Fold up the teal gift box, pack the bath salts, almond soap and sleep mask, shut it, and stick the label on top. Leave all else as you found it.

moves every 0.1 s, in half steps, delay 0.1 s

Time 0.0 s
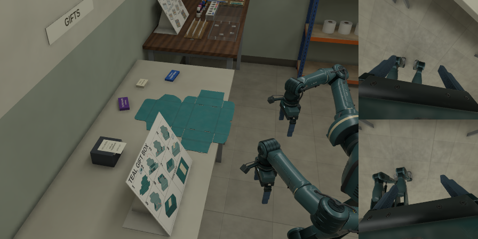C538 R617756564499600501493499600110e679713605 L576767480500600500493500600110e606717411

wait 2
L504502506504496497500
L506506514509492496500
L510512525513486491500
L514514534520480488500e496514498
L516512544525476481500e496522494
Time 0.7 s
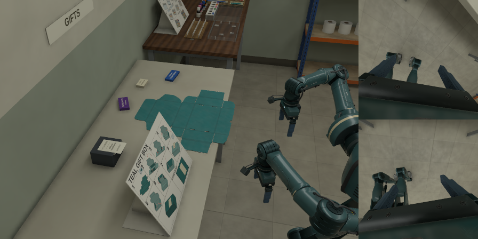C538 R617756564499600501493499600110e679713605 L578769485506599510483491598110e606719411

L519510550530470477500e495528493
L522508558533462470500e496532491
L525500566536456464500e497534489
L522488572538450456500e497534492
L521474574540444448500e498536486
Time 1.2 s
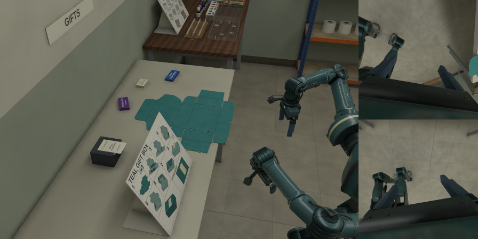C538 R617756564499600501493499600110e679713605 L583769501523586545444474578110e605727409

L516460573542440440500e498534486
L509440570542436431500e499528484
L500424563540434422500e501524480
L488404550541436415500e503518472
Re503488499 L480394535540438408500e504508471
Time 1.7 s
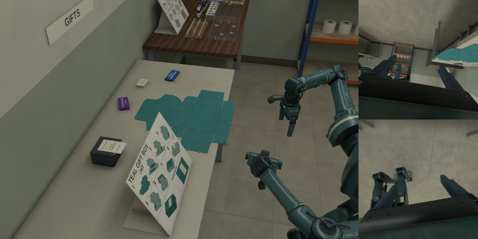C538 R617756564499600501493499600110e679713605 L585752518527542586404508526110e605734404

L469388520538442403500e506500470
L462392505536446399500e506490470
L454396490533450396500e509484464
L448412478530452392500e512480463
L442430468531454390500e513484462
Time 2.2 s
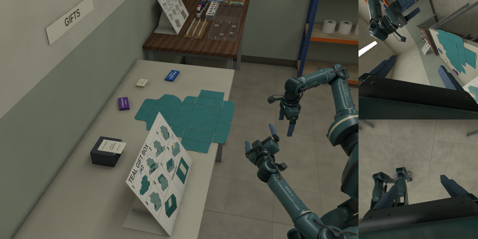C538 R617756564499600501493499600110e679713605 L574724519496499600446584499110e607731395

L440454458530456388500
L441476448529456385500
L447506441528456384500
L456528437525454385500
L469550433522452386500
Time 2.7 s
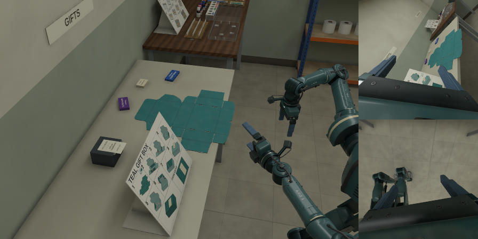C538 R617756564499600501493499600110e679713605 L559721505452502588545587522110e611724386

L485566427520452391500
L505582424516450394500
L525590421511448398500e521484468
L543592421506448404500e522478471
L558590417501446411500e522478475
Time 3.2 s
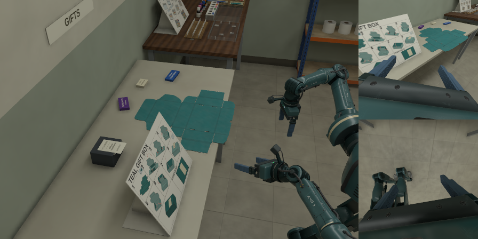C538 R617756564499600501493499600110e679713605 L563742484439547564576515563110e617720377

L574588416495446417500e522480475
L585578417492450424500e521484477
L591568418486452430500
L594556422482454439500
L594546425481458445500
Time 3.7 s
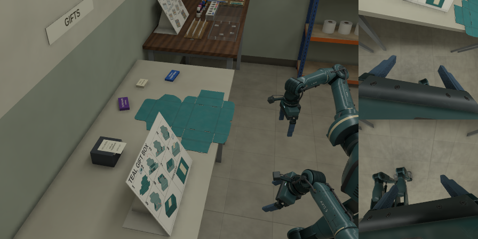C538 R617756564499600501493499600110e679713605 L585762462462586533536481591110e622717370

L590534429480462452500
L583524434479468458500
L574518443480472465500
L564512449481476472500
L555506458482482478500
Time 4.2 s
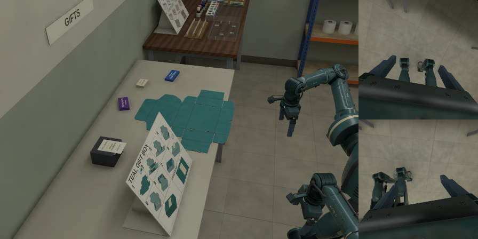C538 R617756564499600501493499600110e679713605 L607768445490599509501491600110e627715366

L541502467487486482500
L530500477488490487500
L519500485493494492500
hold
L501500498
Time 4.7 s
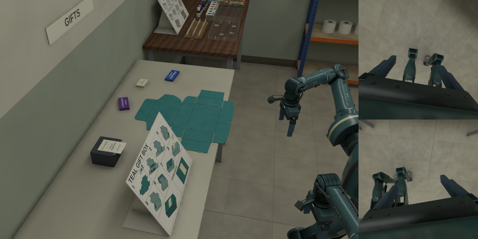C538 R617756564499600501493499600110e679713605 L614769439500600500493500600110e628714365

hold
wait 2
R499500497498502499500
R497502492496504500500
R497506485490508502500
R495508475486512502500
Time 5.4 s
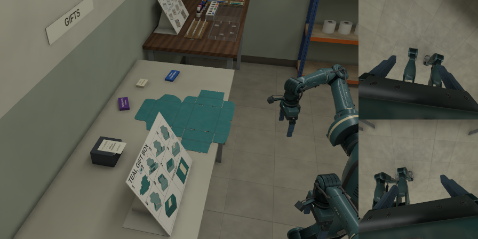C538 R617756563499600497496503600110e679713605 L614769439500600500493500600110e628714365

R492508467480516499500
R491508460476520499500
R491506453471524499500e493522505
R488504444466530496500e490526506
R484502438462534492500e487526507 L500500500
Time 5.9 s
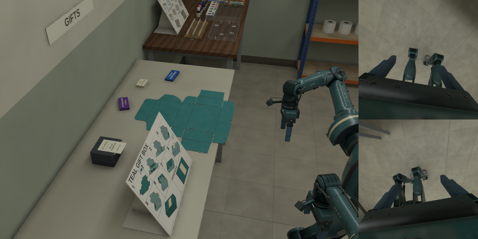C538 R614758551498597474516526595110e677718607 L614769439500600500493500600110e628714365

R484496431457538487500e487526507
R483488424453540483500e486524506
R479482422451544477500e486524506
R477474421447546471500e484526505
R476466420444548465500e479534505
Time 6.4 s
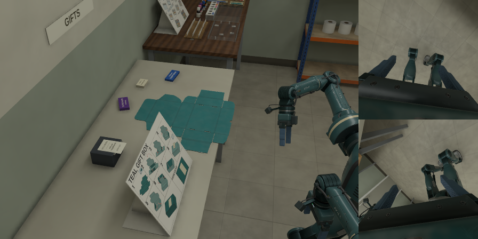C538 R609755531496577437556554563110e672725608 L614769439500600500493500600110e628714365

R473456421442548455500e476530503
R469450424440548445500e471530503
R463448432438548437500e471532503
R457442440437548430500
R451442446437544421500
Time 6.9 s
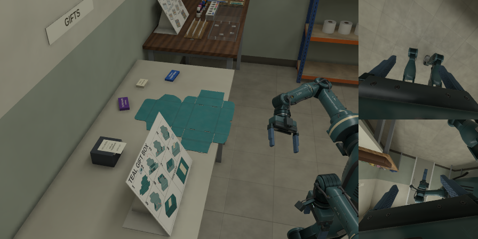C538 R601742511491536407595530502110e664734609 L614769439500600500493500600110e628714365

R445446454437540412500
R439452462438536406500e461524493 Le501500498
R435462469439532399500e461520493
R431474472441530396500e456518489
R425492475441528391500e454518488
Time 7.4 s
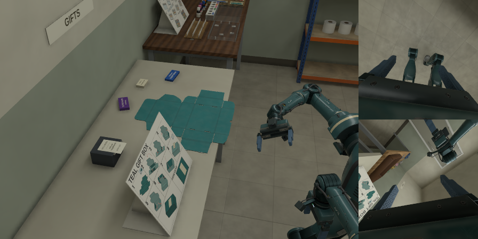C538 R585730501473497404576438480110e653741606 L614769439500600500493500600110e628714365

R424506477443526388500e452516484
R426522478444524386500e454512485
R430534478445524384500
R436542476445526384500
R443546475445530382500
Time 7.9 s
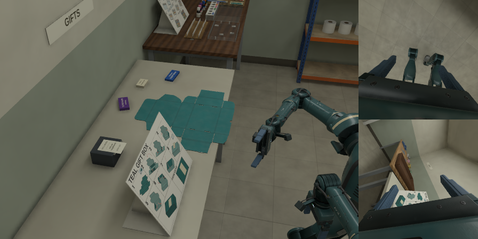C538 R566735494445495417480404519110e639743601 L614769439500600500493500600110e628714365

R460546473451530385500e447490473
R479544471459530391500e450478475
R497546471468530400500e452474471
R515550474477528405500e456474471
R532554476483528410500e460474473
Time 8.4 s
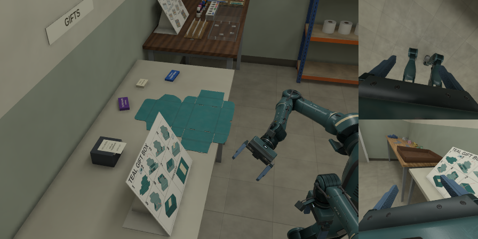C538 R561747486434530431425471559110e626739594 L614769439500600500493500600110e628714365

R546556481492530415500e464468470 Le501500498
R558556487501530420500e464466468
R567554496507528425500e472464472
R572548503512528432500e474462471
R578540510518528438500e474468471
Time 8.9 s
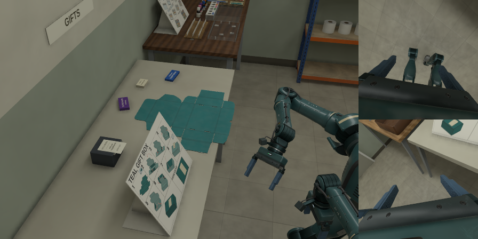C538 R576762484455572447443522579110e618730586 L614769439500600500493500600110e628714365

R579534518522528444500e477468470
R575526525525526452500e482466473
R571520527526524457500e485470477
R568512530527522464500e488470476
R561508531527520469500e490470479
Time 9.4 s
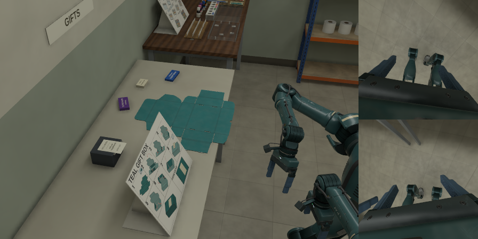C538 R596769490481595474474521594110e614721580 L614769439500600500493500600110e628714365

R552502531526516475500
R545500530524514479500
R539498524520512483500
R532496521517510489500
R523496516513508491500
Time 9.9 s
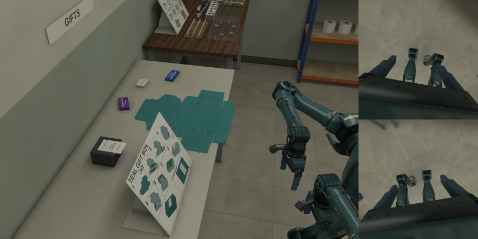C538 R608769498497600495490504599110e612716576 L614769439500600500493500600110e628714365

R514496512510504494500
R508498506505502496500
hold
hold
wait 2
B501498499
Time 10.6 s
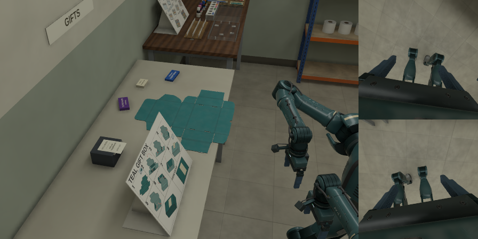C538 R610769499500600500492500600110e612715575 L614769439500600500493500600110e628714365

B502495498
B504492498
B505489497
B506487496
B506485495
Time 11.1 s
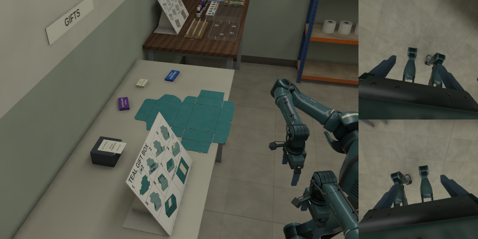C538 R608769504500600500493500600110e610715580 L612769445500600500494500600110e624714370

B507483494
B508480494
B510478493
B511476492
B511474491
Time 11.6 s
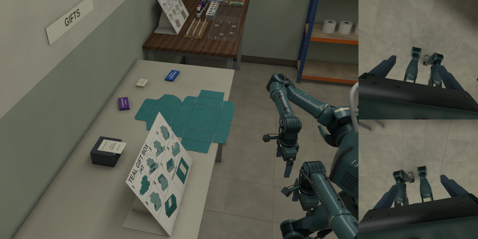C538 R603769517500600500496500600110e608715592 L605769457500600500496500600110e616714382

B512472491
B513470491
B514469490
B514467489
B515465489
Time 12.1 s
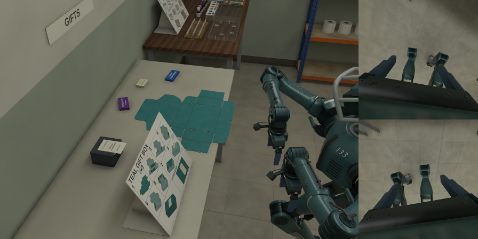C538 R597769536500600500500500600110e604715611 L597769476500600500500500600110e605714401

B515464489
B516463488
R500500500 B516462488
B517461488
B517461487
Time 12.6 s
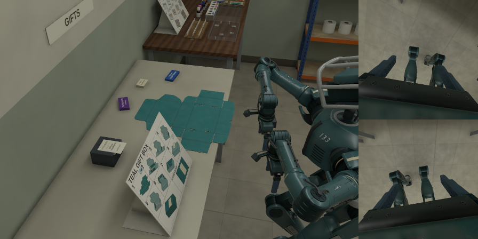C538 R590769560500600500504500600110e600715634 L587769500500600500504500600110e592714424

B517460487
B517459487
B518459487
B518459487
B518459487
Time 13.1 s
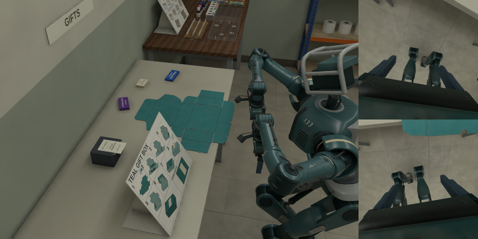C538 R583769586500600500509500600110e597715660 L577769526500600500509500600110e579714450

B517459487
B517460487
B517460487
B517461487
B516462488
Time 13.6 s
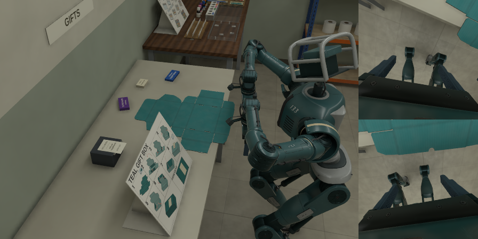C538 R578769612500600500514500599110e596715685 L570769552500600500514500599110e567714477

B516463488
B516464489
B515465489
B514467489
B513468489
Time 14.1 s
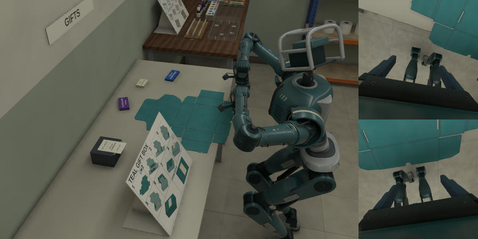C538 R574769635500600500518500598110e595715707 L564769576500600500518500598110e558714500

B513470490
B513471491
B512474492
B510476493
B509478493
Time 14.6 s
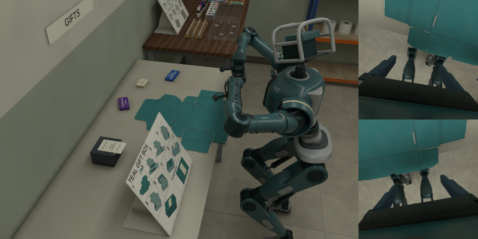C538 R572769653500600500521500598110e596715725 L559769594500600500521500598110e551714519

B509480493
B508482494
B507485495
B505487496
B504489497
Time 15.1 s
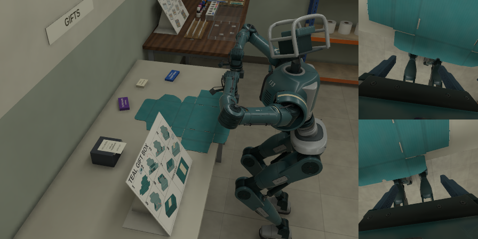C538 R571769664500600500523500597110e596715735 L557769606500600500523500597110e548714531

B504492498
B503495498
hold
hold
hold
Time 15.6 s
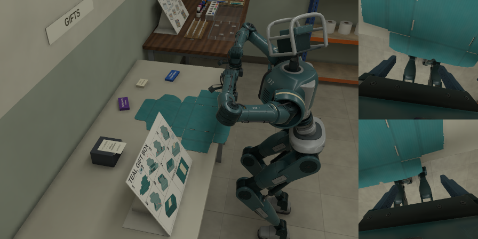C538 R571769667500600500524500597110e596715738 L557769609500600500524500597110e547714534

hold
hold
R479504494500500500486 L482502504500500500486
R455506486497500501471 L461506510503500499471
R444508483 L452508511
R443508484497500501467 L452508511503500499465
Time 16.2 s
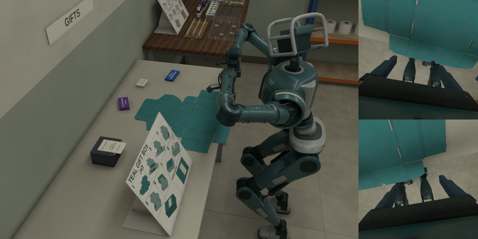C538 R565769665500600498524502597095e592716735 L552769610501600501524498597097e546716534

R445508485 L452508511
R445508485497502501470 L450508510502502501468
R444506483 L452508511502502501500
R444506483497500501473 L452508511503500499471
R444508483496500503500 L452508511503500499500
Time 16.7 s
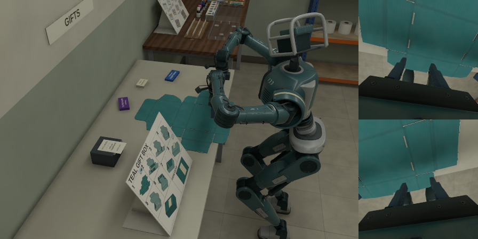C538 R550771661500600497524503597050e584719728 L539771613501600503525497597052e544719537

R444508483496500503476e478502473 L452508511502500501474e494500512
R444508483 L453506512504500502500
R444506483497502501472 L452506511504500500471
R446508483497502501500 L452508511
R447512484 L453512512
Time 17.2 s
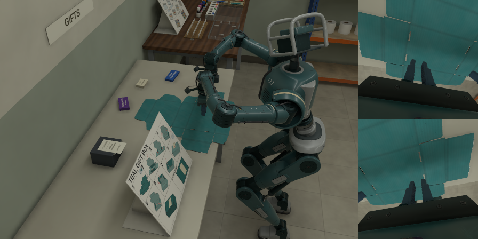C538 R535773656499600494525506597008e578720720 L526773616502600506525494597008e542721540

R457532487497500501500 L464530509502500501500
R471554492 L475554505
R484572496 L487574504
R496578498e496530500 L496580503
R501570498 L500568500
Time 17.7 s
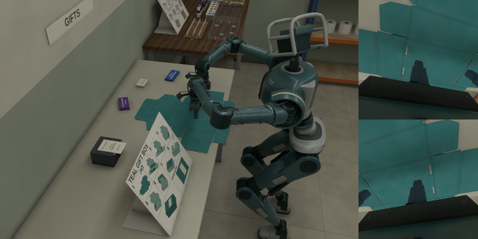C538 R526786654499600493525507597000e574728716 L518786618502600507525493597000e540728543

R500550500 L501548498
R500526500 L500526500
hold
hold
R505514521 L506512519e495494518
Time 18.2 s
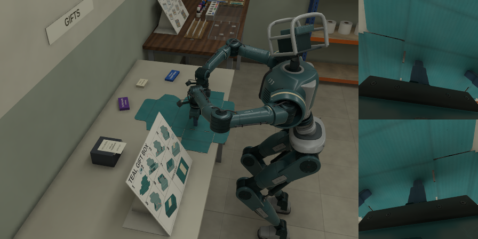C538 R526793653498600493525507597000e573730716 L518794618501600507525493597000e540731543

R511514539 L510510537e491498531
R514516552 L515512550e489506539
R514516552 L514512552501502498500e490506542
R516516553 L515512550e491504545
R514516552 L514512548
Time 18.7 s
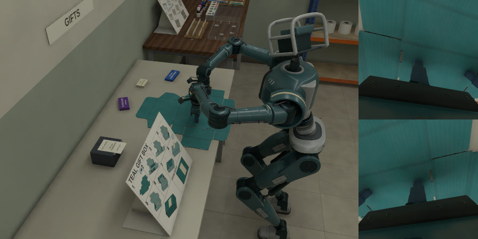C538 R529793662497600492524508597000e579730725 L521794627501600506525494597000e537730553

R510516537 L510512532
R506512519 L504508513
R503492508 L502488505
R503468508 L502464505
R501446503 L501444503
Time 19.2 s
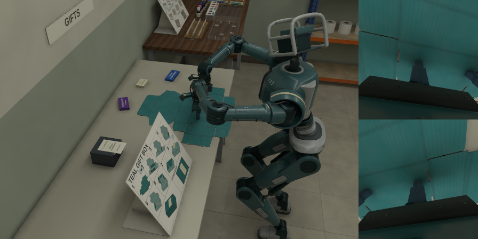C538 R530792668498600493525507597000e582729728 L522792632502600506525493596000e537729556

R500440500 L501440498
R498442499 L498442499
R499446502e504470497 L497446501
R500466500 L500466500
hold
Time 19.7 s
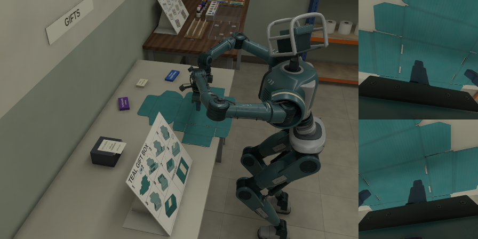C538 R530777668498600493525507597000e582723727 L522777632502600507526493596000e538723555

hold
hold
R534504473502500501512 L507504513497500489514
R567508447503500499525 L512508524492500480529
R583508434504498500500 L515508528489500474500e495508554
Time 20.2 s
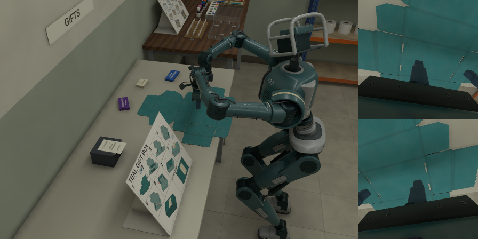C538 R535777664498600494525506597007e582722727 L523777634507600505525493597007e537724560

R583508434504500500526 L515508528489500474532e497506559
R583510434503500499500e484484474 L515508528490500475500
R584510437504500497520 L515510528489500477529
R582510436504498497500 L514508525489500477500
R579510437503498499514 L514510525490500475523
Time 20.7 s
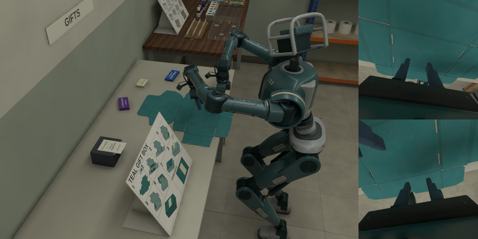C538 R557780647499600498525502597049e577719719 L527779641530595495524497597052e537727575

R568512445503500499500 L511514523491500478500
R557518455504500502500 L510522521493500483500
R538524470 L507534513495500488500
R522530482501500503500 L504546506
R511534492502500505500 L501554503498500499500
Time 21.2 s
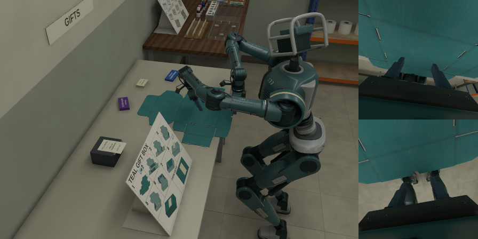C538 R572785635498600500524500597060e572719709 L530785646545588489524500597070e538734585

R504534497502498505500e494502486 L502552501
R500522500e497504496 L500532500
R500508500499500502500e500502500
L500512500
hold
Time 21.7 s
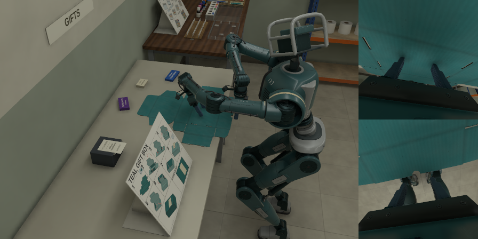C538 R574791634495600501524500597060e571720707 L530793647546588489524499597070e538738586

hold
hold
R497500501
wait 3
R496524500502500505500 L500514500
R493544501503500511500 L500518500
R483540503505500516500
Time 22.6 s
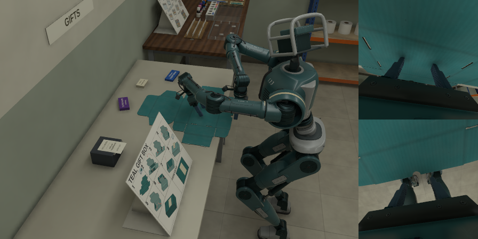C538 R573794634492600502524500597060e570721706 L530793647546588489524499597070e538738586

R472518506505500521500
R477494506503500517500
R483474507501500512500 L500518500
R478460507501500507500
R471452508502500505500
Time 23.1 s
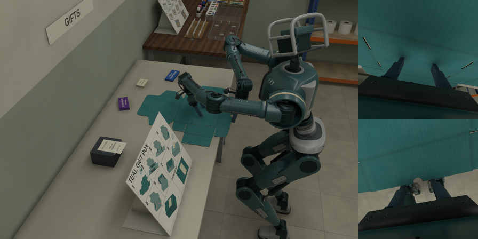C538 R570794635480598504523500597060e570718704 L529793647545589489524499597070e538738586

R457448510
R444448514
R430458518501500507500
R423474519502500510500
R420494520503500515500e505492507
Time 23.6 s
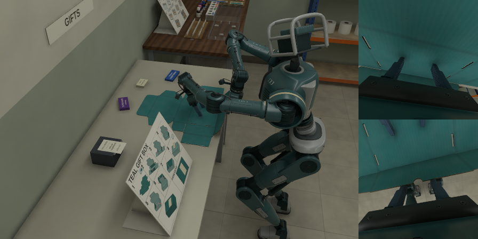C538 R558782638476597505523500597060e573713709 L529793647545589490524499597070e538738586

R423510519504500518500
R435520517504500518500
R453526512503502513500
R470524510501502507500
R481518506
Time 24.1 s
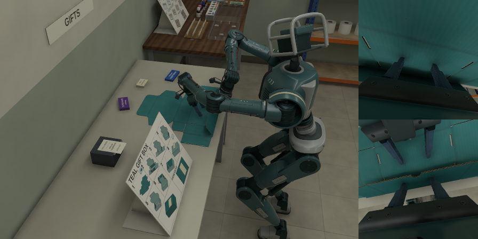C538 R543785642464593508523501597060e573715709 L529793647545589490524499597070e538737586

R487516504502500501500
R487520504
R486522506
R484526505
R484530505
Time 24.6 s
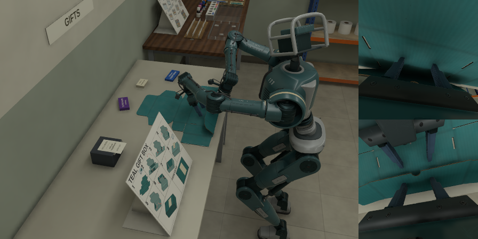C538 R542787642463592508523501597060e572716709 L529793647544589490524499597070e538737586

R484532505
R487532504
R487530504
hold
hold
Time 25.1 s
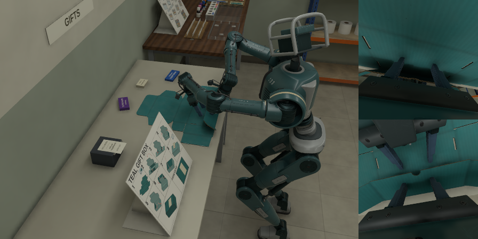C538 R541788642462592508523501597060e572717709 L529793647544589490523499597070e538738586

hold
hold
hold
hold
hold
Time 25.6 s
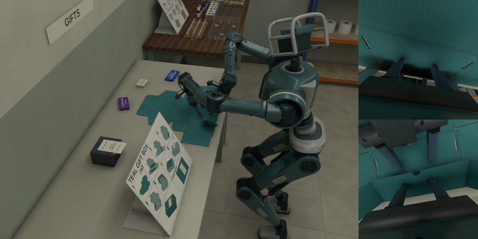C538 R540789642462592508523501597060e572718709 L529793647544589490523499597070e538738586

hold
hold
hold
hold
hold
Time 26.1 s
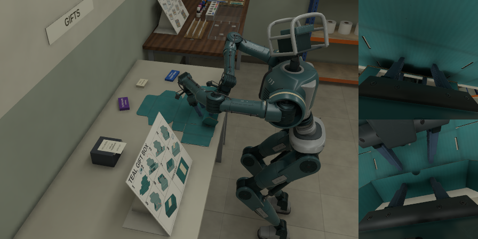C538 R540790642463593508523501597060e572718709 L529793647545589490523499597070e538738586

hold
R494514504
R494516504
R491516504
hold
R490518506
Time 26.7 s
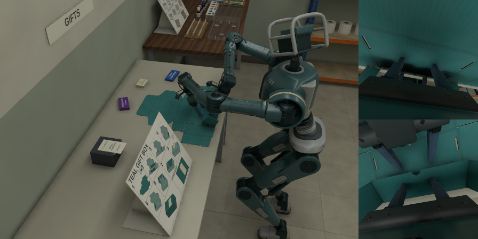C538 R540790642463593508523501597060e572718709 L529793647544589490523499597070e538738586

hold
R488518505
hold
hold
hold
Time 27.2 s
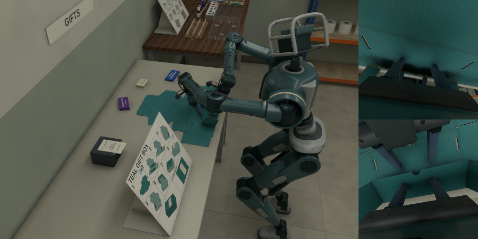C538 R540790642464593508523501597060e572718709 L529793647544589490523499597070e538738586

hold
hold
hold
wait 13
R500488504500500496500
R511458501500500491500e512468504
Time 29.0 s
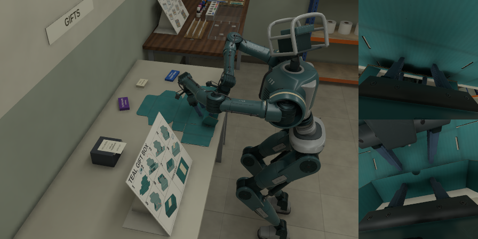C538 R540790642464593508523501597060e572718710 L529793647544589490523499597070e538738586

R527438496499500493500e514460503 L505516498
R543434490499502493500e514462503 L504510497
R556438491497504487500e515466505 L502492496498498499500
R560446492496506482500 L501470494497494501500
R547464504495516484500 L505448485495484506500e495464466
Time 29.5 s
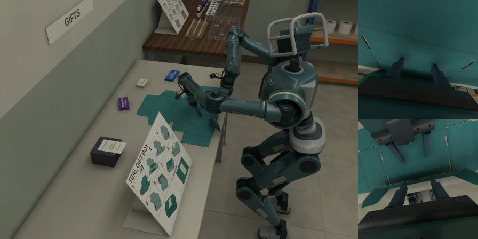C538 R550774641473596506525501597060e576708711 L529791647545588490522500598070e538736585

R528482519496526491500 L512440472493474510495e492452444
R515492528498532495500 L515438465494468512500e492448436
R511494530497534496500 L517438466494468512490
R510496532497536496500 L517440466494466512500
R510496532497536496500 L516446463492466512500
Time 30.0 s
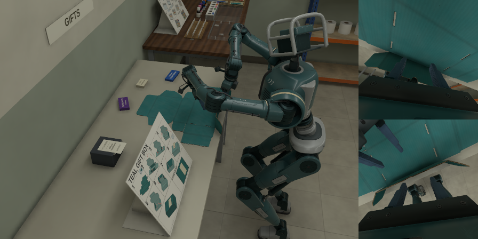C538 R556770647482598508549502587060e580707717 L533775639538592495497506600060e537724569

R509498531497534496500 L516454463492466512500
R510498530497534496504 L517460466494468512504
R511500530499534497500 L516470463494468512500
R511500530499534497500 L516478463494466512500
R510502530497534496500 L516488463493466510500
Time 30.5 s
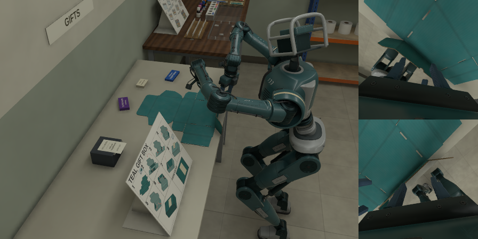C538 R559769655488599510574502567064e585707723 L537764629527596500465510593064e540715555

R509504531496534498500 L516498463492466512500e516478456
R509506531496534498500 L515508463492466512500e517478457
R511506530497534496500 L517512462494468512500
R511506530499534497500 L517516462494468512500
R510506530499534497500 L515518461492466512500
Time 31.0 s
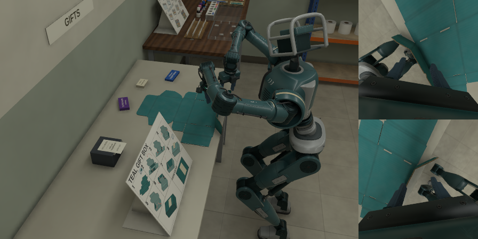C538 R562770663494599510591502540064e590708729 L542765619516599500437510577064e544711544

R510506530497534496500e523500521 L515518461492466512500
R510506530497534496500 L517518462494468512500
R511506530497536496500 L517516462494468512500
R511506530497534496500 L517516462492466512500
R510506530499534497500 L515518461491466513500
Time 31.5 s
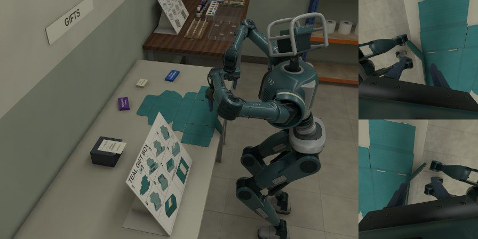C538 R564772671500600508600500509064e597709736 L546770609505600497415506553064e548709535

R509504527499532497500 L515516463494470512500
R505502516498520499500 L510510476496482507500
R502502505
hold
hold
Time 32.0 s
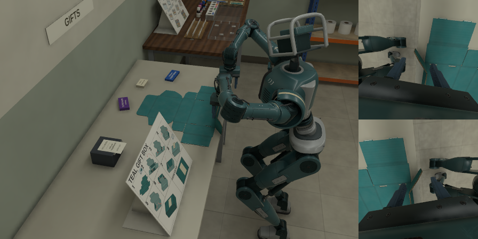C538 R566772676502600506600498490064e600711739 L549773603499600494407501537064e550708532

R500500500
hold
R499514502501500498490 L498516499498498499491
R499538502499500497500 L497540496499498497500
R496554503499500497480 L497556496499500497482
R497552505 L496552495e492518503
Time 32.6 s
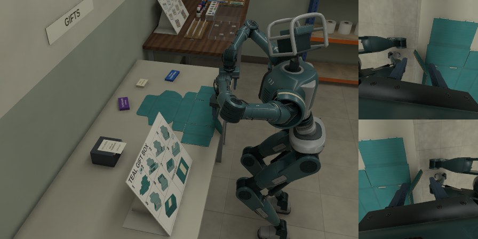C538 R565778676504600506600497491050e598714739 L548778602500600493407503536050e549712532

R494538508500500500484 L489538495500502500483
R484520514500498500500 L479520494
R475506519500496500481e503500504 L471506494500502500480
R474502520 L467502494500504500500
R474500520500498500480 L467500494500504500480
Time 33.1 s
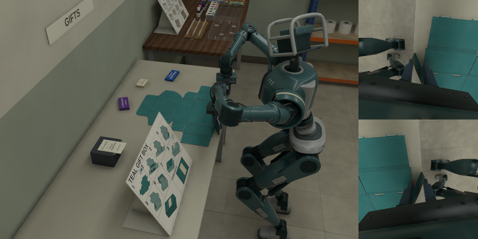C538 R561784680504600506600496492016e598716740 L543785601501600492408503538016e548714532

R474500520500498500500 L465500493
R474500516500488500500 L470500498500510500500
R478502513500474500500 L476500499500526500500
R482502509500464500500 L479502501502536501500
R483502507500462500500 L481502502501538503500
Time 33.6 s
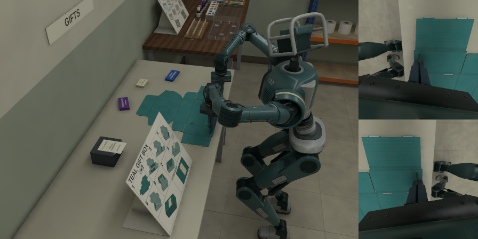C538 R554784682502600506600497505002e597718739 L536785602501600493413504550002e547716532

R484502505500462500500 L482500504501540503500
R485502503500460500500 L484500505501540503500
R486502502500460500500e496498495 L486500506501540503500
R485502499500460500500 L485500508501540503500e499496506
R486500497500458500500 L487500509501542503500
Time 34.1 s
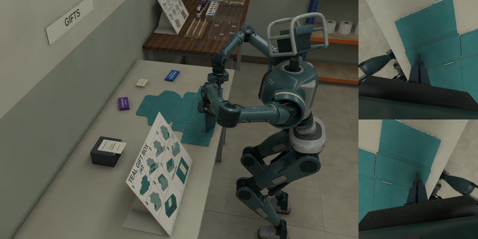C538 R550785682499600505592499539002e595718738 L532785605497600496435502576002e546717534

R487500495499458502500 L487500512500542504500
R486500493499460502500 L489500512500542504500
R486500493500460500500 L491500513500542504500
R487500491500458500500 L493500514498540504500
R490500488500458500500 L495498515499540502500
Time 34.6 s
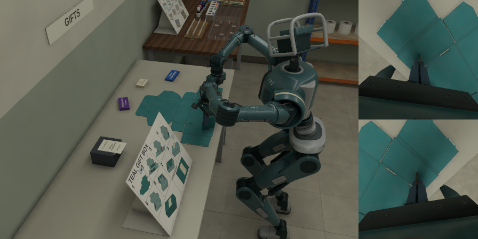C538 R545784679495600505573501569002e593719736 L530785609494600498467500594002e545717537

R491500487499460497500 L495498518499542502500
R489500486499460497500e488498489 L495500518499542502500
R492500485501460498500 L497500519499540502500
R493500483501460498500 L500500518501540503500
R494500481499460497500 L502500519501540503500
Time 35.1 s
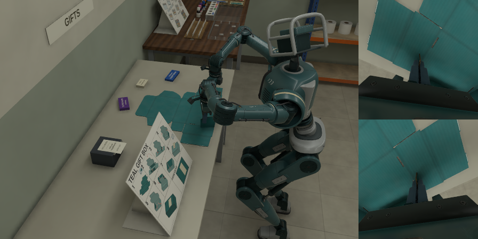C538 R543784675493600503543500590002e590720734 L529785613494600500503500600002e543719540

R494500481499460497500 L503500520499538502500e495494518
R497500480499462497500 L503500520499538502500
R497500480499462497500 L505498521501538503500
R499500479499462497500 L506498519501538503500
R502500479501462498500 L508500520501538503500
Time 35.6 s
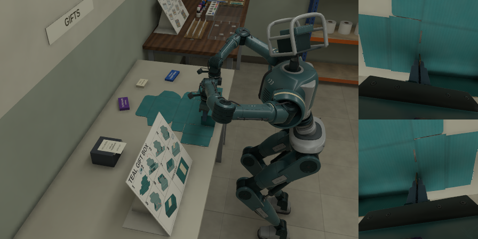C538 R541784670492600500507500600002e587721732 L530785618495600503538500592002e542719543

R502500479501462498500e488496487 L511500519501538503500
R502500479499462497500 L511500519499536502500
R505500478499464497500 L512498520499536502500
R507500477499464497500 L513498518499536502500
R507500477501464498500 L516498517501536503500
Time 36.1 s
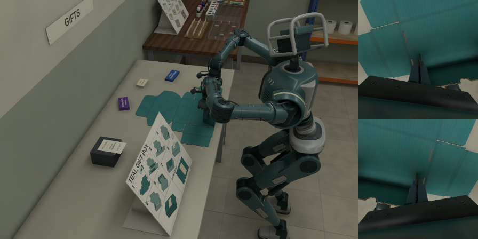C538 R542784666493600497472500596002e585722731 L533785622496600505569500573002e541720546

R507500477501464498500 L516500517502536501500e498496513
R509500478499464497500 L516500517500536500500
R511500479499464497500 L519498516499536502500
R512500477501464498500e491496491 L520498514499536502500
R512500477501464498500e490494488 L520498514499536502500
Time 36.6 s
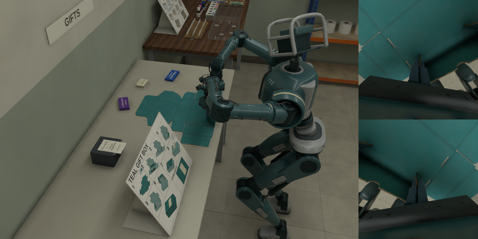C538 R544784662494600495440500580002e584723729 L537785625498600506590499544002e540720547

R514500478501464498500 L520498514499536502500
R515500479501464498500 L522498514499536502500
R508500484
R496500494501512498500 L498498508499490502500
R488500501501532498500 L487500504499468502500
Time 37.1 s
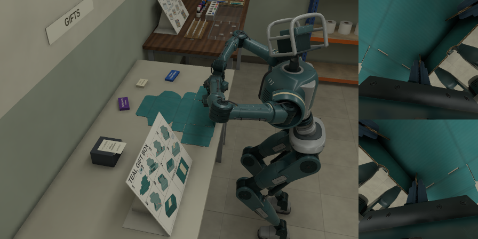C538 R547784659495600494421500562002e584723729 L540785626499600507598500519002e540721547

R485500503501540498500 L483500503499460502500
R486500506500542500500 L484498501499458502500
R487500509502542501500 L482498500501456503500e502488501
R488500510502542501500 L483498498501456503500e502488501
R488500510501544498500 L485498495499458502500e502492496
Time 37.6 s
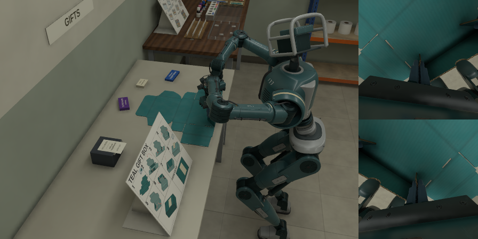C538 R544784662494600496446500584002e585722730 L536785625497600506586500551002e540720547

R492500512501544498500 L486500493499458502500e502494501
R493500514501542498500 L486500493499456502500e502494496
R495500515500542500500 L487498491501456503500e503494495
R495500515501542498500 L488498489501458503500e504494493
R496500516501542498500 L488498487499458502500e504494493
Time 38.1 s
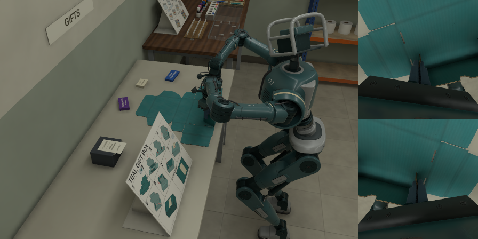C538 R542784667493600498480500598002e586722731 L532785622495600504562500578002e541719545

R500500518501544498500 L489498486499458502500e504494493
R500500513501534498500 L493500487499466502500e504494493
R502500505501518498500 L496500494501482503500
hold
hold
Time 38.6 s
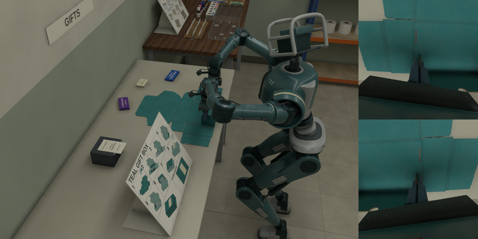C538 R541784670492600500505501600002e587721732 L530785619494600503541500591002e542718543

R501500503501512498511 L497498496499488502511
R503498508501522498520 L497496492499478502520
R503484511501524498500e506484501 L497482492499476502500
R503466511501520498514 L497466489500478500514
R505448516500516500500 L497448485500482500500
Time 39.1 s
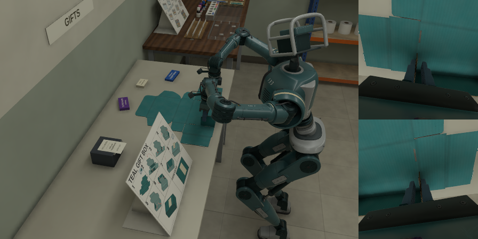C538 R542782672493600501518500598025e589718733 L530782617493600502528500596025e543717542

R507440526501512498490 L496442473500488500490
R510450550499506497500 L487452451499494497500
R511470575498502495478 L476470425498498495479
R514486595499498493500e558508545 L468486409499502493500e533508431
R515496602499498493500e561510542 L467496402499504493500e537512431
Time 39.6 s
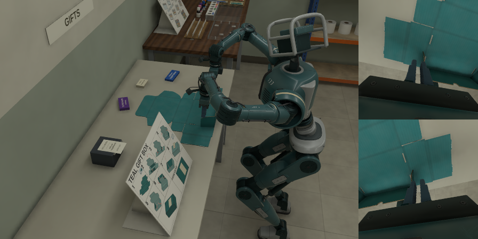C538 R544770685496600500525501597003e600717741 L526771604496600501521500598003e549715529

R514512599498498495500e559518539 L469512403496504494500
R513530594498498495500 L468530409
R509552583 L468552421499500497500
R507568573 L472566432
R505572556 L477572448
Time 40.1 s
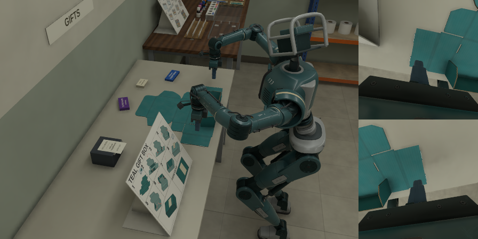C538 R547778710500600499524501597000e613724749 L517778580500600501523499597000e557723515

R502568539 L483570462
R501564521 L492564480
R502554505 L498554495
R500532500e498502499 L500532500
Le499498502
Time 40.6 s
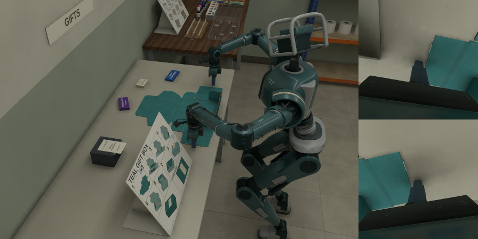C538 R548794717500600500523500597000e615729751 L514795574500600500523500597000e558729513

hold
hold
R488506496500498500500 L499504506
R479504494499496497500 L496502512498498499500
R478504486 L499502520
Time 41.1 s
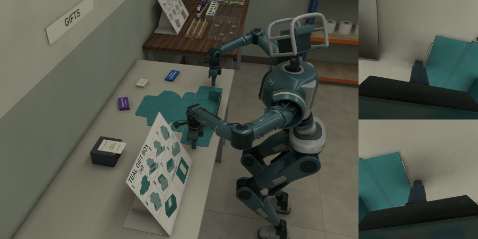C538 R547794717500600500523500597000e613728750 L514795574500600500523500597000e557728514

R486504484 L500502522
R492504485499500502500
R497502492 L501500507
R496494494 L501492507
R497482492497498501500 L503480508504500500500
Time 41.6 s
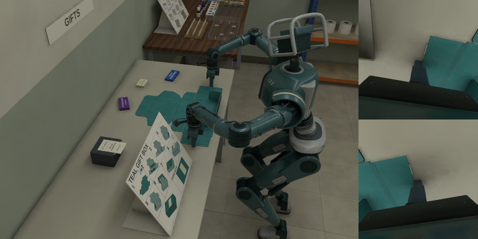C538 R544794715500600500522500598000e610728749 L514794577500600499522501598000e556727516

R497470487489500503500 L503470513513500497500
R496464482479500505500 L503466517521500495500
R493466478470500507500 L503466521528500494500
R495468475465500507500 L505468525535500493500
R495470470464500509500 L508470529538502492500
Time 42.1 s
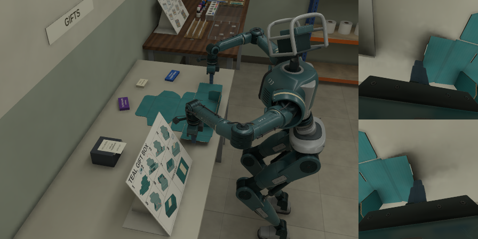C538 R544786713497599486522515596000e615728751 L514787579503599514521486597000e560728511

R493470465464500509500 L509472531536502491500
R491470460467500508500 L510470541531500491500
R490470457472500506500 L512470547526500493500
R491474464483500503500 L510474539518500496500
R495484479495500502500 L505484521507500499500
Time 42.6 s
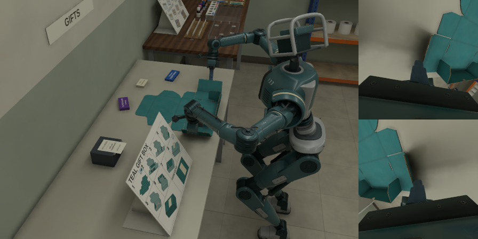C538 R542778705491591460520541589000e618730752 L516779587509591539520460589000e562729509

R503500517504500500500 L496502482496500500500e504494497
R510516555513500497500 L486516448487502503500e512494490
R505520570519500494500 L475518435481500506500
R491516563523500494500 L465514446477500506500
R457508532525500495500e449482481 L446508488475500505500
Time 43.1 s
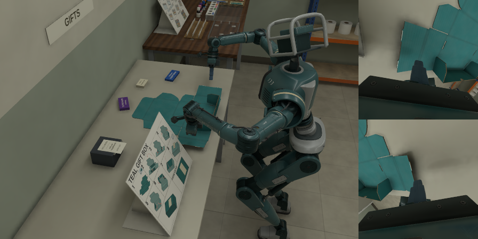C538 R542780714493595469521532592000e618730752 L513780579506595531521468592000e562728509

R425502502522500496500e417474464 L430500532478500504500
R405496483521500495500 L424496558479500505500
R404498476521500495500 L425498563479500505500
R419510465521500497500 L441510567479500505500
R437526457521500497500 L461526568479500505500e455492592
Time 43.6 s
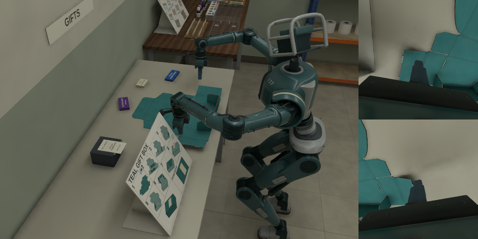C538 R522780713498599488522512597000e593725738 L495780589503599512522488597000e545724532

R460542455517500497500 L484542557484500505500e469502570
R480554460513500497500 L500552545488500505500e480510548
R494558477507500499500 L503556524494500504500e490516524
R498550490 L502550510
R501530498 L502532501500500500500
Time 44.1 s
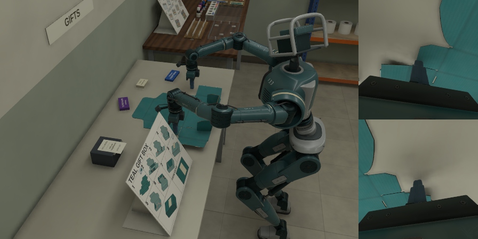C538 R514793704500600500522500598000e584729730 L492793600500600500522500598000e540726544

hold
hold
L499490497
L495472493
L478472477500504500500
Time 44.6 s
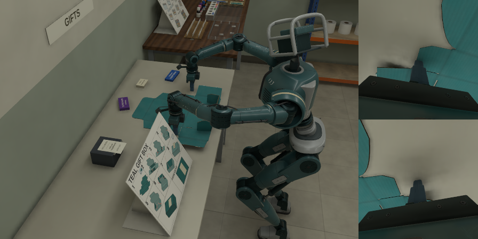C538 R514794704499600500522500598000e584729731 L492792600500600500522500598000e540726543

L467496463500506500500
L475524469
L490538488
L498528499
hold
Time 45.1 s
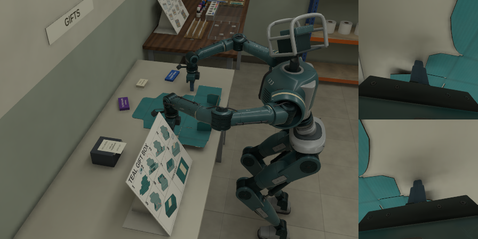C538 R514794704499600500522500598000e584729731 L487794594500600500525500597000e540728542

hold
R496508487 L499508502
R493508474499502497500 L499506506
R491508464 L502506510
R490506466498502499500 L503504513
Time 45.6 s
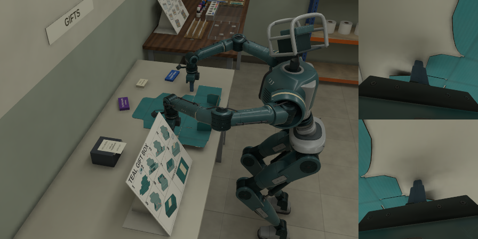C538 R513794701500600500523500597000e582729728 L487794594500600500524500597000e540728542

R490506466500502500500 L502504514
R490504466500502500500 L502502514
R493504470e487492482 L503502515
R493504478e491494487 L505502521
R496504487
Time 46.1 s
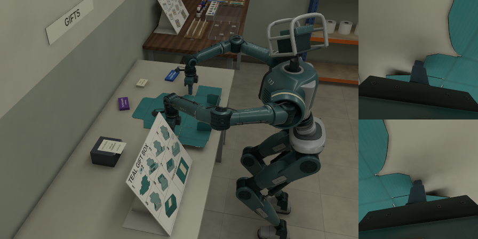C538 R511794693500600500525500597000e579728724 L488794597500600500524500597000e540728544

R497502492 L503500508
R497494492 L502492510
R497484492 L502482510
R497474489 L503474513
R497472487 L504472513
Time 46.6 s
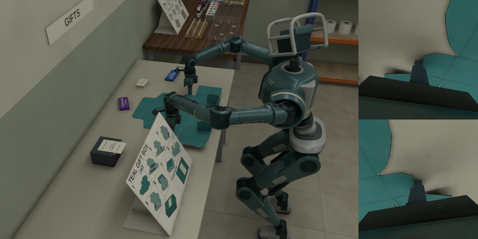C538 R511792693500600501525499597000e579727724 L488792597500600499524501597000e540727544

R497474485 L505474516e502480505
R496474482 L504476518
R495480484 L504482518
R497490489 L503492513
R503504508 L497504492
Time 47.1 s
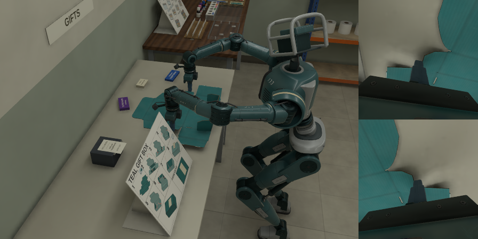C538 R511786691500600501525499597000e578725723 L488786599499600499524501597000e540724546

R507516526 L493516474
R507534526 L493534474
R503544513 L497546489
R500534500 L500534500
R498512495 L502512505
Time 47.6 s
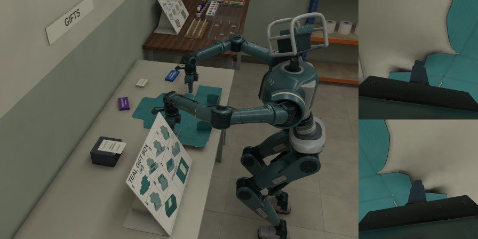C538 R512793695500600500525500597000e580729726 L487794595500600500525500597000e540728543

R498502490 L503500508
R497502489e495496493 L503502511
R497502489e492492489 L503500513
R496502487497500501500e495496493 L503500513503500499500
R496498487485500503500 L502496510516500495500
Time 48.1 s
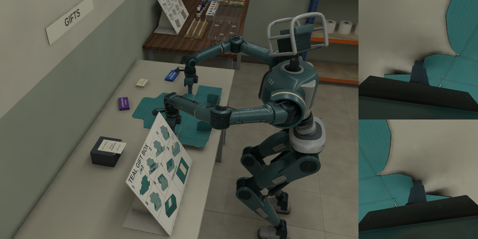C538 R511794693500600500525500597000e579728724 L488794598500600500525500597000e540728544

R497494485470500507500 L503492513530500493500
R497490483461500510500 L503492515539500490500
R496488482459500510500 L506490519539502490500
R495490479459498510500 L506490519539502489500
R494488477461500511500 L506490523539500490500e510518476
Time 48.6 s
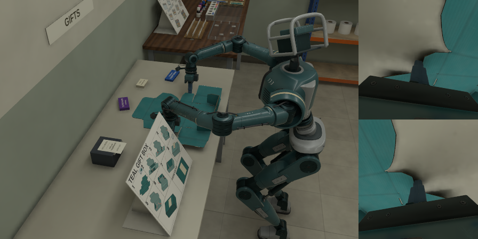C538 R511792691494596473524528593000e586734733 L488792599506596526524473593000e542733536

R492476467470500510500 L509480531530500493500
R490464454481500506500 L513468545521502495500
R485462436 L517464563
R481468436 L515468564
R481478432503500499500e467482463 L518478570496500503500
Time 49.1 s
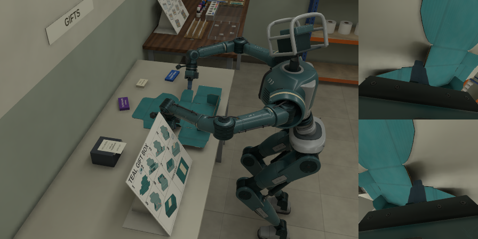C538 R509784681489589456522545587000e584734731 L491785609512589544523455586000e542733537

R483498433511500497500e461482453 L518498570489498503500
R483518440523500494500e453480438 L516518562477498506500
R487532451530500493500 L510530550471500508500e483480568
R491542464523500494500 L509542536477500506500
R495544475510500498500 L506544523489500503500
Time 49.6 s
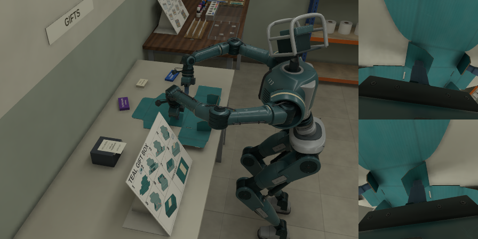C538 R504787666493596472524529593000e573730716 L495788624507596528524471593000e538729552

R497534487503500499500 L503532511
R499508497 L501506503
R502478505505498498500 L498478495493500501500
R503450513511498497500 L496450487487500503500
R504432522511500497500 L493434478490500502500
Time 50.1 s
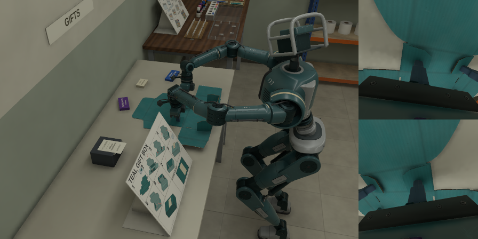C538 R504789664495597478524523594000e572729714 L495789626506597522524478594000e537727554

R504436527507500495512 L493438474494500499512
R502450528508500488500 L490450475488500494500
R502460523509498482520 L488460480481502488516
R505468516510498476500 L489472486479502485500
R509474513510498476514 L491482487480502483510
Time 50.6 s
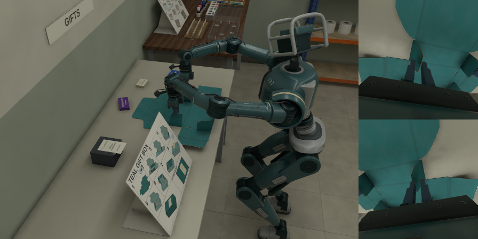C538 R505774671505599486525512596020e570723708 L493775620511599510524488596019e537722561

R516478508509498478500 L493492487482502482500
R524482506506498480516 L495500488484502483512
R529484504505498482500 L497504489484502483500
R528486503504498484500 L497506492488502485500
R517490502 L498504495494500490500
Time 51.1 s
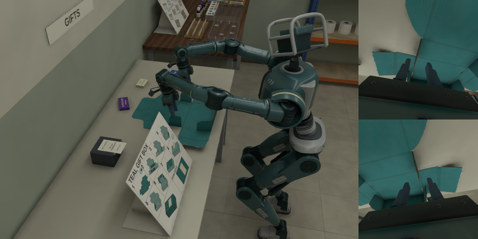C538 R511769673524597492525502597045e568722702 L491774617527596494525499597040e538725578

L499502497497500496500
hold
hold
hold
hold
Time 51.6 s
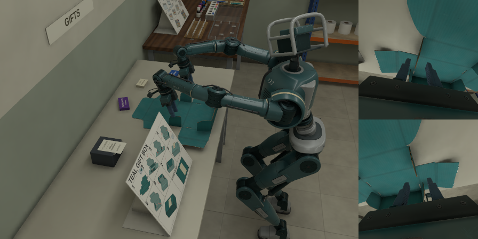C538 R512768673526596493525500597045e568722702 L491774616530595492525500597040e538725580

R500502500
hold
R500502500
Re499494497
hold
hold
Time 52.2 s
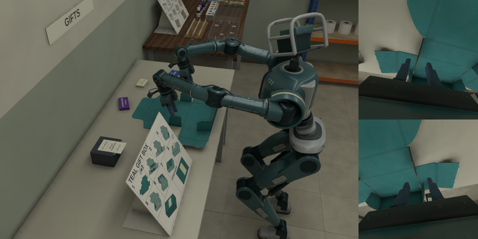C538 R512769673526596493525500597045e569721702 L491774616530595493525500597040e538725580

R507502490500500504485 L516496504504500506487e495478457
R515504479501500512500 L532494507505500512500
R519502472501500516473 L541494507508500515477
R521502468500502518500 L550494512509500518500
R526504462499502520475 L560490515511498522481
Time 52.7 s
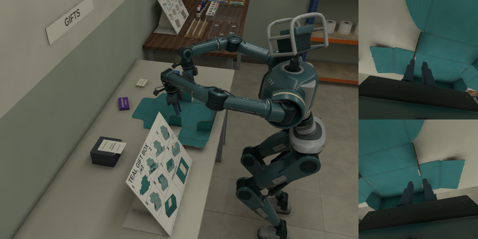C538 R516770667516598493525503597016e572719709 L499773618519598497525498597014e538719563

R528508458500502522500 L564492515513498522500
R527516460500502522500 L563500514514500521500e515478440
R520538470500500518500 L548526511511500514500
R514564482501500512500e502512510 L532556507506500510500
R507580490 L516578504
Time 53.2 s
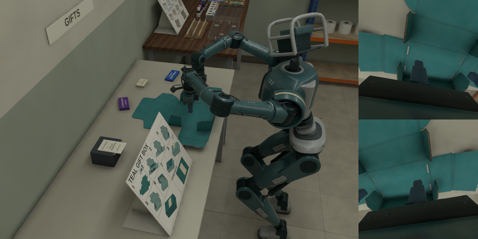C538 R522778658499600493525507597000e575718716 L513778621502600506525493597000e541717549

R503584495 L506584501
R501574498 L503574499
R500558500 L502556501
R506534510 L506534510
R515514523 L513514522
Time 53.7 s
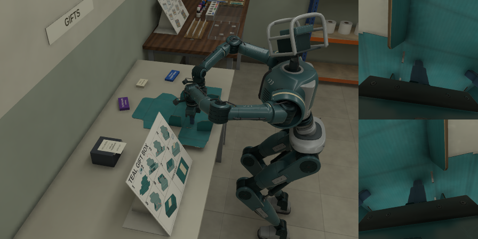C538 R522793658498600493525507597000e574726716 L514794622502600507525493597000e539724549

R522514536 L521512533
R526516542e523498534 L525512540e495500527
R527516543 L527512540e496496529
R527514543 L526512538
R526516542 L526512538
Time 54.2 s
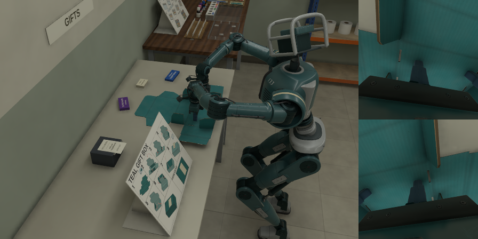C538 R528793666497600492525508597000e580725725 L519794631501600506525494597000e538723557

R526516542 L526512538
R521516533 L520512531
R512516520
R504494509 L504490506
R504458506 L503454504
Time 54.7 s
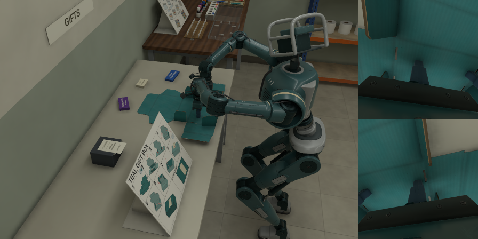C538 R531793672498600493525507597000e584725730 L523793636502600506525494597000e537723561

R500424504e509462500 L499422502
R499412502500500500512e510458498 L496414498500500500512
R494424504500500496500e504466493 L488428496499500497500
R488440510500500491513e497476487 L479444494497500492500
R483454516499498488500 L465462489495500488500
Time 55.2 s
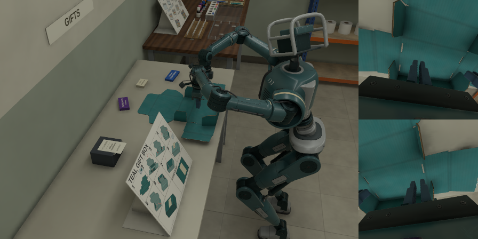C538 R530774674501600493525507597017e585716728 L521774636504600506525493597012e539715560

R477470522499498484514 L454480485492502485516
R471484526501500480500 L442494482489502481500
R468494528500500478519 L433508477487500478519e495518554
R468498528499500479500 L433514477489500478500
R470500528498498481500 L440512481489500481500
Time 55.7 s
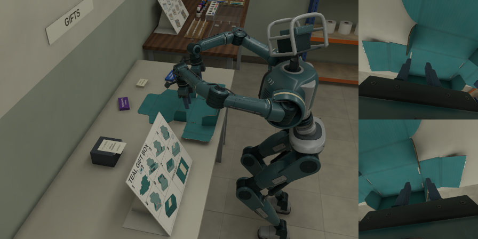C538 R523769681518598493526503597045e579717721 L505773631522597497525497597040e538719572

R475502523500498482500 L449510481490500484500
R484500514501500489500 L468506488493500492500
L487504495496500498500
hold
hold
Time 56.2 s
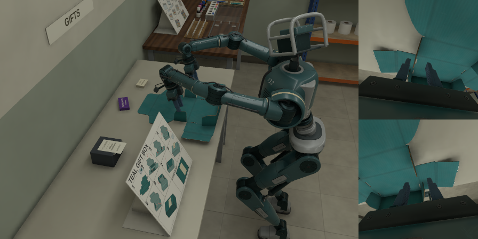C538 R520769684527596493525500597045e575719715 L498774628530595492525500597040e539724583

L497520496500500500495
L498538495500500500490
L498548495
L496548495500500500495
L496548494
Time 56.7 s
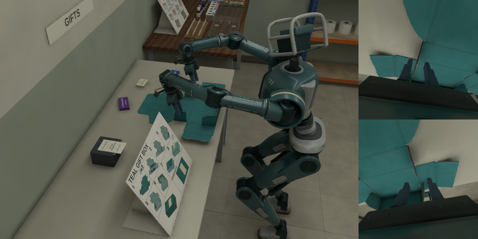C538 R520769684527596493525500597045e575719715 L498783627530595492525500597025e538729582

L497544496500500500487
L500526500
L501508503499500502484
L500500504
L501500503501500503500
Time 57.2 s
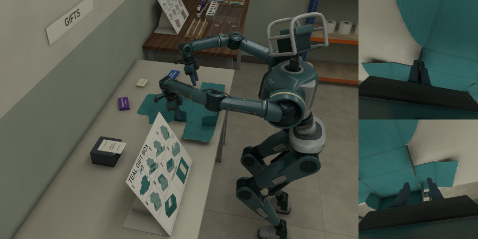C538 R520769684527596493525500597045e575719715 L498789627530595492525500597003e537732582

L502496501505500516500e493476456
L504492500508500529500
L508490497509500536500
L508490497510500537500
L508492497510500537500e509460435
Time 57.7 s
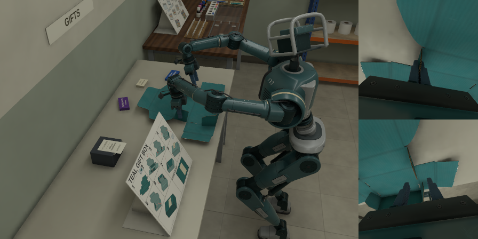C538 R520769684527596493525500597045e575719715 L499787627506600498525501597002e537724566

R500504500 L508492497510500537500e511462443
R505520498 L510494498510500537500
R509540496500500500490 L510494498510502537500
R510548494 L510496498510502539500
R510548494 L510496498510500537500
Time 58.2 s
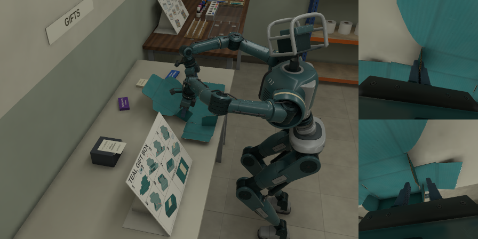C538 R521776683527596493525500597035e575722717 L502785626473596507525500597002e540716553

R510548494e501514507 L511498497510500537500
R510546494500500500489 L513498497508500533500
R505528494 L507500499505500521500
R502510496500500500474
R498500495
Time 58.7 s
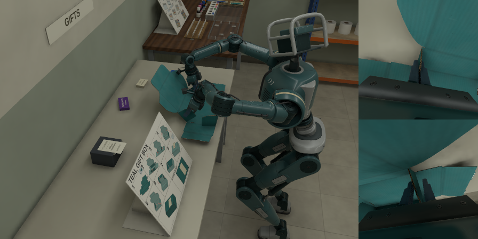C538 R523785682527596493525500597015e576725719 L504784626452587513525500597002e542714548

hold
R499500497
R500500500 L497502496499498502510
L496502495
L496502495498500499517
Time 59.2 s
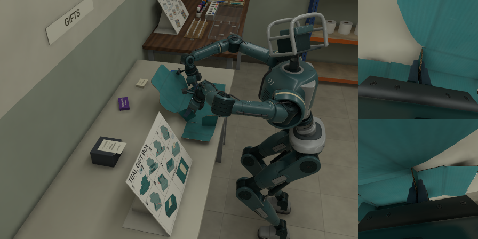C538 R523784681527596493525500597002e575725718 L504784626452587513525500597012e542714548

L496500495
L497500496499500497511
L497500496
L499496497499498497500
L514470494e509478496
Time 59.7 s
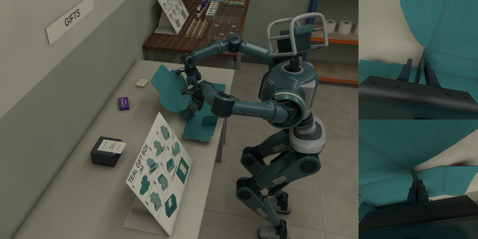C538 R523784681527596493525500597002e575725718 L504784624454588512525500597032e542714547

R500502500501498503500 L529442492e517462484
R504502497503500515500 L533430488e522462475
R508504497508500529500 L531434480500500496496e522470471
R510506498510500534500 L522452462501502489500
R509506500510500534500 L507470443501502485495
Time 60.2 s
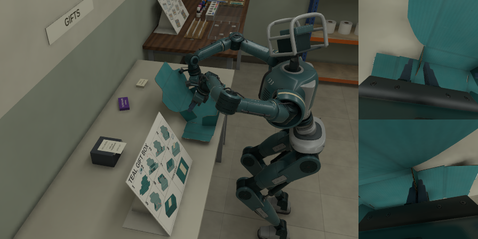C538 R524785680511599497525501597002e580722724 L511768619457590512525499597028e547706539

R507508499510500532500 L494490423502502479500
R509508500510500532500 L487498410504502475492
R509510500510500532500 L486504405505504473500
R507510499509500531500e524486519 L486510408503504472485e531530439
R507512499509500531500 L490522414502502474500e529524452
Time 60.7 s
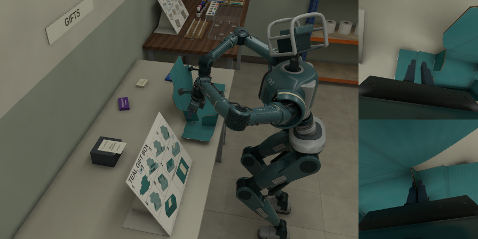C538 R526786680481598504525501597002e587719732 L509768596479596517527489596006e555714520

R507512499510500532500 L495538421502502479500
R507512499509500531500 L503556432502502483500
R507512499508500529500 L507570443501502485500
R504508500505500516500 L507572461501500489500
L507568477499500493500
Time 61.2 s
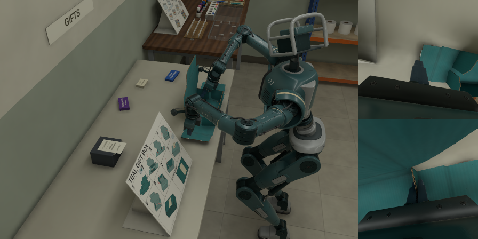C538 R528788679456589510525501597002e591718735 L509782580494598519526483595000e561723512

R499504502502500501500 L505562494500500496500
L504554505e493510505
L502534505
hold
L499500502
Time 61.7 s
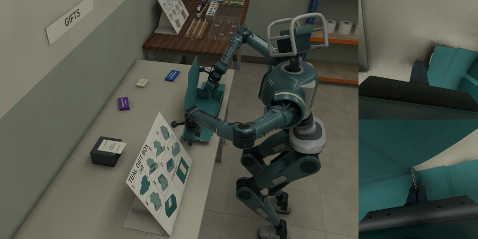C538 R528788679455589511524501597002e591718735 L510793579496598519526483595000e560726512

hold
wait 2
L502496514503502499500
L504488527507502499500
L505472530515502497500
L505458525525502495500
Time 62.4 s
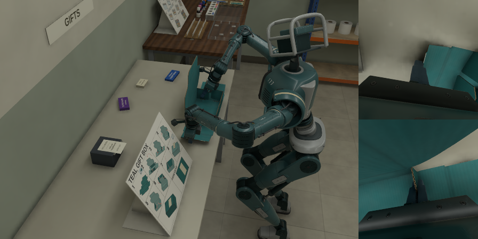C538 R528788679455589511525501597002e591718735 L511790583497597525527477594000e559726512

L507454526533504497500
L507456526536504500510
L507452530527502509509
L507446535517502515519
R500504500 L507450535511502519500
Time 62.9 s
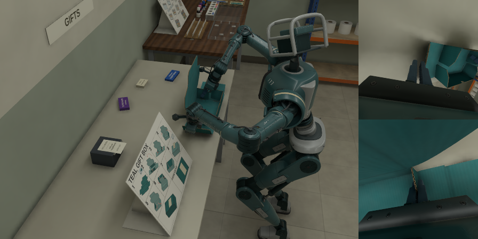C538 R528788679455589511525501597002e591718735 L513777591494588548531456584012e564727507

L506460532509500518521e510486494
L506472532510502516500
L505484534512502515517
L505496534513502514500
L505502538513504514519
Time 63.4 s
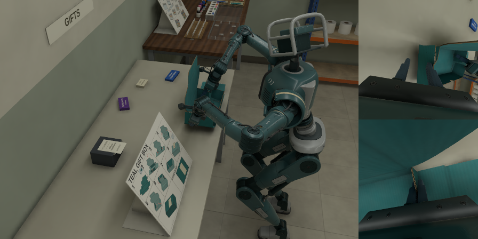C538 R528788679455589511525501597002e591718735 L514771600482581556539453579046e566726506

L504504540513506514500
L505504543512506511516
L505506543510504507500
L507508544506502505506
L509510545505502503500
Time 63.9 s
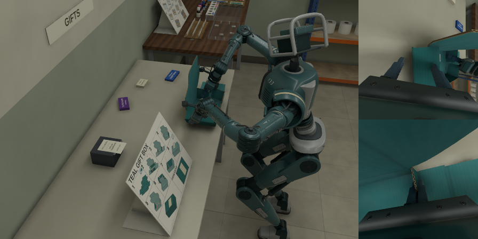C538 R528788679455589511525501597002e591718735 L515772611477573564546450573075e563727509

L510508546502502501490e473490527
L512508547e471484530
L514506548500500500480e472484533
L515506546
L513504540497498501494
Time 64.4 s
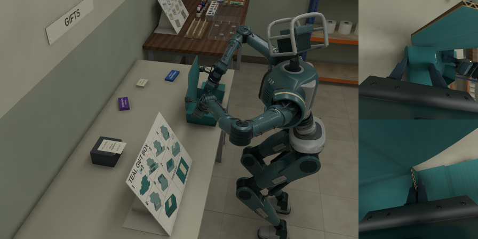C538 R528788679455589511525501597002e591718735 L519773623477572566547449572053e556724516

L511506526487494503500
L506508510478490504500
L504510502472486506500
L503512499471486508497
L502512501474486507500
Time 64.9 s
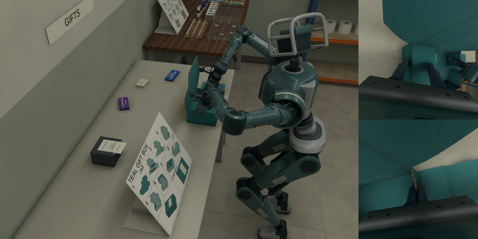C538 R528788679455589511525501597002e591718735 L521775626468581548541466585048e550717527

L503514499474486507500e482466554
L503514499472484506500
L503514499474486507500
L500510500484492505500
hold
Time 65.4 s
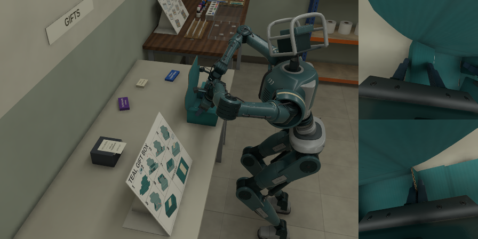C538 R528788679455589511525501597002e591718735 L522778626458587526532487594048e546710540

hold
hold
hold
L501514498487492503497
L500526496475486505500
L501534494470484507500
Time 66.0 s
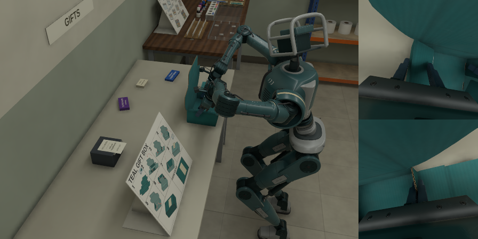C538 R528788679455589511525501597002e591718735 L521781626456588516527496596045e544709546

L501534489471484508500
L498532486476488508500
L497528485482492504483e495498540
L497522485493496501500
L497516489501500498490
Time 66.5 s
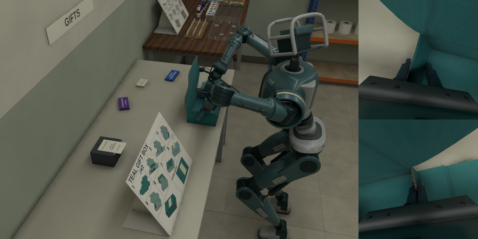C538 R528788679455589511525501597002e591718735 L521786623451587497518514598033e542708557

L497516492506504496490
L497514492506504496490
L497512492508504497486
L496508494508504497490
L496506494506504496490
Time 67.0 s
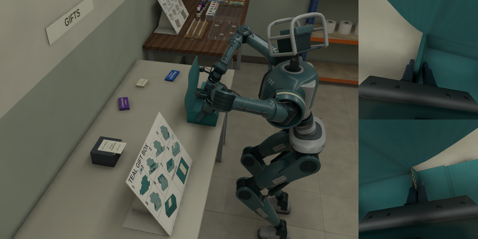C538 R528788679455589510524501597002e591718735 L521788623453588508523503597019e543710549

L496504494505504498490
L498502495503502499500
hold
hold
L499500497497500501494
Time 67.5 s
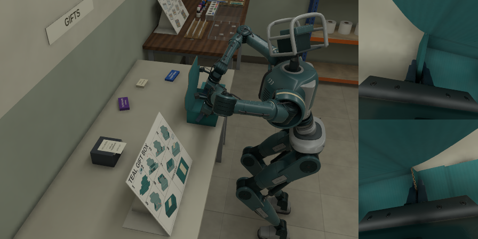C538 R528788679455589510524501597002e591718735 L521788622454588513525499597012e543712545

L498500499498500499494
L500500500500500500495
hold
hold
L500500500500500500500
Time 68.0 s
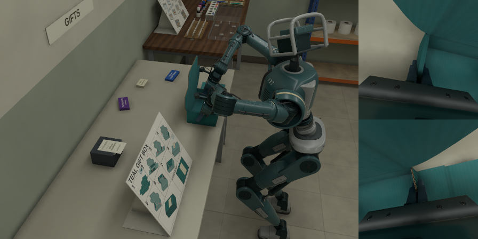C538 R528788679455589510524501597002e591718735 L521788622454588512525500597008e543712546

hold
hold
hold
L499510502500500500509
L499518502
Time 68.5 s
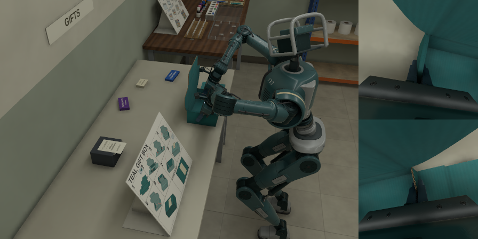C538 R528788679455589511524501597002e591718735 L521788622454588512525500597009e543712546

L500526500500500500509
L501532498
L500532500
L500534500
L498532499
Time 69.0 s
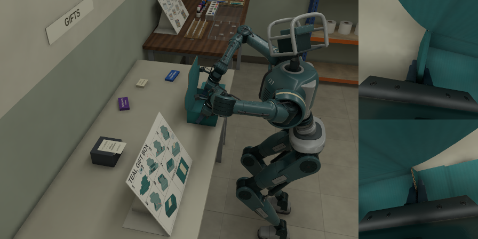C538 R528788679455589511524501597002e591718735 L521791622454588512525500597010e542713546

hold
L498530499
hold
hold
hold
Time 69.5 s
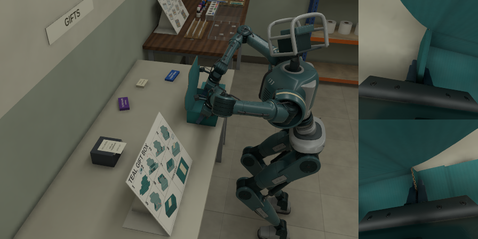C538 R528788679455589511524501597002e591718735 L521791622455589511525500597010e542714546

hold
hold
hold
hold
L496530500
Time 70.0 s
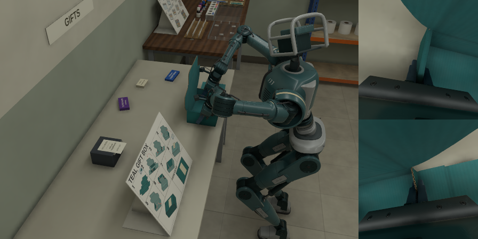C538 R528788679455589511524501597002e591718735 L521791622456589511525500597010e542714546

hold
L496532500
hold
hold
hold
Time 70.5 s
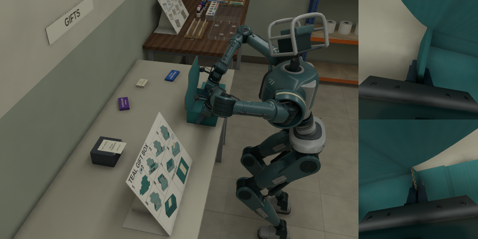C538 R528788679455589511524501597002e591718735 L521792622456589511525500597010e542714546

hold
L496532498
hold
hold
hold
R497504501501500498530 L496532500501500503510
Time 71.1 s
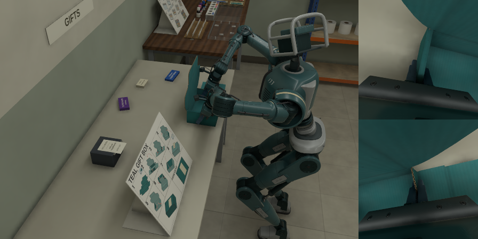C538 R528788679455589511524501597002e591718735 L521792622456589511525500597010e542714546

L496532500501500503503
L496532500
L495530497499500506500
hold
L495530497
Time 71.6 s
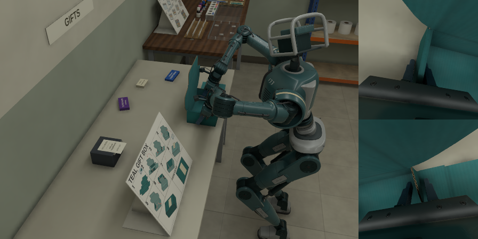C538 R529789679456589511524500597032e590718734 L521792622457589513525499597020e542714546

hold
hold
R505484498
R521454495
R531434496e529462510
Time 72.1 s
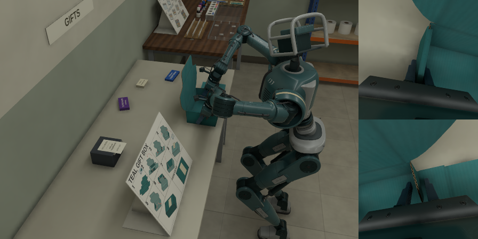C538 R530786679456589511524500597032e592716735 L521792622457589513525499597013e542714546

R532430498499500497500e531460509
R526442515496500494496 L495524497
R518458540492500489500 L495512497e498498508
R510474568488498485492 L495506497
R504484585485498481500
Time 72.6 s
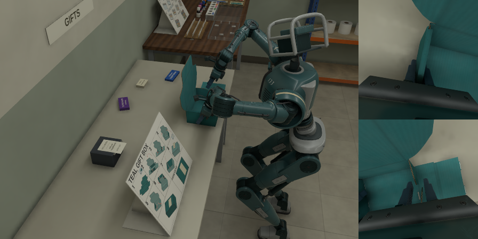C538 R537771684460591507524503597024e604712742 L521792622457589512526499597014e542713546

R502490593485498481492
R502494593485496481500
R506502589485496481485
R513518581487498482500e532522516
R519540568489498483500e527522514
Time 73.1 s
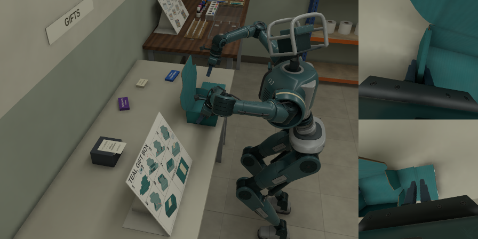C538 R539769709476597493523513597002e618719750 L521791622456589512525499597013e542713546

R526562554489498486500e527528514
R529574540492498489500e523532512
R523574525495500493500e516526508
R512568511497500496500
R504562497499500497500
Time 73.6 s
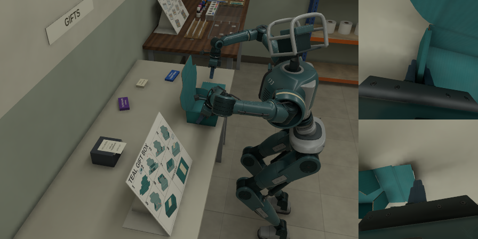C538 R545785720487598485523518596000e623726753 L521791622455589512525499597013e542713546

R499548493
R497524496
hold
R498500499
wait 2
L499504497
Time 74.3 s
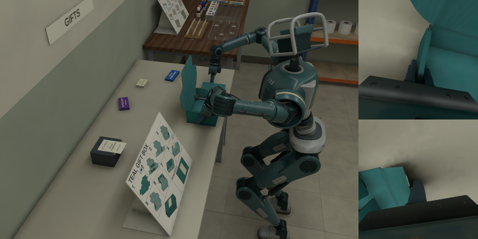C538 R545793719487598485523517596000e621728753 L521791622455589512525499597013e542713546

L499498497
L501492498
L503488499
hold
hold
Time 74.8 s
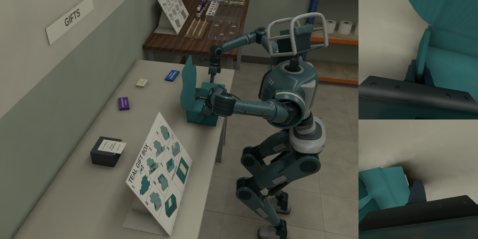C538 R545793719488598485523517596000e621728753 L521789622455588512525500597013e543712546

hold
L500500500500498500493
L500500500500498500493
L499500502500500500495
hold
hold
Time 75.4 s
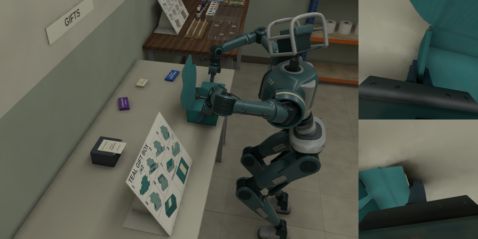C538 R545793719488598485523517596000e621728753 L521789622455588511524500597009e543712546

hold
L500508500502500501509
L500516500
L502520501
L501522498
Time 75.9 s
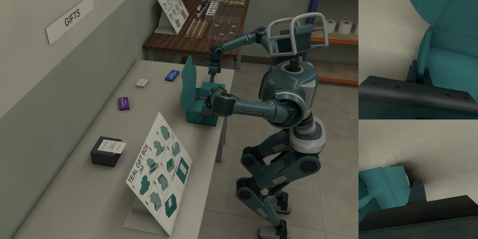C538 R545793719487598485523517596000e621728753 L521791622454588512524500597009e542713546

L501530498
L501534498
hold
L501530498500500500509
hold
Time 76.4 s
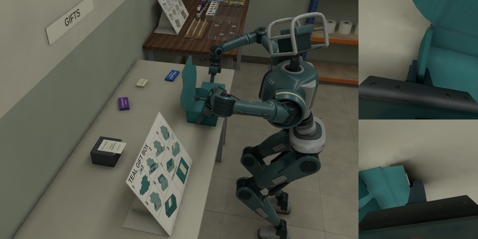C538 R545793719487598485523517596000e621728753 L521792622456589511524500597010e542714547

hold
L498528499
hold
hold
hold
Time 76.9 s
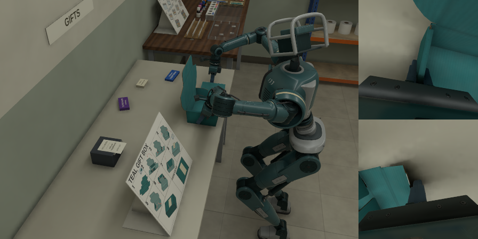C538 R545793719487598485523517596000e621728753 L522792622456589511524500597010e542714547

hold
hold
hold
L498528499
L498530499
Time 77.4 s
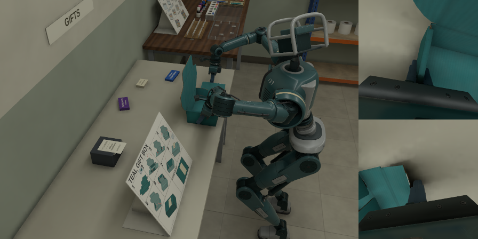C538 R545793719487598485523517596000e621728753 L522792622456589511524500597010e542714547

L498532499
hold
L498532499
hold
hold
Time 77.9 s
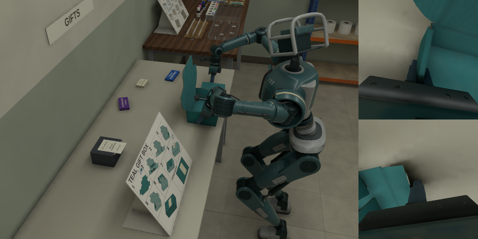C538 R545793719487598485523517596000e621728753 L522792622456589511524500597010e542714547

hold
hold
L498532499
hold
hold
hold
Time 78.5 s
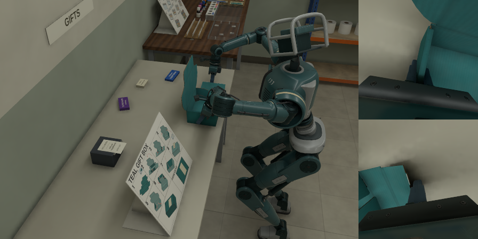C538 R545793719487598485523517596000e621728753 L522792622457589511524500597010e542714547

hold
hold
hold
L498532499502502505510
L498532499502502505503
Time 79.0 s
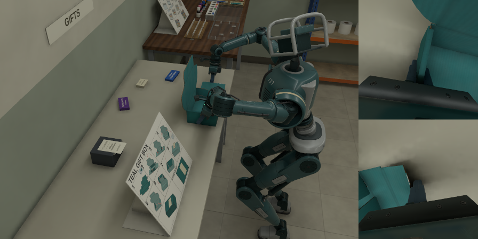C538 R545793719487598485523517596000e621728753 L522792622457589511524500597011e542714547

hold
hold
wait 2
L497530496
L496520495
L496508495e501496507
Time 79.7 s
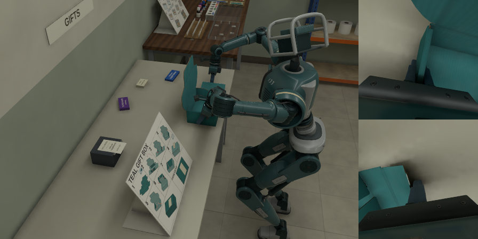C538 R545793719487598485523517596000e621728753 L522792622457590512525499597013e542714546

L495506497e500496504
L496508498
hold
hold
R494490490493498501500
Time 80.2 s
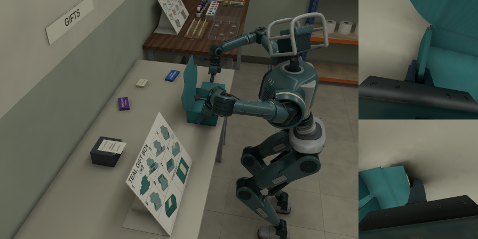C538 R545793719487598485523517596000e621728753 L521791622456589512525499597013e542713546

R489476478485496503500
R489464474478496509500
R491458473471496512500
R492456471470496514500
R492456471476498517512
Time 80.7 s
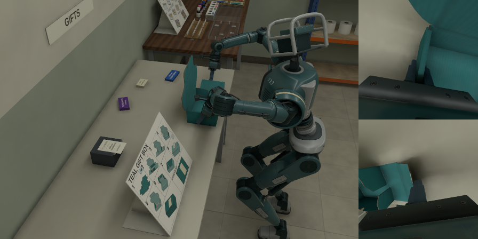C538 R542783713481592465517538591000e625729754 L521791622455589512525499597013e542713546

R490454468487498520500
R489450465499498524521
R490458468503500521500e515488501
R490474475502500519519
R489486477498498517500
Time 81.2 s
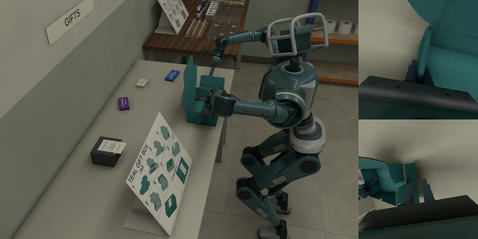C538 R540772705464585461508544589030e630728754 L521792622456589512525499597013e542713546

R489492477495496518519
R488496471495496518500
R486500466495496518519
R483502462495496515500
R484506461494496512518
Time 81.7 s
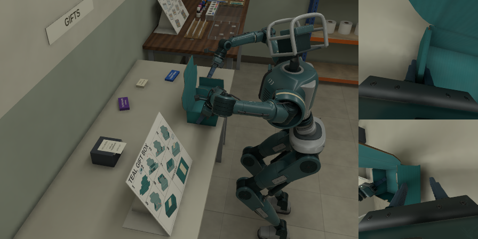C538 R537771697452576456498549587063e630729755 L521791622455589512525499597013e542713546

R484506461495496511500
R487508460496498507500
R486510457
R487510455500498500490
R487510455e461484489
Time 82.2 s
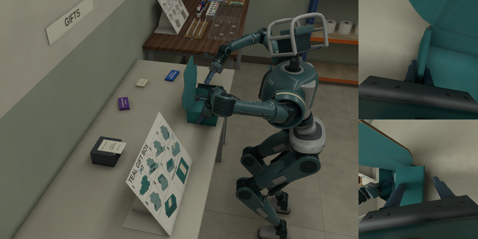C538 R533772686449572453493551586071e624729753 L521791622455589512525499597013e542713546

R489508456500500500482
R490504457
R493504461503502499494
R496508473513506496500
R499510488523510494500
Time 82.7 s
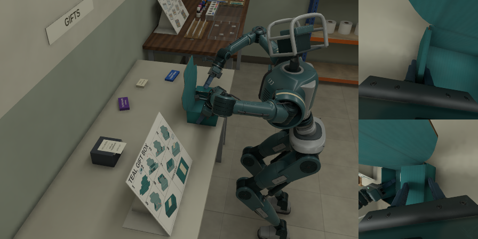C538 R531773675449574457495548588051e614725750 L521792622455589512525499597013e542713546

R502510496528514494500
R503512499529516492500
R502512501529514492500
R502514501529514492497
R502516501528514494500
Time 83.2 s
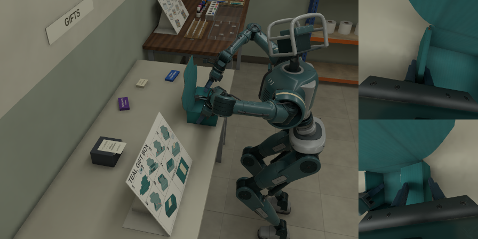C538 R532776675450585484510525596048e604718744 L521791622455589512525499597013e542713546

R503516499526514493500
R500510500516508495500
R500504500
hold
hold
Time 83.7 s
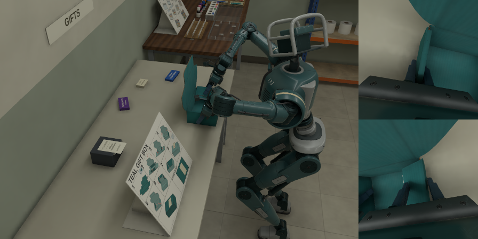C538 R533778675451587497517513598048e598715739 L521792622455589512525499597013e542713546

hold
R501514503513506497500
R503526504525514495500e456480459
R504532506530516493500
R505536512530516490497
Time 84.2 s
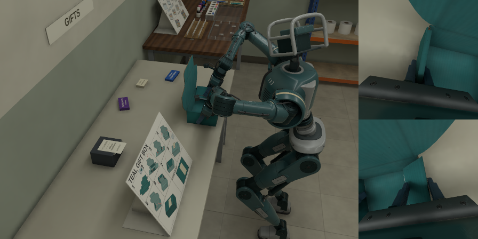C538 R533782675454588513525499597048e591712732 L521791622455589512525499597013e542713546

R506536514524512492497
R504530513518508496483
R503520513
R501512512498500499486
R500510509491496500500
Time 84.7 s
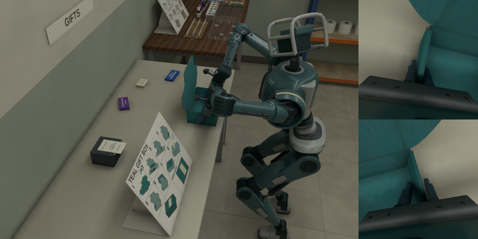C538 R534787678458587525530488595026e586713728 L521791622455589512525499597013e542713546

R499508506490496502490
R498506508492496503500
R499504506492496503490
R498502508492496503500
R498502508493496501500
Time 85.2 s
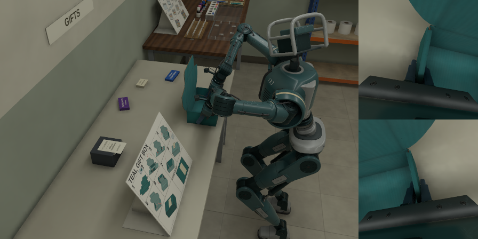C538 R534788678455588512524499597011e592715734 L521791622455589512525499597013e542713546

R498500508497498501494
R498500508502500501495
hold
hold
hold
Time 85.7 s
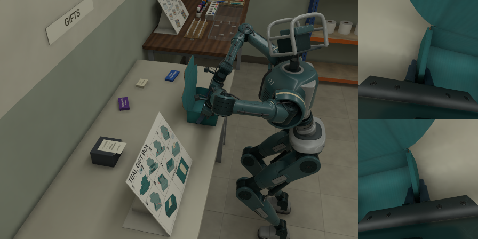C538 R534788678455588510523500597009e593716736 L521791622455589512524499597013e542713547

hold
hold
hold
R497508505500502500509
R497518505e496502498
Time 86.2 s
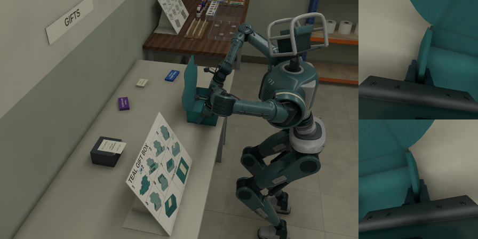C538 R534788678454588511524501597009e593716736 L521791622455589512524500597013e542713547

R497526505
R500528504500500500509
R500530504
R500534504
hold
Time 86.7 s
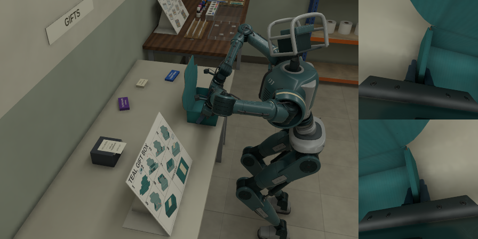C538 R534791679455589510524501597010e592717735 L521791622455589512524499597013e542713547

R497528505
R497526505503500504500
hold
hold
hold
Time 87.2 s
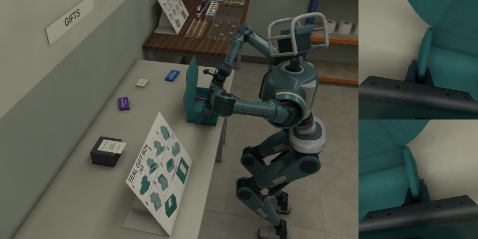C538 R534791678456589510524501597010e592717735 L521791622455589512524499597013e542713547

R497528505
R497530505
R497532505
R497534505
hold
hold
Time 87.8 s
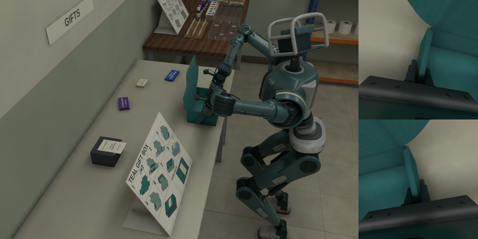C538 R535792678457590510524501597010e592717735 L521791622455589512524499597013e542713547

R495534504
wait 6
R495536506502500505510 L498508499499500502506
L498506499499500502511
L497504501
R495532504504500506515 L497502501501500503515
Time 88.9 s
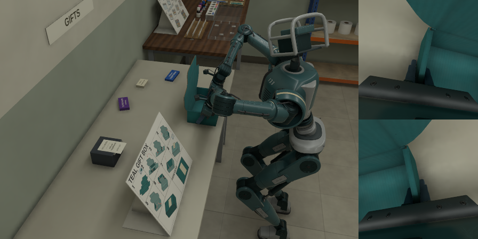C538 R535792678457590510524501597010e592717735 L521791622455589511524500597013e542713547

R495524504 L497500501
R495510504501500507520 L497498501499500502512
R497496505 L502492501
R503478504 L507480499
R515450497e517470502 L519458494
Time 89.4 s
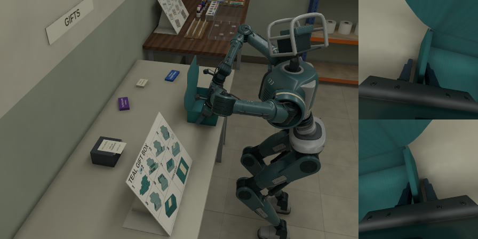C538 R535791679456589510524500597030e593717736 L522790622455588511524500597030e543712546

R530428490e525458504 L530436493
R537420490e532458507 L538424492
R535428493e529462504 L536428491
R521456495e518476500 L523458494
R506484496e504492500 L508486497
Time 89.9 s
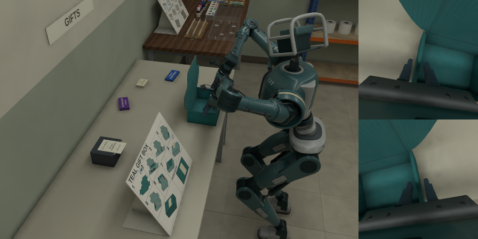C538 R543773677454588511524501597030e600707737 L530773620454588511524500597030e548703542

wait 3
R500502500
hold
L500502500
hold
hold
L484532505500500500496
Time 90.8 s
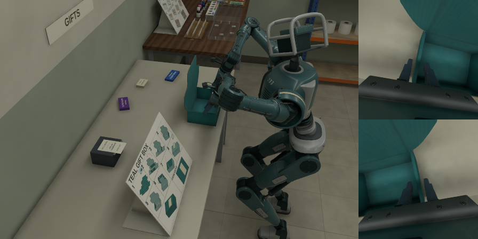C538 R543772677454588511524501597030e600707737 L530772620454588511524500597030e548702542

L467562508500500500492
L461576510e477538520
L466570510500498500491e479534523
L478554507e484528514
L490540502e489522508
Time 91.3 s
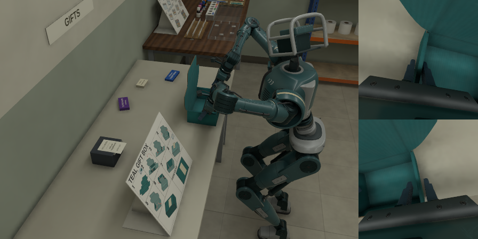C538 R543772677454588511524501597030e600707737 L522788622455588510523500597013e543711547

L497528501e493516505
L500522500e495514506
L501526498e495512504
L499532497
L499532497
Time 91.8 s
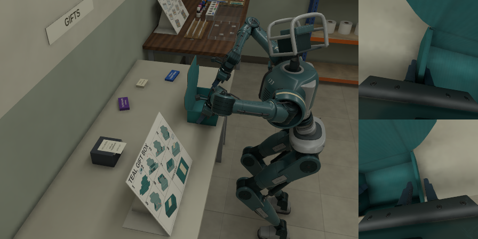C538 R543772677454588511524501597030e600707737 L522792623455589511523499597013e542713548

hold
L497530496500500504500
L497528496500500504505
L497522496
L496514495499500506511
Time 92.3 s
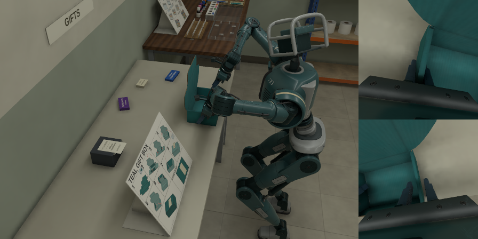C538 R543772677454588511524501597030e600707737 L522792623457590512524499597013e542713547

L495508497
L495500497499500506515
L496496498
L501488498
L513464496500500504500
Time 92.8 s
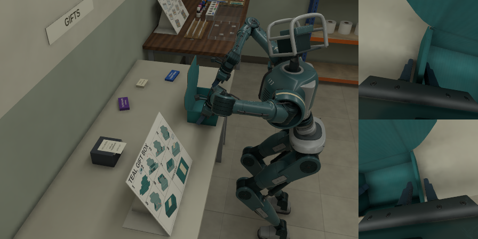C538 R543772677454588511524501597030e600707737 L522791622456589511524500597028e542713547

L529436492e519460485
L540418491e526450480
L541418490500500500503e529452479
L526446493
L510480498
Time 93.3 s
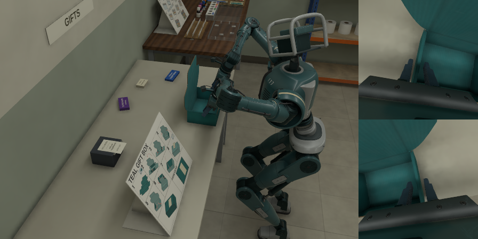C538 R543772677454588511524501597030e600707737 L530774620454588511524500597031e548702542

hold
hold
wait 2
R500498500 L500498500
R500488500e498486499 L500488500e500488500
R500474500e498472499 L500474500e498474499
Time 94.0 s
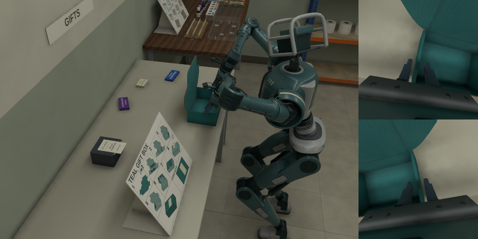C538 R543772677454588511524501597030e600706737 L531772620455588511524500597031e548701542

R500462500e498460499 L500462500e498462499
R500454500e500456500 L500454500e501456498
R500444500e503452499 L500444500e504450497
R500448500e503454499 L500448500e503454499
R500456500e500458500 L500458500e500458500
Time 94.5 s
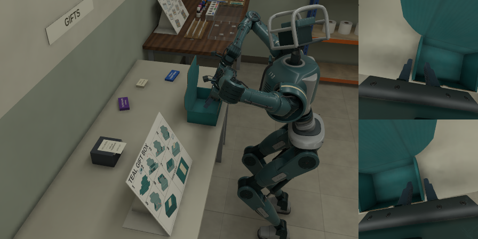C538 R543759677454588511524501597030e600694737 L531760620454588511524500597031e549689542

R500460500e498458499 L500462500e500458500
R500460500e498458499 L500460500e500458500
R500460500e498458499 L500458500e500458500
R500458500e500458500 L500456500e500458500
R500458500e498458499 L500460500e500458500
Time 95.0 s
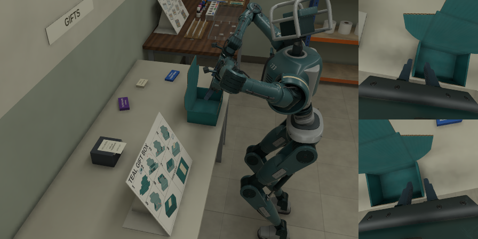C538 R543748677454588511524501597030e600683737 L531749620455588511524500597031e549678542

R500456500e500458500 L500458500e500458500
R500458500e498458499 L500460500e500458500
R500460500e498458499 L500458500e500458500
R500466500e496460498 L500466500e497460501
R500478500e496468500 L500478500e496470503
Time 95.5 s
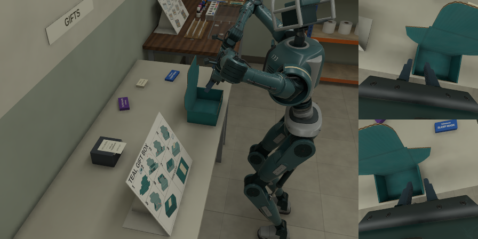C538 R543737677454588511524501597030e600672737 L531737620454588511524500597031e548667542

hold
L500498500
hold
hold
hold
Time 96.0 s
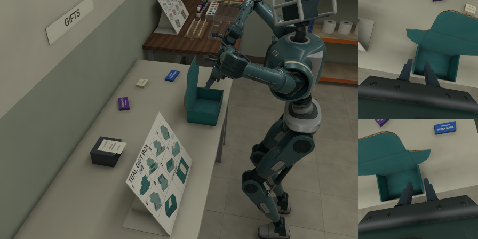C538 R543735677454588511524501597030e600670737 L531736620455588511524500597031e548665542

R500498500
B501501495
B502503487
B503505477
B504507467
B506509458
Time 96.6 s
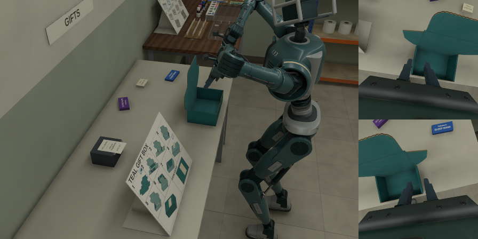C538 R545735680455588513529501596030e606670738 L530736624455588513528500596031e542665547

B507511450
B509512443
B510513436
B510514430
B511515425
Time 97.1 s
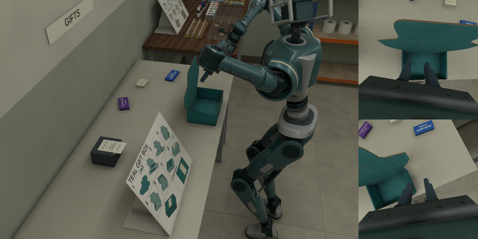C538 R553735694458588522548501588030e626670737 L527736642459588522548500588031e522665565

B512516422
B512517420
B512517418
B512517417
B512516418
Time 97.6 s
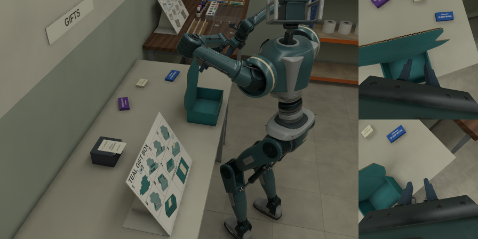C538 R570735709467588533571501570030e653670729 L530736667467588533571500570031e502665596

B512516421
B512515425
B511515429
B510514435
B508512441
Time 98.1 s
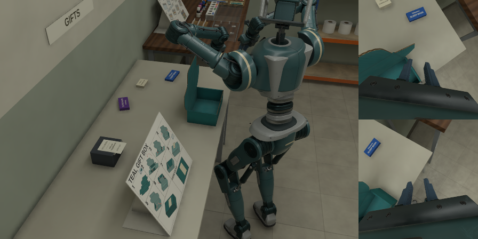C538 R590735719477588541588501547030e674670716 L539736690478588541588500547031e493665628

B507510449
B506509457
B505508465
B504506474
B502503484
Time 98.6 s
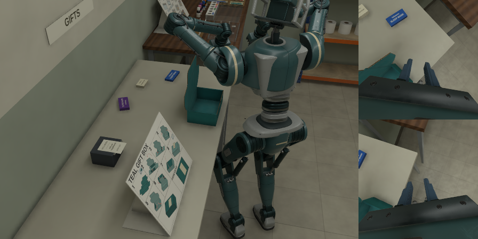C538 R602735722484588544595501532030e684670706 L548736702485588544595500532031e491665647

hold
hold
hold
hold
hold
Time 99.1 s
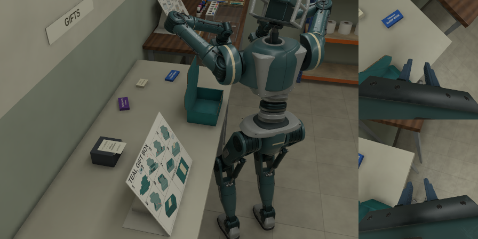C538 R604735722485588545595501530030e685670705 L549736703486588545595500530031e492665648

hold
R541492503492502498500 L458490494498500499500
R584488507486504497500 L413480490496502498500
R603498505484506496500 L395474485494502499500
R604514503484506496500 L395476485494502499505e447522406
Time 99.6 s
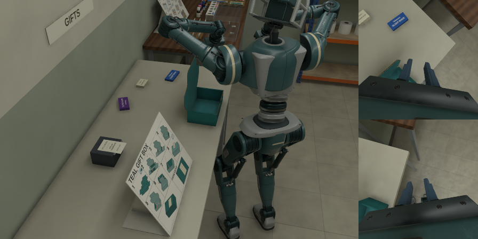C538 R618734723488592538596501527030e699674699 L535732701487590543596500529031e482669635

R605524502482506495500 L396478488496502500500
R606524495482506495500 L395480485496502500514
R605520488484506496500e571550431 L395488482494500499500
R605518484485506495500e564550427 L395498480494500499504
R606518482485506495500e557554424 L396506479496502500500
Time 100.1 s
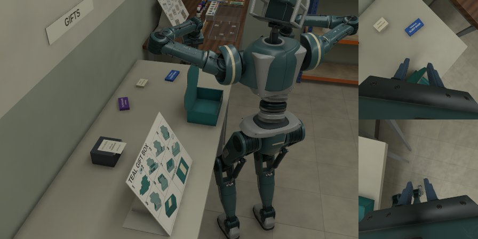C538 R646739722493597524598502522030e720688681 L507728697489592539596500528049e472679612

R605516479482506495500 L396514476496502500509
R604514477482506495500 L398522475496502500500
R605514475485506495500 L398530475493502501505
R605514475485506495500 L402534472
R605514475485506495500 L405538472496500500505
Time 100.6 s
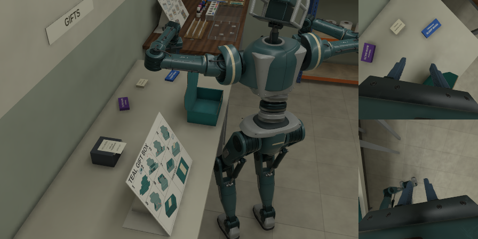C538 R674744716497599510599502517030e730704660 L479734690491593535597500525063e470690597

R605512475483506494500 L407544471494502499500
R597512477485506495500 L407546471494502499508
R561508486490504497500 L409548472496502500500
R523502494 L410550470496502500505
R504498502 L412554471496502500500
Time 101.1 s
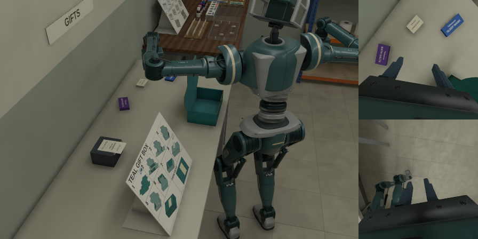C538 R693747711499600500599501513030e732711649 L455747682493595531597500523081e470696591

L413556469496500500505
L413554469496500500500
L414554470496502500500
R500500500 L414558470494502499500
L416560471494502499500
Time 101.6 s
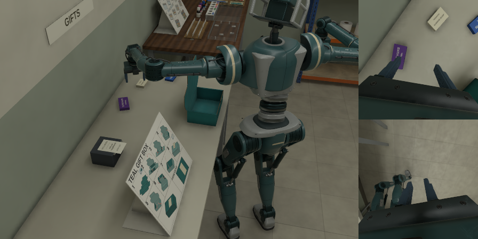C538 R693746711500600500599500513030e732710649 L431762674494596526598500522086e470697594

L421564473496502500500
L431566476496502500500
L458544485
L485514495499500502500
hold
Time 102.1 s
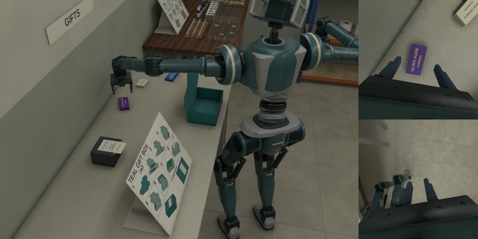C538 R693746712500600500599500513030e732711649 L417775669495597523598500521086e469699604

hold
hold
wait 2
R499498502
hold
hold
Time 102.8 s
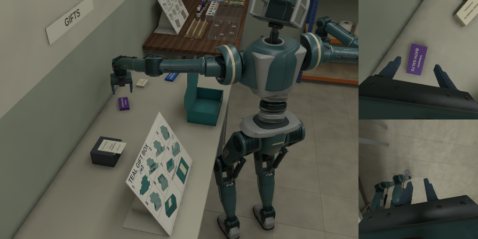C538 R693746712500600500599500513030e732710650 L417774669495597523598500521086e469699603

hold
L500530500
L499558497
R500500500 L497568496
L498560499500500500497
L498552499
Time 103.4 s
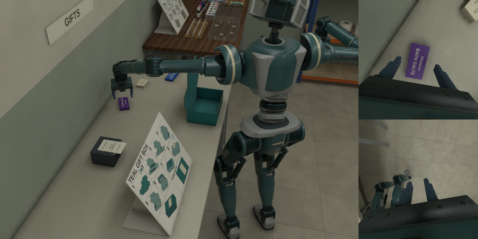C538 R693746712500600500599500513030e732710649 L417786669495597523598500521086e469703608

L501544498
L500528500500500500497
hold
hold
L501498498500500500497
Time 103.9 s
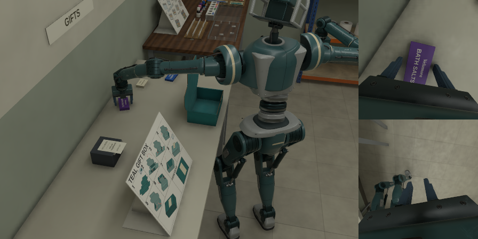C538 R693746712500600500599500513030e732710649 L417793669495597523598500521080e469706611

hold
L500500500500500500497
hold
L500500500500500500497
L500500500
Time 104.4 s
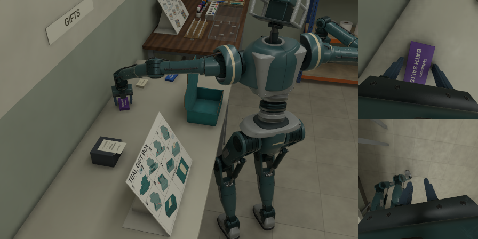C538 R693746712500600500599500513030e732710649 L417793669495597523598500521071e469706611

L500500500500500500497
hold
L500500500500500500497
hold
L500500500500500500497
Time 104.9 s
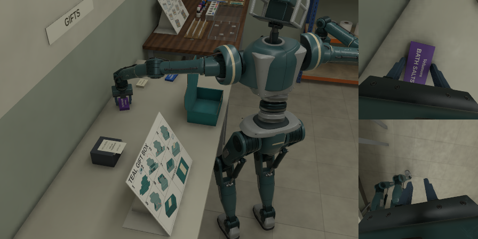C538 R693746712500600500599500513030e732710649 L417793669495597523598500521065e469706611

hold
L500500500500500500497
hold
L500500500500500500497
hold
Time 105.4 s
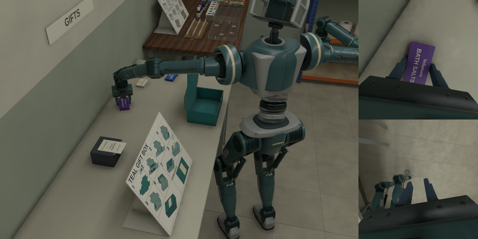C538 R693746712500600500599500513030e732710649 L417793669495597523598500521056e469706611

L500500500500500500497
hold
L500496500
L500476500
L500454500
L500442500
L500444500
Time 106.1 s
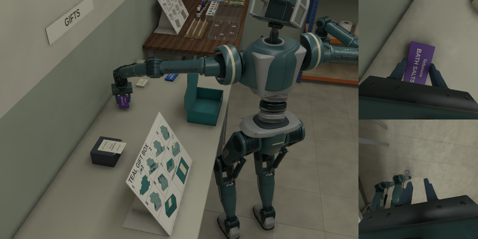C538 R693746712500600500599500513030e732710649 L417787669495597523598500521056e469702607

L500464500
hold
hold
hold
B500499501
B500496505
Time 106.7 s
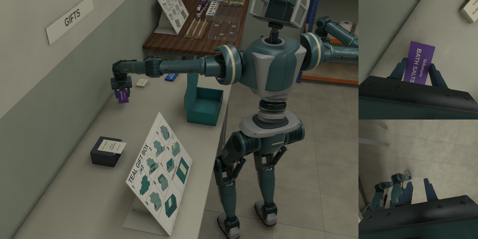C538 R693746712500600500599500513030e732710650 L417781668495597523598500521056e469701605

B500492511
B500487516
B501483521
B501479526
B501475531
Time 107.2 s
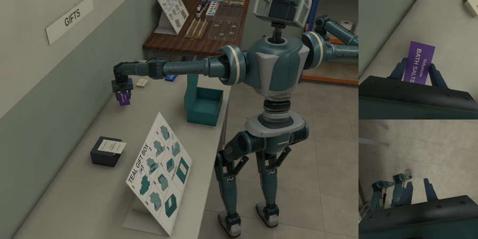C538 R693746718500600500598500518030e736710660 L420781660494597523596500526056e476701599

B502472535
B502469539
B502466541
B502464544
B502463546
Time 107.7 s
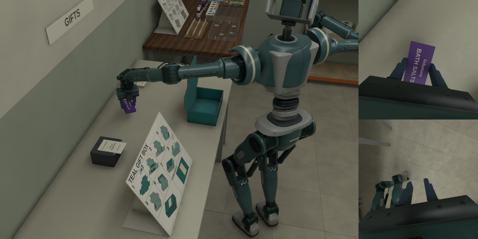C538 R692746736500600500595500532030e743710686 L430781640491597522592500540056e495701587

B503463547
B503462548
B503462548
B502462547
B502463546
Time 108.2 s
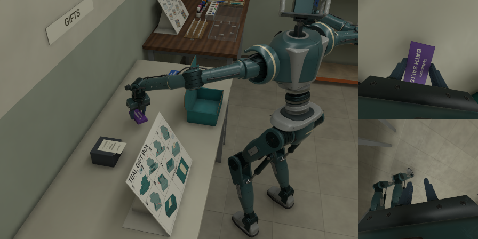C538 R687746758500600500588500548030e746710717 L446781617487597520583500555056e520701576

B502465544
B502467541
B502470537
B502473534
B501477530
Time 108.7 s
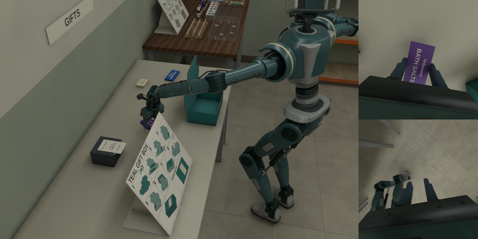C538 R680746776500600500579500561030e744710744 L463781600484597518574500567056e541701571

B501480526
B501483520
B501487515
B500492510
hold
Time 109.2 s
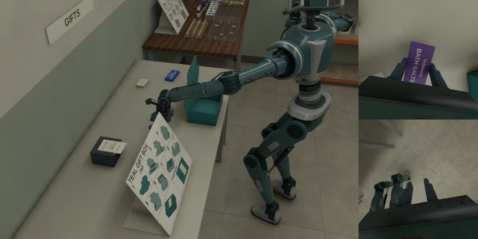C538 R675746785500600500574500567030e742710756 L473781592482597516568500573056e552701569

hold
hold
hold
hold
hold
L542488497500494500500
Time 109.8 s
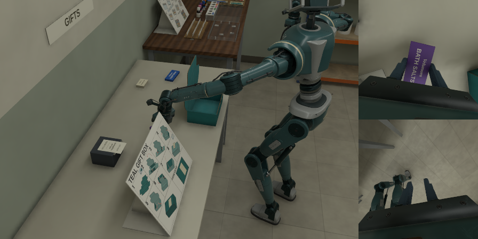C538 R675746785500600500574500568030e742710756 L473781591482597516568500573056e552701569

L584476493500488500500
L605470488502486501500
L603472492500486500500
L601474491500486500500
L601472491500486500500
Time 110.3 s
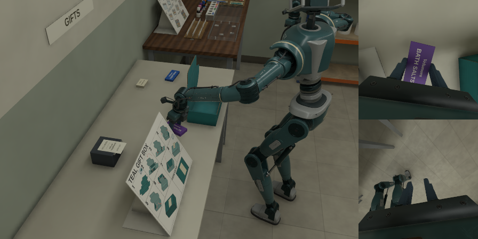C538 R675746785500600500574500568030e742710756 L495775589480597514560501580056e574702548

L603472492501486498500e589518453
L603472496501486498500e590516460
L603472501500486500500e588512468
L601472509500488500500e582510476
L595474526501486498500e567508483
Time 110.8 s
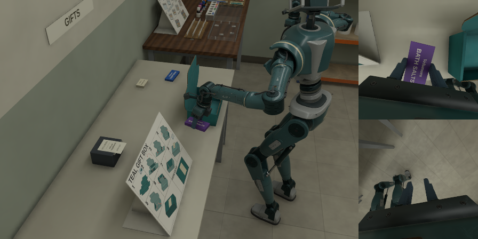C538 R675746785500600500574500568030e742710756 L522767588478597511549501587056e598706538

L584478543501486498500e540500491
L560484567501486498500e495498502
L535492585501486498500e450496510
L505500597500486500500
L483506599500486500500
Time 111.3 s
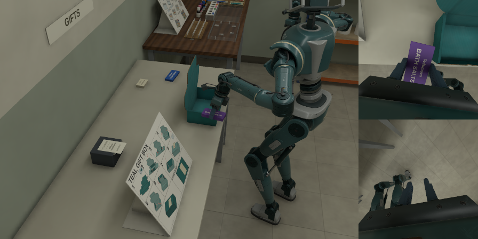C538 R675746785500600500574500568030e742711756 L539763604477597509537500593056e592705540

L471510602501488498500
L468514598501488498500
L466518597500486500500
L468522589502486501500
L481516555502492501500
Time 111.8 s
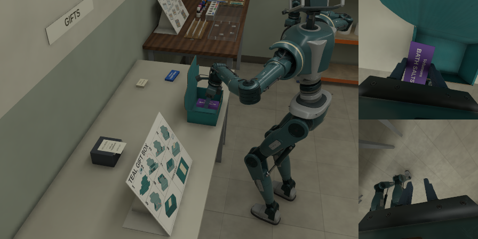C538 R675746785500600500574500568030e742711756 L530767631477597506525500597056e561700558

L493504519
hold
hold
hold
hold
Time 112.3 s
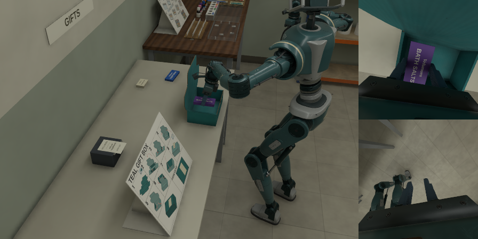C538 R675746785500600500574500568030e742711756 L529768635476597506523500597056e559700561

hold
L501498498
hold
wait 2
L495524506500502500500
L492550512500504500500
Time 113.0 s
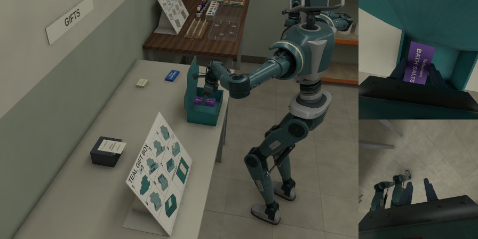C538 R675746785500600500574500568030e742711756 L528770636476597506524500597056e558700561

L494570508e477502524
L498576504
L500570500
L502560496
L498540490
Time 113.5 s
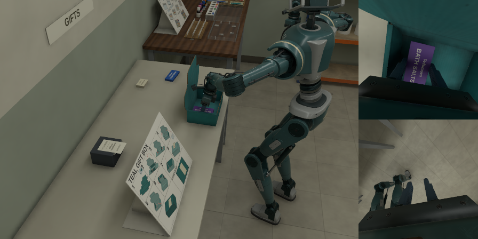C538 R675746785500600500574500568030e742710756 L527789637477597506525500597056e554702567

L498522486500500500508
L497510489
hold
L500500500
hold
hold
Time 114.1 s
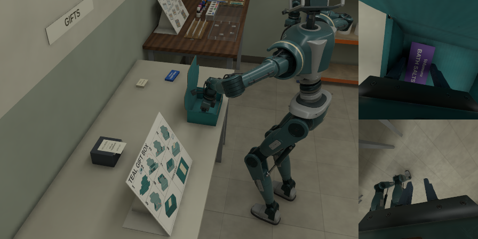C538 R675746785500600500574500568030e742710756 L527792635477597506525500597064e554703567

L500476500
L500454500
L501436503
L502428505
L501424507
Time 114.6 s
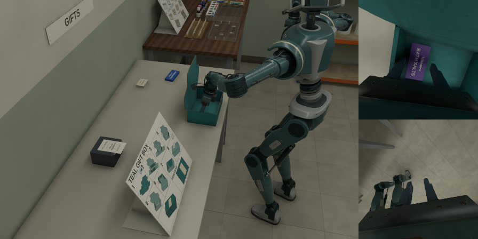C538 R675746785500600500574500568030e742710756 L527779635477597506525500597064e557701563

L501424503498502499500
L506426479496506494500
L512428454495512488500
L516438434495514484500
L518446421493514483500
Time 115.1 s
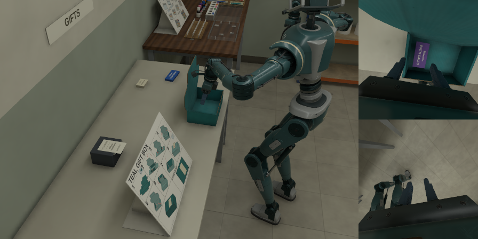C538 R675746785500600500574500568030e742710756 L530760627484599505532500595064e565700554

L519452415493514483500e560518457
L519454413495516484500e557522464
L519456413495516484500e555522467
L517458419494514486500e543518477
L510474449494508490500
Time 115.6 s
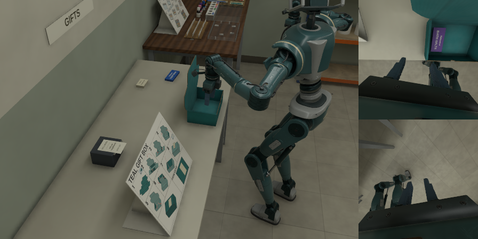C538 R675746785500600500574500568030e742710756 L535747605498600502545499589064e580705545

L503492481
hold
hold
hold
hold
B501500502
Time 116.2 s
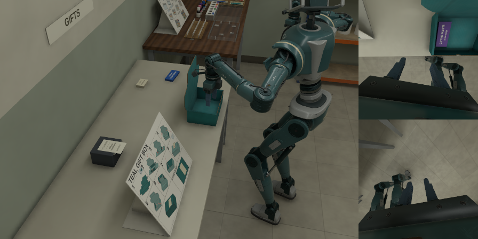C538 R675746785500600500574500568030e742711756 L535746602500600500546500589064e581705544

B503501508
B505502517
B508502527
B511503536
B514504545
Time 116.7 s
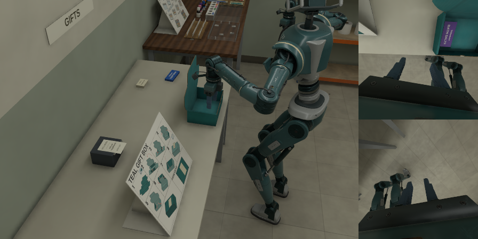C538 R662746787500600500568500573030e731711764 L536746594500600500539500592064e586705540

B516505552
B518505559
B520506565
B522507571
B523508575
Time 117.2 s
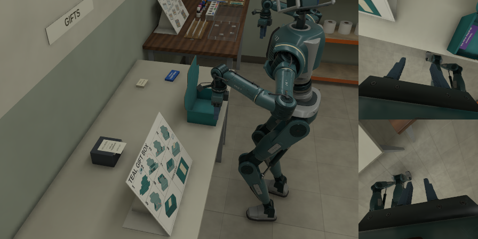C538 R621746787500600500550500586030e693710780 L542746571500600500517500598064e603705529

B524508579
B525508581
B525508582
B525508583
B525508582
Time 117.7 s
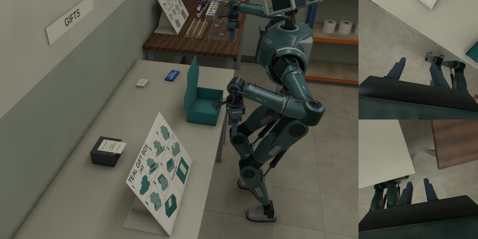C538 R569746773500600500522500598030e640710787 L558746543500600500487500599064e629705521

B524508580
B523507576
B522507572
B521506567
B519506562
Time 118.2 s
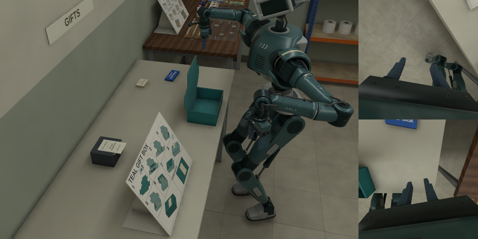C538 R526746746500600500494500600030e591710780 L579746522500600500460500592064e653705521

B517505555
B514504547
B512503539
B509503530
B507502521
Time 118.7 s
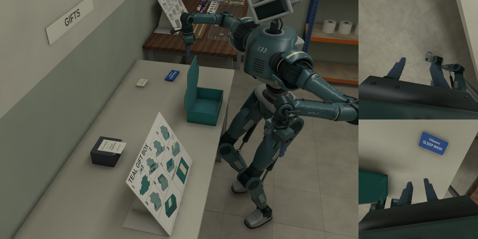C538 R505746725500600500478500598030e564710769 L595746513500600500446500584064e668705524

B504501512
hold
hold
hold
hold
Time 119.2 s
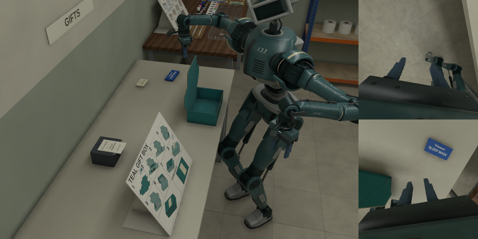C538 R503746722500600500476500597030e560711767 L597746512500600500444500583064e670705524

hold
R456516498500510504504
R413530494500518509521
R398536493502520510500
R404534494502520510523
R412532496501520512500
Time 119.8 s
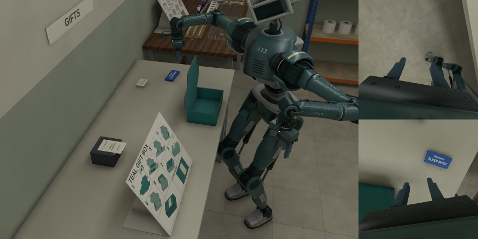C538 R486752721495600500487499599055e548703764 L597746512500600500444500583064e670705524

R414530497499518511518
R414530497500518509500
R415530495500518509519
R417530496502518510500
R416530498501518512520
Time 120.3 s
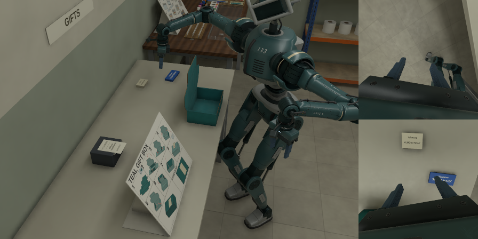C538 R464760719487599502504499600091e534696755 L597746512500600500444500583064e670705524

R412532496501518512500
R411538495499520511509
R412550496501522512500
R421560496501522512500
R450542497
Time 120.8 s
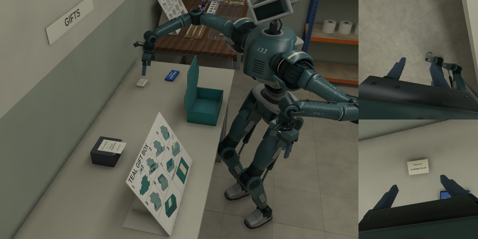C538 R441770718479598506523499597110e518697741 L597746512500600500444500583064e670705524

R480516499500504504500
R497500501
hold
hold
hold
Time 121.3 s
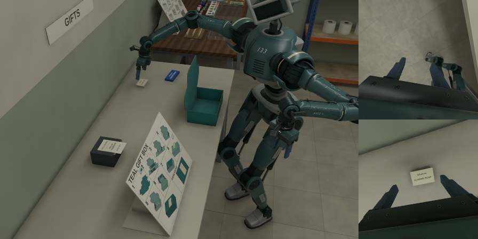C538 R436774718476597506526500597110e517697739 L597746512500600500444500583064e670705524

hold
R501500503
Re499490497
hold
hold
hold
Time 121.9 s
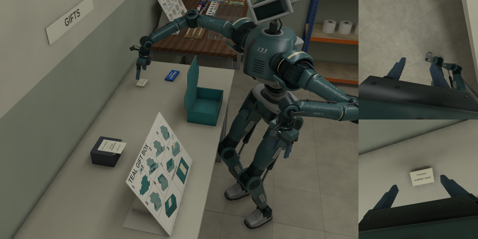C538 R436774718476597506526500597110e517696739 L597746512500600500444500583064e670705524

R500528509500502500500
R500556518
R500566518
R499560511500500500497
R500554504
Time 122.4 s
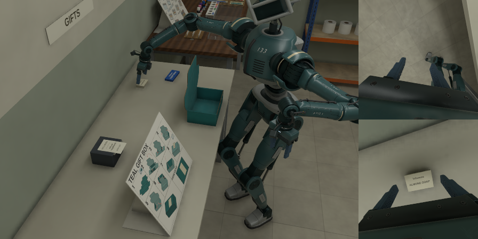C538 R436786721477597506527500596108e515702736 L597746512500600500444500583064e670705524

R501546503500502500497
R500528500500500500497
R500510500500500500497
hold
R500498500500500500497
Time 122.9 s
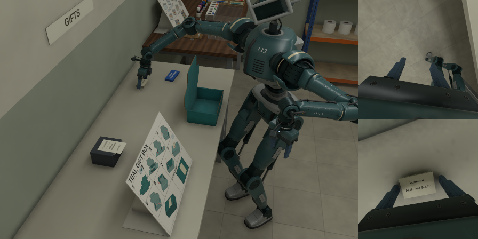C538 R436793722477597507527500596102e514705734 L597746512500600500444500583064e670705524

hold
R500500500500500500497
R500500500
R500500500500500500497
hold
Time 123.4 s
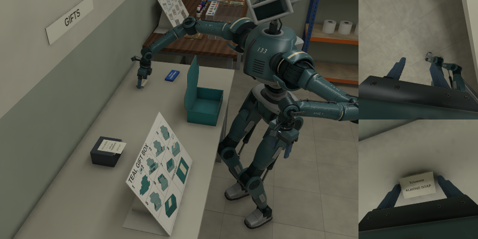C538 R436793722477597507527500596093e514705734 L597746512500600500444500583064e670705524

R500500500500500500497
hold
R500500500500500500497
hold
R500500500500500500497
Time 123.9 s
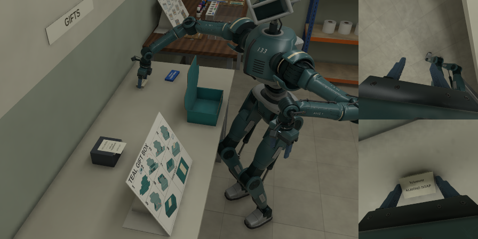C538 R436793722477597507527500596087e514705734 L597746512500600500444500583064e670705524

hold
R500500500500500500497
hold
R500500500500500500497
hold
R500500500500500500497
hold
R500496500
R500476500
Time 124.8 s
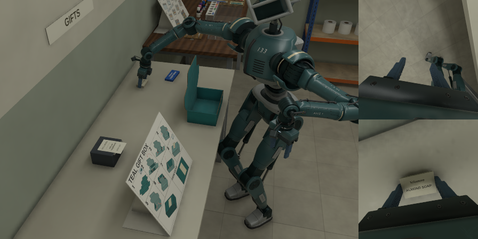C538 R436793722477597507527500596080e514705735 L597746512500600500444500583064e670705524

R498452499
R500442500
R500444500
R500466500
R500488500
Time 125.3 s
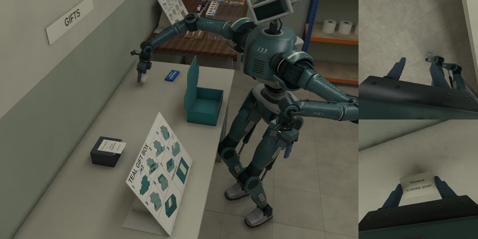C538 R436780722477597506527500596080e516700738 L597746512500600500444500583064e670705524

R500500500
hold
B500500499
B497503493
B492509481
B487516468
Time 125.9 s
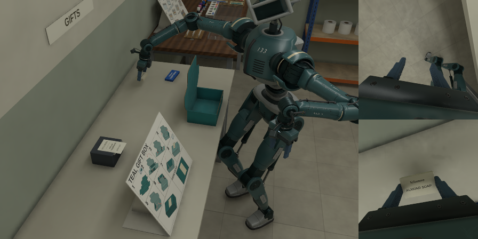C538 R438780724477597507529500596080e520700740 L596746512500600500445500584064e669705522

B483522455
B479527444
B476532435
B474535429
B472537426
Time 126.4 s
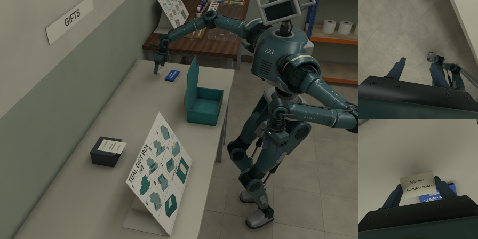C538 R472780748479597511547500588080e559700748 L585746509500600500463500593064e657705503

B472538424
B472537425
B474535429
B477531435
B480527444
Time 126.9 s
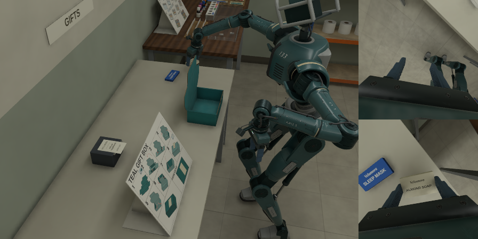C538 R526780769483597516569500572080e608700746 L570746508500600500489500599064e638705484

B483522455
B487516467
B492509480
hold
hold
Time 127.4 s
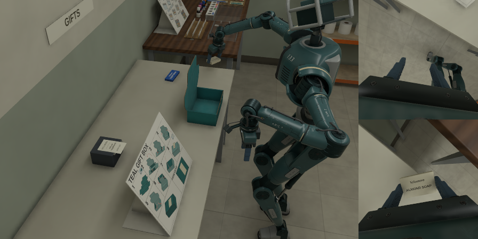C538 R552780774485597519578500563080e627700741 L562746510500600500502500600064e629705478

hold
hold
hold
hold
R498488456500510500500
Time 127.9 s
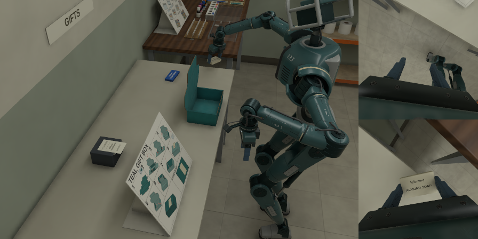C538 R552780774485597519578500563080e627700741 L562746510500600500502500600064e629705478

R496476415500518500500
R495468396503522499500
R497472395501524498500
R495472396500524500500e491478495
R495472396500522500500e479476492
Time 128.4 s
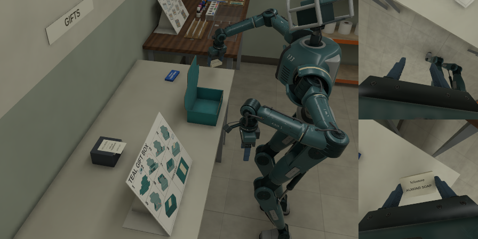C538 R551773748489597521589500546080e628695742 L562746510500600500502500600064e629705478

R495472394501522498500
R495474396501522498500
R494474398500522500500
R493476395500522500500
R491478394500524500500e442480468
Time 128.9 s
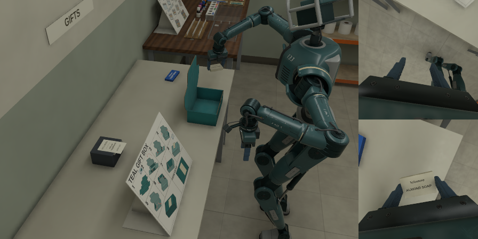C538 R549766720493597523596500528080e618691737 L562746510500600500502500600064e629705478

R488482395500524500500
R484484395500522500500
R484488395500522500500
R481492396500522500500
R477496396500522500500e428492434
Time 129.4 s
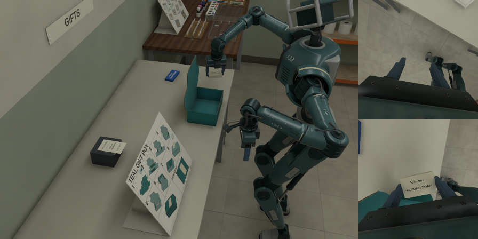C538 R546763692498597524600500507080e601688726 L562746510500600500502500600064e629705478

R472500396500522500500
R469504397500522500500
R469510397500522500500
R469514399500522500500
R468520400500522500500e450520409
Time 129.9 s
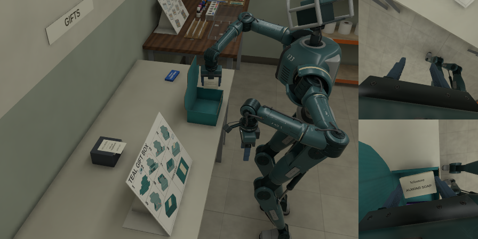C538 R538764664504597524599499485080e584691704 L562746510500600500502500600064e629705478

R470524409500522500500e458522411
R483518442
R495506479499504502500
hold
hold
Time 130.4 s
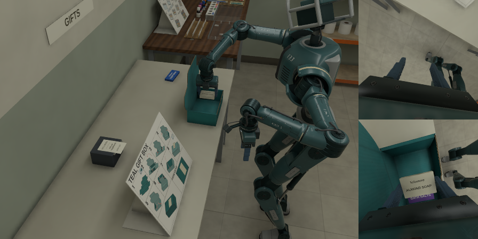C538 R534768651507597523597499475080e578694692 L562746510500600500502500600064e629705478

hold
hold
R498524495500496500500
R497552487500494500500
R499574488
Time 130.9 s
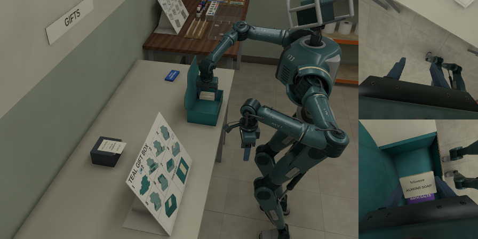C538 R534773650506597523597499478080e578697691 L562746510500600500502500600064e629705478

R498580495
R501574498e498538486
R501560498e498530486
R498540490e497520480
R497524483500500500508e498514481
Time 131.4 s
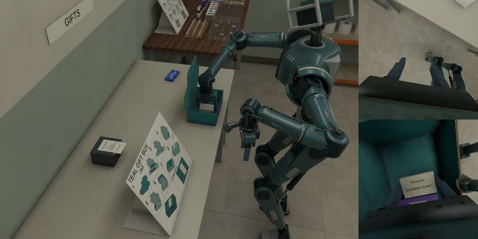C538 R533791648506597523598499478080e577707686 L562746510500600500502500600064e629705478

R497510487
hold
hold
hold
hold
R499476502
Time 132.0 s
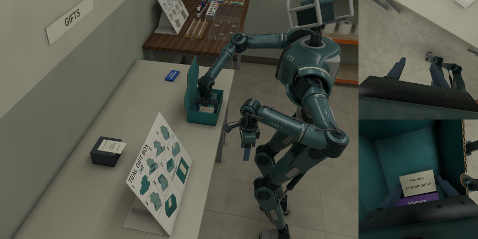C538 R533792647506597523598499478088e576708684 L562746510500600500502500600064e629705478

R499452502
R498434504
R501430503500500500500
R501424507
R503420508e506452519
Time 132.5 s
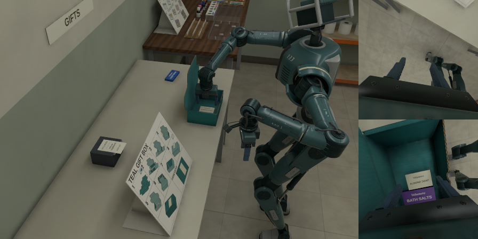C538 R533775648505597523598500478088e577699689 L562746510500600500502500600064e629705478

R515412505e511444523
R529404504e515440528
R540402505e519440530
R542402506
R531402505
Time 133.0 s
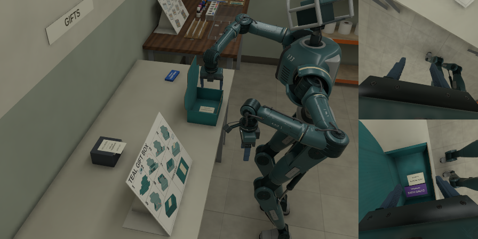C538 R541750649505597523598500478088e581683696 L562746510500600500502500600064e629705478

R514398503
R489398499
R468402497e504454471
R454406494e504444453
R449414494e502452447
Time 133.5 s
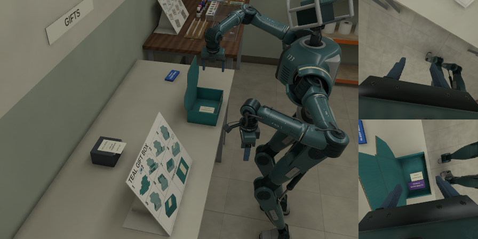C538 R537724649506597523597499478088e584670692 L562746510500600500502500600064e629705478

R466448496
R489482499
hold
hold
hold
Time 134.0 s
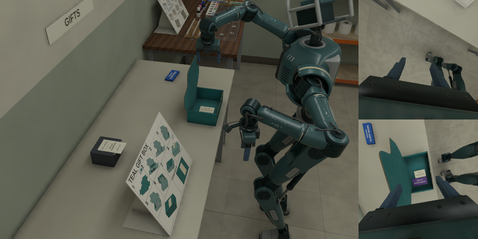C538 R533717648506597523597500478088e584667688 L562746510500600500502500600064e629705478

B500498501
B500496503
R499500502 B500493505
B500490506
B499487508
B499484510
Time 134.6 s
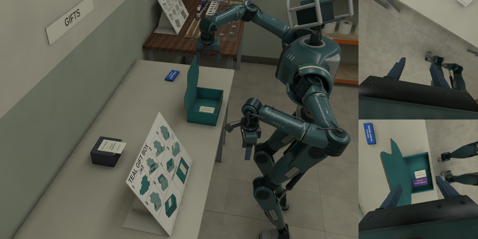C538 R533717650505597524598500479088e583667690 L564746512500600500500500600064e632705482

B499481512
B499478514
B499476516
B499474517
B498472518
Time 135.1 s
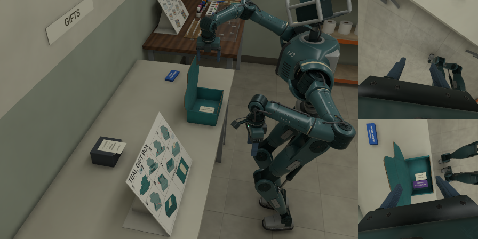C538 R534717655504597524599500484088e582667698 L572746518500600500495500600064e642705492

B498470519
B499468521
B499466522
B499464523
B498463523
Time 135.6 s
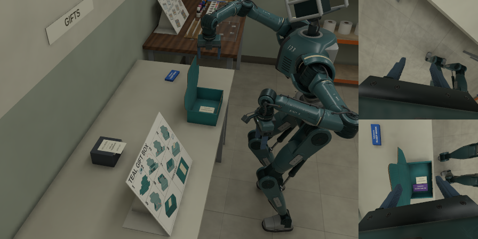C538 R534717662502597524600500492088e579667709 L583746529500600500488500599064e655705509

B498462524
B498461525
B499460526
B499460526
B498460525
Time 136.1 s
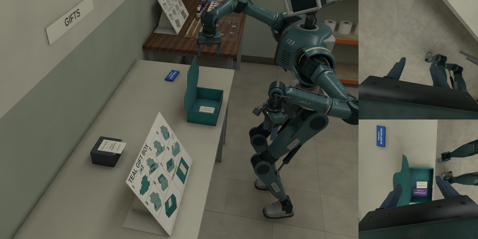C538 R534717671500597524600500501088e574667723 L595746543500600500479500598064e669705530

B498460526
B498460526
B499460526
B499461525
B499462524
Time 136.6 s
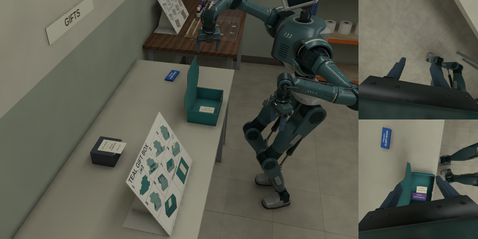C538 R534717681498597524599500511088e568667736 L606746559500600500469500595064e681705553

B498463523
B498464523
B498466522
B499467521
B499469520
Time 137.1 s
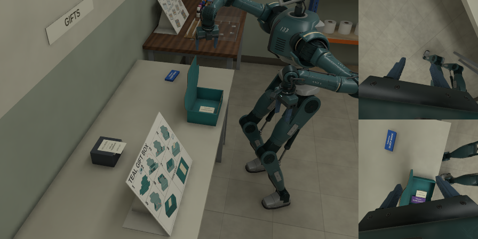C538 R532717689496597524598500519088e562667747 L615746574500600500461500592064e689705574

B499471519
B498474517
B499476515
B499478514
B499481513
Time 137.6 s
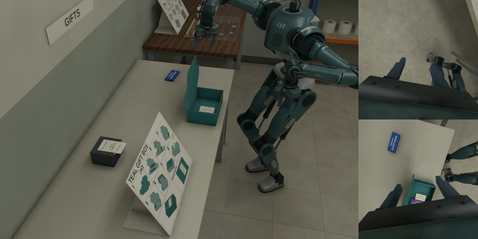C538 R530717695494597523597500525088e556667754 L620746586500600500455500589064e694705590

B499484511
B499486508
B499489507
B500492505
B500495503
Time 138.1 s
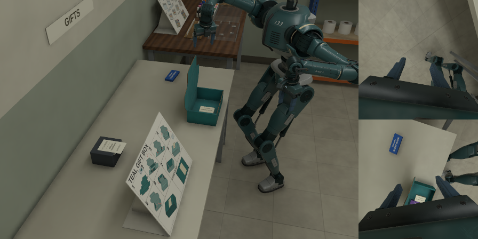C538 R529717698493597523596500529088e554667758 L623746593500600500452500588064e697705598

hold
hold
hold
hold
hold
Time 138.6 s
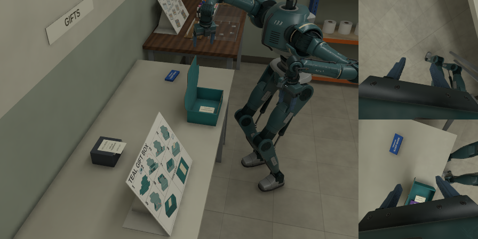C538 R529717699493597523596500529088e553667758 L623746593500600500452500588064e697705599

R488512510500484500500
R478524520500470500500
R473530527498464499500
R473528527498462499500
R472528524498462499500
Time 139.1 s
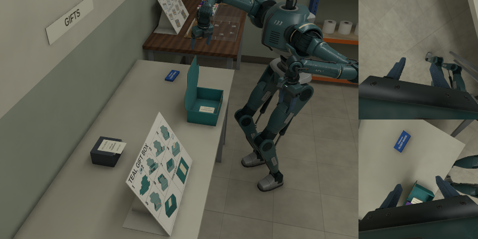C538 R524722704488597521585500552088e551670765 L623746593500600500452500588064e697705599

R472528524500462500500
R474528525500462500500
R474530525498462499500e494510533
R474530525498464499500
R474528525500464500500
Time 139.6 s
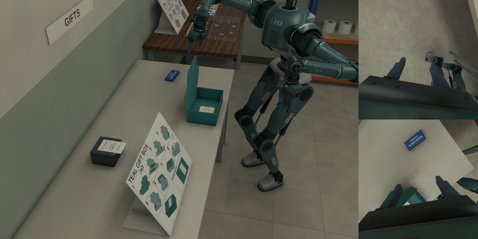C538 R516730710481597515562500578088e549674774 L623746593500600500452500588064e697705599

R475528523500464500500
R472528524498464499500
R474528525498462499500
R475528523500462500500
R475528523500464500500
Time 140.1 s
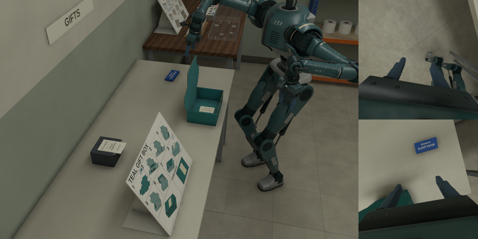C538 R509737717477597508532500595088e548679783 L623746593500600500452500588064e697705599

R475530523498464499500
R474530525498462499500e502514532
R474528525500462500500
R475526523500462500500
R475528523498464499497
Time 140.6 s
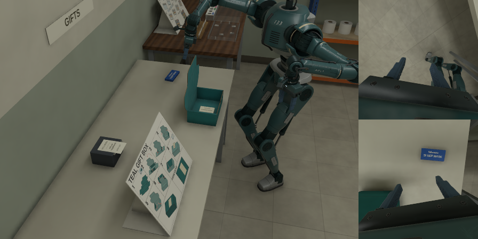C538 R502745723476597500497500600088e548684790 L623746593500600500452500588064e697705599

R477530524498464499500
R477530524498462499500
R477528524500462500500
R475526523500464500500
R476528521498464499500
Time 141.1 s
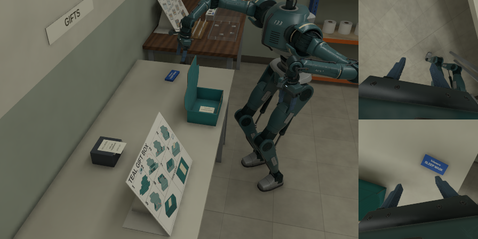C538 R495752729478597492464500593085e548690796 L623746593500600500452500588064e697705599

R477530524498462499500e503516515
R477530524497462501500
R477528522497462501500
R477528522500462500500
R477530522500464500500
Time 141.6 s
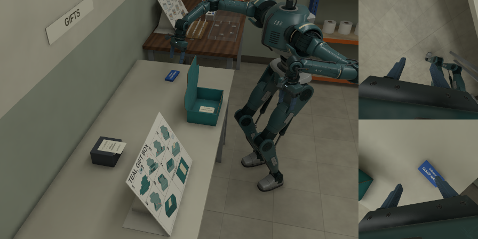C538 R489760735482597484434500575085e549696799 L623746593500600500452500588064e697705599

R477530522500464500500
R479532523498462499500
R480534521498462499500
R481534520497462501500
R486536515499462502500
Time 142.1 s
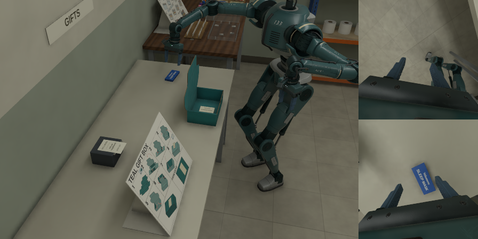C538 R483769741489597478412501548085e548703798 L623746593500600500452500588064e697705599

R489536512500464500500e497520483
R495524506500478500500e497512487
Re501502498
hold
R499500502500500500500
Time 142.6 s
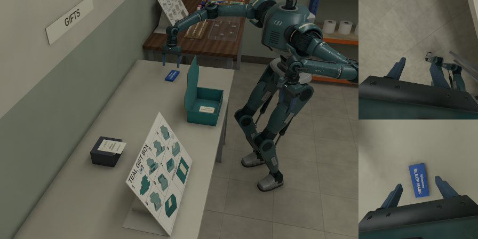C538 R482774743492597477405500533085e548706796 L623746593500600500452500588064e697705599

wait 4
R501500498
hold
hold
hold
R504526506500502500500
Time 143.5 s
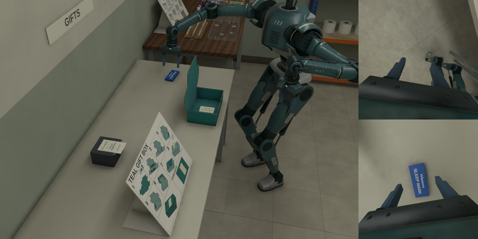C538 R482774743493597477405500533085e548706796 L623746593500600500452500588064e697705599

R508554511500504500500
R509564513500504500500
R506558510500504500497
R504552506
R502544501500500500497
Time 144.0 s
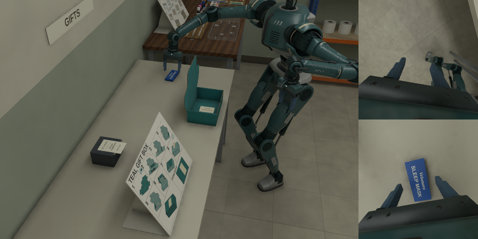C538 R483787745492597477406501535082e549713796 L623746593500600500452500588064e697705599

R500528500
R500510500500500500497
hold
R500498500500500500497
hold
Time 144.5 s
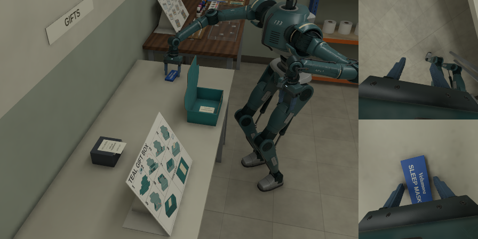C538 R483792745492597477406501535073e549715795 L623746593500600500452500588064e697705599

R500500500500500500497
hold
R500500500500500500497
Re498492499
R500500500500500500497
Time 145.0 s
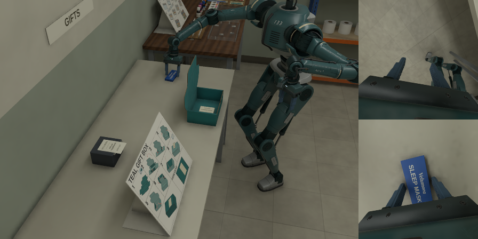C538 R483792745492597477406501535067e549714795 L623746593500600500452500588064e697705599

hold
R500500500500500500497
hold
R500500500500500500497
hold
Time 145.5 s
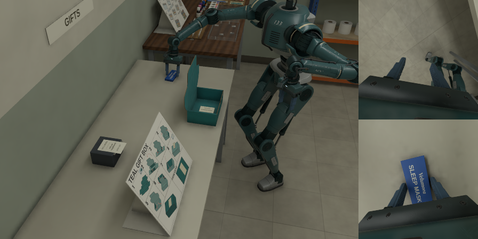C538 R483792745492597477406501535058e549714794 L623746593500600500452500588064e697705599

R500500500500500500497
hold
R500500500500500500497
hold
R500496500500500500497
R500476500
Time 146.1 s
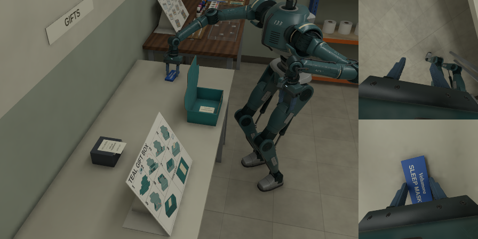C538 R483792745492597477406501535054e549714794 L623746593500600500452500588064e697705599

R500454500
R497442501
R498444499
R500464500
hold
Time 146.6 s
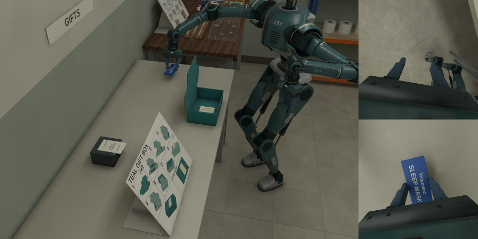C538 R483780745492597477406500535054e549708798 L623746593500600500452500588064e697705599

hold
hold
R538482488502512501500
R577464476502524501500e517462556
R596462475502528501500e522458558
R599474474500528500500e519468546
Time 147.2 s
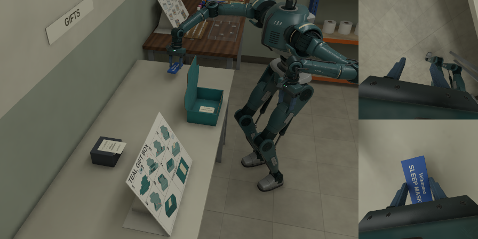C538 R494775742489597479411500545054e552702807 L623746593500600500452500588064e697705599

R600484470500528500500
R602488471501528498500
R602488471501528498500
R602492471502528501500
R602494471502528501500
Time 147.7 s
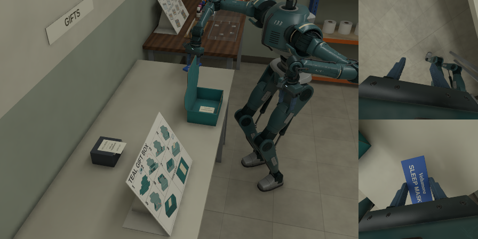C538 R521771734484597482425500566054e555698813 L623746593500600500452500588064e697705599

R600494470500528500500
R601494469500528500500e486492475
R602494467501528498500
R600494463501528498500
R598496458500528500500
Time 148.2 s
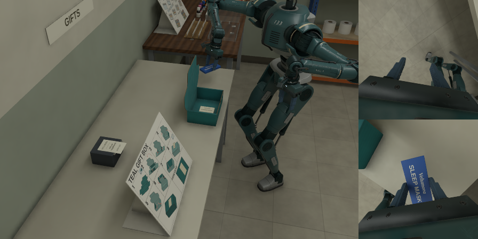C538 R548769726480597487444500583054e550698804 L623746593500600500452500588064e697705599

R591496450500528500500
R582494441500528500500
R566492428500528500500
R543492416500528500500e491508376
R511494409500528500500e501502388
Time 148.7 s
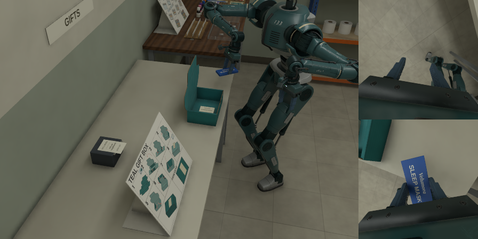C538 R570768710477597492467500595054e545702775 L623746593500600500452500588064e697705599

R480494407500528500500
R452494413500526500500
R434494419500526500500
R423496427498526499500
R418498431498526499500
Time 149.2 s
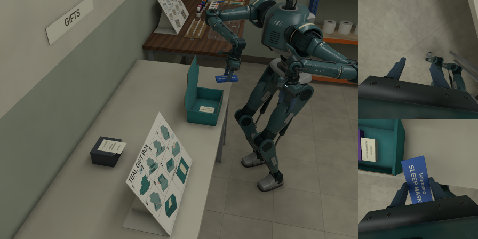C538 R560766687476597499493499600054e547703756 L623746593500600500452500588064e697705599

R416500432499526502500e516500447
R416502431499526502500e522502435
R415506430499528502500e528506431
R420510437499526502500
R450508461499516502500
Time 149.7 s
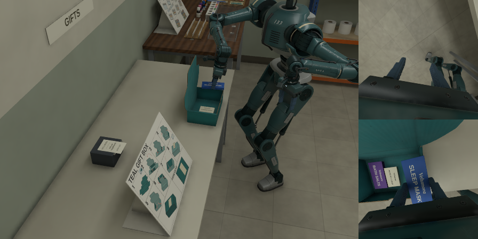C538 R539767668477597505518499598054e554705738 L623746593500600500452500588064e697705599

R480502486
hold
R496500503
hold
hold
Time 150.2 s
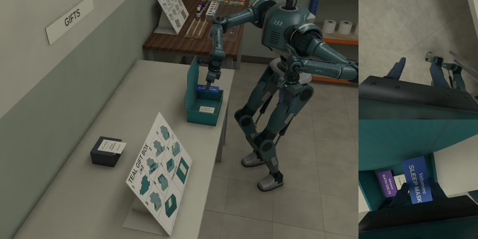C538 R534768665477597506523500597054e555705736 L623746593500600500452500588064e697705599

R500522496
R501546489500502500500
R502566492
R501572498
R502568501
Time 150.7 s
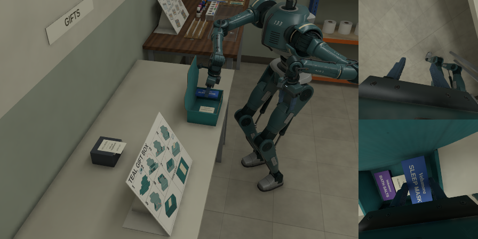C538 R534778663477597506524500597054e558712733 L623746593500600500452500588064e697705599

R500560500e513526491
R501546503
R502532505500500500508
R502516505
R501504503
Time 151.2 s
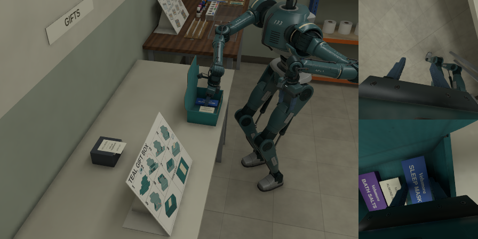C538 R535791664477597506524500597062e560718732 L623746593500600500452500588064e697705599

hold
hold
hold
R498476499
R498452499
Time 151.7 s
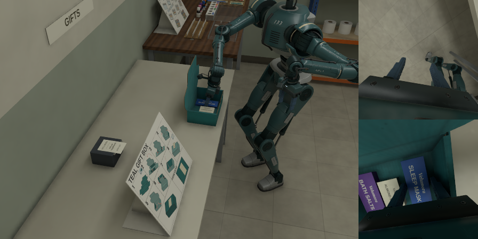C538 R535789664477597506524500597062e559717733 L623746593500600500452500588064e697705599

R498436499
R499430497
R499424497
R499420497e491452504
R498414499e492448503
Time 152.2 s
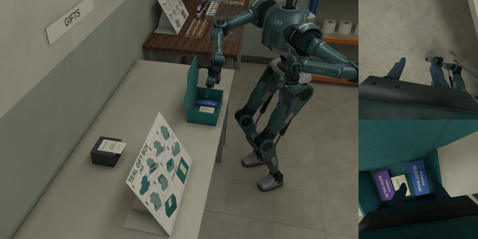C538 R535770664477597506524500597062e556707735 L623746593500600500452500588064e697705599

R498408499e495450506
R498404499e498448504
R498404499
R498404499
R498404499
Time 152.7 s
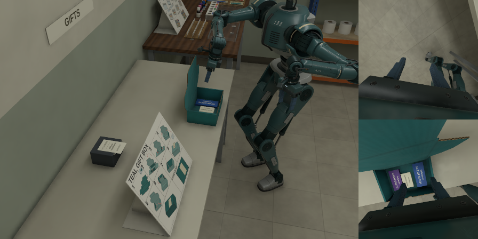C538 R534744664477597506524500597062e556693735 L623746593500600500452500588064e697705599

R498404499
R498404499
R500404500e516448490
R500410500e519448489
R500444500
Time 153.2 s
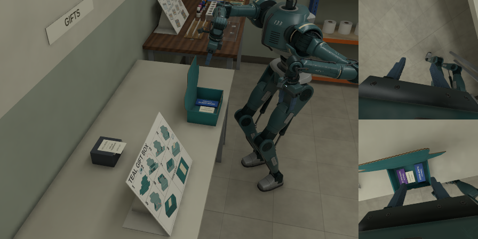C538 R534719664477597506524500597062e559680734 L623746593500600500452500588064e697705599

R500482500
hold
hold
hold
B500502499
B500504497
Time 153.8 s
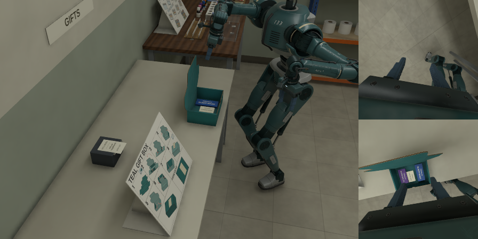C538 R534716664477597506524500597062e560679733 L623746593500600500452500588064e697705598

B501508494
B501511492
B501514490
B501517488
B501520486
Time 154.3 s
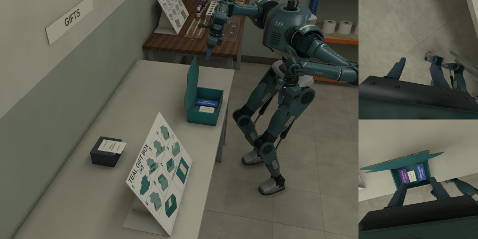C538 R534717662477597507527500596062e562679730 L620746588500600500455500589064e694705591

B502522483
B502524481
B502527480
B502530479
B503532477
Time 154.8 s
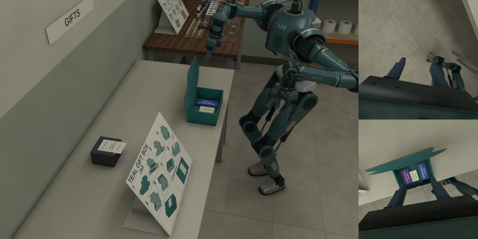C538 R533717657478597508534500594062e566679723 L614746577500600500461500592064e688705575

B503533475
B503535474
B503536473
B503538472
R498500499 B503538472
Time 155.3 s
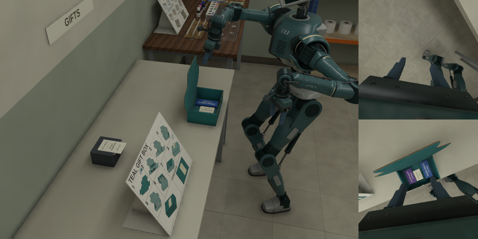C538 R531717650479597510543500590062e570679713 L604746563500600500471500596064e677705554

B503540471
B504540471
B504540471
B504540471
B503540470
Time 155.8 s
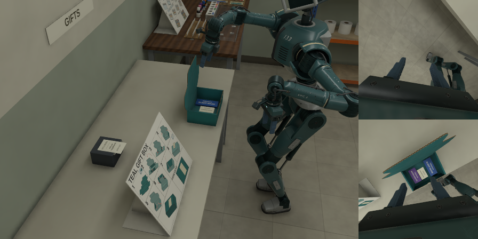C538 R528717643480597513552500585062e574679701 L591746548500600500481500598064e663705531

B503539471
B503538472
B503537473
B503535474
B503534475
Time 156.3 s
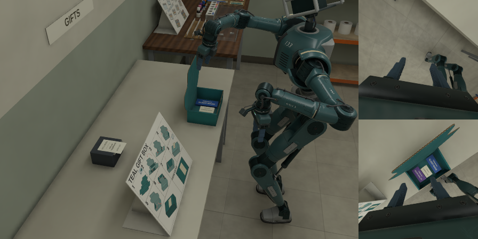C538 R525716636481597515561500579062e576679689 L577746536500600500491500600064e647705511

B503533476
B503531477
B503529479
B502526481
B501523482
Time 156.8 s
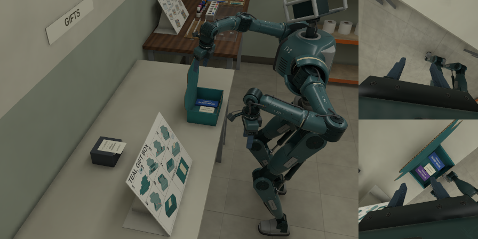C538 R521717631483597516567500574062e577679680 L565746527500600500500500600064e633705496

B501521484
B501518487
B501515489
B501512491
B501510493
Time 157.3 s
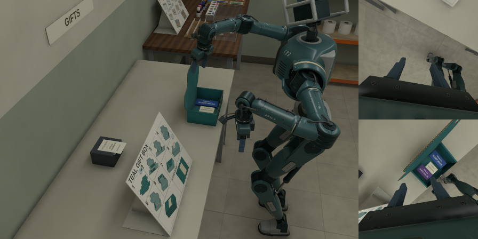C538 R519717629483597517571500571062e577679675 L558746522500600500504500600064e624705489

B501506495
B500503498
hold
hold
hold
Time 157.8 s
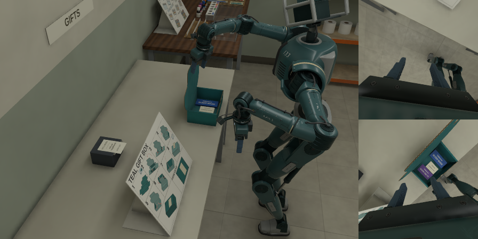C538 R519716628484597517571500570062e577679674 L557746521500600500505500600064e623705487

hold
R504498522487508495500 L483500525506512505500
R510496543472516493500 L467500548513526509500
R509496556466520492500 L459498562515532510500
R509496554467520490497 L459498562515532510497
R510494550469518491500 L460500556516532513500
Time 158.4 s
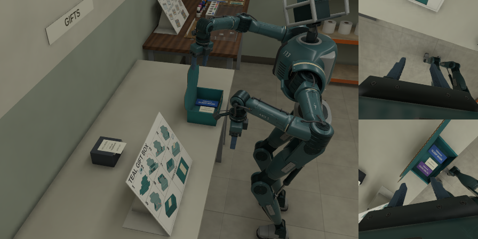C538 R520716637489599500579509561061e578682691 L550746531495599509523492597064e616702488

R510494550469518491497 L462500557516530513500
R509492552467520490500 L463498560517530511500
R508492551467520490500 L460498561517532511497
R508492551469518491500e524522564 L461498559516530513500
R508492551469518491497e527522561 L461498559516530513497
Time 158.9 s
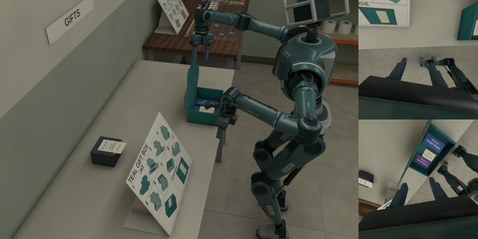C538 R523714651495596471589517542056e583689710 L540746547490596526552483584058e606699490

R508490551467520490500 L462498557515532510500
R508492551467520490497 L463498560515532510497
R508492551469518491500 L463496560516530513500
R506494550469518491497 L464496558516530513496e459486519
R505494552466518492500 L464498558517530511500e455484522
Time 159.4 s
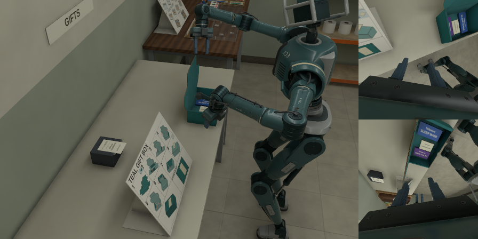C538 R525711664496583445596519521047e591697724 L530745563490590542575479563048e594696494

R504496554466520492497 L463498560517530511500
R502500553469520491500 L464498558515532510500
R499504551469518491497 L465496556514532512497
R496512547467518490500 L465498556516530513500
R493520544467518490500 L466498559516530513497
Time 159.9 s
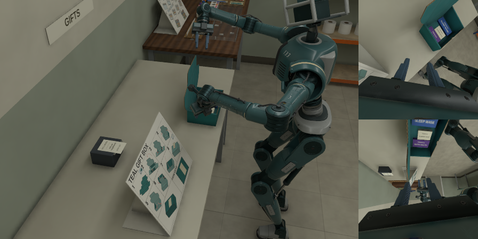C538 R525711679490563423599513498041e600706733 L520744578496582557592480535045e580695502

R489530530469520491500 L466496559517530511500
R483540516468520493500 L465496556515530510500
R480546503466518492500 L465498556514530512500
R479546501469518491500 L466498557516532513500e454510551
R487530500480512494500 L466498557517532511500e453510557
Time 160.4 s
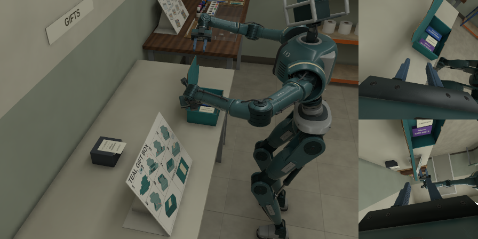C538 R521721684480539410598501479041e606719735 L511743594506573568599487505042e567698514

L465496556515530510500
L466496557514530512500
L469498552514528512500
L481500533510518507500
hold
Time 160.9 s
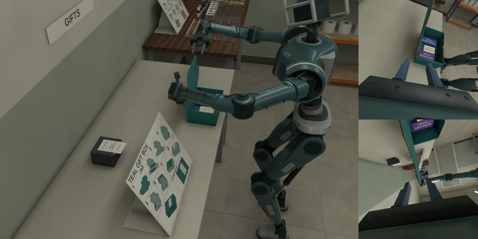C538 R520723684477534409597499475041e606721735 L502743608519565574597498477042e556702531

hold
hold
R497506485500500500497 L503510515500500500497
R493512470 L508522533
R490514461501502498497 L510530543500500500497
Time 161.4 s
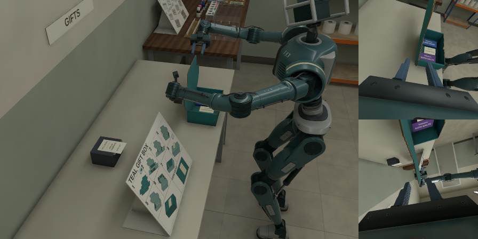C538 R520724682477534409597499475038e606722734 L502744611519564574597499475039e556703532

R490512463500502500497 L510530541500502500500
R491512464e493504492 L509528540500502500497
R490514466500502500497e493504492 L510526539
R493508478e496502495 L506516523499500502497
R499502493500500500497
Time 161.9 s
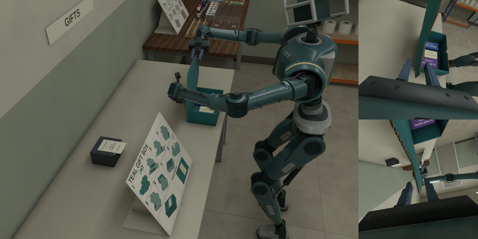C538 R517728673476534409597498474032e604723732 L505751622520564574597499474030e554706537

L500500500500500500497
R500500500500500500497
L500500500500500500497
R500500500500500500497
L498500499500500500497
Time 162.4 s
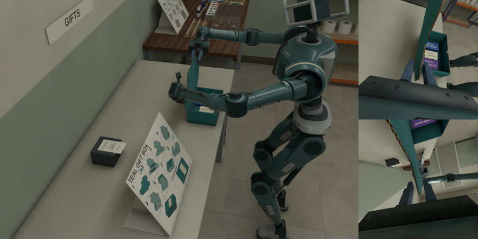C538 R517728672476534409597498474023e604723732 L505752622520564574597499474024e554706537

R500500500500500500497
L500500500500500500497
R500500500500500500497
L500500500500500500497
R500500500500500500497
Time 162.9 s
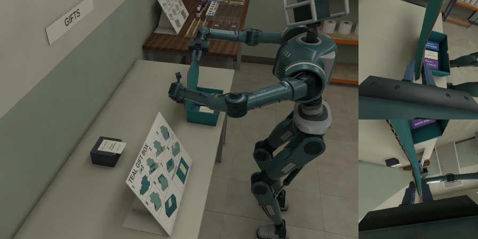C538 R517728672476534409597499474017e604723732 L505752622520565574597499474015e554707537

L500500500500500500497
R500500500500500500497
L500500500500500500497
R500500500500500500497
L500500500500500500497
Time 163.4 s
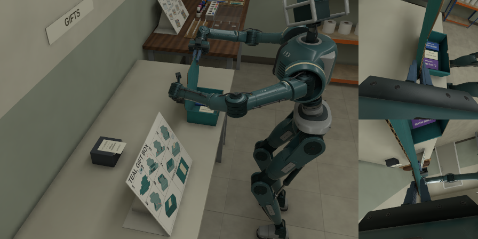C538 R517728672476534409597498474007e604723732 L505752622520565574597499474008e554707537

R500500500500500500497
hold
R503500499501500503500
R505502498504500513500 L500500500500500500497
R510502498508498529500
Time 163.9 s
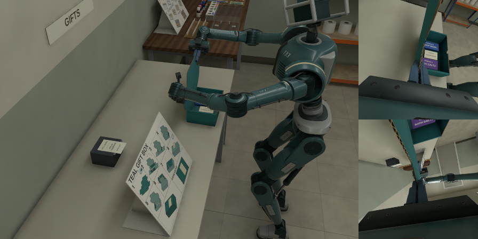C538 R517728672475534410596501473002e605724733 L505752622520564574597499474003e554707537

R511502497509498536507
R511504497510498537500 L500500500500498500507
R511504497510498537500
R511506497510500539500
R511508497510500539500
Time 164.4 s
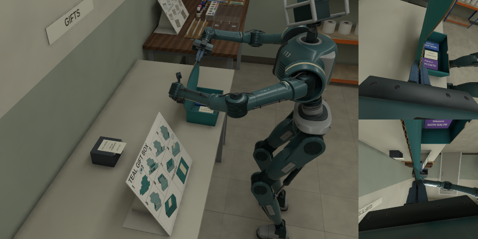C538 R520728672464533412591533475003e612728736 L505752622519564574597500475002e554707537

R511508497510498539500
R508510497510498539500
R508510497510498539500
R508510497510500539500e527516505
R508512497510500539500
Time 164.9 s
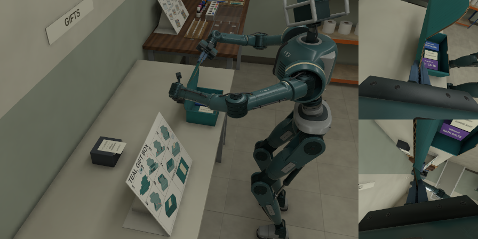C538 R523729671454526415574564480003e620733738 L505752622519564574597499475003e554706537

R506512496510500537500
R505512498510498537500
R504512497511498539500
R504512497511500539500
R504512497510500539500
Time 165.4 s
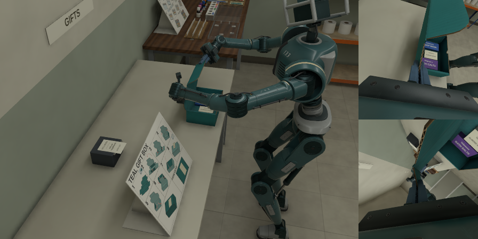C538 R525732671447517417548587487003e626740737 L505752622519564574597499475003e554706537

R504512497510500539500
R502512496510500539500
R501512498510500539500
R499510497510500539500
R499510497510500539500
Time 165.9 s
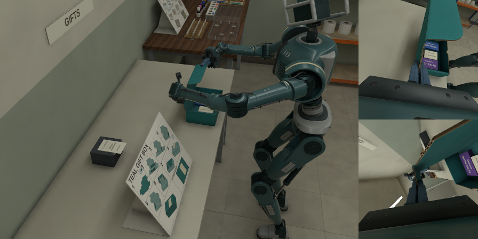C538 R526735670443505418515599496003e630749731 L505752622519565574597500475003e554706537

R499510497510500539500
R498510499510500539500
R496510498509500540500
R496508498510500541500
R496508498510500539500e496524469
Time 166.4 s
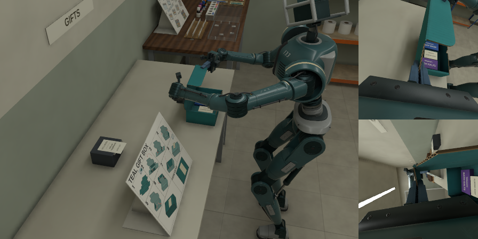C538 R526739670443493418481598505003e631758722 L505752622519564574597500475003e554706537

R496508500510500539513e493522470
R494508499510500539500e490522466
R494510499507500535500e490518468
R496508500504500522500
R498506499
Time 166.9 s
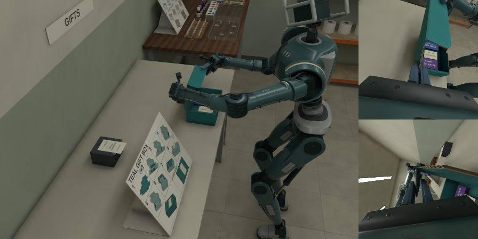C538 R525741670447482417451586513017e629762715 L505752622519564574597500475003e554707537

hold
hold
R510502512497500487508
R520500526494500477500
R529500540494500477500
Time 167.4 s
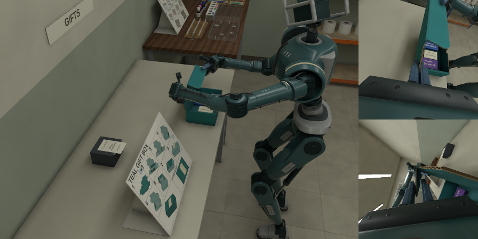C538 R526741672447484417454588512025e631761718 L505752622519564574597500475003e554707537

R535504547495500479505
R537508555497500487500
R540508558502498496500
R532504548510492507500
R519504534521486515500
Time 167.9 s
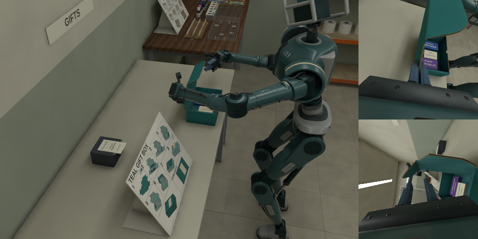C538 R536742685445489417464593511030e640758725 L505752622520564574597499475003e554707537

R509502527526484520500
R504502527528484521503
R502502526528484521500
R502502528528484519500
R499500529528484519500
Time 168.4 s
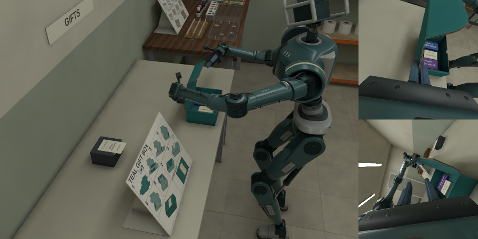C538 R537743693459502409446580526033e633752730 L505752622520564574597499475003e554707537

R497500528528484521500
R497500528528484521500
R495500527528484519503
R494500526528484519500
R492498525528484519504
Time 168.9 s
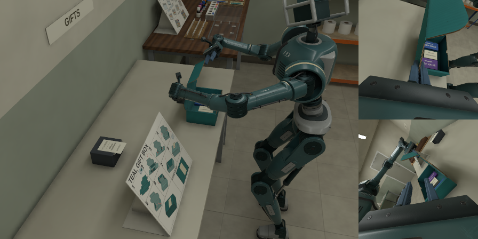C538 R537743700471520406428560535036e624744733 L505752622520564574597499475003e554707537

R486498522528484519500
R482496518526484520500
R479496510526484520500
R479496503528484519500
R478498495528484519500
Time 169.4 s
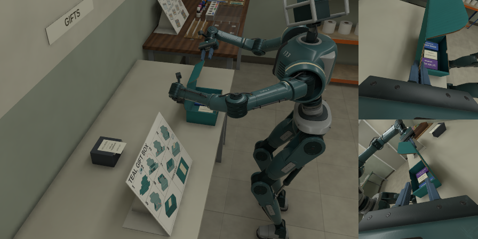C538 R532742705480539410414536535037e614736733 L505752622520564574597499475003e554707537

R476498490528484521503
R478498486528484521500
R478498486528486519500
R479498485528486519500e481478497
R479498485526486520500e483478498
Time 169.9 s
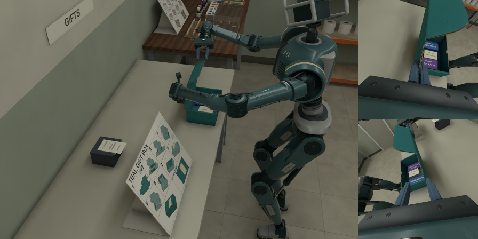C538 R526741702483558420405511528040e607730731 L505752622520564574597499475003e554707537

R486498493516490513500
hold
hold
hold
hold
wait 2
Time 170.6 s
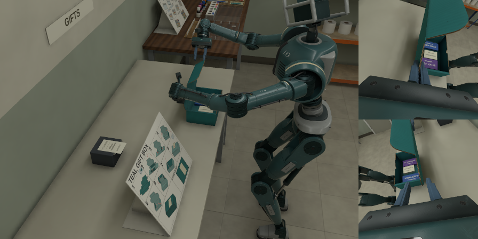C538 R524741700483564425403501523040e605728731 L505752622520564574597499475003e554706537

Le502520501
Le502530501
Le504532502
hold
hold
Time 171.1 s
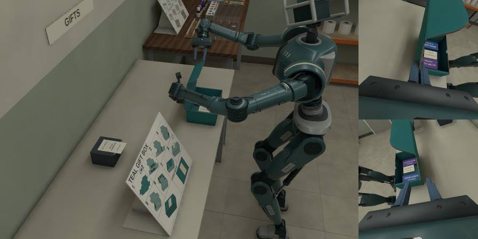C538 R524741700483564425403501523040e605728731 L505752622520565574597499475003e555712537

hold
hold
R496516487500502500497
R489530472
R487536464500502500497
R487536464501504503500
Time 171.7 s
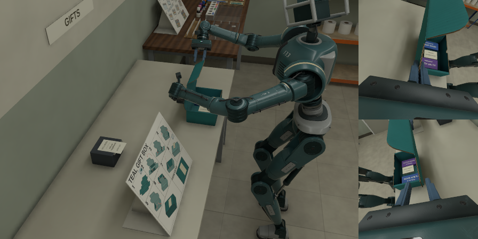C538 R523745697482564426403501524034e605731729 L505752622520565574597499475003e555712537

R488538467502504501497
R489532470500504500500
R492520480500502500497
hold
R499500502500500500497
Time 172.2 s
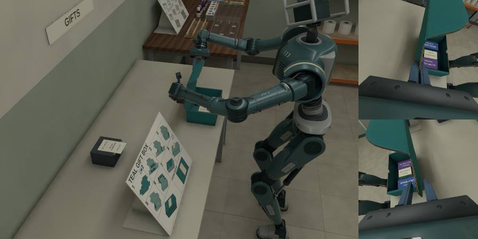C538 R520753689480565426404500527028e605735726 L505752622520565574597499475003e555712537

R500500500
R500500500499500502497
hold
R500500500500500500497
R500500500
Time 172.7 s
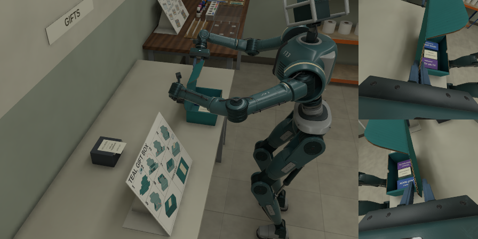C538 R520753689479564426404500527019e605735726 L505752622520565574597499475003e555712537

R500500500500500500497
hold
R500500500500500500497
hold
R500500500500500500497
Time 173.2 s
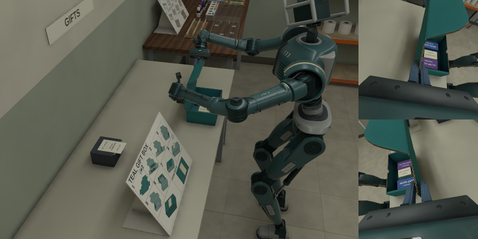C538 R520753689479564426404500527013e605735726 L505752622520565574597499475003e555712537

hold
R500500500500500500497
hold
R500500500500500500497
hold
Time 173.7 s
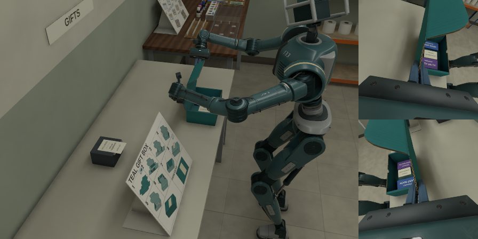C538 R520753689479564426404500527003e605735726 L505752622520565574597499475003e555712537

hold
R500500500500502500500 L500500500500498500500
R503500499501514498500 L502500501500486500500
R508502497501526498507 L504500500501472503500
R511502497503532499500 L508500497501464503500
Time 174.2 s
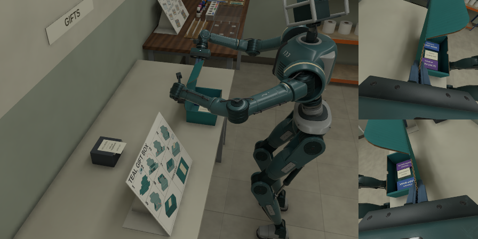C538 R520753689472564428407500536002e609737728 L505752622512565575599500485003e557712532

R510502494501534498500 L510500498501462503500
R508502493501536498500 L509502500500462500500
R508502493501538498500 L509502500500464500500
R508504493501538498500 L511502501500464500500
R508504493501536498500 L510502503500464500500
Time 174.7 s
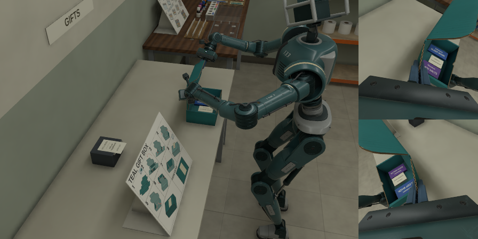C538 R523752688450564442424499565003e621742733 L508752622484564575598501520003e562708521

R506504492502536496500 L512502504500462500500
R505504491502536496500 L512502504501464498500
R505504491501536498500 L511502505499464497500
R505504489499536497500 L510502507499464497500
R505504489499536497500 L511502510499464497500
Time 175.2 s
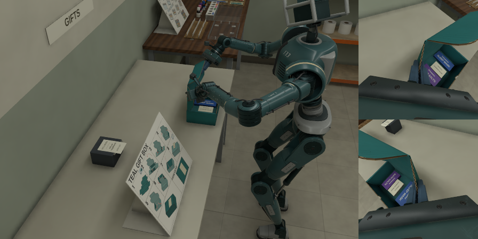C538 R525752686433564462450499586003e627745734 L511752622460564565586501552003e564703519

R505504489501536498500 L510502512500464500500e490512515
R504504488501536498500 L510502512500464500500
R502504487500536500500 L508502511500464500500
R502506487500534500500 L508502511502464501500
R504506488501534503500 L510502512503464504500
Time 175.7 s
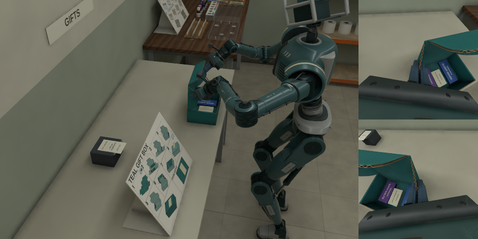C538 R526752683424563487482499598003e625751728 L513752624439563548563501578003e561709524

R505506487500534504500 L509502513503466504500
R503506486500536504500 L507502513503466504500
R501506485499534502500 L507502513503464504500
R501506485498534504500 L509502513503464504500
R501506485500534504500 L509502513504466505500e483520561
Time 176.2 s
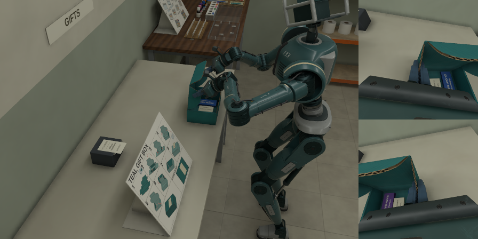C538 R527753680420559513516500599003e621758716 L516752626423559525532501595003e555716537

R503506486499532506500 L509502513506468505500e485516555
R509510487501522512500 L513506509507476513500
R515514488505512521500 L520510506507486522500
R522518489508504529500 L524514501508494529500
R524520488509500531500e556516513 L526518498509500531500
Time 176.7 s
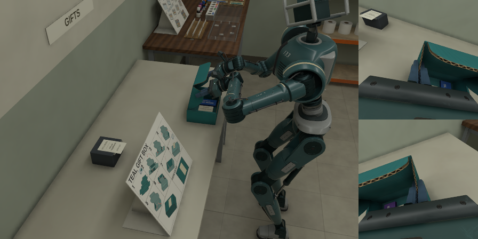C538 R531755678416544530535503594003e625764710 L519754627411544513513498599003e554722547

R524522488510498532500e557512516 L529522497508502533500
R523524489510498534500 L526524498508502533500
R521526490510498534500 L525526499510502534500e511534514
R518526491512498533500 L523528498510500534500
R516528490512498533500 L521530497508500533500
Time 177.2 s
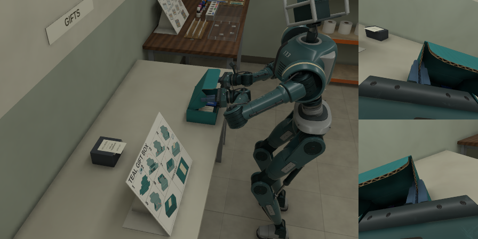C538 R537760676406512533534507594003e640767712 L526760626402511515515494599003e557731549

R515528492511498530500 L519530498507502530500
R508520493508498520500 L513520500504502518500e515530505
hold
hold
R498502495
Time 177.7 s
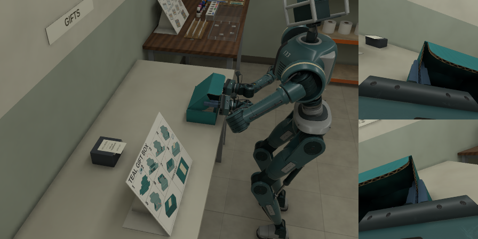C538 R539764676406495533532508594003e644768712 L528763625401495515516493598003e560737551

R498502495504498497512
hold
L501506503
hold
R502502501
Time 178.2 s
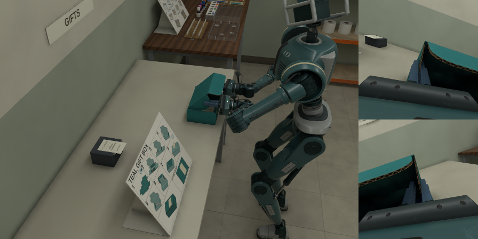C538 R539764675405496532532507595015e644768712 L528763625401495516516493598003e560737551

R519502494
R539502486
R550502481
R548502484501498498500e528498507
R535494502504490488500e523480539
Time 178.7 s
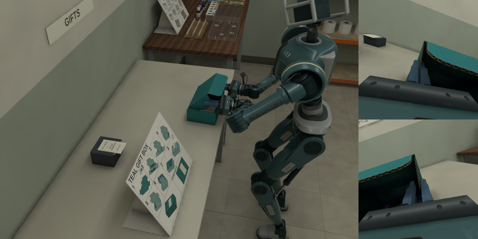C538 R548765672405497532531506595015e650768712 L528763626402495517518492598003e560737550

R520484523506480479500
R508478538509476473500
R504478540509474473504
R501478541509474473500
R502478544512476472506
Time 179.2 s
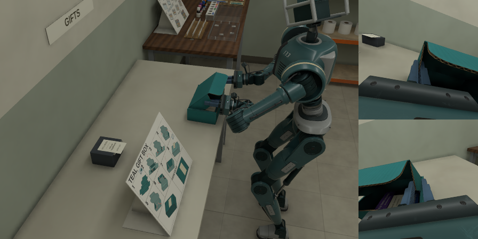C538 R551760680402517510510495599021e653753732 L529763627402496520520492598003e560737551

R502478548514478473500 L489504486498490499507
R502480553512478472506
R505480561515480471500
R505480565517482471504 L481504472497484501507
R504478572518482469500 L476506463496482503507
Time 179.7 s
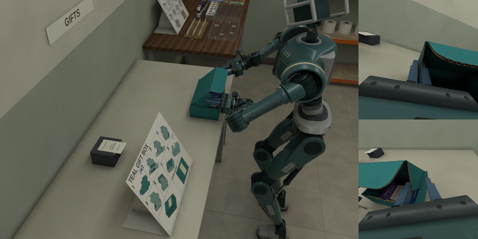C538 R551754687409539488482487598047e653728748 L531763631403496524524491597007e560738552

R503476578520482470503 L473506460495482502507
R501502498500504504500 L500500500500500500507
R500512442 L521494533505514498497
L511498517501506498497
hold
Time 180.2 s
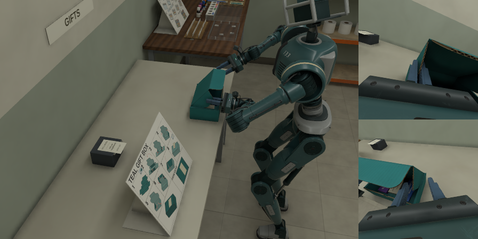C538 R551753687411543485477487597050e653724750 L532762631403496524524490597004e560738552

hold
R520500497 L500502500502500501500
R540500500
R542498537
R527496570501498498500
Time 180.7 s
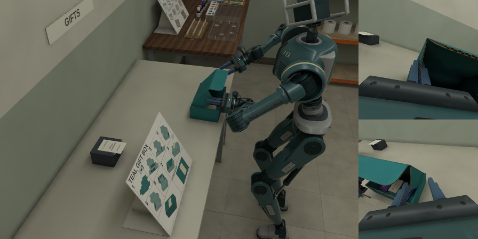C538 R557753690411543485478487597050e659717751 L532762631403496524524491597003e560738552

R509492561503492490500 L500500500
R496486534507486481500
R485480517508482479503
R479478505508482479500
R477476497509480478508
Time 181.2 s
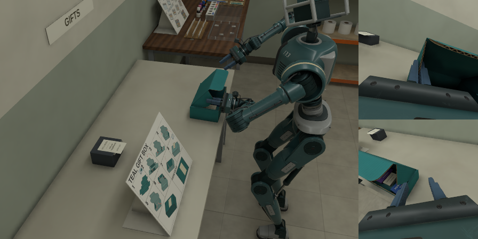C538 R556749700420556478465485593053e662706753 L532762631403496524524491597003e560738552

R476474490508476475500 L500502500502500501500
R474472485509474473507 L501502498503500504500
R472472479509474473500 L501504498503500504500
R473472477509474473508 L501504498503500504500e506510496
R474476476511476474500 L502504501503500504500e508512497
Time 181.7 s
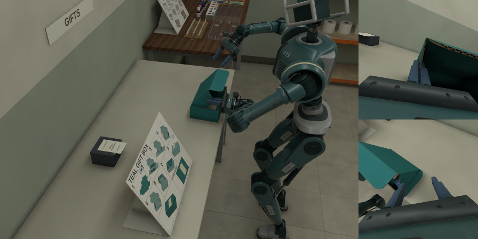C538 R549741696441574469442488581076e644716752 L532763631403493524524491597003e561739552

R474478471511476474503 L502504501503500504500
R474484467512476472500 L500504500503500504500
R476486463512476472507 L501504498503500504500
R481492459511476474500
R484494456511476474507
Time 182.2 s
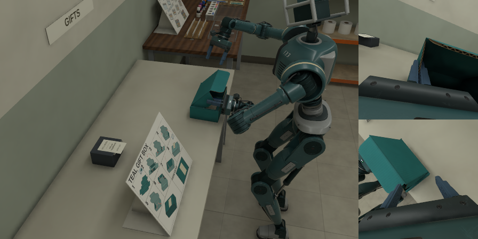C538 R542737687469589467424497565086e618718743 L532764631403490523524491597003e562741553

R487498455511476474500
R491502453511476474507
R492506453511476474500
R494508454511476474508e436472449
R494510454511476474500e440462449
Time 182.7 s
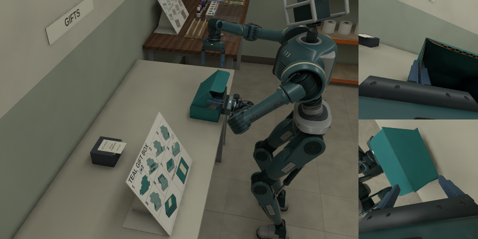C538 R540738674499596473412512547108e598713730 L532764631403490523524491597003e562741553

R494512454510478476500e446464448
R495516457511478474500e450468443
R497522462511476474500e454468441
R498530470511476474500e462472442
R498534477509478478500e467482445
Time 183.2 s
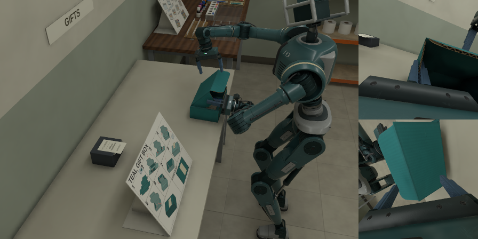C538 R539743664527595487409530529108e585705714 L532764631403490523524491597003e562741553

R500522487505486485500
hold
hold
hold
hold
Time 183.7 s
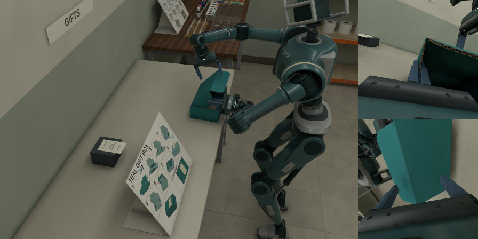C538 R539746662534594491410535524108e582704710 L532764631403490523524491597003e562741553

R508516497500502500500e504498509
R515532497500504500500e506498514
R518538496e508506515
R518534496500504500500 L500500500500502500512
R511522497
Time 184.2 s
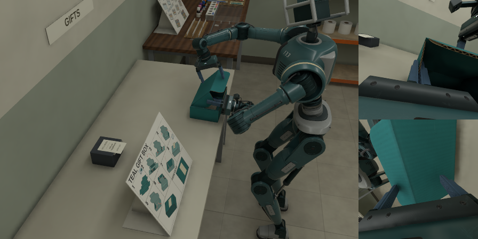C538 R543753661533594490410535527108e584705713 L532764631403490524525491597006e562741553

L500500500503500499500
hold
R500502500 L504500500
L522502496e511514492
L541504490e523530485
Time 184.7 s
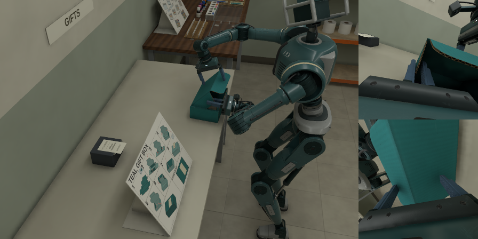C538 R543754661534594490410535527108e584706713 L534764630403490524525490596015e563742552

L552506486e531538482
L554506487e535538484
L554506487e538538483
L546504485500502500500e537534476
L518500473500508500500e529512447
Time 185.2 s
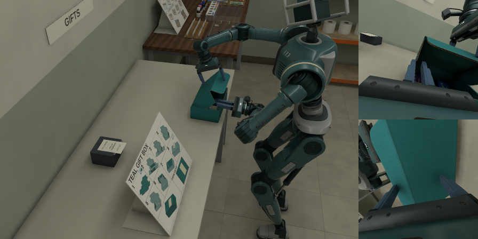C538 R543754661534594490410535527108e584706713 L548765627403490524525490596015e572752547

L489494461499514502500e514482424
L474490455499518502500
R500504500 L470490453500522500500
R497516501501500503500 L466488444500526500500
R495528502502500505488 L463488436500526500500
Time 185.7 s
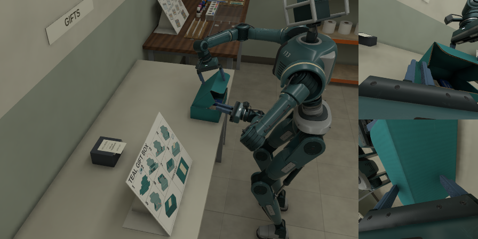C538 R543755661533594490410535527108e584706713 L542763615409490541542490590015e574740525

R495530502503500511500 L472492450500520500500
R494526504505500516472 L483494471500512500500
R495524502507500522500 L492498489
R496524503509500522480 Le496492498
R504526502508500524500 L500500500500500500500
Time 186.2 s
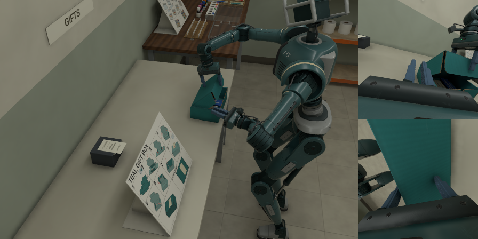C538 R541761661518598495406518528073e586707716 L538762607414490550551490586015e576731514

R509528500508500524500
R509530500508500524500
R510530498507500522500
R512530499506500519500
R514530498505500516512
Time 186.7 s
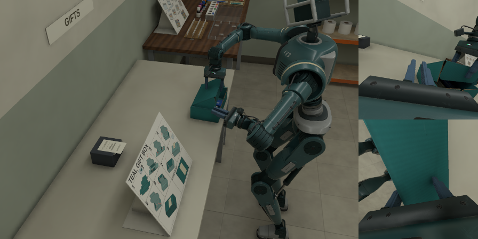C538 R543767661494600502404494529071e590709721 L538761607414490550551490586015e576731514

R517524497
R520518497500500496522
R514512498499500493500
R515512497499500493500
R514510498499500493500
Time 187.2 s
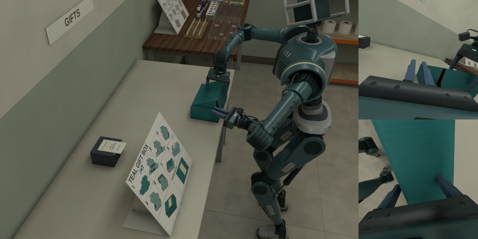C538 R547770660491600503405491529095e591710723 L538762607414490550551490586015e576731514

hold
hold
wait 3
L497500501
hold
L499500502
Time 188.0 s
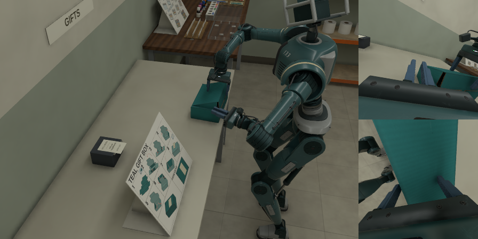C538 R548770659492600502405492529095e591710723 L538761607414490550551490586015e576731515

hold
hold
R509514496499500493500e497502496
R515524492498502490500e496508494
R516528490497502489500e498512495
R512528495497502492500
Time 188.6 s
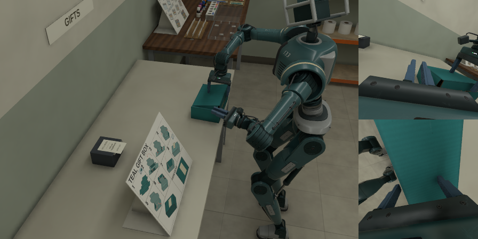C538 R549773658496600501405496530095e591711722 L538761607414490550551490586015e576731515

R506526496497500492500
R506534496497500489500
hold
R508534497
hold
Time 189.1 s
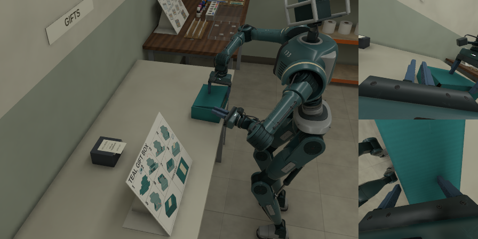C538 R549773658494600501405494531094e591712722 L538761607414490550551491586015e576731515

R508534497
R508528497 L495502502499500497500
R508498497 L485502503494500486500
R509464496 L477502506489500474500
R505430496498500490500 L478500509485500468500
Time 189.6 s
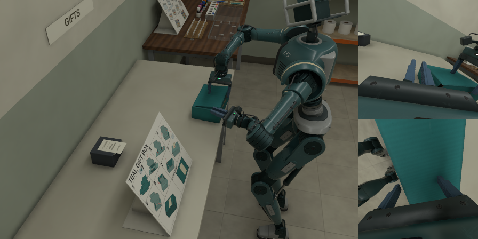C538 R550771658498600500405498531094e590711722 L535762608414500550550489586015e575728513

R504412497 L480500508484500465497
R502414496 L478500507484500465500e483458498
R501420498499504497500 L478502507484500465496e479456501
R504442505499516497500 L481502506483500467500e479458505
R507466513498530499495 L483502507486500466500
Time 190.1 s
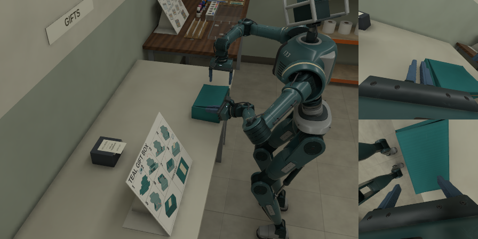C538 R551750658501600500407501536094e590701722 L530762610419534548546487588010e571718513

R510486521498538499500 L482500509486500466500
R510498525498538499483e519492525 L484500510484500465500
R511504528498538499500e520496523 L490498511484500465500
R512506529499538497485 L495496513484500465497
R512510529499538497500 L502494514484500465500
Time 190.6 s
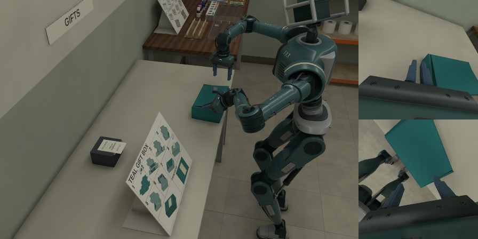C538 R554748664501600497425503566069e595700728 L527761613435563541542485590010e565707518

R511512528498538499485 L509494513484500465500
R511512528498538499500 L516494513484498465500
R511512528498538499484 L520496513484498465495
R511512528498538499500e515504510 L523496512484500465500e479462537
R511512528498538499484e527500523 L526498511484500465500
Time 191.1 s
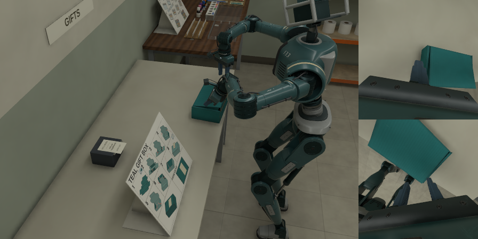C538 R557751672501600495453505588041e601702735 L531759617458586531537485592000e559697526

R511512526498538499500e528502523 L529500510483500467500
R511510526498538499485e528508521 L529500510484500465500
R511510528498538499500e527508518 L529504510484500465500
R511512528498538499487e528506519 L528508507484500465500
R509514527498538499500 L524514506486500466500
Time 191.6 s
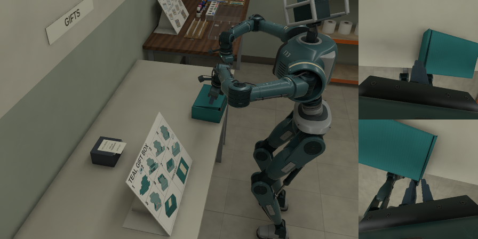C538 R559754679499600492486508599008e609703740 L538760619488598517533488594000e554693536

R510516525499538497492 L519518503487500469500
R509518522499538497500 L511514501490500479500
R508522520498538499500
R507526517498538499500
R505526512498534499500
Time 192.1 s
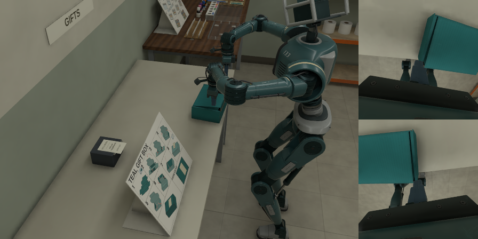C538 R562760685498600491522510597000e615706744 L541762620503599510531489594000e552695541

R502516505498522499500
hold
hold
hold
R499516497 L501516503
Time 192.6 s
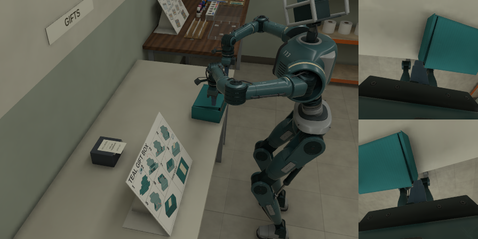C538 R562762686497599490531510594000e617707745 L541762620503599511531489594000e552695541

R498532495 L504532506
R498540495 L504540506
R500538496500502500500 L504538505500502500500
R501538494 L504538505
R499536493e492510494 L504536506
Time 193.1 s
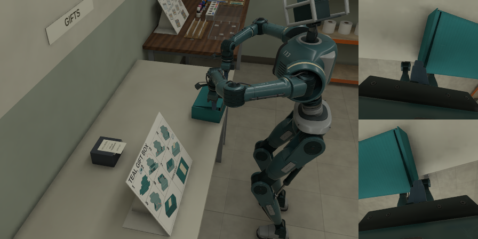C538 R561771684497599490532510594000e616711744 L542772621503599511532489594000e552700543

R497522489 L503522511
R495508488 L506508514e495498518
R494500486 L505500516
R494496486 L503496515
R491478491 L499478511
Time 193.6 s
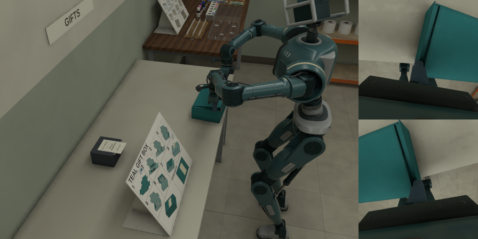C538 R560774681497599490532510594000e613712742 L543774625503599510532489594000e551700547

R488458501501500503500 L492458507501500503500
R483446503501500507500 L484446510504500506500
R479448503502500510500 L481446511504500509500
R470450505504500518500 L476446512507502517500
R467452508508500524500 L468448515510502525500
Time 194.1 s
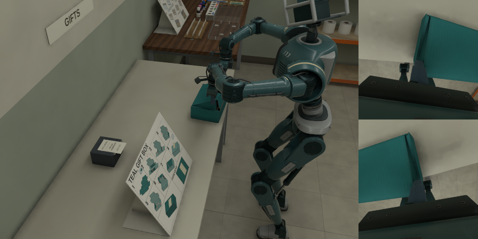C538 R555762683490599493532510594000e612707742 L538762626496599512533490594000e551694546

R461454510510500530500 L464450518512500529500
R458458512510500530500 L462454517512500529500e505472489
R469470518506500523500 L465466507511500523500
R481480524504500518500 L471478494508500515500
R496490529e528492516 L479488480
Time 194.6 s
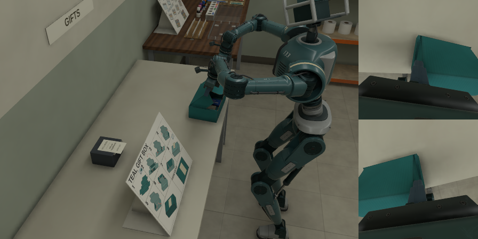C538 R547752687469595500529510595000e614704744 L530753628475595520535490593000e552689543

R505496530e525492513 L485496472501500503500
R506500519e516494508 L492500480
hold
hold
hold
R510510503499484502500 L514512480506502514500
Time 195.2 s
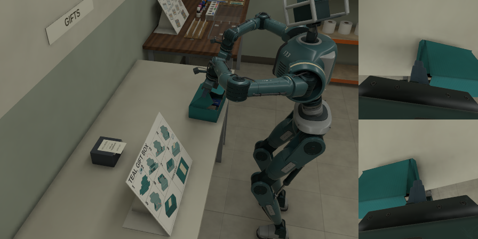C538 R548752691468595500529510595000e618703746 L527752624474594520535490593000e553689539

R520520506501468503510 L532524463511506528500
R527522505501462503507 L544530457512508533500
R527522505501462503512 L546528467511506535500
R526524506501462503500 L548528484511506535500
R524524506501462503513 L551526501512506533500
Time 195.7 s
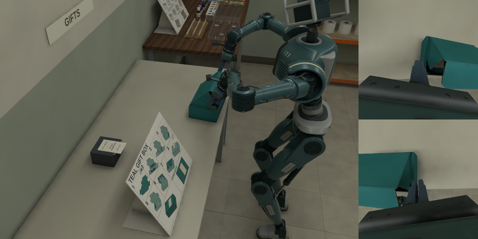C538 R554757692467594492500509600012e627705750 L537758616451582530542492590000e559697526

R524524506499462502500 L552524517512506533500e491552522
R521526506499462502509 L551522533512508533500e482556545
R519530507500462504500 L546520546511508535500
R512532506500464504510 L539520551513506536500
R506530505501462503500 L526520558514506534500
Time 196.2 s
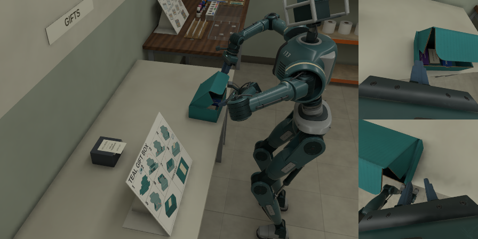C538 R559764694468593481466507594034e636707752 L550765623431560541549496587000e555714538

R500532504501462503510 L513518558513506531500e492556572
R493532505501462503500 L505512538507504522500
R487530503499462502509
R484526501499462502500
R480526499500462504509
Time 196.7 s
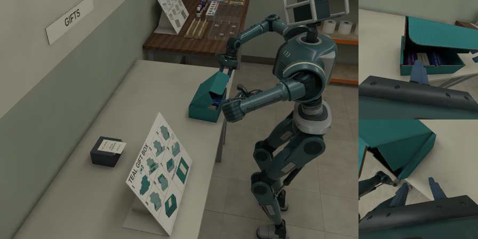C538 R558772695475592472435506576058e634709751 L553768633423543547552500585000e554722548

R479526501500462504500e471504492
R479524498500462504504e467504490
R479524496501462503500e468510488
R481526493501462503500e469516486
R483526489500464504500
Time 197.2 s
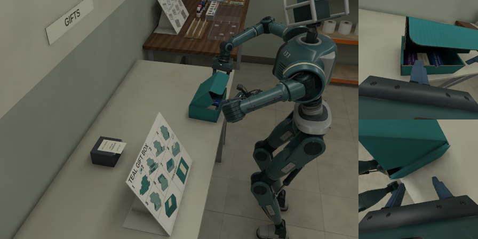C538 R552779695483592465413503549070e625712748 L553768633423543547552500585000e554722548

R486522484500466504500
R492512489501478503500
R497504496
hold
hold
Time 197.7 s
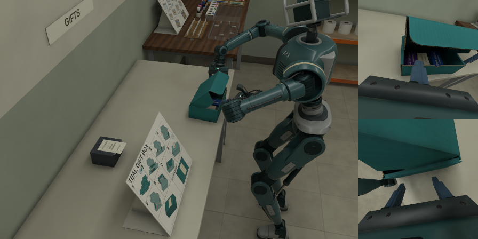C538 R550783692488592463405501531070e621714746 L553768633423543547552500585000e554722548

R498504495 L476514508500494500500
R498508490 L452526516500490500500
R497512487 L443530520500486500500e499510520
R497510487 L445528519500484500500e498510526
R497510487 L449528517501484498500e500512527
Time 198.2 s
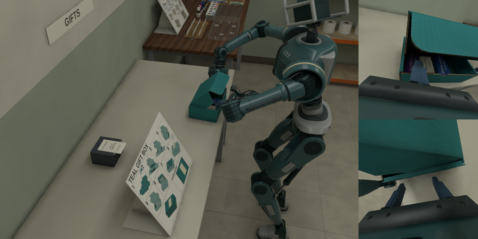C538 R549785690488592463405501531070e620715745 L542774636419543540544500590000e554724552

R497510489 L452526514499484497500e500510527
L465524511497486489500
R501502498 L478524507492488480500
L490526502489490472500
R500500500 L497528501489494470500
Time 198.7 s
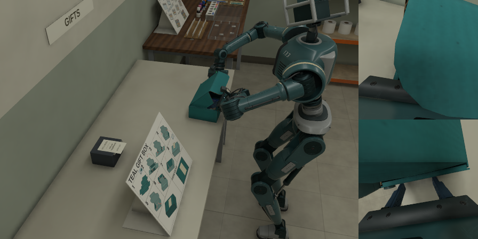C538 R549786688488592463405500531070e619716744 L534781639421555527532500595000e554725557

L500528500490496468500
L502528501489498470500e495488502
L501528498490500475500e495488504
L503524499494502481500
L501514498497500489500
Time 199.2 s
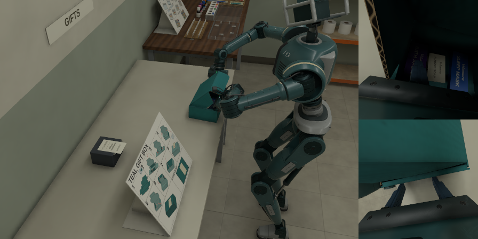C538 R549786688488592463405500531070e619716744 L534788639437575521531500595000e553723558

hold
hold
L504504506
L504504513
L506504519
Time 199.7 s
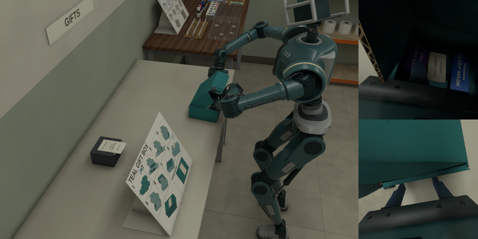C538 R549786688488592463405500531070e619716744 L534788640438576520531500595000e553724559

L506504519
L509504518
L507504517
L504504513
hold
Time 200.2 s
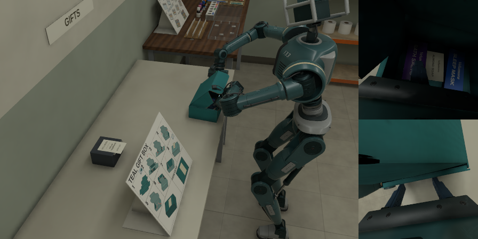C538 R549786688488592463405500531070e619716744 L535788644438576520530500595000e553725563

hold
hold
R503494508 L501494503504500506500
R503486515 L499484502506500514500
R505482521 L498476499509500522500e500498500
R504478522 L498472499511500528500
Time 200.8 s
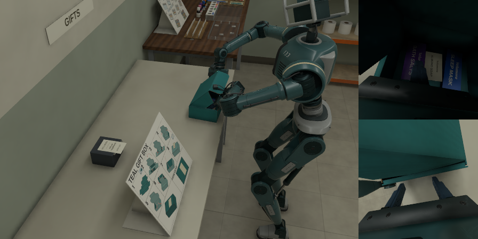C538 R549785691488592463405501531070e621715745 L535786644433571522530500595000e553725563

R503452533504498493500 L498472499511502530500
R505424543509496487507 L501474498510504530500
R502408544511496483500 L505476496510508530500
R502406537511496483513 L511476492510510525500e498498490
R497408514510496480500e467456490 L525474486505512516500
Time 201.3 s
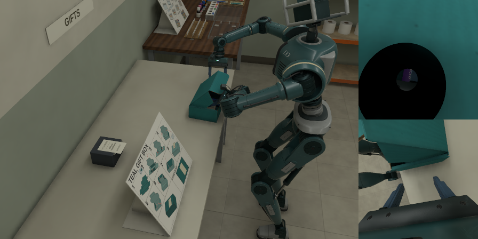C538 R550767700498595468405507529082e621707747 L536779644418548531535499594000e553726561

R489412490510498480511 L540472480503516508500
R482424457512498481500 L548472475501518503500
R477444430511496483509 L552474473500516500500e499480470
R476464414511496483500 L553472471500516500500e501480471
R477478409511498483505 L549472466499514497500e500478464
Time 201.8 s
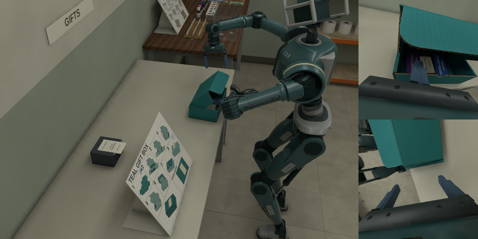C538 R547748691514596477406520528103e603697737 L548772638421543543548500588000e553722553

R477488405511498483500 L525478459496506487500e501472453
R475496404511496483500 L499480453492498476500e504458444
R477514409511496483500 L482484451489494470500e504442435
R481530418510498485500 L476486450488494467500
R490524450505498489500 L471486451488494467500
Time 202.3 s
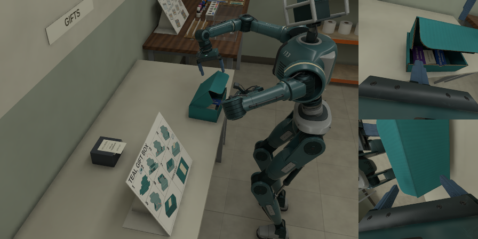C538 R541748666530595488410532529108e584697714 L550766626431559542549496587000e554710538

R497510483 L467486454489494470500
L464484461489494470500
L461484467490492468500
L459480475488492467500
R498500499 L459478484487494469500e504450497
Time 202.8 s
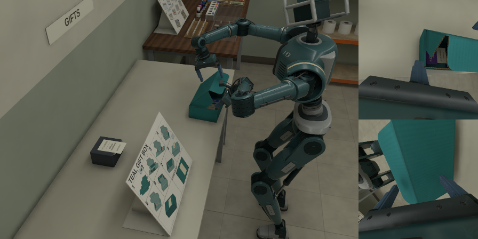C538 R540750662533594490411535529108e583698711 L541762615450581531542491590000e559696526

L460476500488494467500e494454521
L463476515490494468500
L470476528490494468500
L476478533489494470500
L488486523492496480500
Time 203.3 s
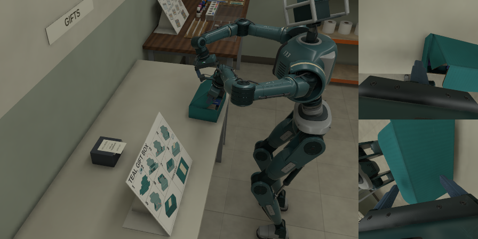C538 R540750662533594490411535529108e583698711 L531755618475595520534489593000e555687535

hold
hold
hold
hold
hold
hold
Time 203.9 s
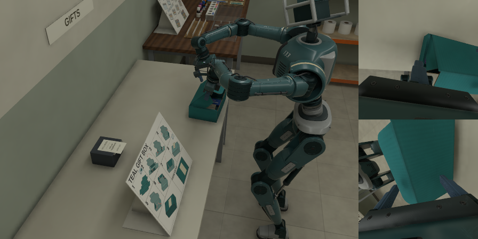C538 R540750662533594490411535528108e583698711 L531754620480596518533490594000e555687537

R501500503
hold
hold
hold
R504514497
R508528497
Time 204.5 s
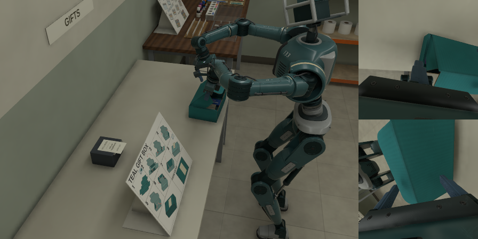C538 R540751662533594489411535528108e583698712 L531754620480596518533490594000e555687537

R510534498
R507532499501502503489
R500534500502502510500
R494536504505500516477
R492530503507500522500
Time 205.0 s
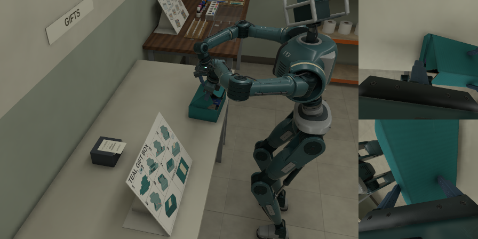C538 R541759662527596491409528529088e584702714 L531754620480596518533490594000e555687537

R495526502509500522482
R499526502510500525500
R506526501510500525500
R509528500508500524500
R510528498507500522500 L499500502
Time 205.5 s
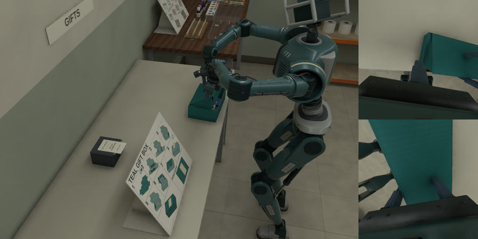C538 R541765661503600499405503531072e588702719 L531754620480596518533490594000e555687537

R513526497508500520500e508500511
R515524497507500517512e505498507
R517520497e503500504
R518514496499500497522
R515510497
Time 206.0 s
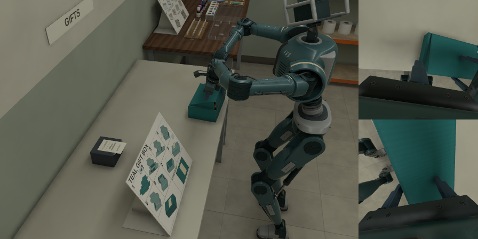C538 R545770660491600503405490531090e589702722 L531754620480596518533490594000e555687537

R515506497499500493500
R513506497
hold
R503504499499500497500
hold
R503506499
R505516498498500495500
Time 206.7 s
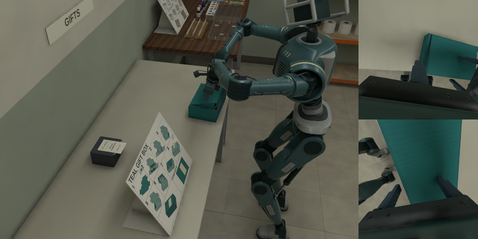C538 R546770660492600502405492531094e589702722 L531754620480596518533490594000e555687537

R506524496498500490500
R504528497498500490500
R502526496497500492500
R501524498496500494500
R501520498496500494500
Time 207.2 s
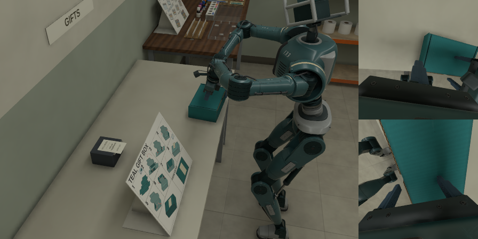C538 R547775660498600501405497532094e589706721 L531754620480596518533490594000e555687537

R503522499
hold
R503522499499498493500
hold
R503514499 L499498493
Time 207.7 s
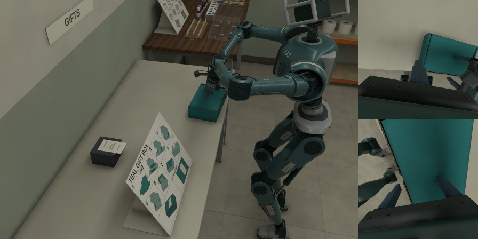C538 R547775660497600501405497532093e589706721 L531754620480596518533490594000e555687537

R503484499 L508484462499496497500
R501450498 L518470426496492494500
R499420497e500456504 L526472405496492494500
R501412498 L529484398496492494500e553498415
R500412500 L528496397495492493500e557502419
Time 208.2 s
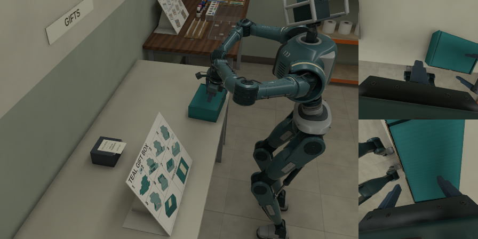C538 R547764659500600500405500531094e589698721 L535749604482597515528490596000e564686520

R497414501 L528498397495492493500e563510420
R497414501 L530500396495492493500e569514425
R498416499 L530498396495492493500
R500446500 L529500398496492491500
R500480500 L528500397495492493500
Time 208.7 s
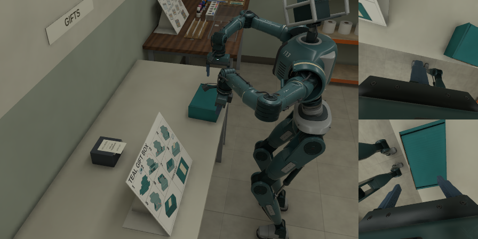C538 R547741659500600500405500531094e590688721 L543748576487599510520493598000e583690500

L527500395493492492500
L529498396493492492500
L528498397495492493500
L529500396495492493500
L527500395495492493500
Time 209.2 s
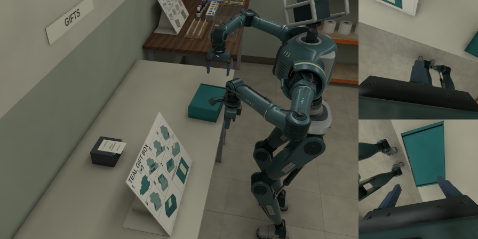C538 R547740659500600500405500531094e590688721 L550748549493600506512495599000e607700489

L529498396495492493500
L529498396493492492500e569534492
L525500403495492493500e560534497
L516500438
L505500478496498498500
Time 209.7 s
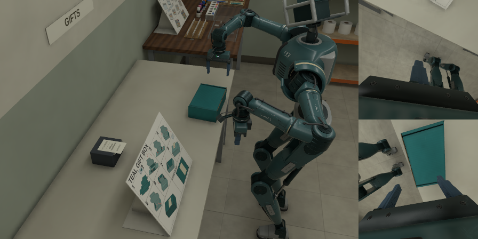C538 R547740659500600500405500531094e590688721 L558747522499600502505498600000e624708487

L499500497
L498500499498500499500
L500500500
L500500500
hold
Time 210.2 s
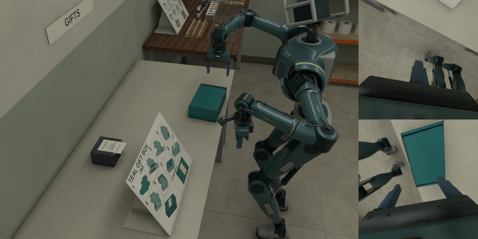C538 R547740659500600500405500531094e590688721 L558747521499600501505499600000e624708487

B501501502
B505505507
B510511514
B515517521
B519523527
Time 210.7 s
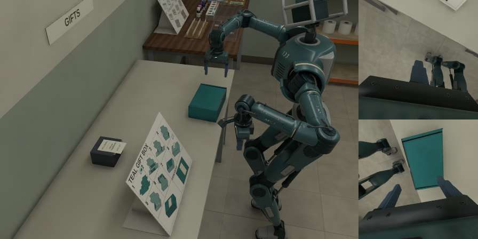C538 R541740652500600500404500528094e581688716 L557747515499600500501500600000e624708483

B524528533
B527532539
B529535543
B530536545
B531537546
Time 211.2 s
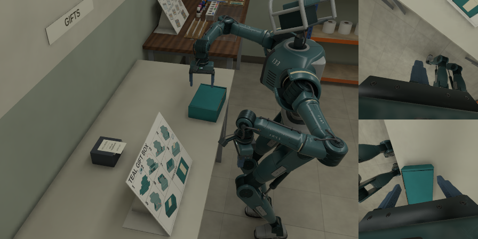C538 R520740622500600500401500513094e551688690 L556747488499600500487499599000e627708467

B531538546
B531537545
B529535542
B527531539
B524528535
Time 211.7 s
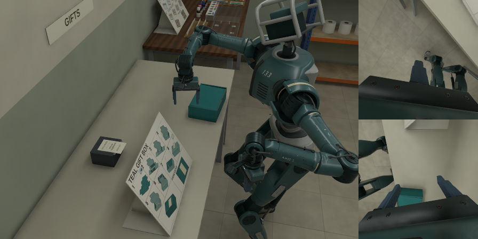C538 R502740584500600500400500497094e521688657 L559747458499600500471499596000e632708449

B520523529
B515518522
B510512515
B505506508
hold
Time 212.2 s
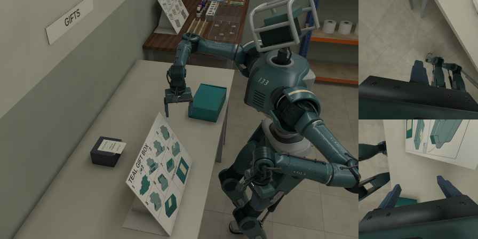C538 R495740566500600500401500490094e509688641 L562748445499600501464499593000e636708441

hold
hold
hold
R496502500499500502500
R480514508495498513500
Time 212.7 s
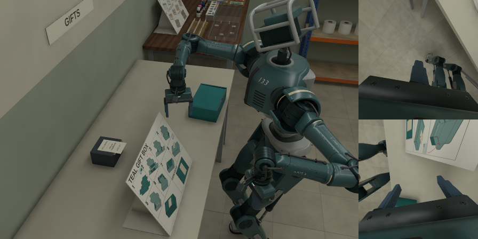C538 R495741567500600500401500490094e509688641 L562747445499600500464499593000e636708441

R461528514491496527496
R452532518489494535500
R451532518489494535490
R452532516487494534500
R452532516487494534493
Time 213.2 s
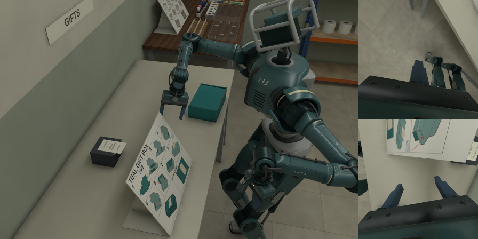C538 R483748571472595490405471486082e512693651 L562747445499600500464499593000e636708441

R451528513489494535500
R449528508489494535496
R447528502487494534500
R447530498487496534492e505524516
R449528494488496537500
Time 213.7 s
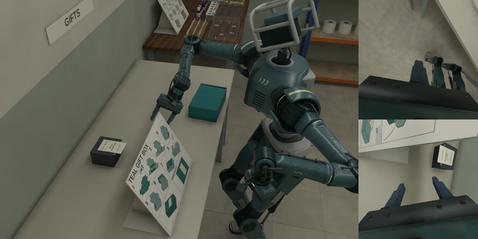C538 R470756572445580478420441487063e514699658 L562747445499600500464499593000e636708441

R448524487488494537493
R450522484487494534500
R449522481487494534494
R452522475488494537500
R451520473488496537490
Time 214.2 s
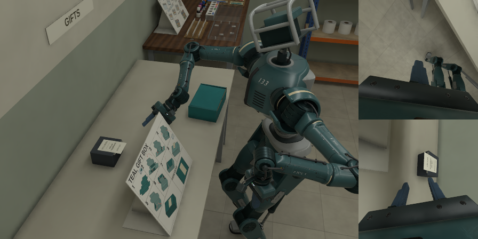C538 R456762568424556466444418490050e515711657 L562747445499600500464499593000e636708441

R454518472488496537500
R454516472487494534500
R455516470486494536500
R455514470486494536500
R456514471486496536500e510558458
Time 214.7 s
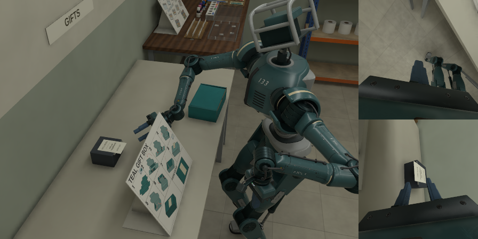C538 R444767560413525457473404498040e516727650 L562747445499600500464499593000e636708441

R460514473488496532500
R478510482494496521500
R491504495
hold
hold
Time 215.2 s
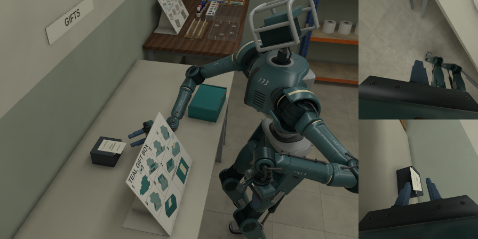C538 R439769556412509454488401502040e518734644 L562747445499600500464499593000e636708441

R489516486500502500496
R479528471500504500491
R473528473
R470516489500502500493
R466508501500502500500
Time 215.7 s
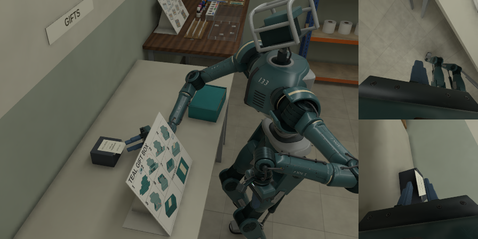C538 R434774552411509455488401502024e518737635 L562747445499600500464499593000e636708441

R466502505
R479500505
hold
hold
R499500502500500500476
hold
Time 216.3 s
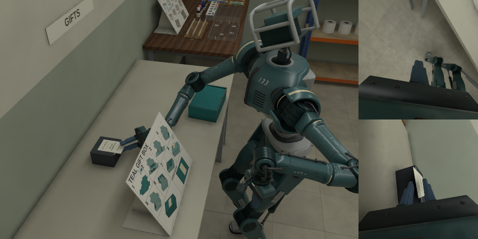C538 R429774553411509456488401503024e517737633 L562747445499600500464499593000e636708441

hold
hold
hold
hold
R501502498
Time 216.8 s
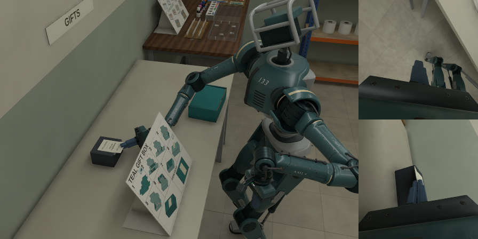C538 R429774553411509456489401503000e517737633 L562747445499600500464499593000e636708441

R501492498501500503500
R503480499501500507500
R503470499502500510500
R504464500502500510500
R505460498503500508500
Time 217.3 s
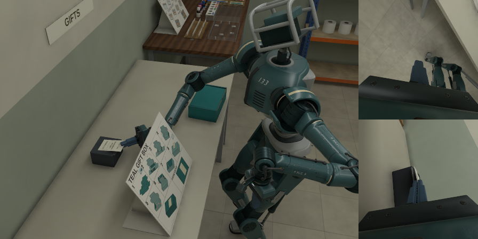C538 R430770553410505456494400501000e517736634 L562747445499600500464499593000e636708441

R505458498501500507500e491480513
R505454498501500507500
R508458497502500505500
R505472498
hold
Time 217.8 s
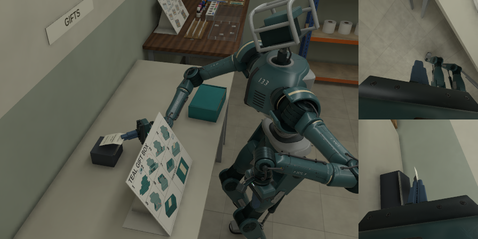C538 R432759552410500456500400500000e515732638 L562747445499600500464499593000e636708441

R498498499
hold
hold
B499498500
B498496499
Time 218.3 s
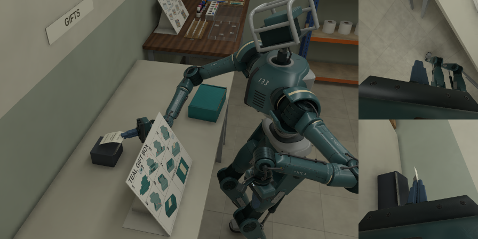C538 R431758552410500456500400500000e515732638 L562747445499600500464499593000e636708441

B497493498
B496491498
B494488497
B493485497
R502500501 B492482496
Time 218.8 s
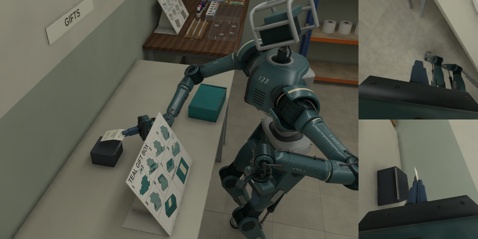C538 R433758558410500457500400500000e517732645 L562748450499600500465499594000e636708447

B491480495
B490478495
B489476495
B488473494
B487471493
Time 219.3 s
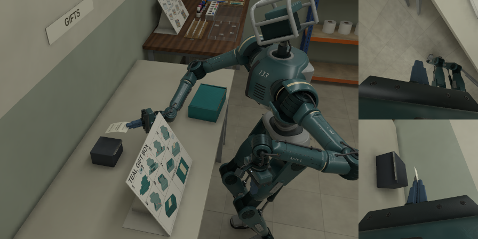C538 R436758574409500458500400500000e522732660 L563747464499600500466499594000e637708460

B486469493
B485468493
B485466492
B484465492
B483463491
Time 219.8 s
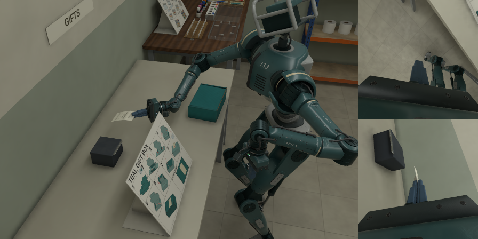C538 R440758597408500461500400500000e529732681 L564747483499600500469499595000e638708478

B483462491
B482461491
B482461491
B482460491
B482460491
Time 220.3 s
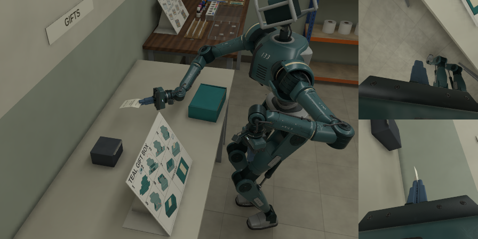C538 R447758625407500464500400500000e538732706 L567747507499600500472499596000e641708499

B482459491
B481459491
B481460491
B482461491
B483461491
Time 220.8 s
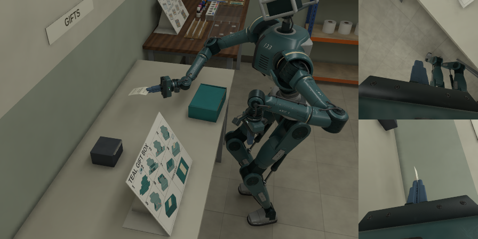C538 R454758654406500467500400500000e549732731 L571747532499600500475500597000e644708521

B483462491
B483462491
B483464492
B484465492
B485467493
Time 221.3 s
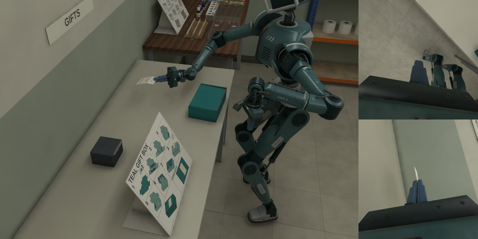C538 R462758680405500470500400500000e559732754 L575747554499600500479500598000e648708541

B486469493
B486470493
B487472493
B488474494
B490477495
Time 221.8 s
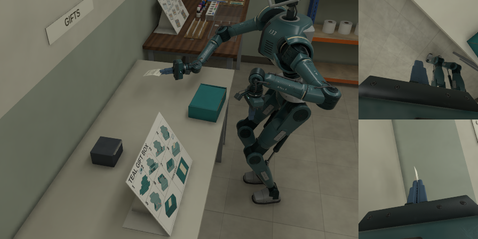C538 R470758701404500473500400500000e568732772 L579747573499600500481500598000e651708557

B491479495
B492481496
B492484496
B494487497
B495489498
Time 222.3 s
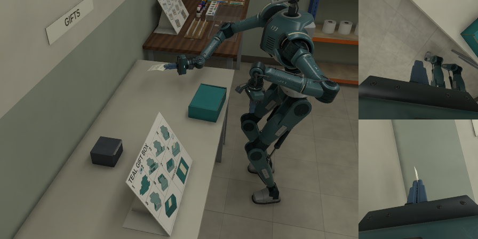C538 R474758714403500474500400500000e573732783 L581747584499600500483500598000e653708566

B496491498
B498494499
hold
hold
hold
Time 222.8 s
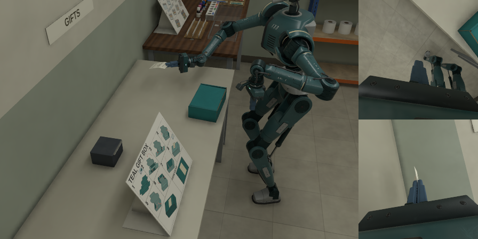C538 R475758718403500475500400500000e574732786 L582747587499600500483500599000e654708569

hold
hold
hold
R545492505 L474500538501506498500
R588484509500498500500 L448500577499514497510
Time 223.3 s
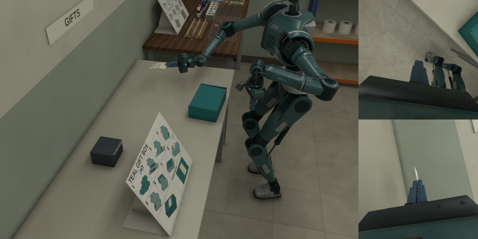C538 R479757718403500475500400500000e575732788 L580747590500600501485499599000e651706568

R605482513500496500500e533492568 L438500594499516497507
R606482512500496500500e534490562 L438500594500516496510
R607480510e536494557 L440500591500516496500
R607482510500496500500e537498550 L438500592499516497508
R605480509e535498545 L438500592501516498500
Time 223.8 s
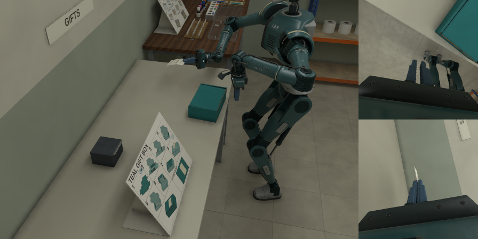C538 R508753721404501471499400500000e585730804 L563747615504600499500501600013e621694569

R606480504500496500500e534502535 L438500592502516496507
R606482495e528508523 L439500590502516496500
R604486486e520516510 L438500592501516498503
R598490467501496503500e507526490 L438500592501516498500
R588494446 L438500592499516497503
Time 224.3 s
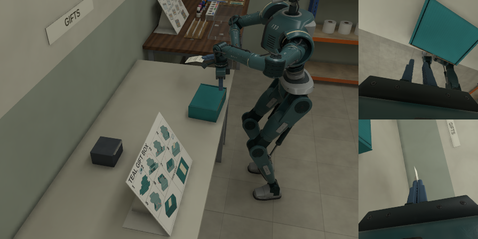C538 R535749718405500469500400500000e591733809 L547747640507600499515500599023e592686584

R569500425500496500500 L439500590499516497500
R550506411 L439500590501516498500e424492587
R528512400500496500500 L439500590502516496500e434492590
R513516395 L442500583499516497500
R500518394500496500500e476532398 L464502553500510500500
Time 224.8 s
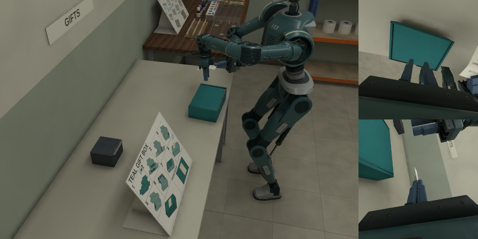C538 R547751695406500466500400500000e585747787 L531747664510599497529500596026e572684608

R494522394500496500500e480522398 L486500518
R492524393500496500500e489518402
R493528395500496500500e497518404
R492538402500496500500e503516410 L500500500500500500500
R492544410501496498500e510514420
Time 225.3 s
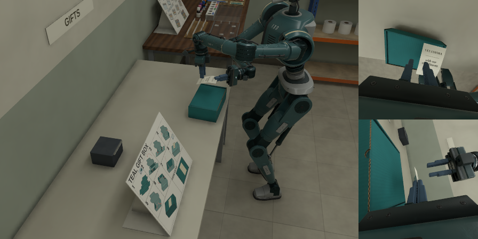C538 R545758667407499464500400500000e583752760 L529748666510599497531500595026e571685610

R495530444e508506453
hold
hold
hold
hold
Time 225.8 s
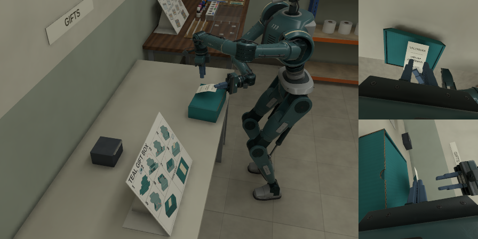C538 R544761659407501462500400500000e584753754 L529747666510599497531500595026e571685610

R501506503
R506510501 L500502500
R519518498500504500500 L498508499
R523526498 L498522499
R513528500 L500538500500502500500
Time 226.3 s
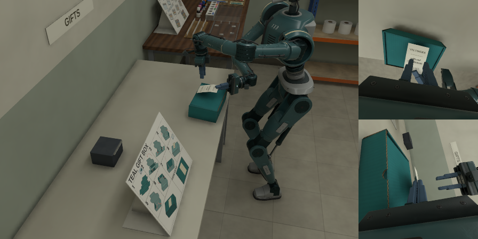C538 R548764659407501464499400499000e586755752 L529750666510599497531500595026e571686610

R504520502497502501500 L502546501
R501520503496500495500 L500548500500502500500
R502518501495500488500 L501550498500502500500
R500514500493500483500 L500550500
R503512499493500478500 L500548500
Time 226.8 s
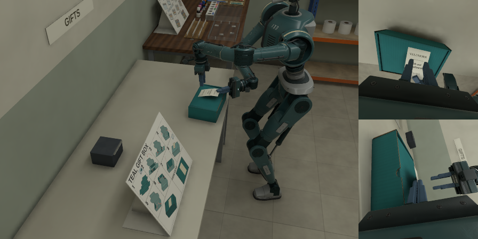C538 R548769659407506464492400503000e588757752 L529763666510599497532500595026e570692611

R502512501493500478500 L500548500e494520508
R503508499495500484500 L500544500e497512505
R500504500497500492500e497498501 L500536500
L500528500
L500528500
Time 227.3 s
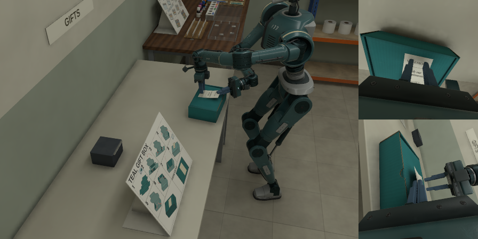C538 R548770659408516464480402507000e588757753 L529773666510599497532500595026e569696612

L502524501
L500512500
hold
hold
R503498499500500500512
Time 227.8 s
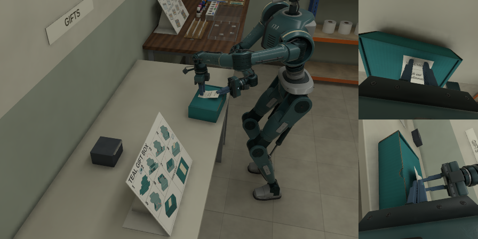C538 R548771659408516464480402507000e588757753 L529775666510599497532500595026e569697612

R503494499500500500513
R503492499
R505492498
R519494494
R533498488
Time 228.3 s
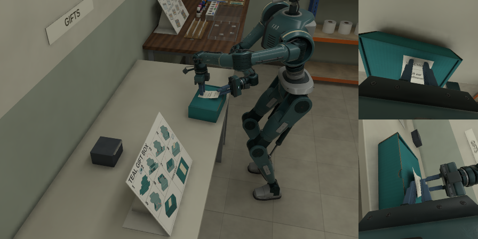C538 R550769658408516464480402507013e589757752 L529775666510599497532500595026e569697612

R542500483
R542500483501500498487
R536502487505500494500
R530508486512498490500
R520514488518496482500
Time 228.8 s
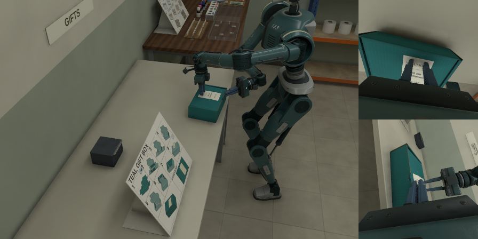C538 R560770654409521464477403503000e593760747 L529775666509600497532500595026e569697612

R513518491523496478500e496494482
R505524494522496480500
R500530496520498483500
R490536502
R481536506505500496500
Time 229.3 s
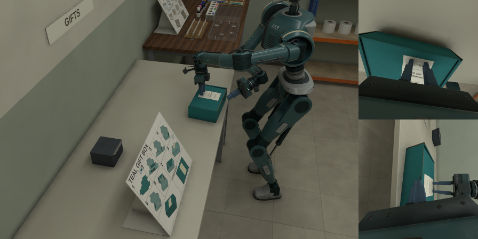C538 R562776653414540468463408486000e593759744 L529775666509600497532500595026e569697612

R475526510
R476510508 L503512499
R484502505 L517512493
L536512487
L549512482
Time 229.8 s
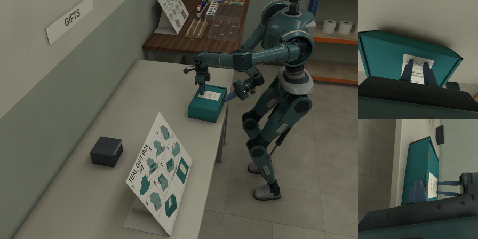C538 R558780654415541467461409485000e592759747 L531775665508600498532500595026e570697609

L553512480
L555512481
L555512481
L553510480
L553510480
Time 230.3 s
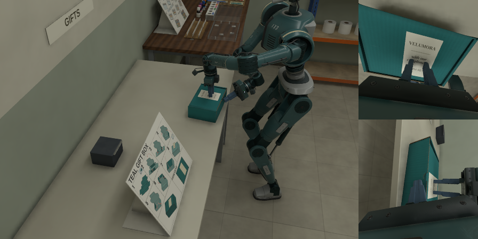C538 R558780654415541467461409485000e592759746 L543775661508600498532500595026e575696601

L553510480
L550510481
L535510489
hold
hold
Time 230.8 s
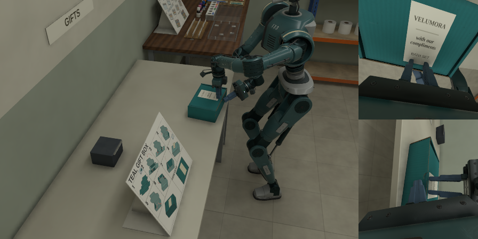C538 R558780654415541467461409485000e592759747 L552776658508600497532500595026e579696596

L506508496
hold
hold
R515484505503498495512 L505478496e503482499
R533464510506494488517 L500446491499500497504e508470493
R536448525509490478500 L487426478e517466484
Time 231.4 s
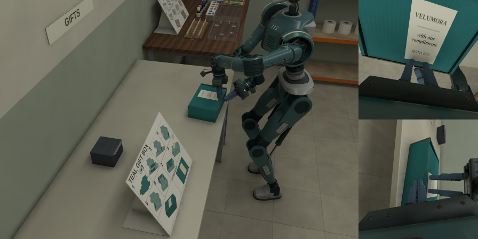C538 R561776655418546466458411482010e591759747 L552771657510599497532500595027e580693595

R527442540512488472518 L475428460500500500508
R522442549516488468500 L466432444
R522438549516486468514 L462432438498500499505
R524438550516484468500 L459434434
R521442547515486471500 L462438438
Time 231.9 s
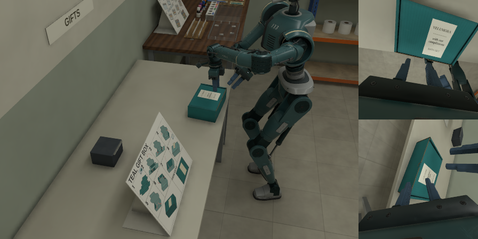C538 R568760668438570465439429465040e586755753 L544752643510599497532500595040e587687589

R511462530510492480500 L475460460
R503486511 L493488487500500500500
hold
L500502500
hold
hold
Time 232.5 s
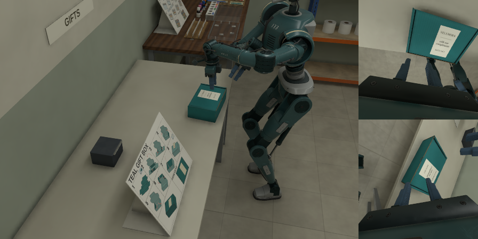C538 R569755672445577466434436460040e584753752 L540747638510599497532500595040e588686587

hold
R499502497
hold
hold
hold
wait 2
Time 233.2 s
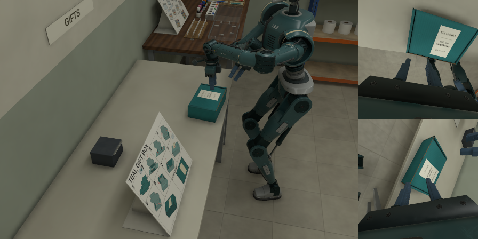C538 R569755671445577466434436460040e584753752 L541747638510599497532500595040e588686587

hold
hold
hold
hold
hold
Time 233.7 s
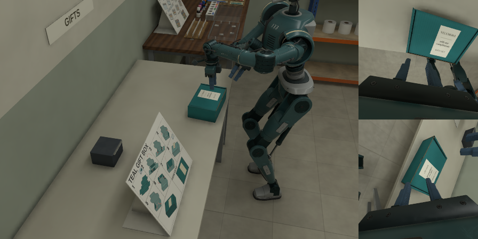C538 R569755671445577466434436460040e584753752 L541747638510599497532500595040e588686587

done
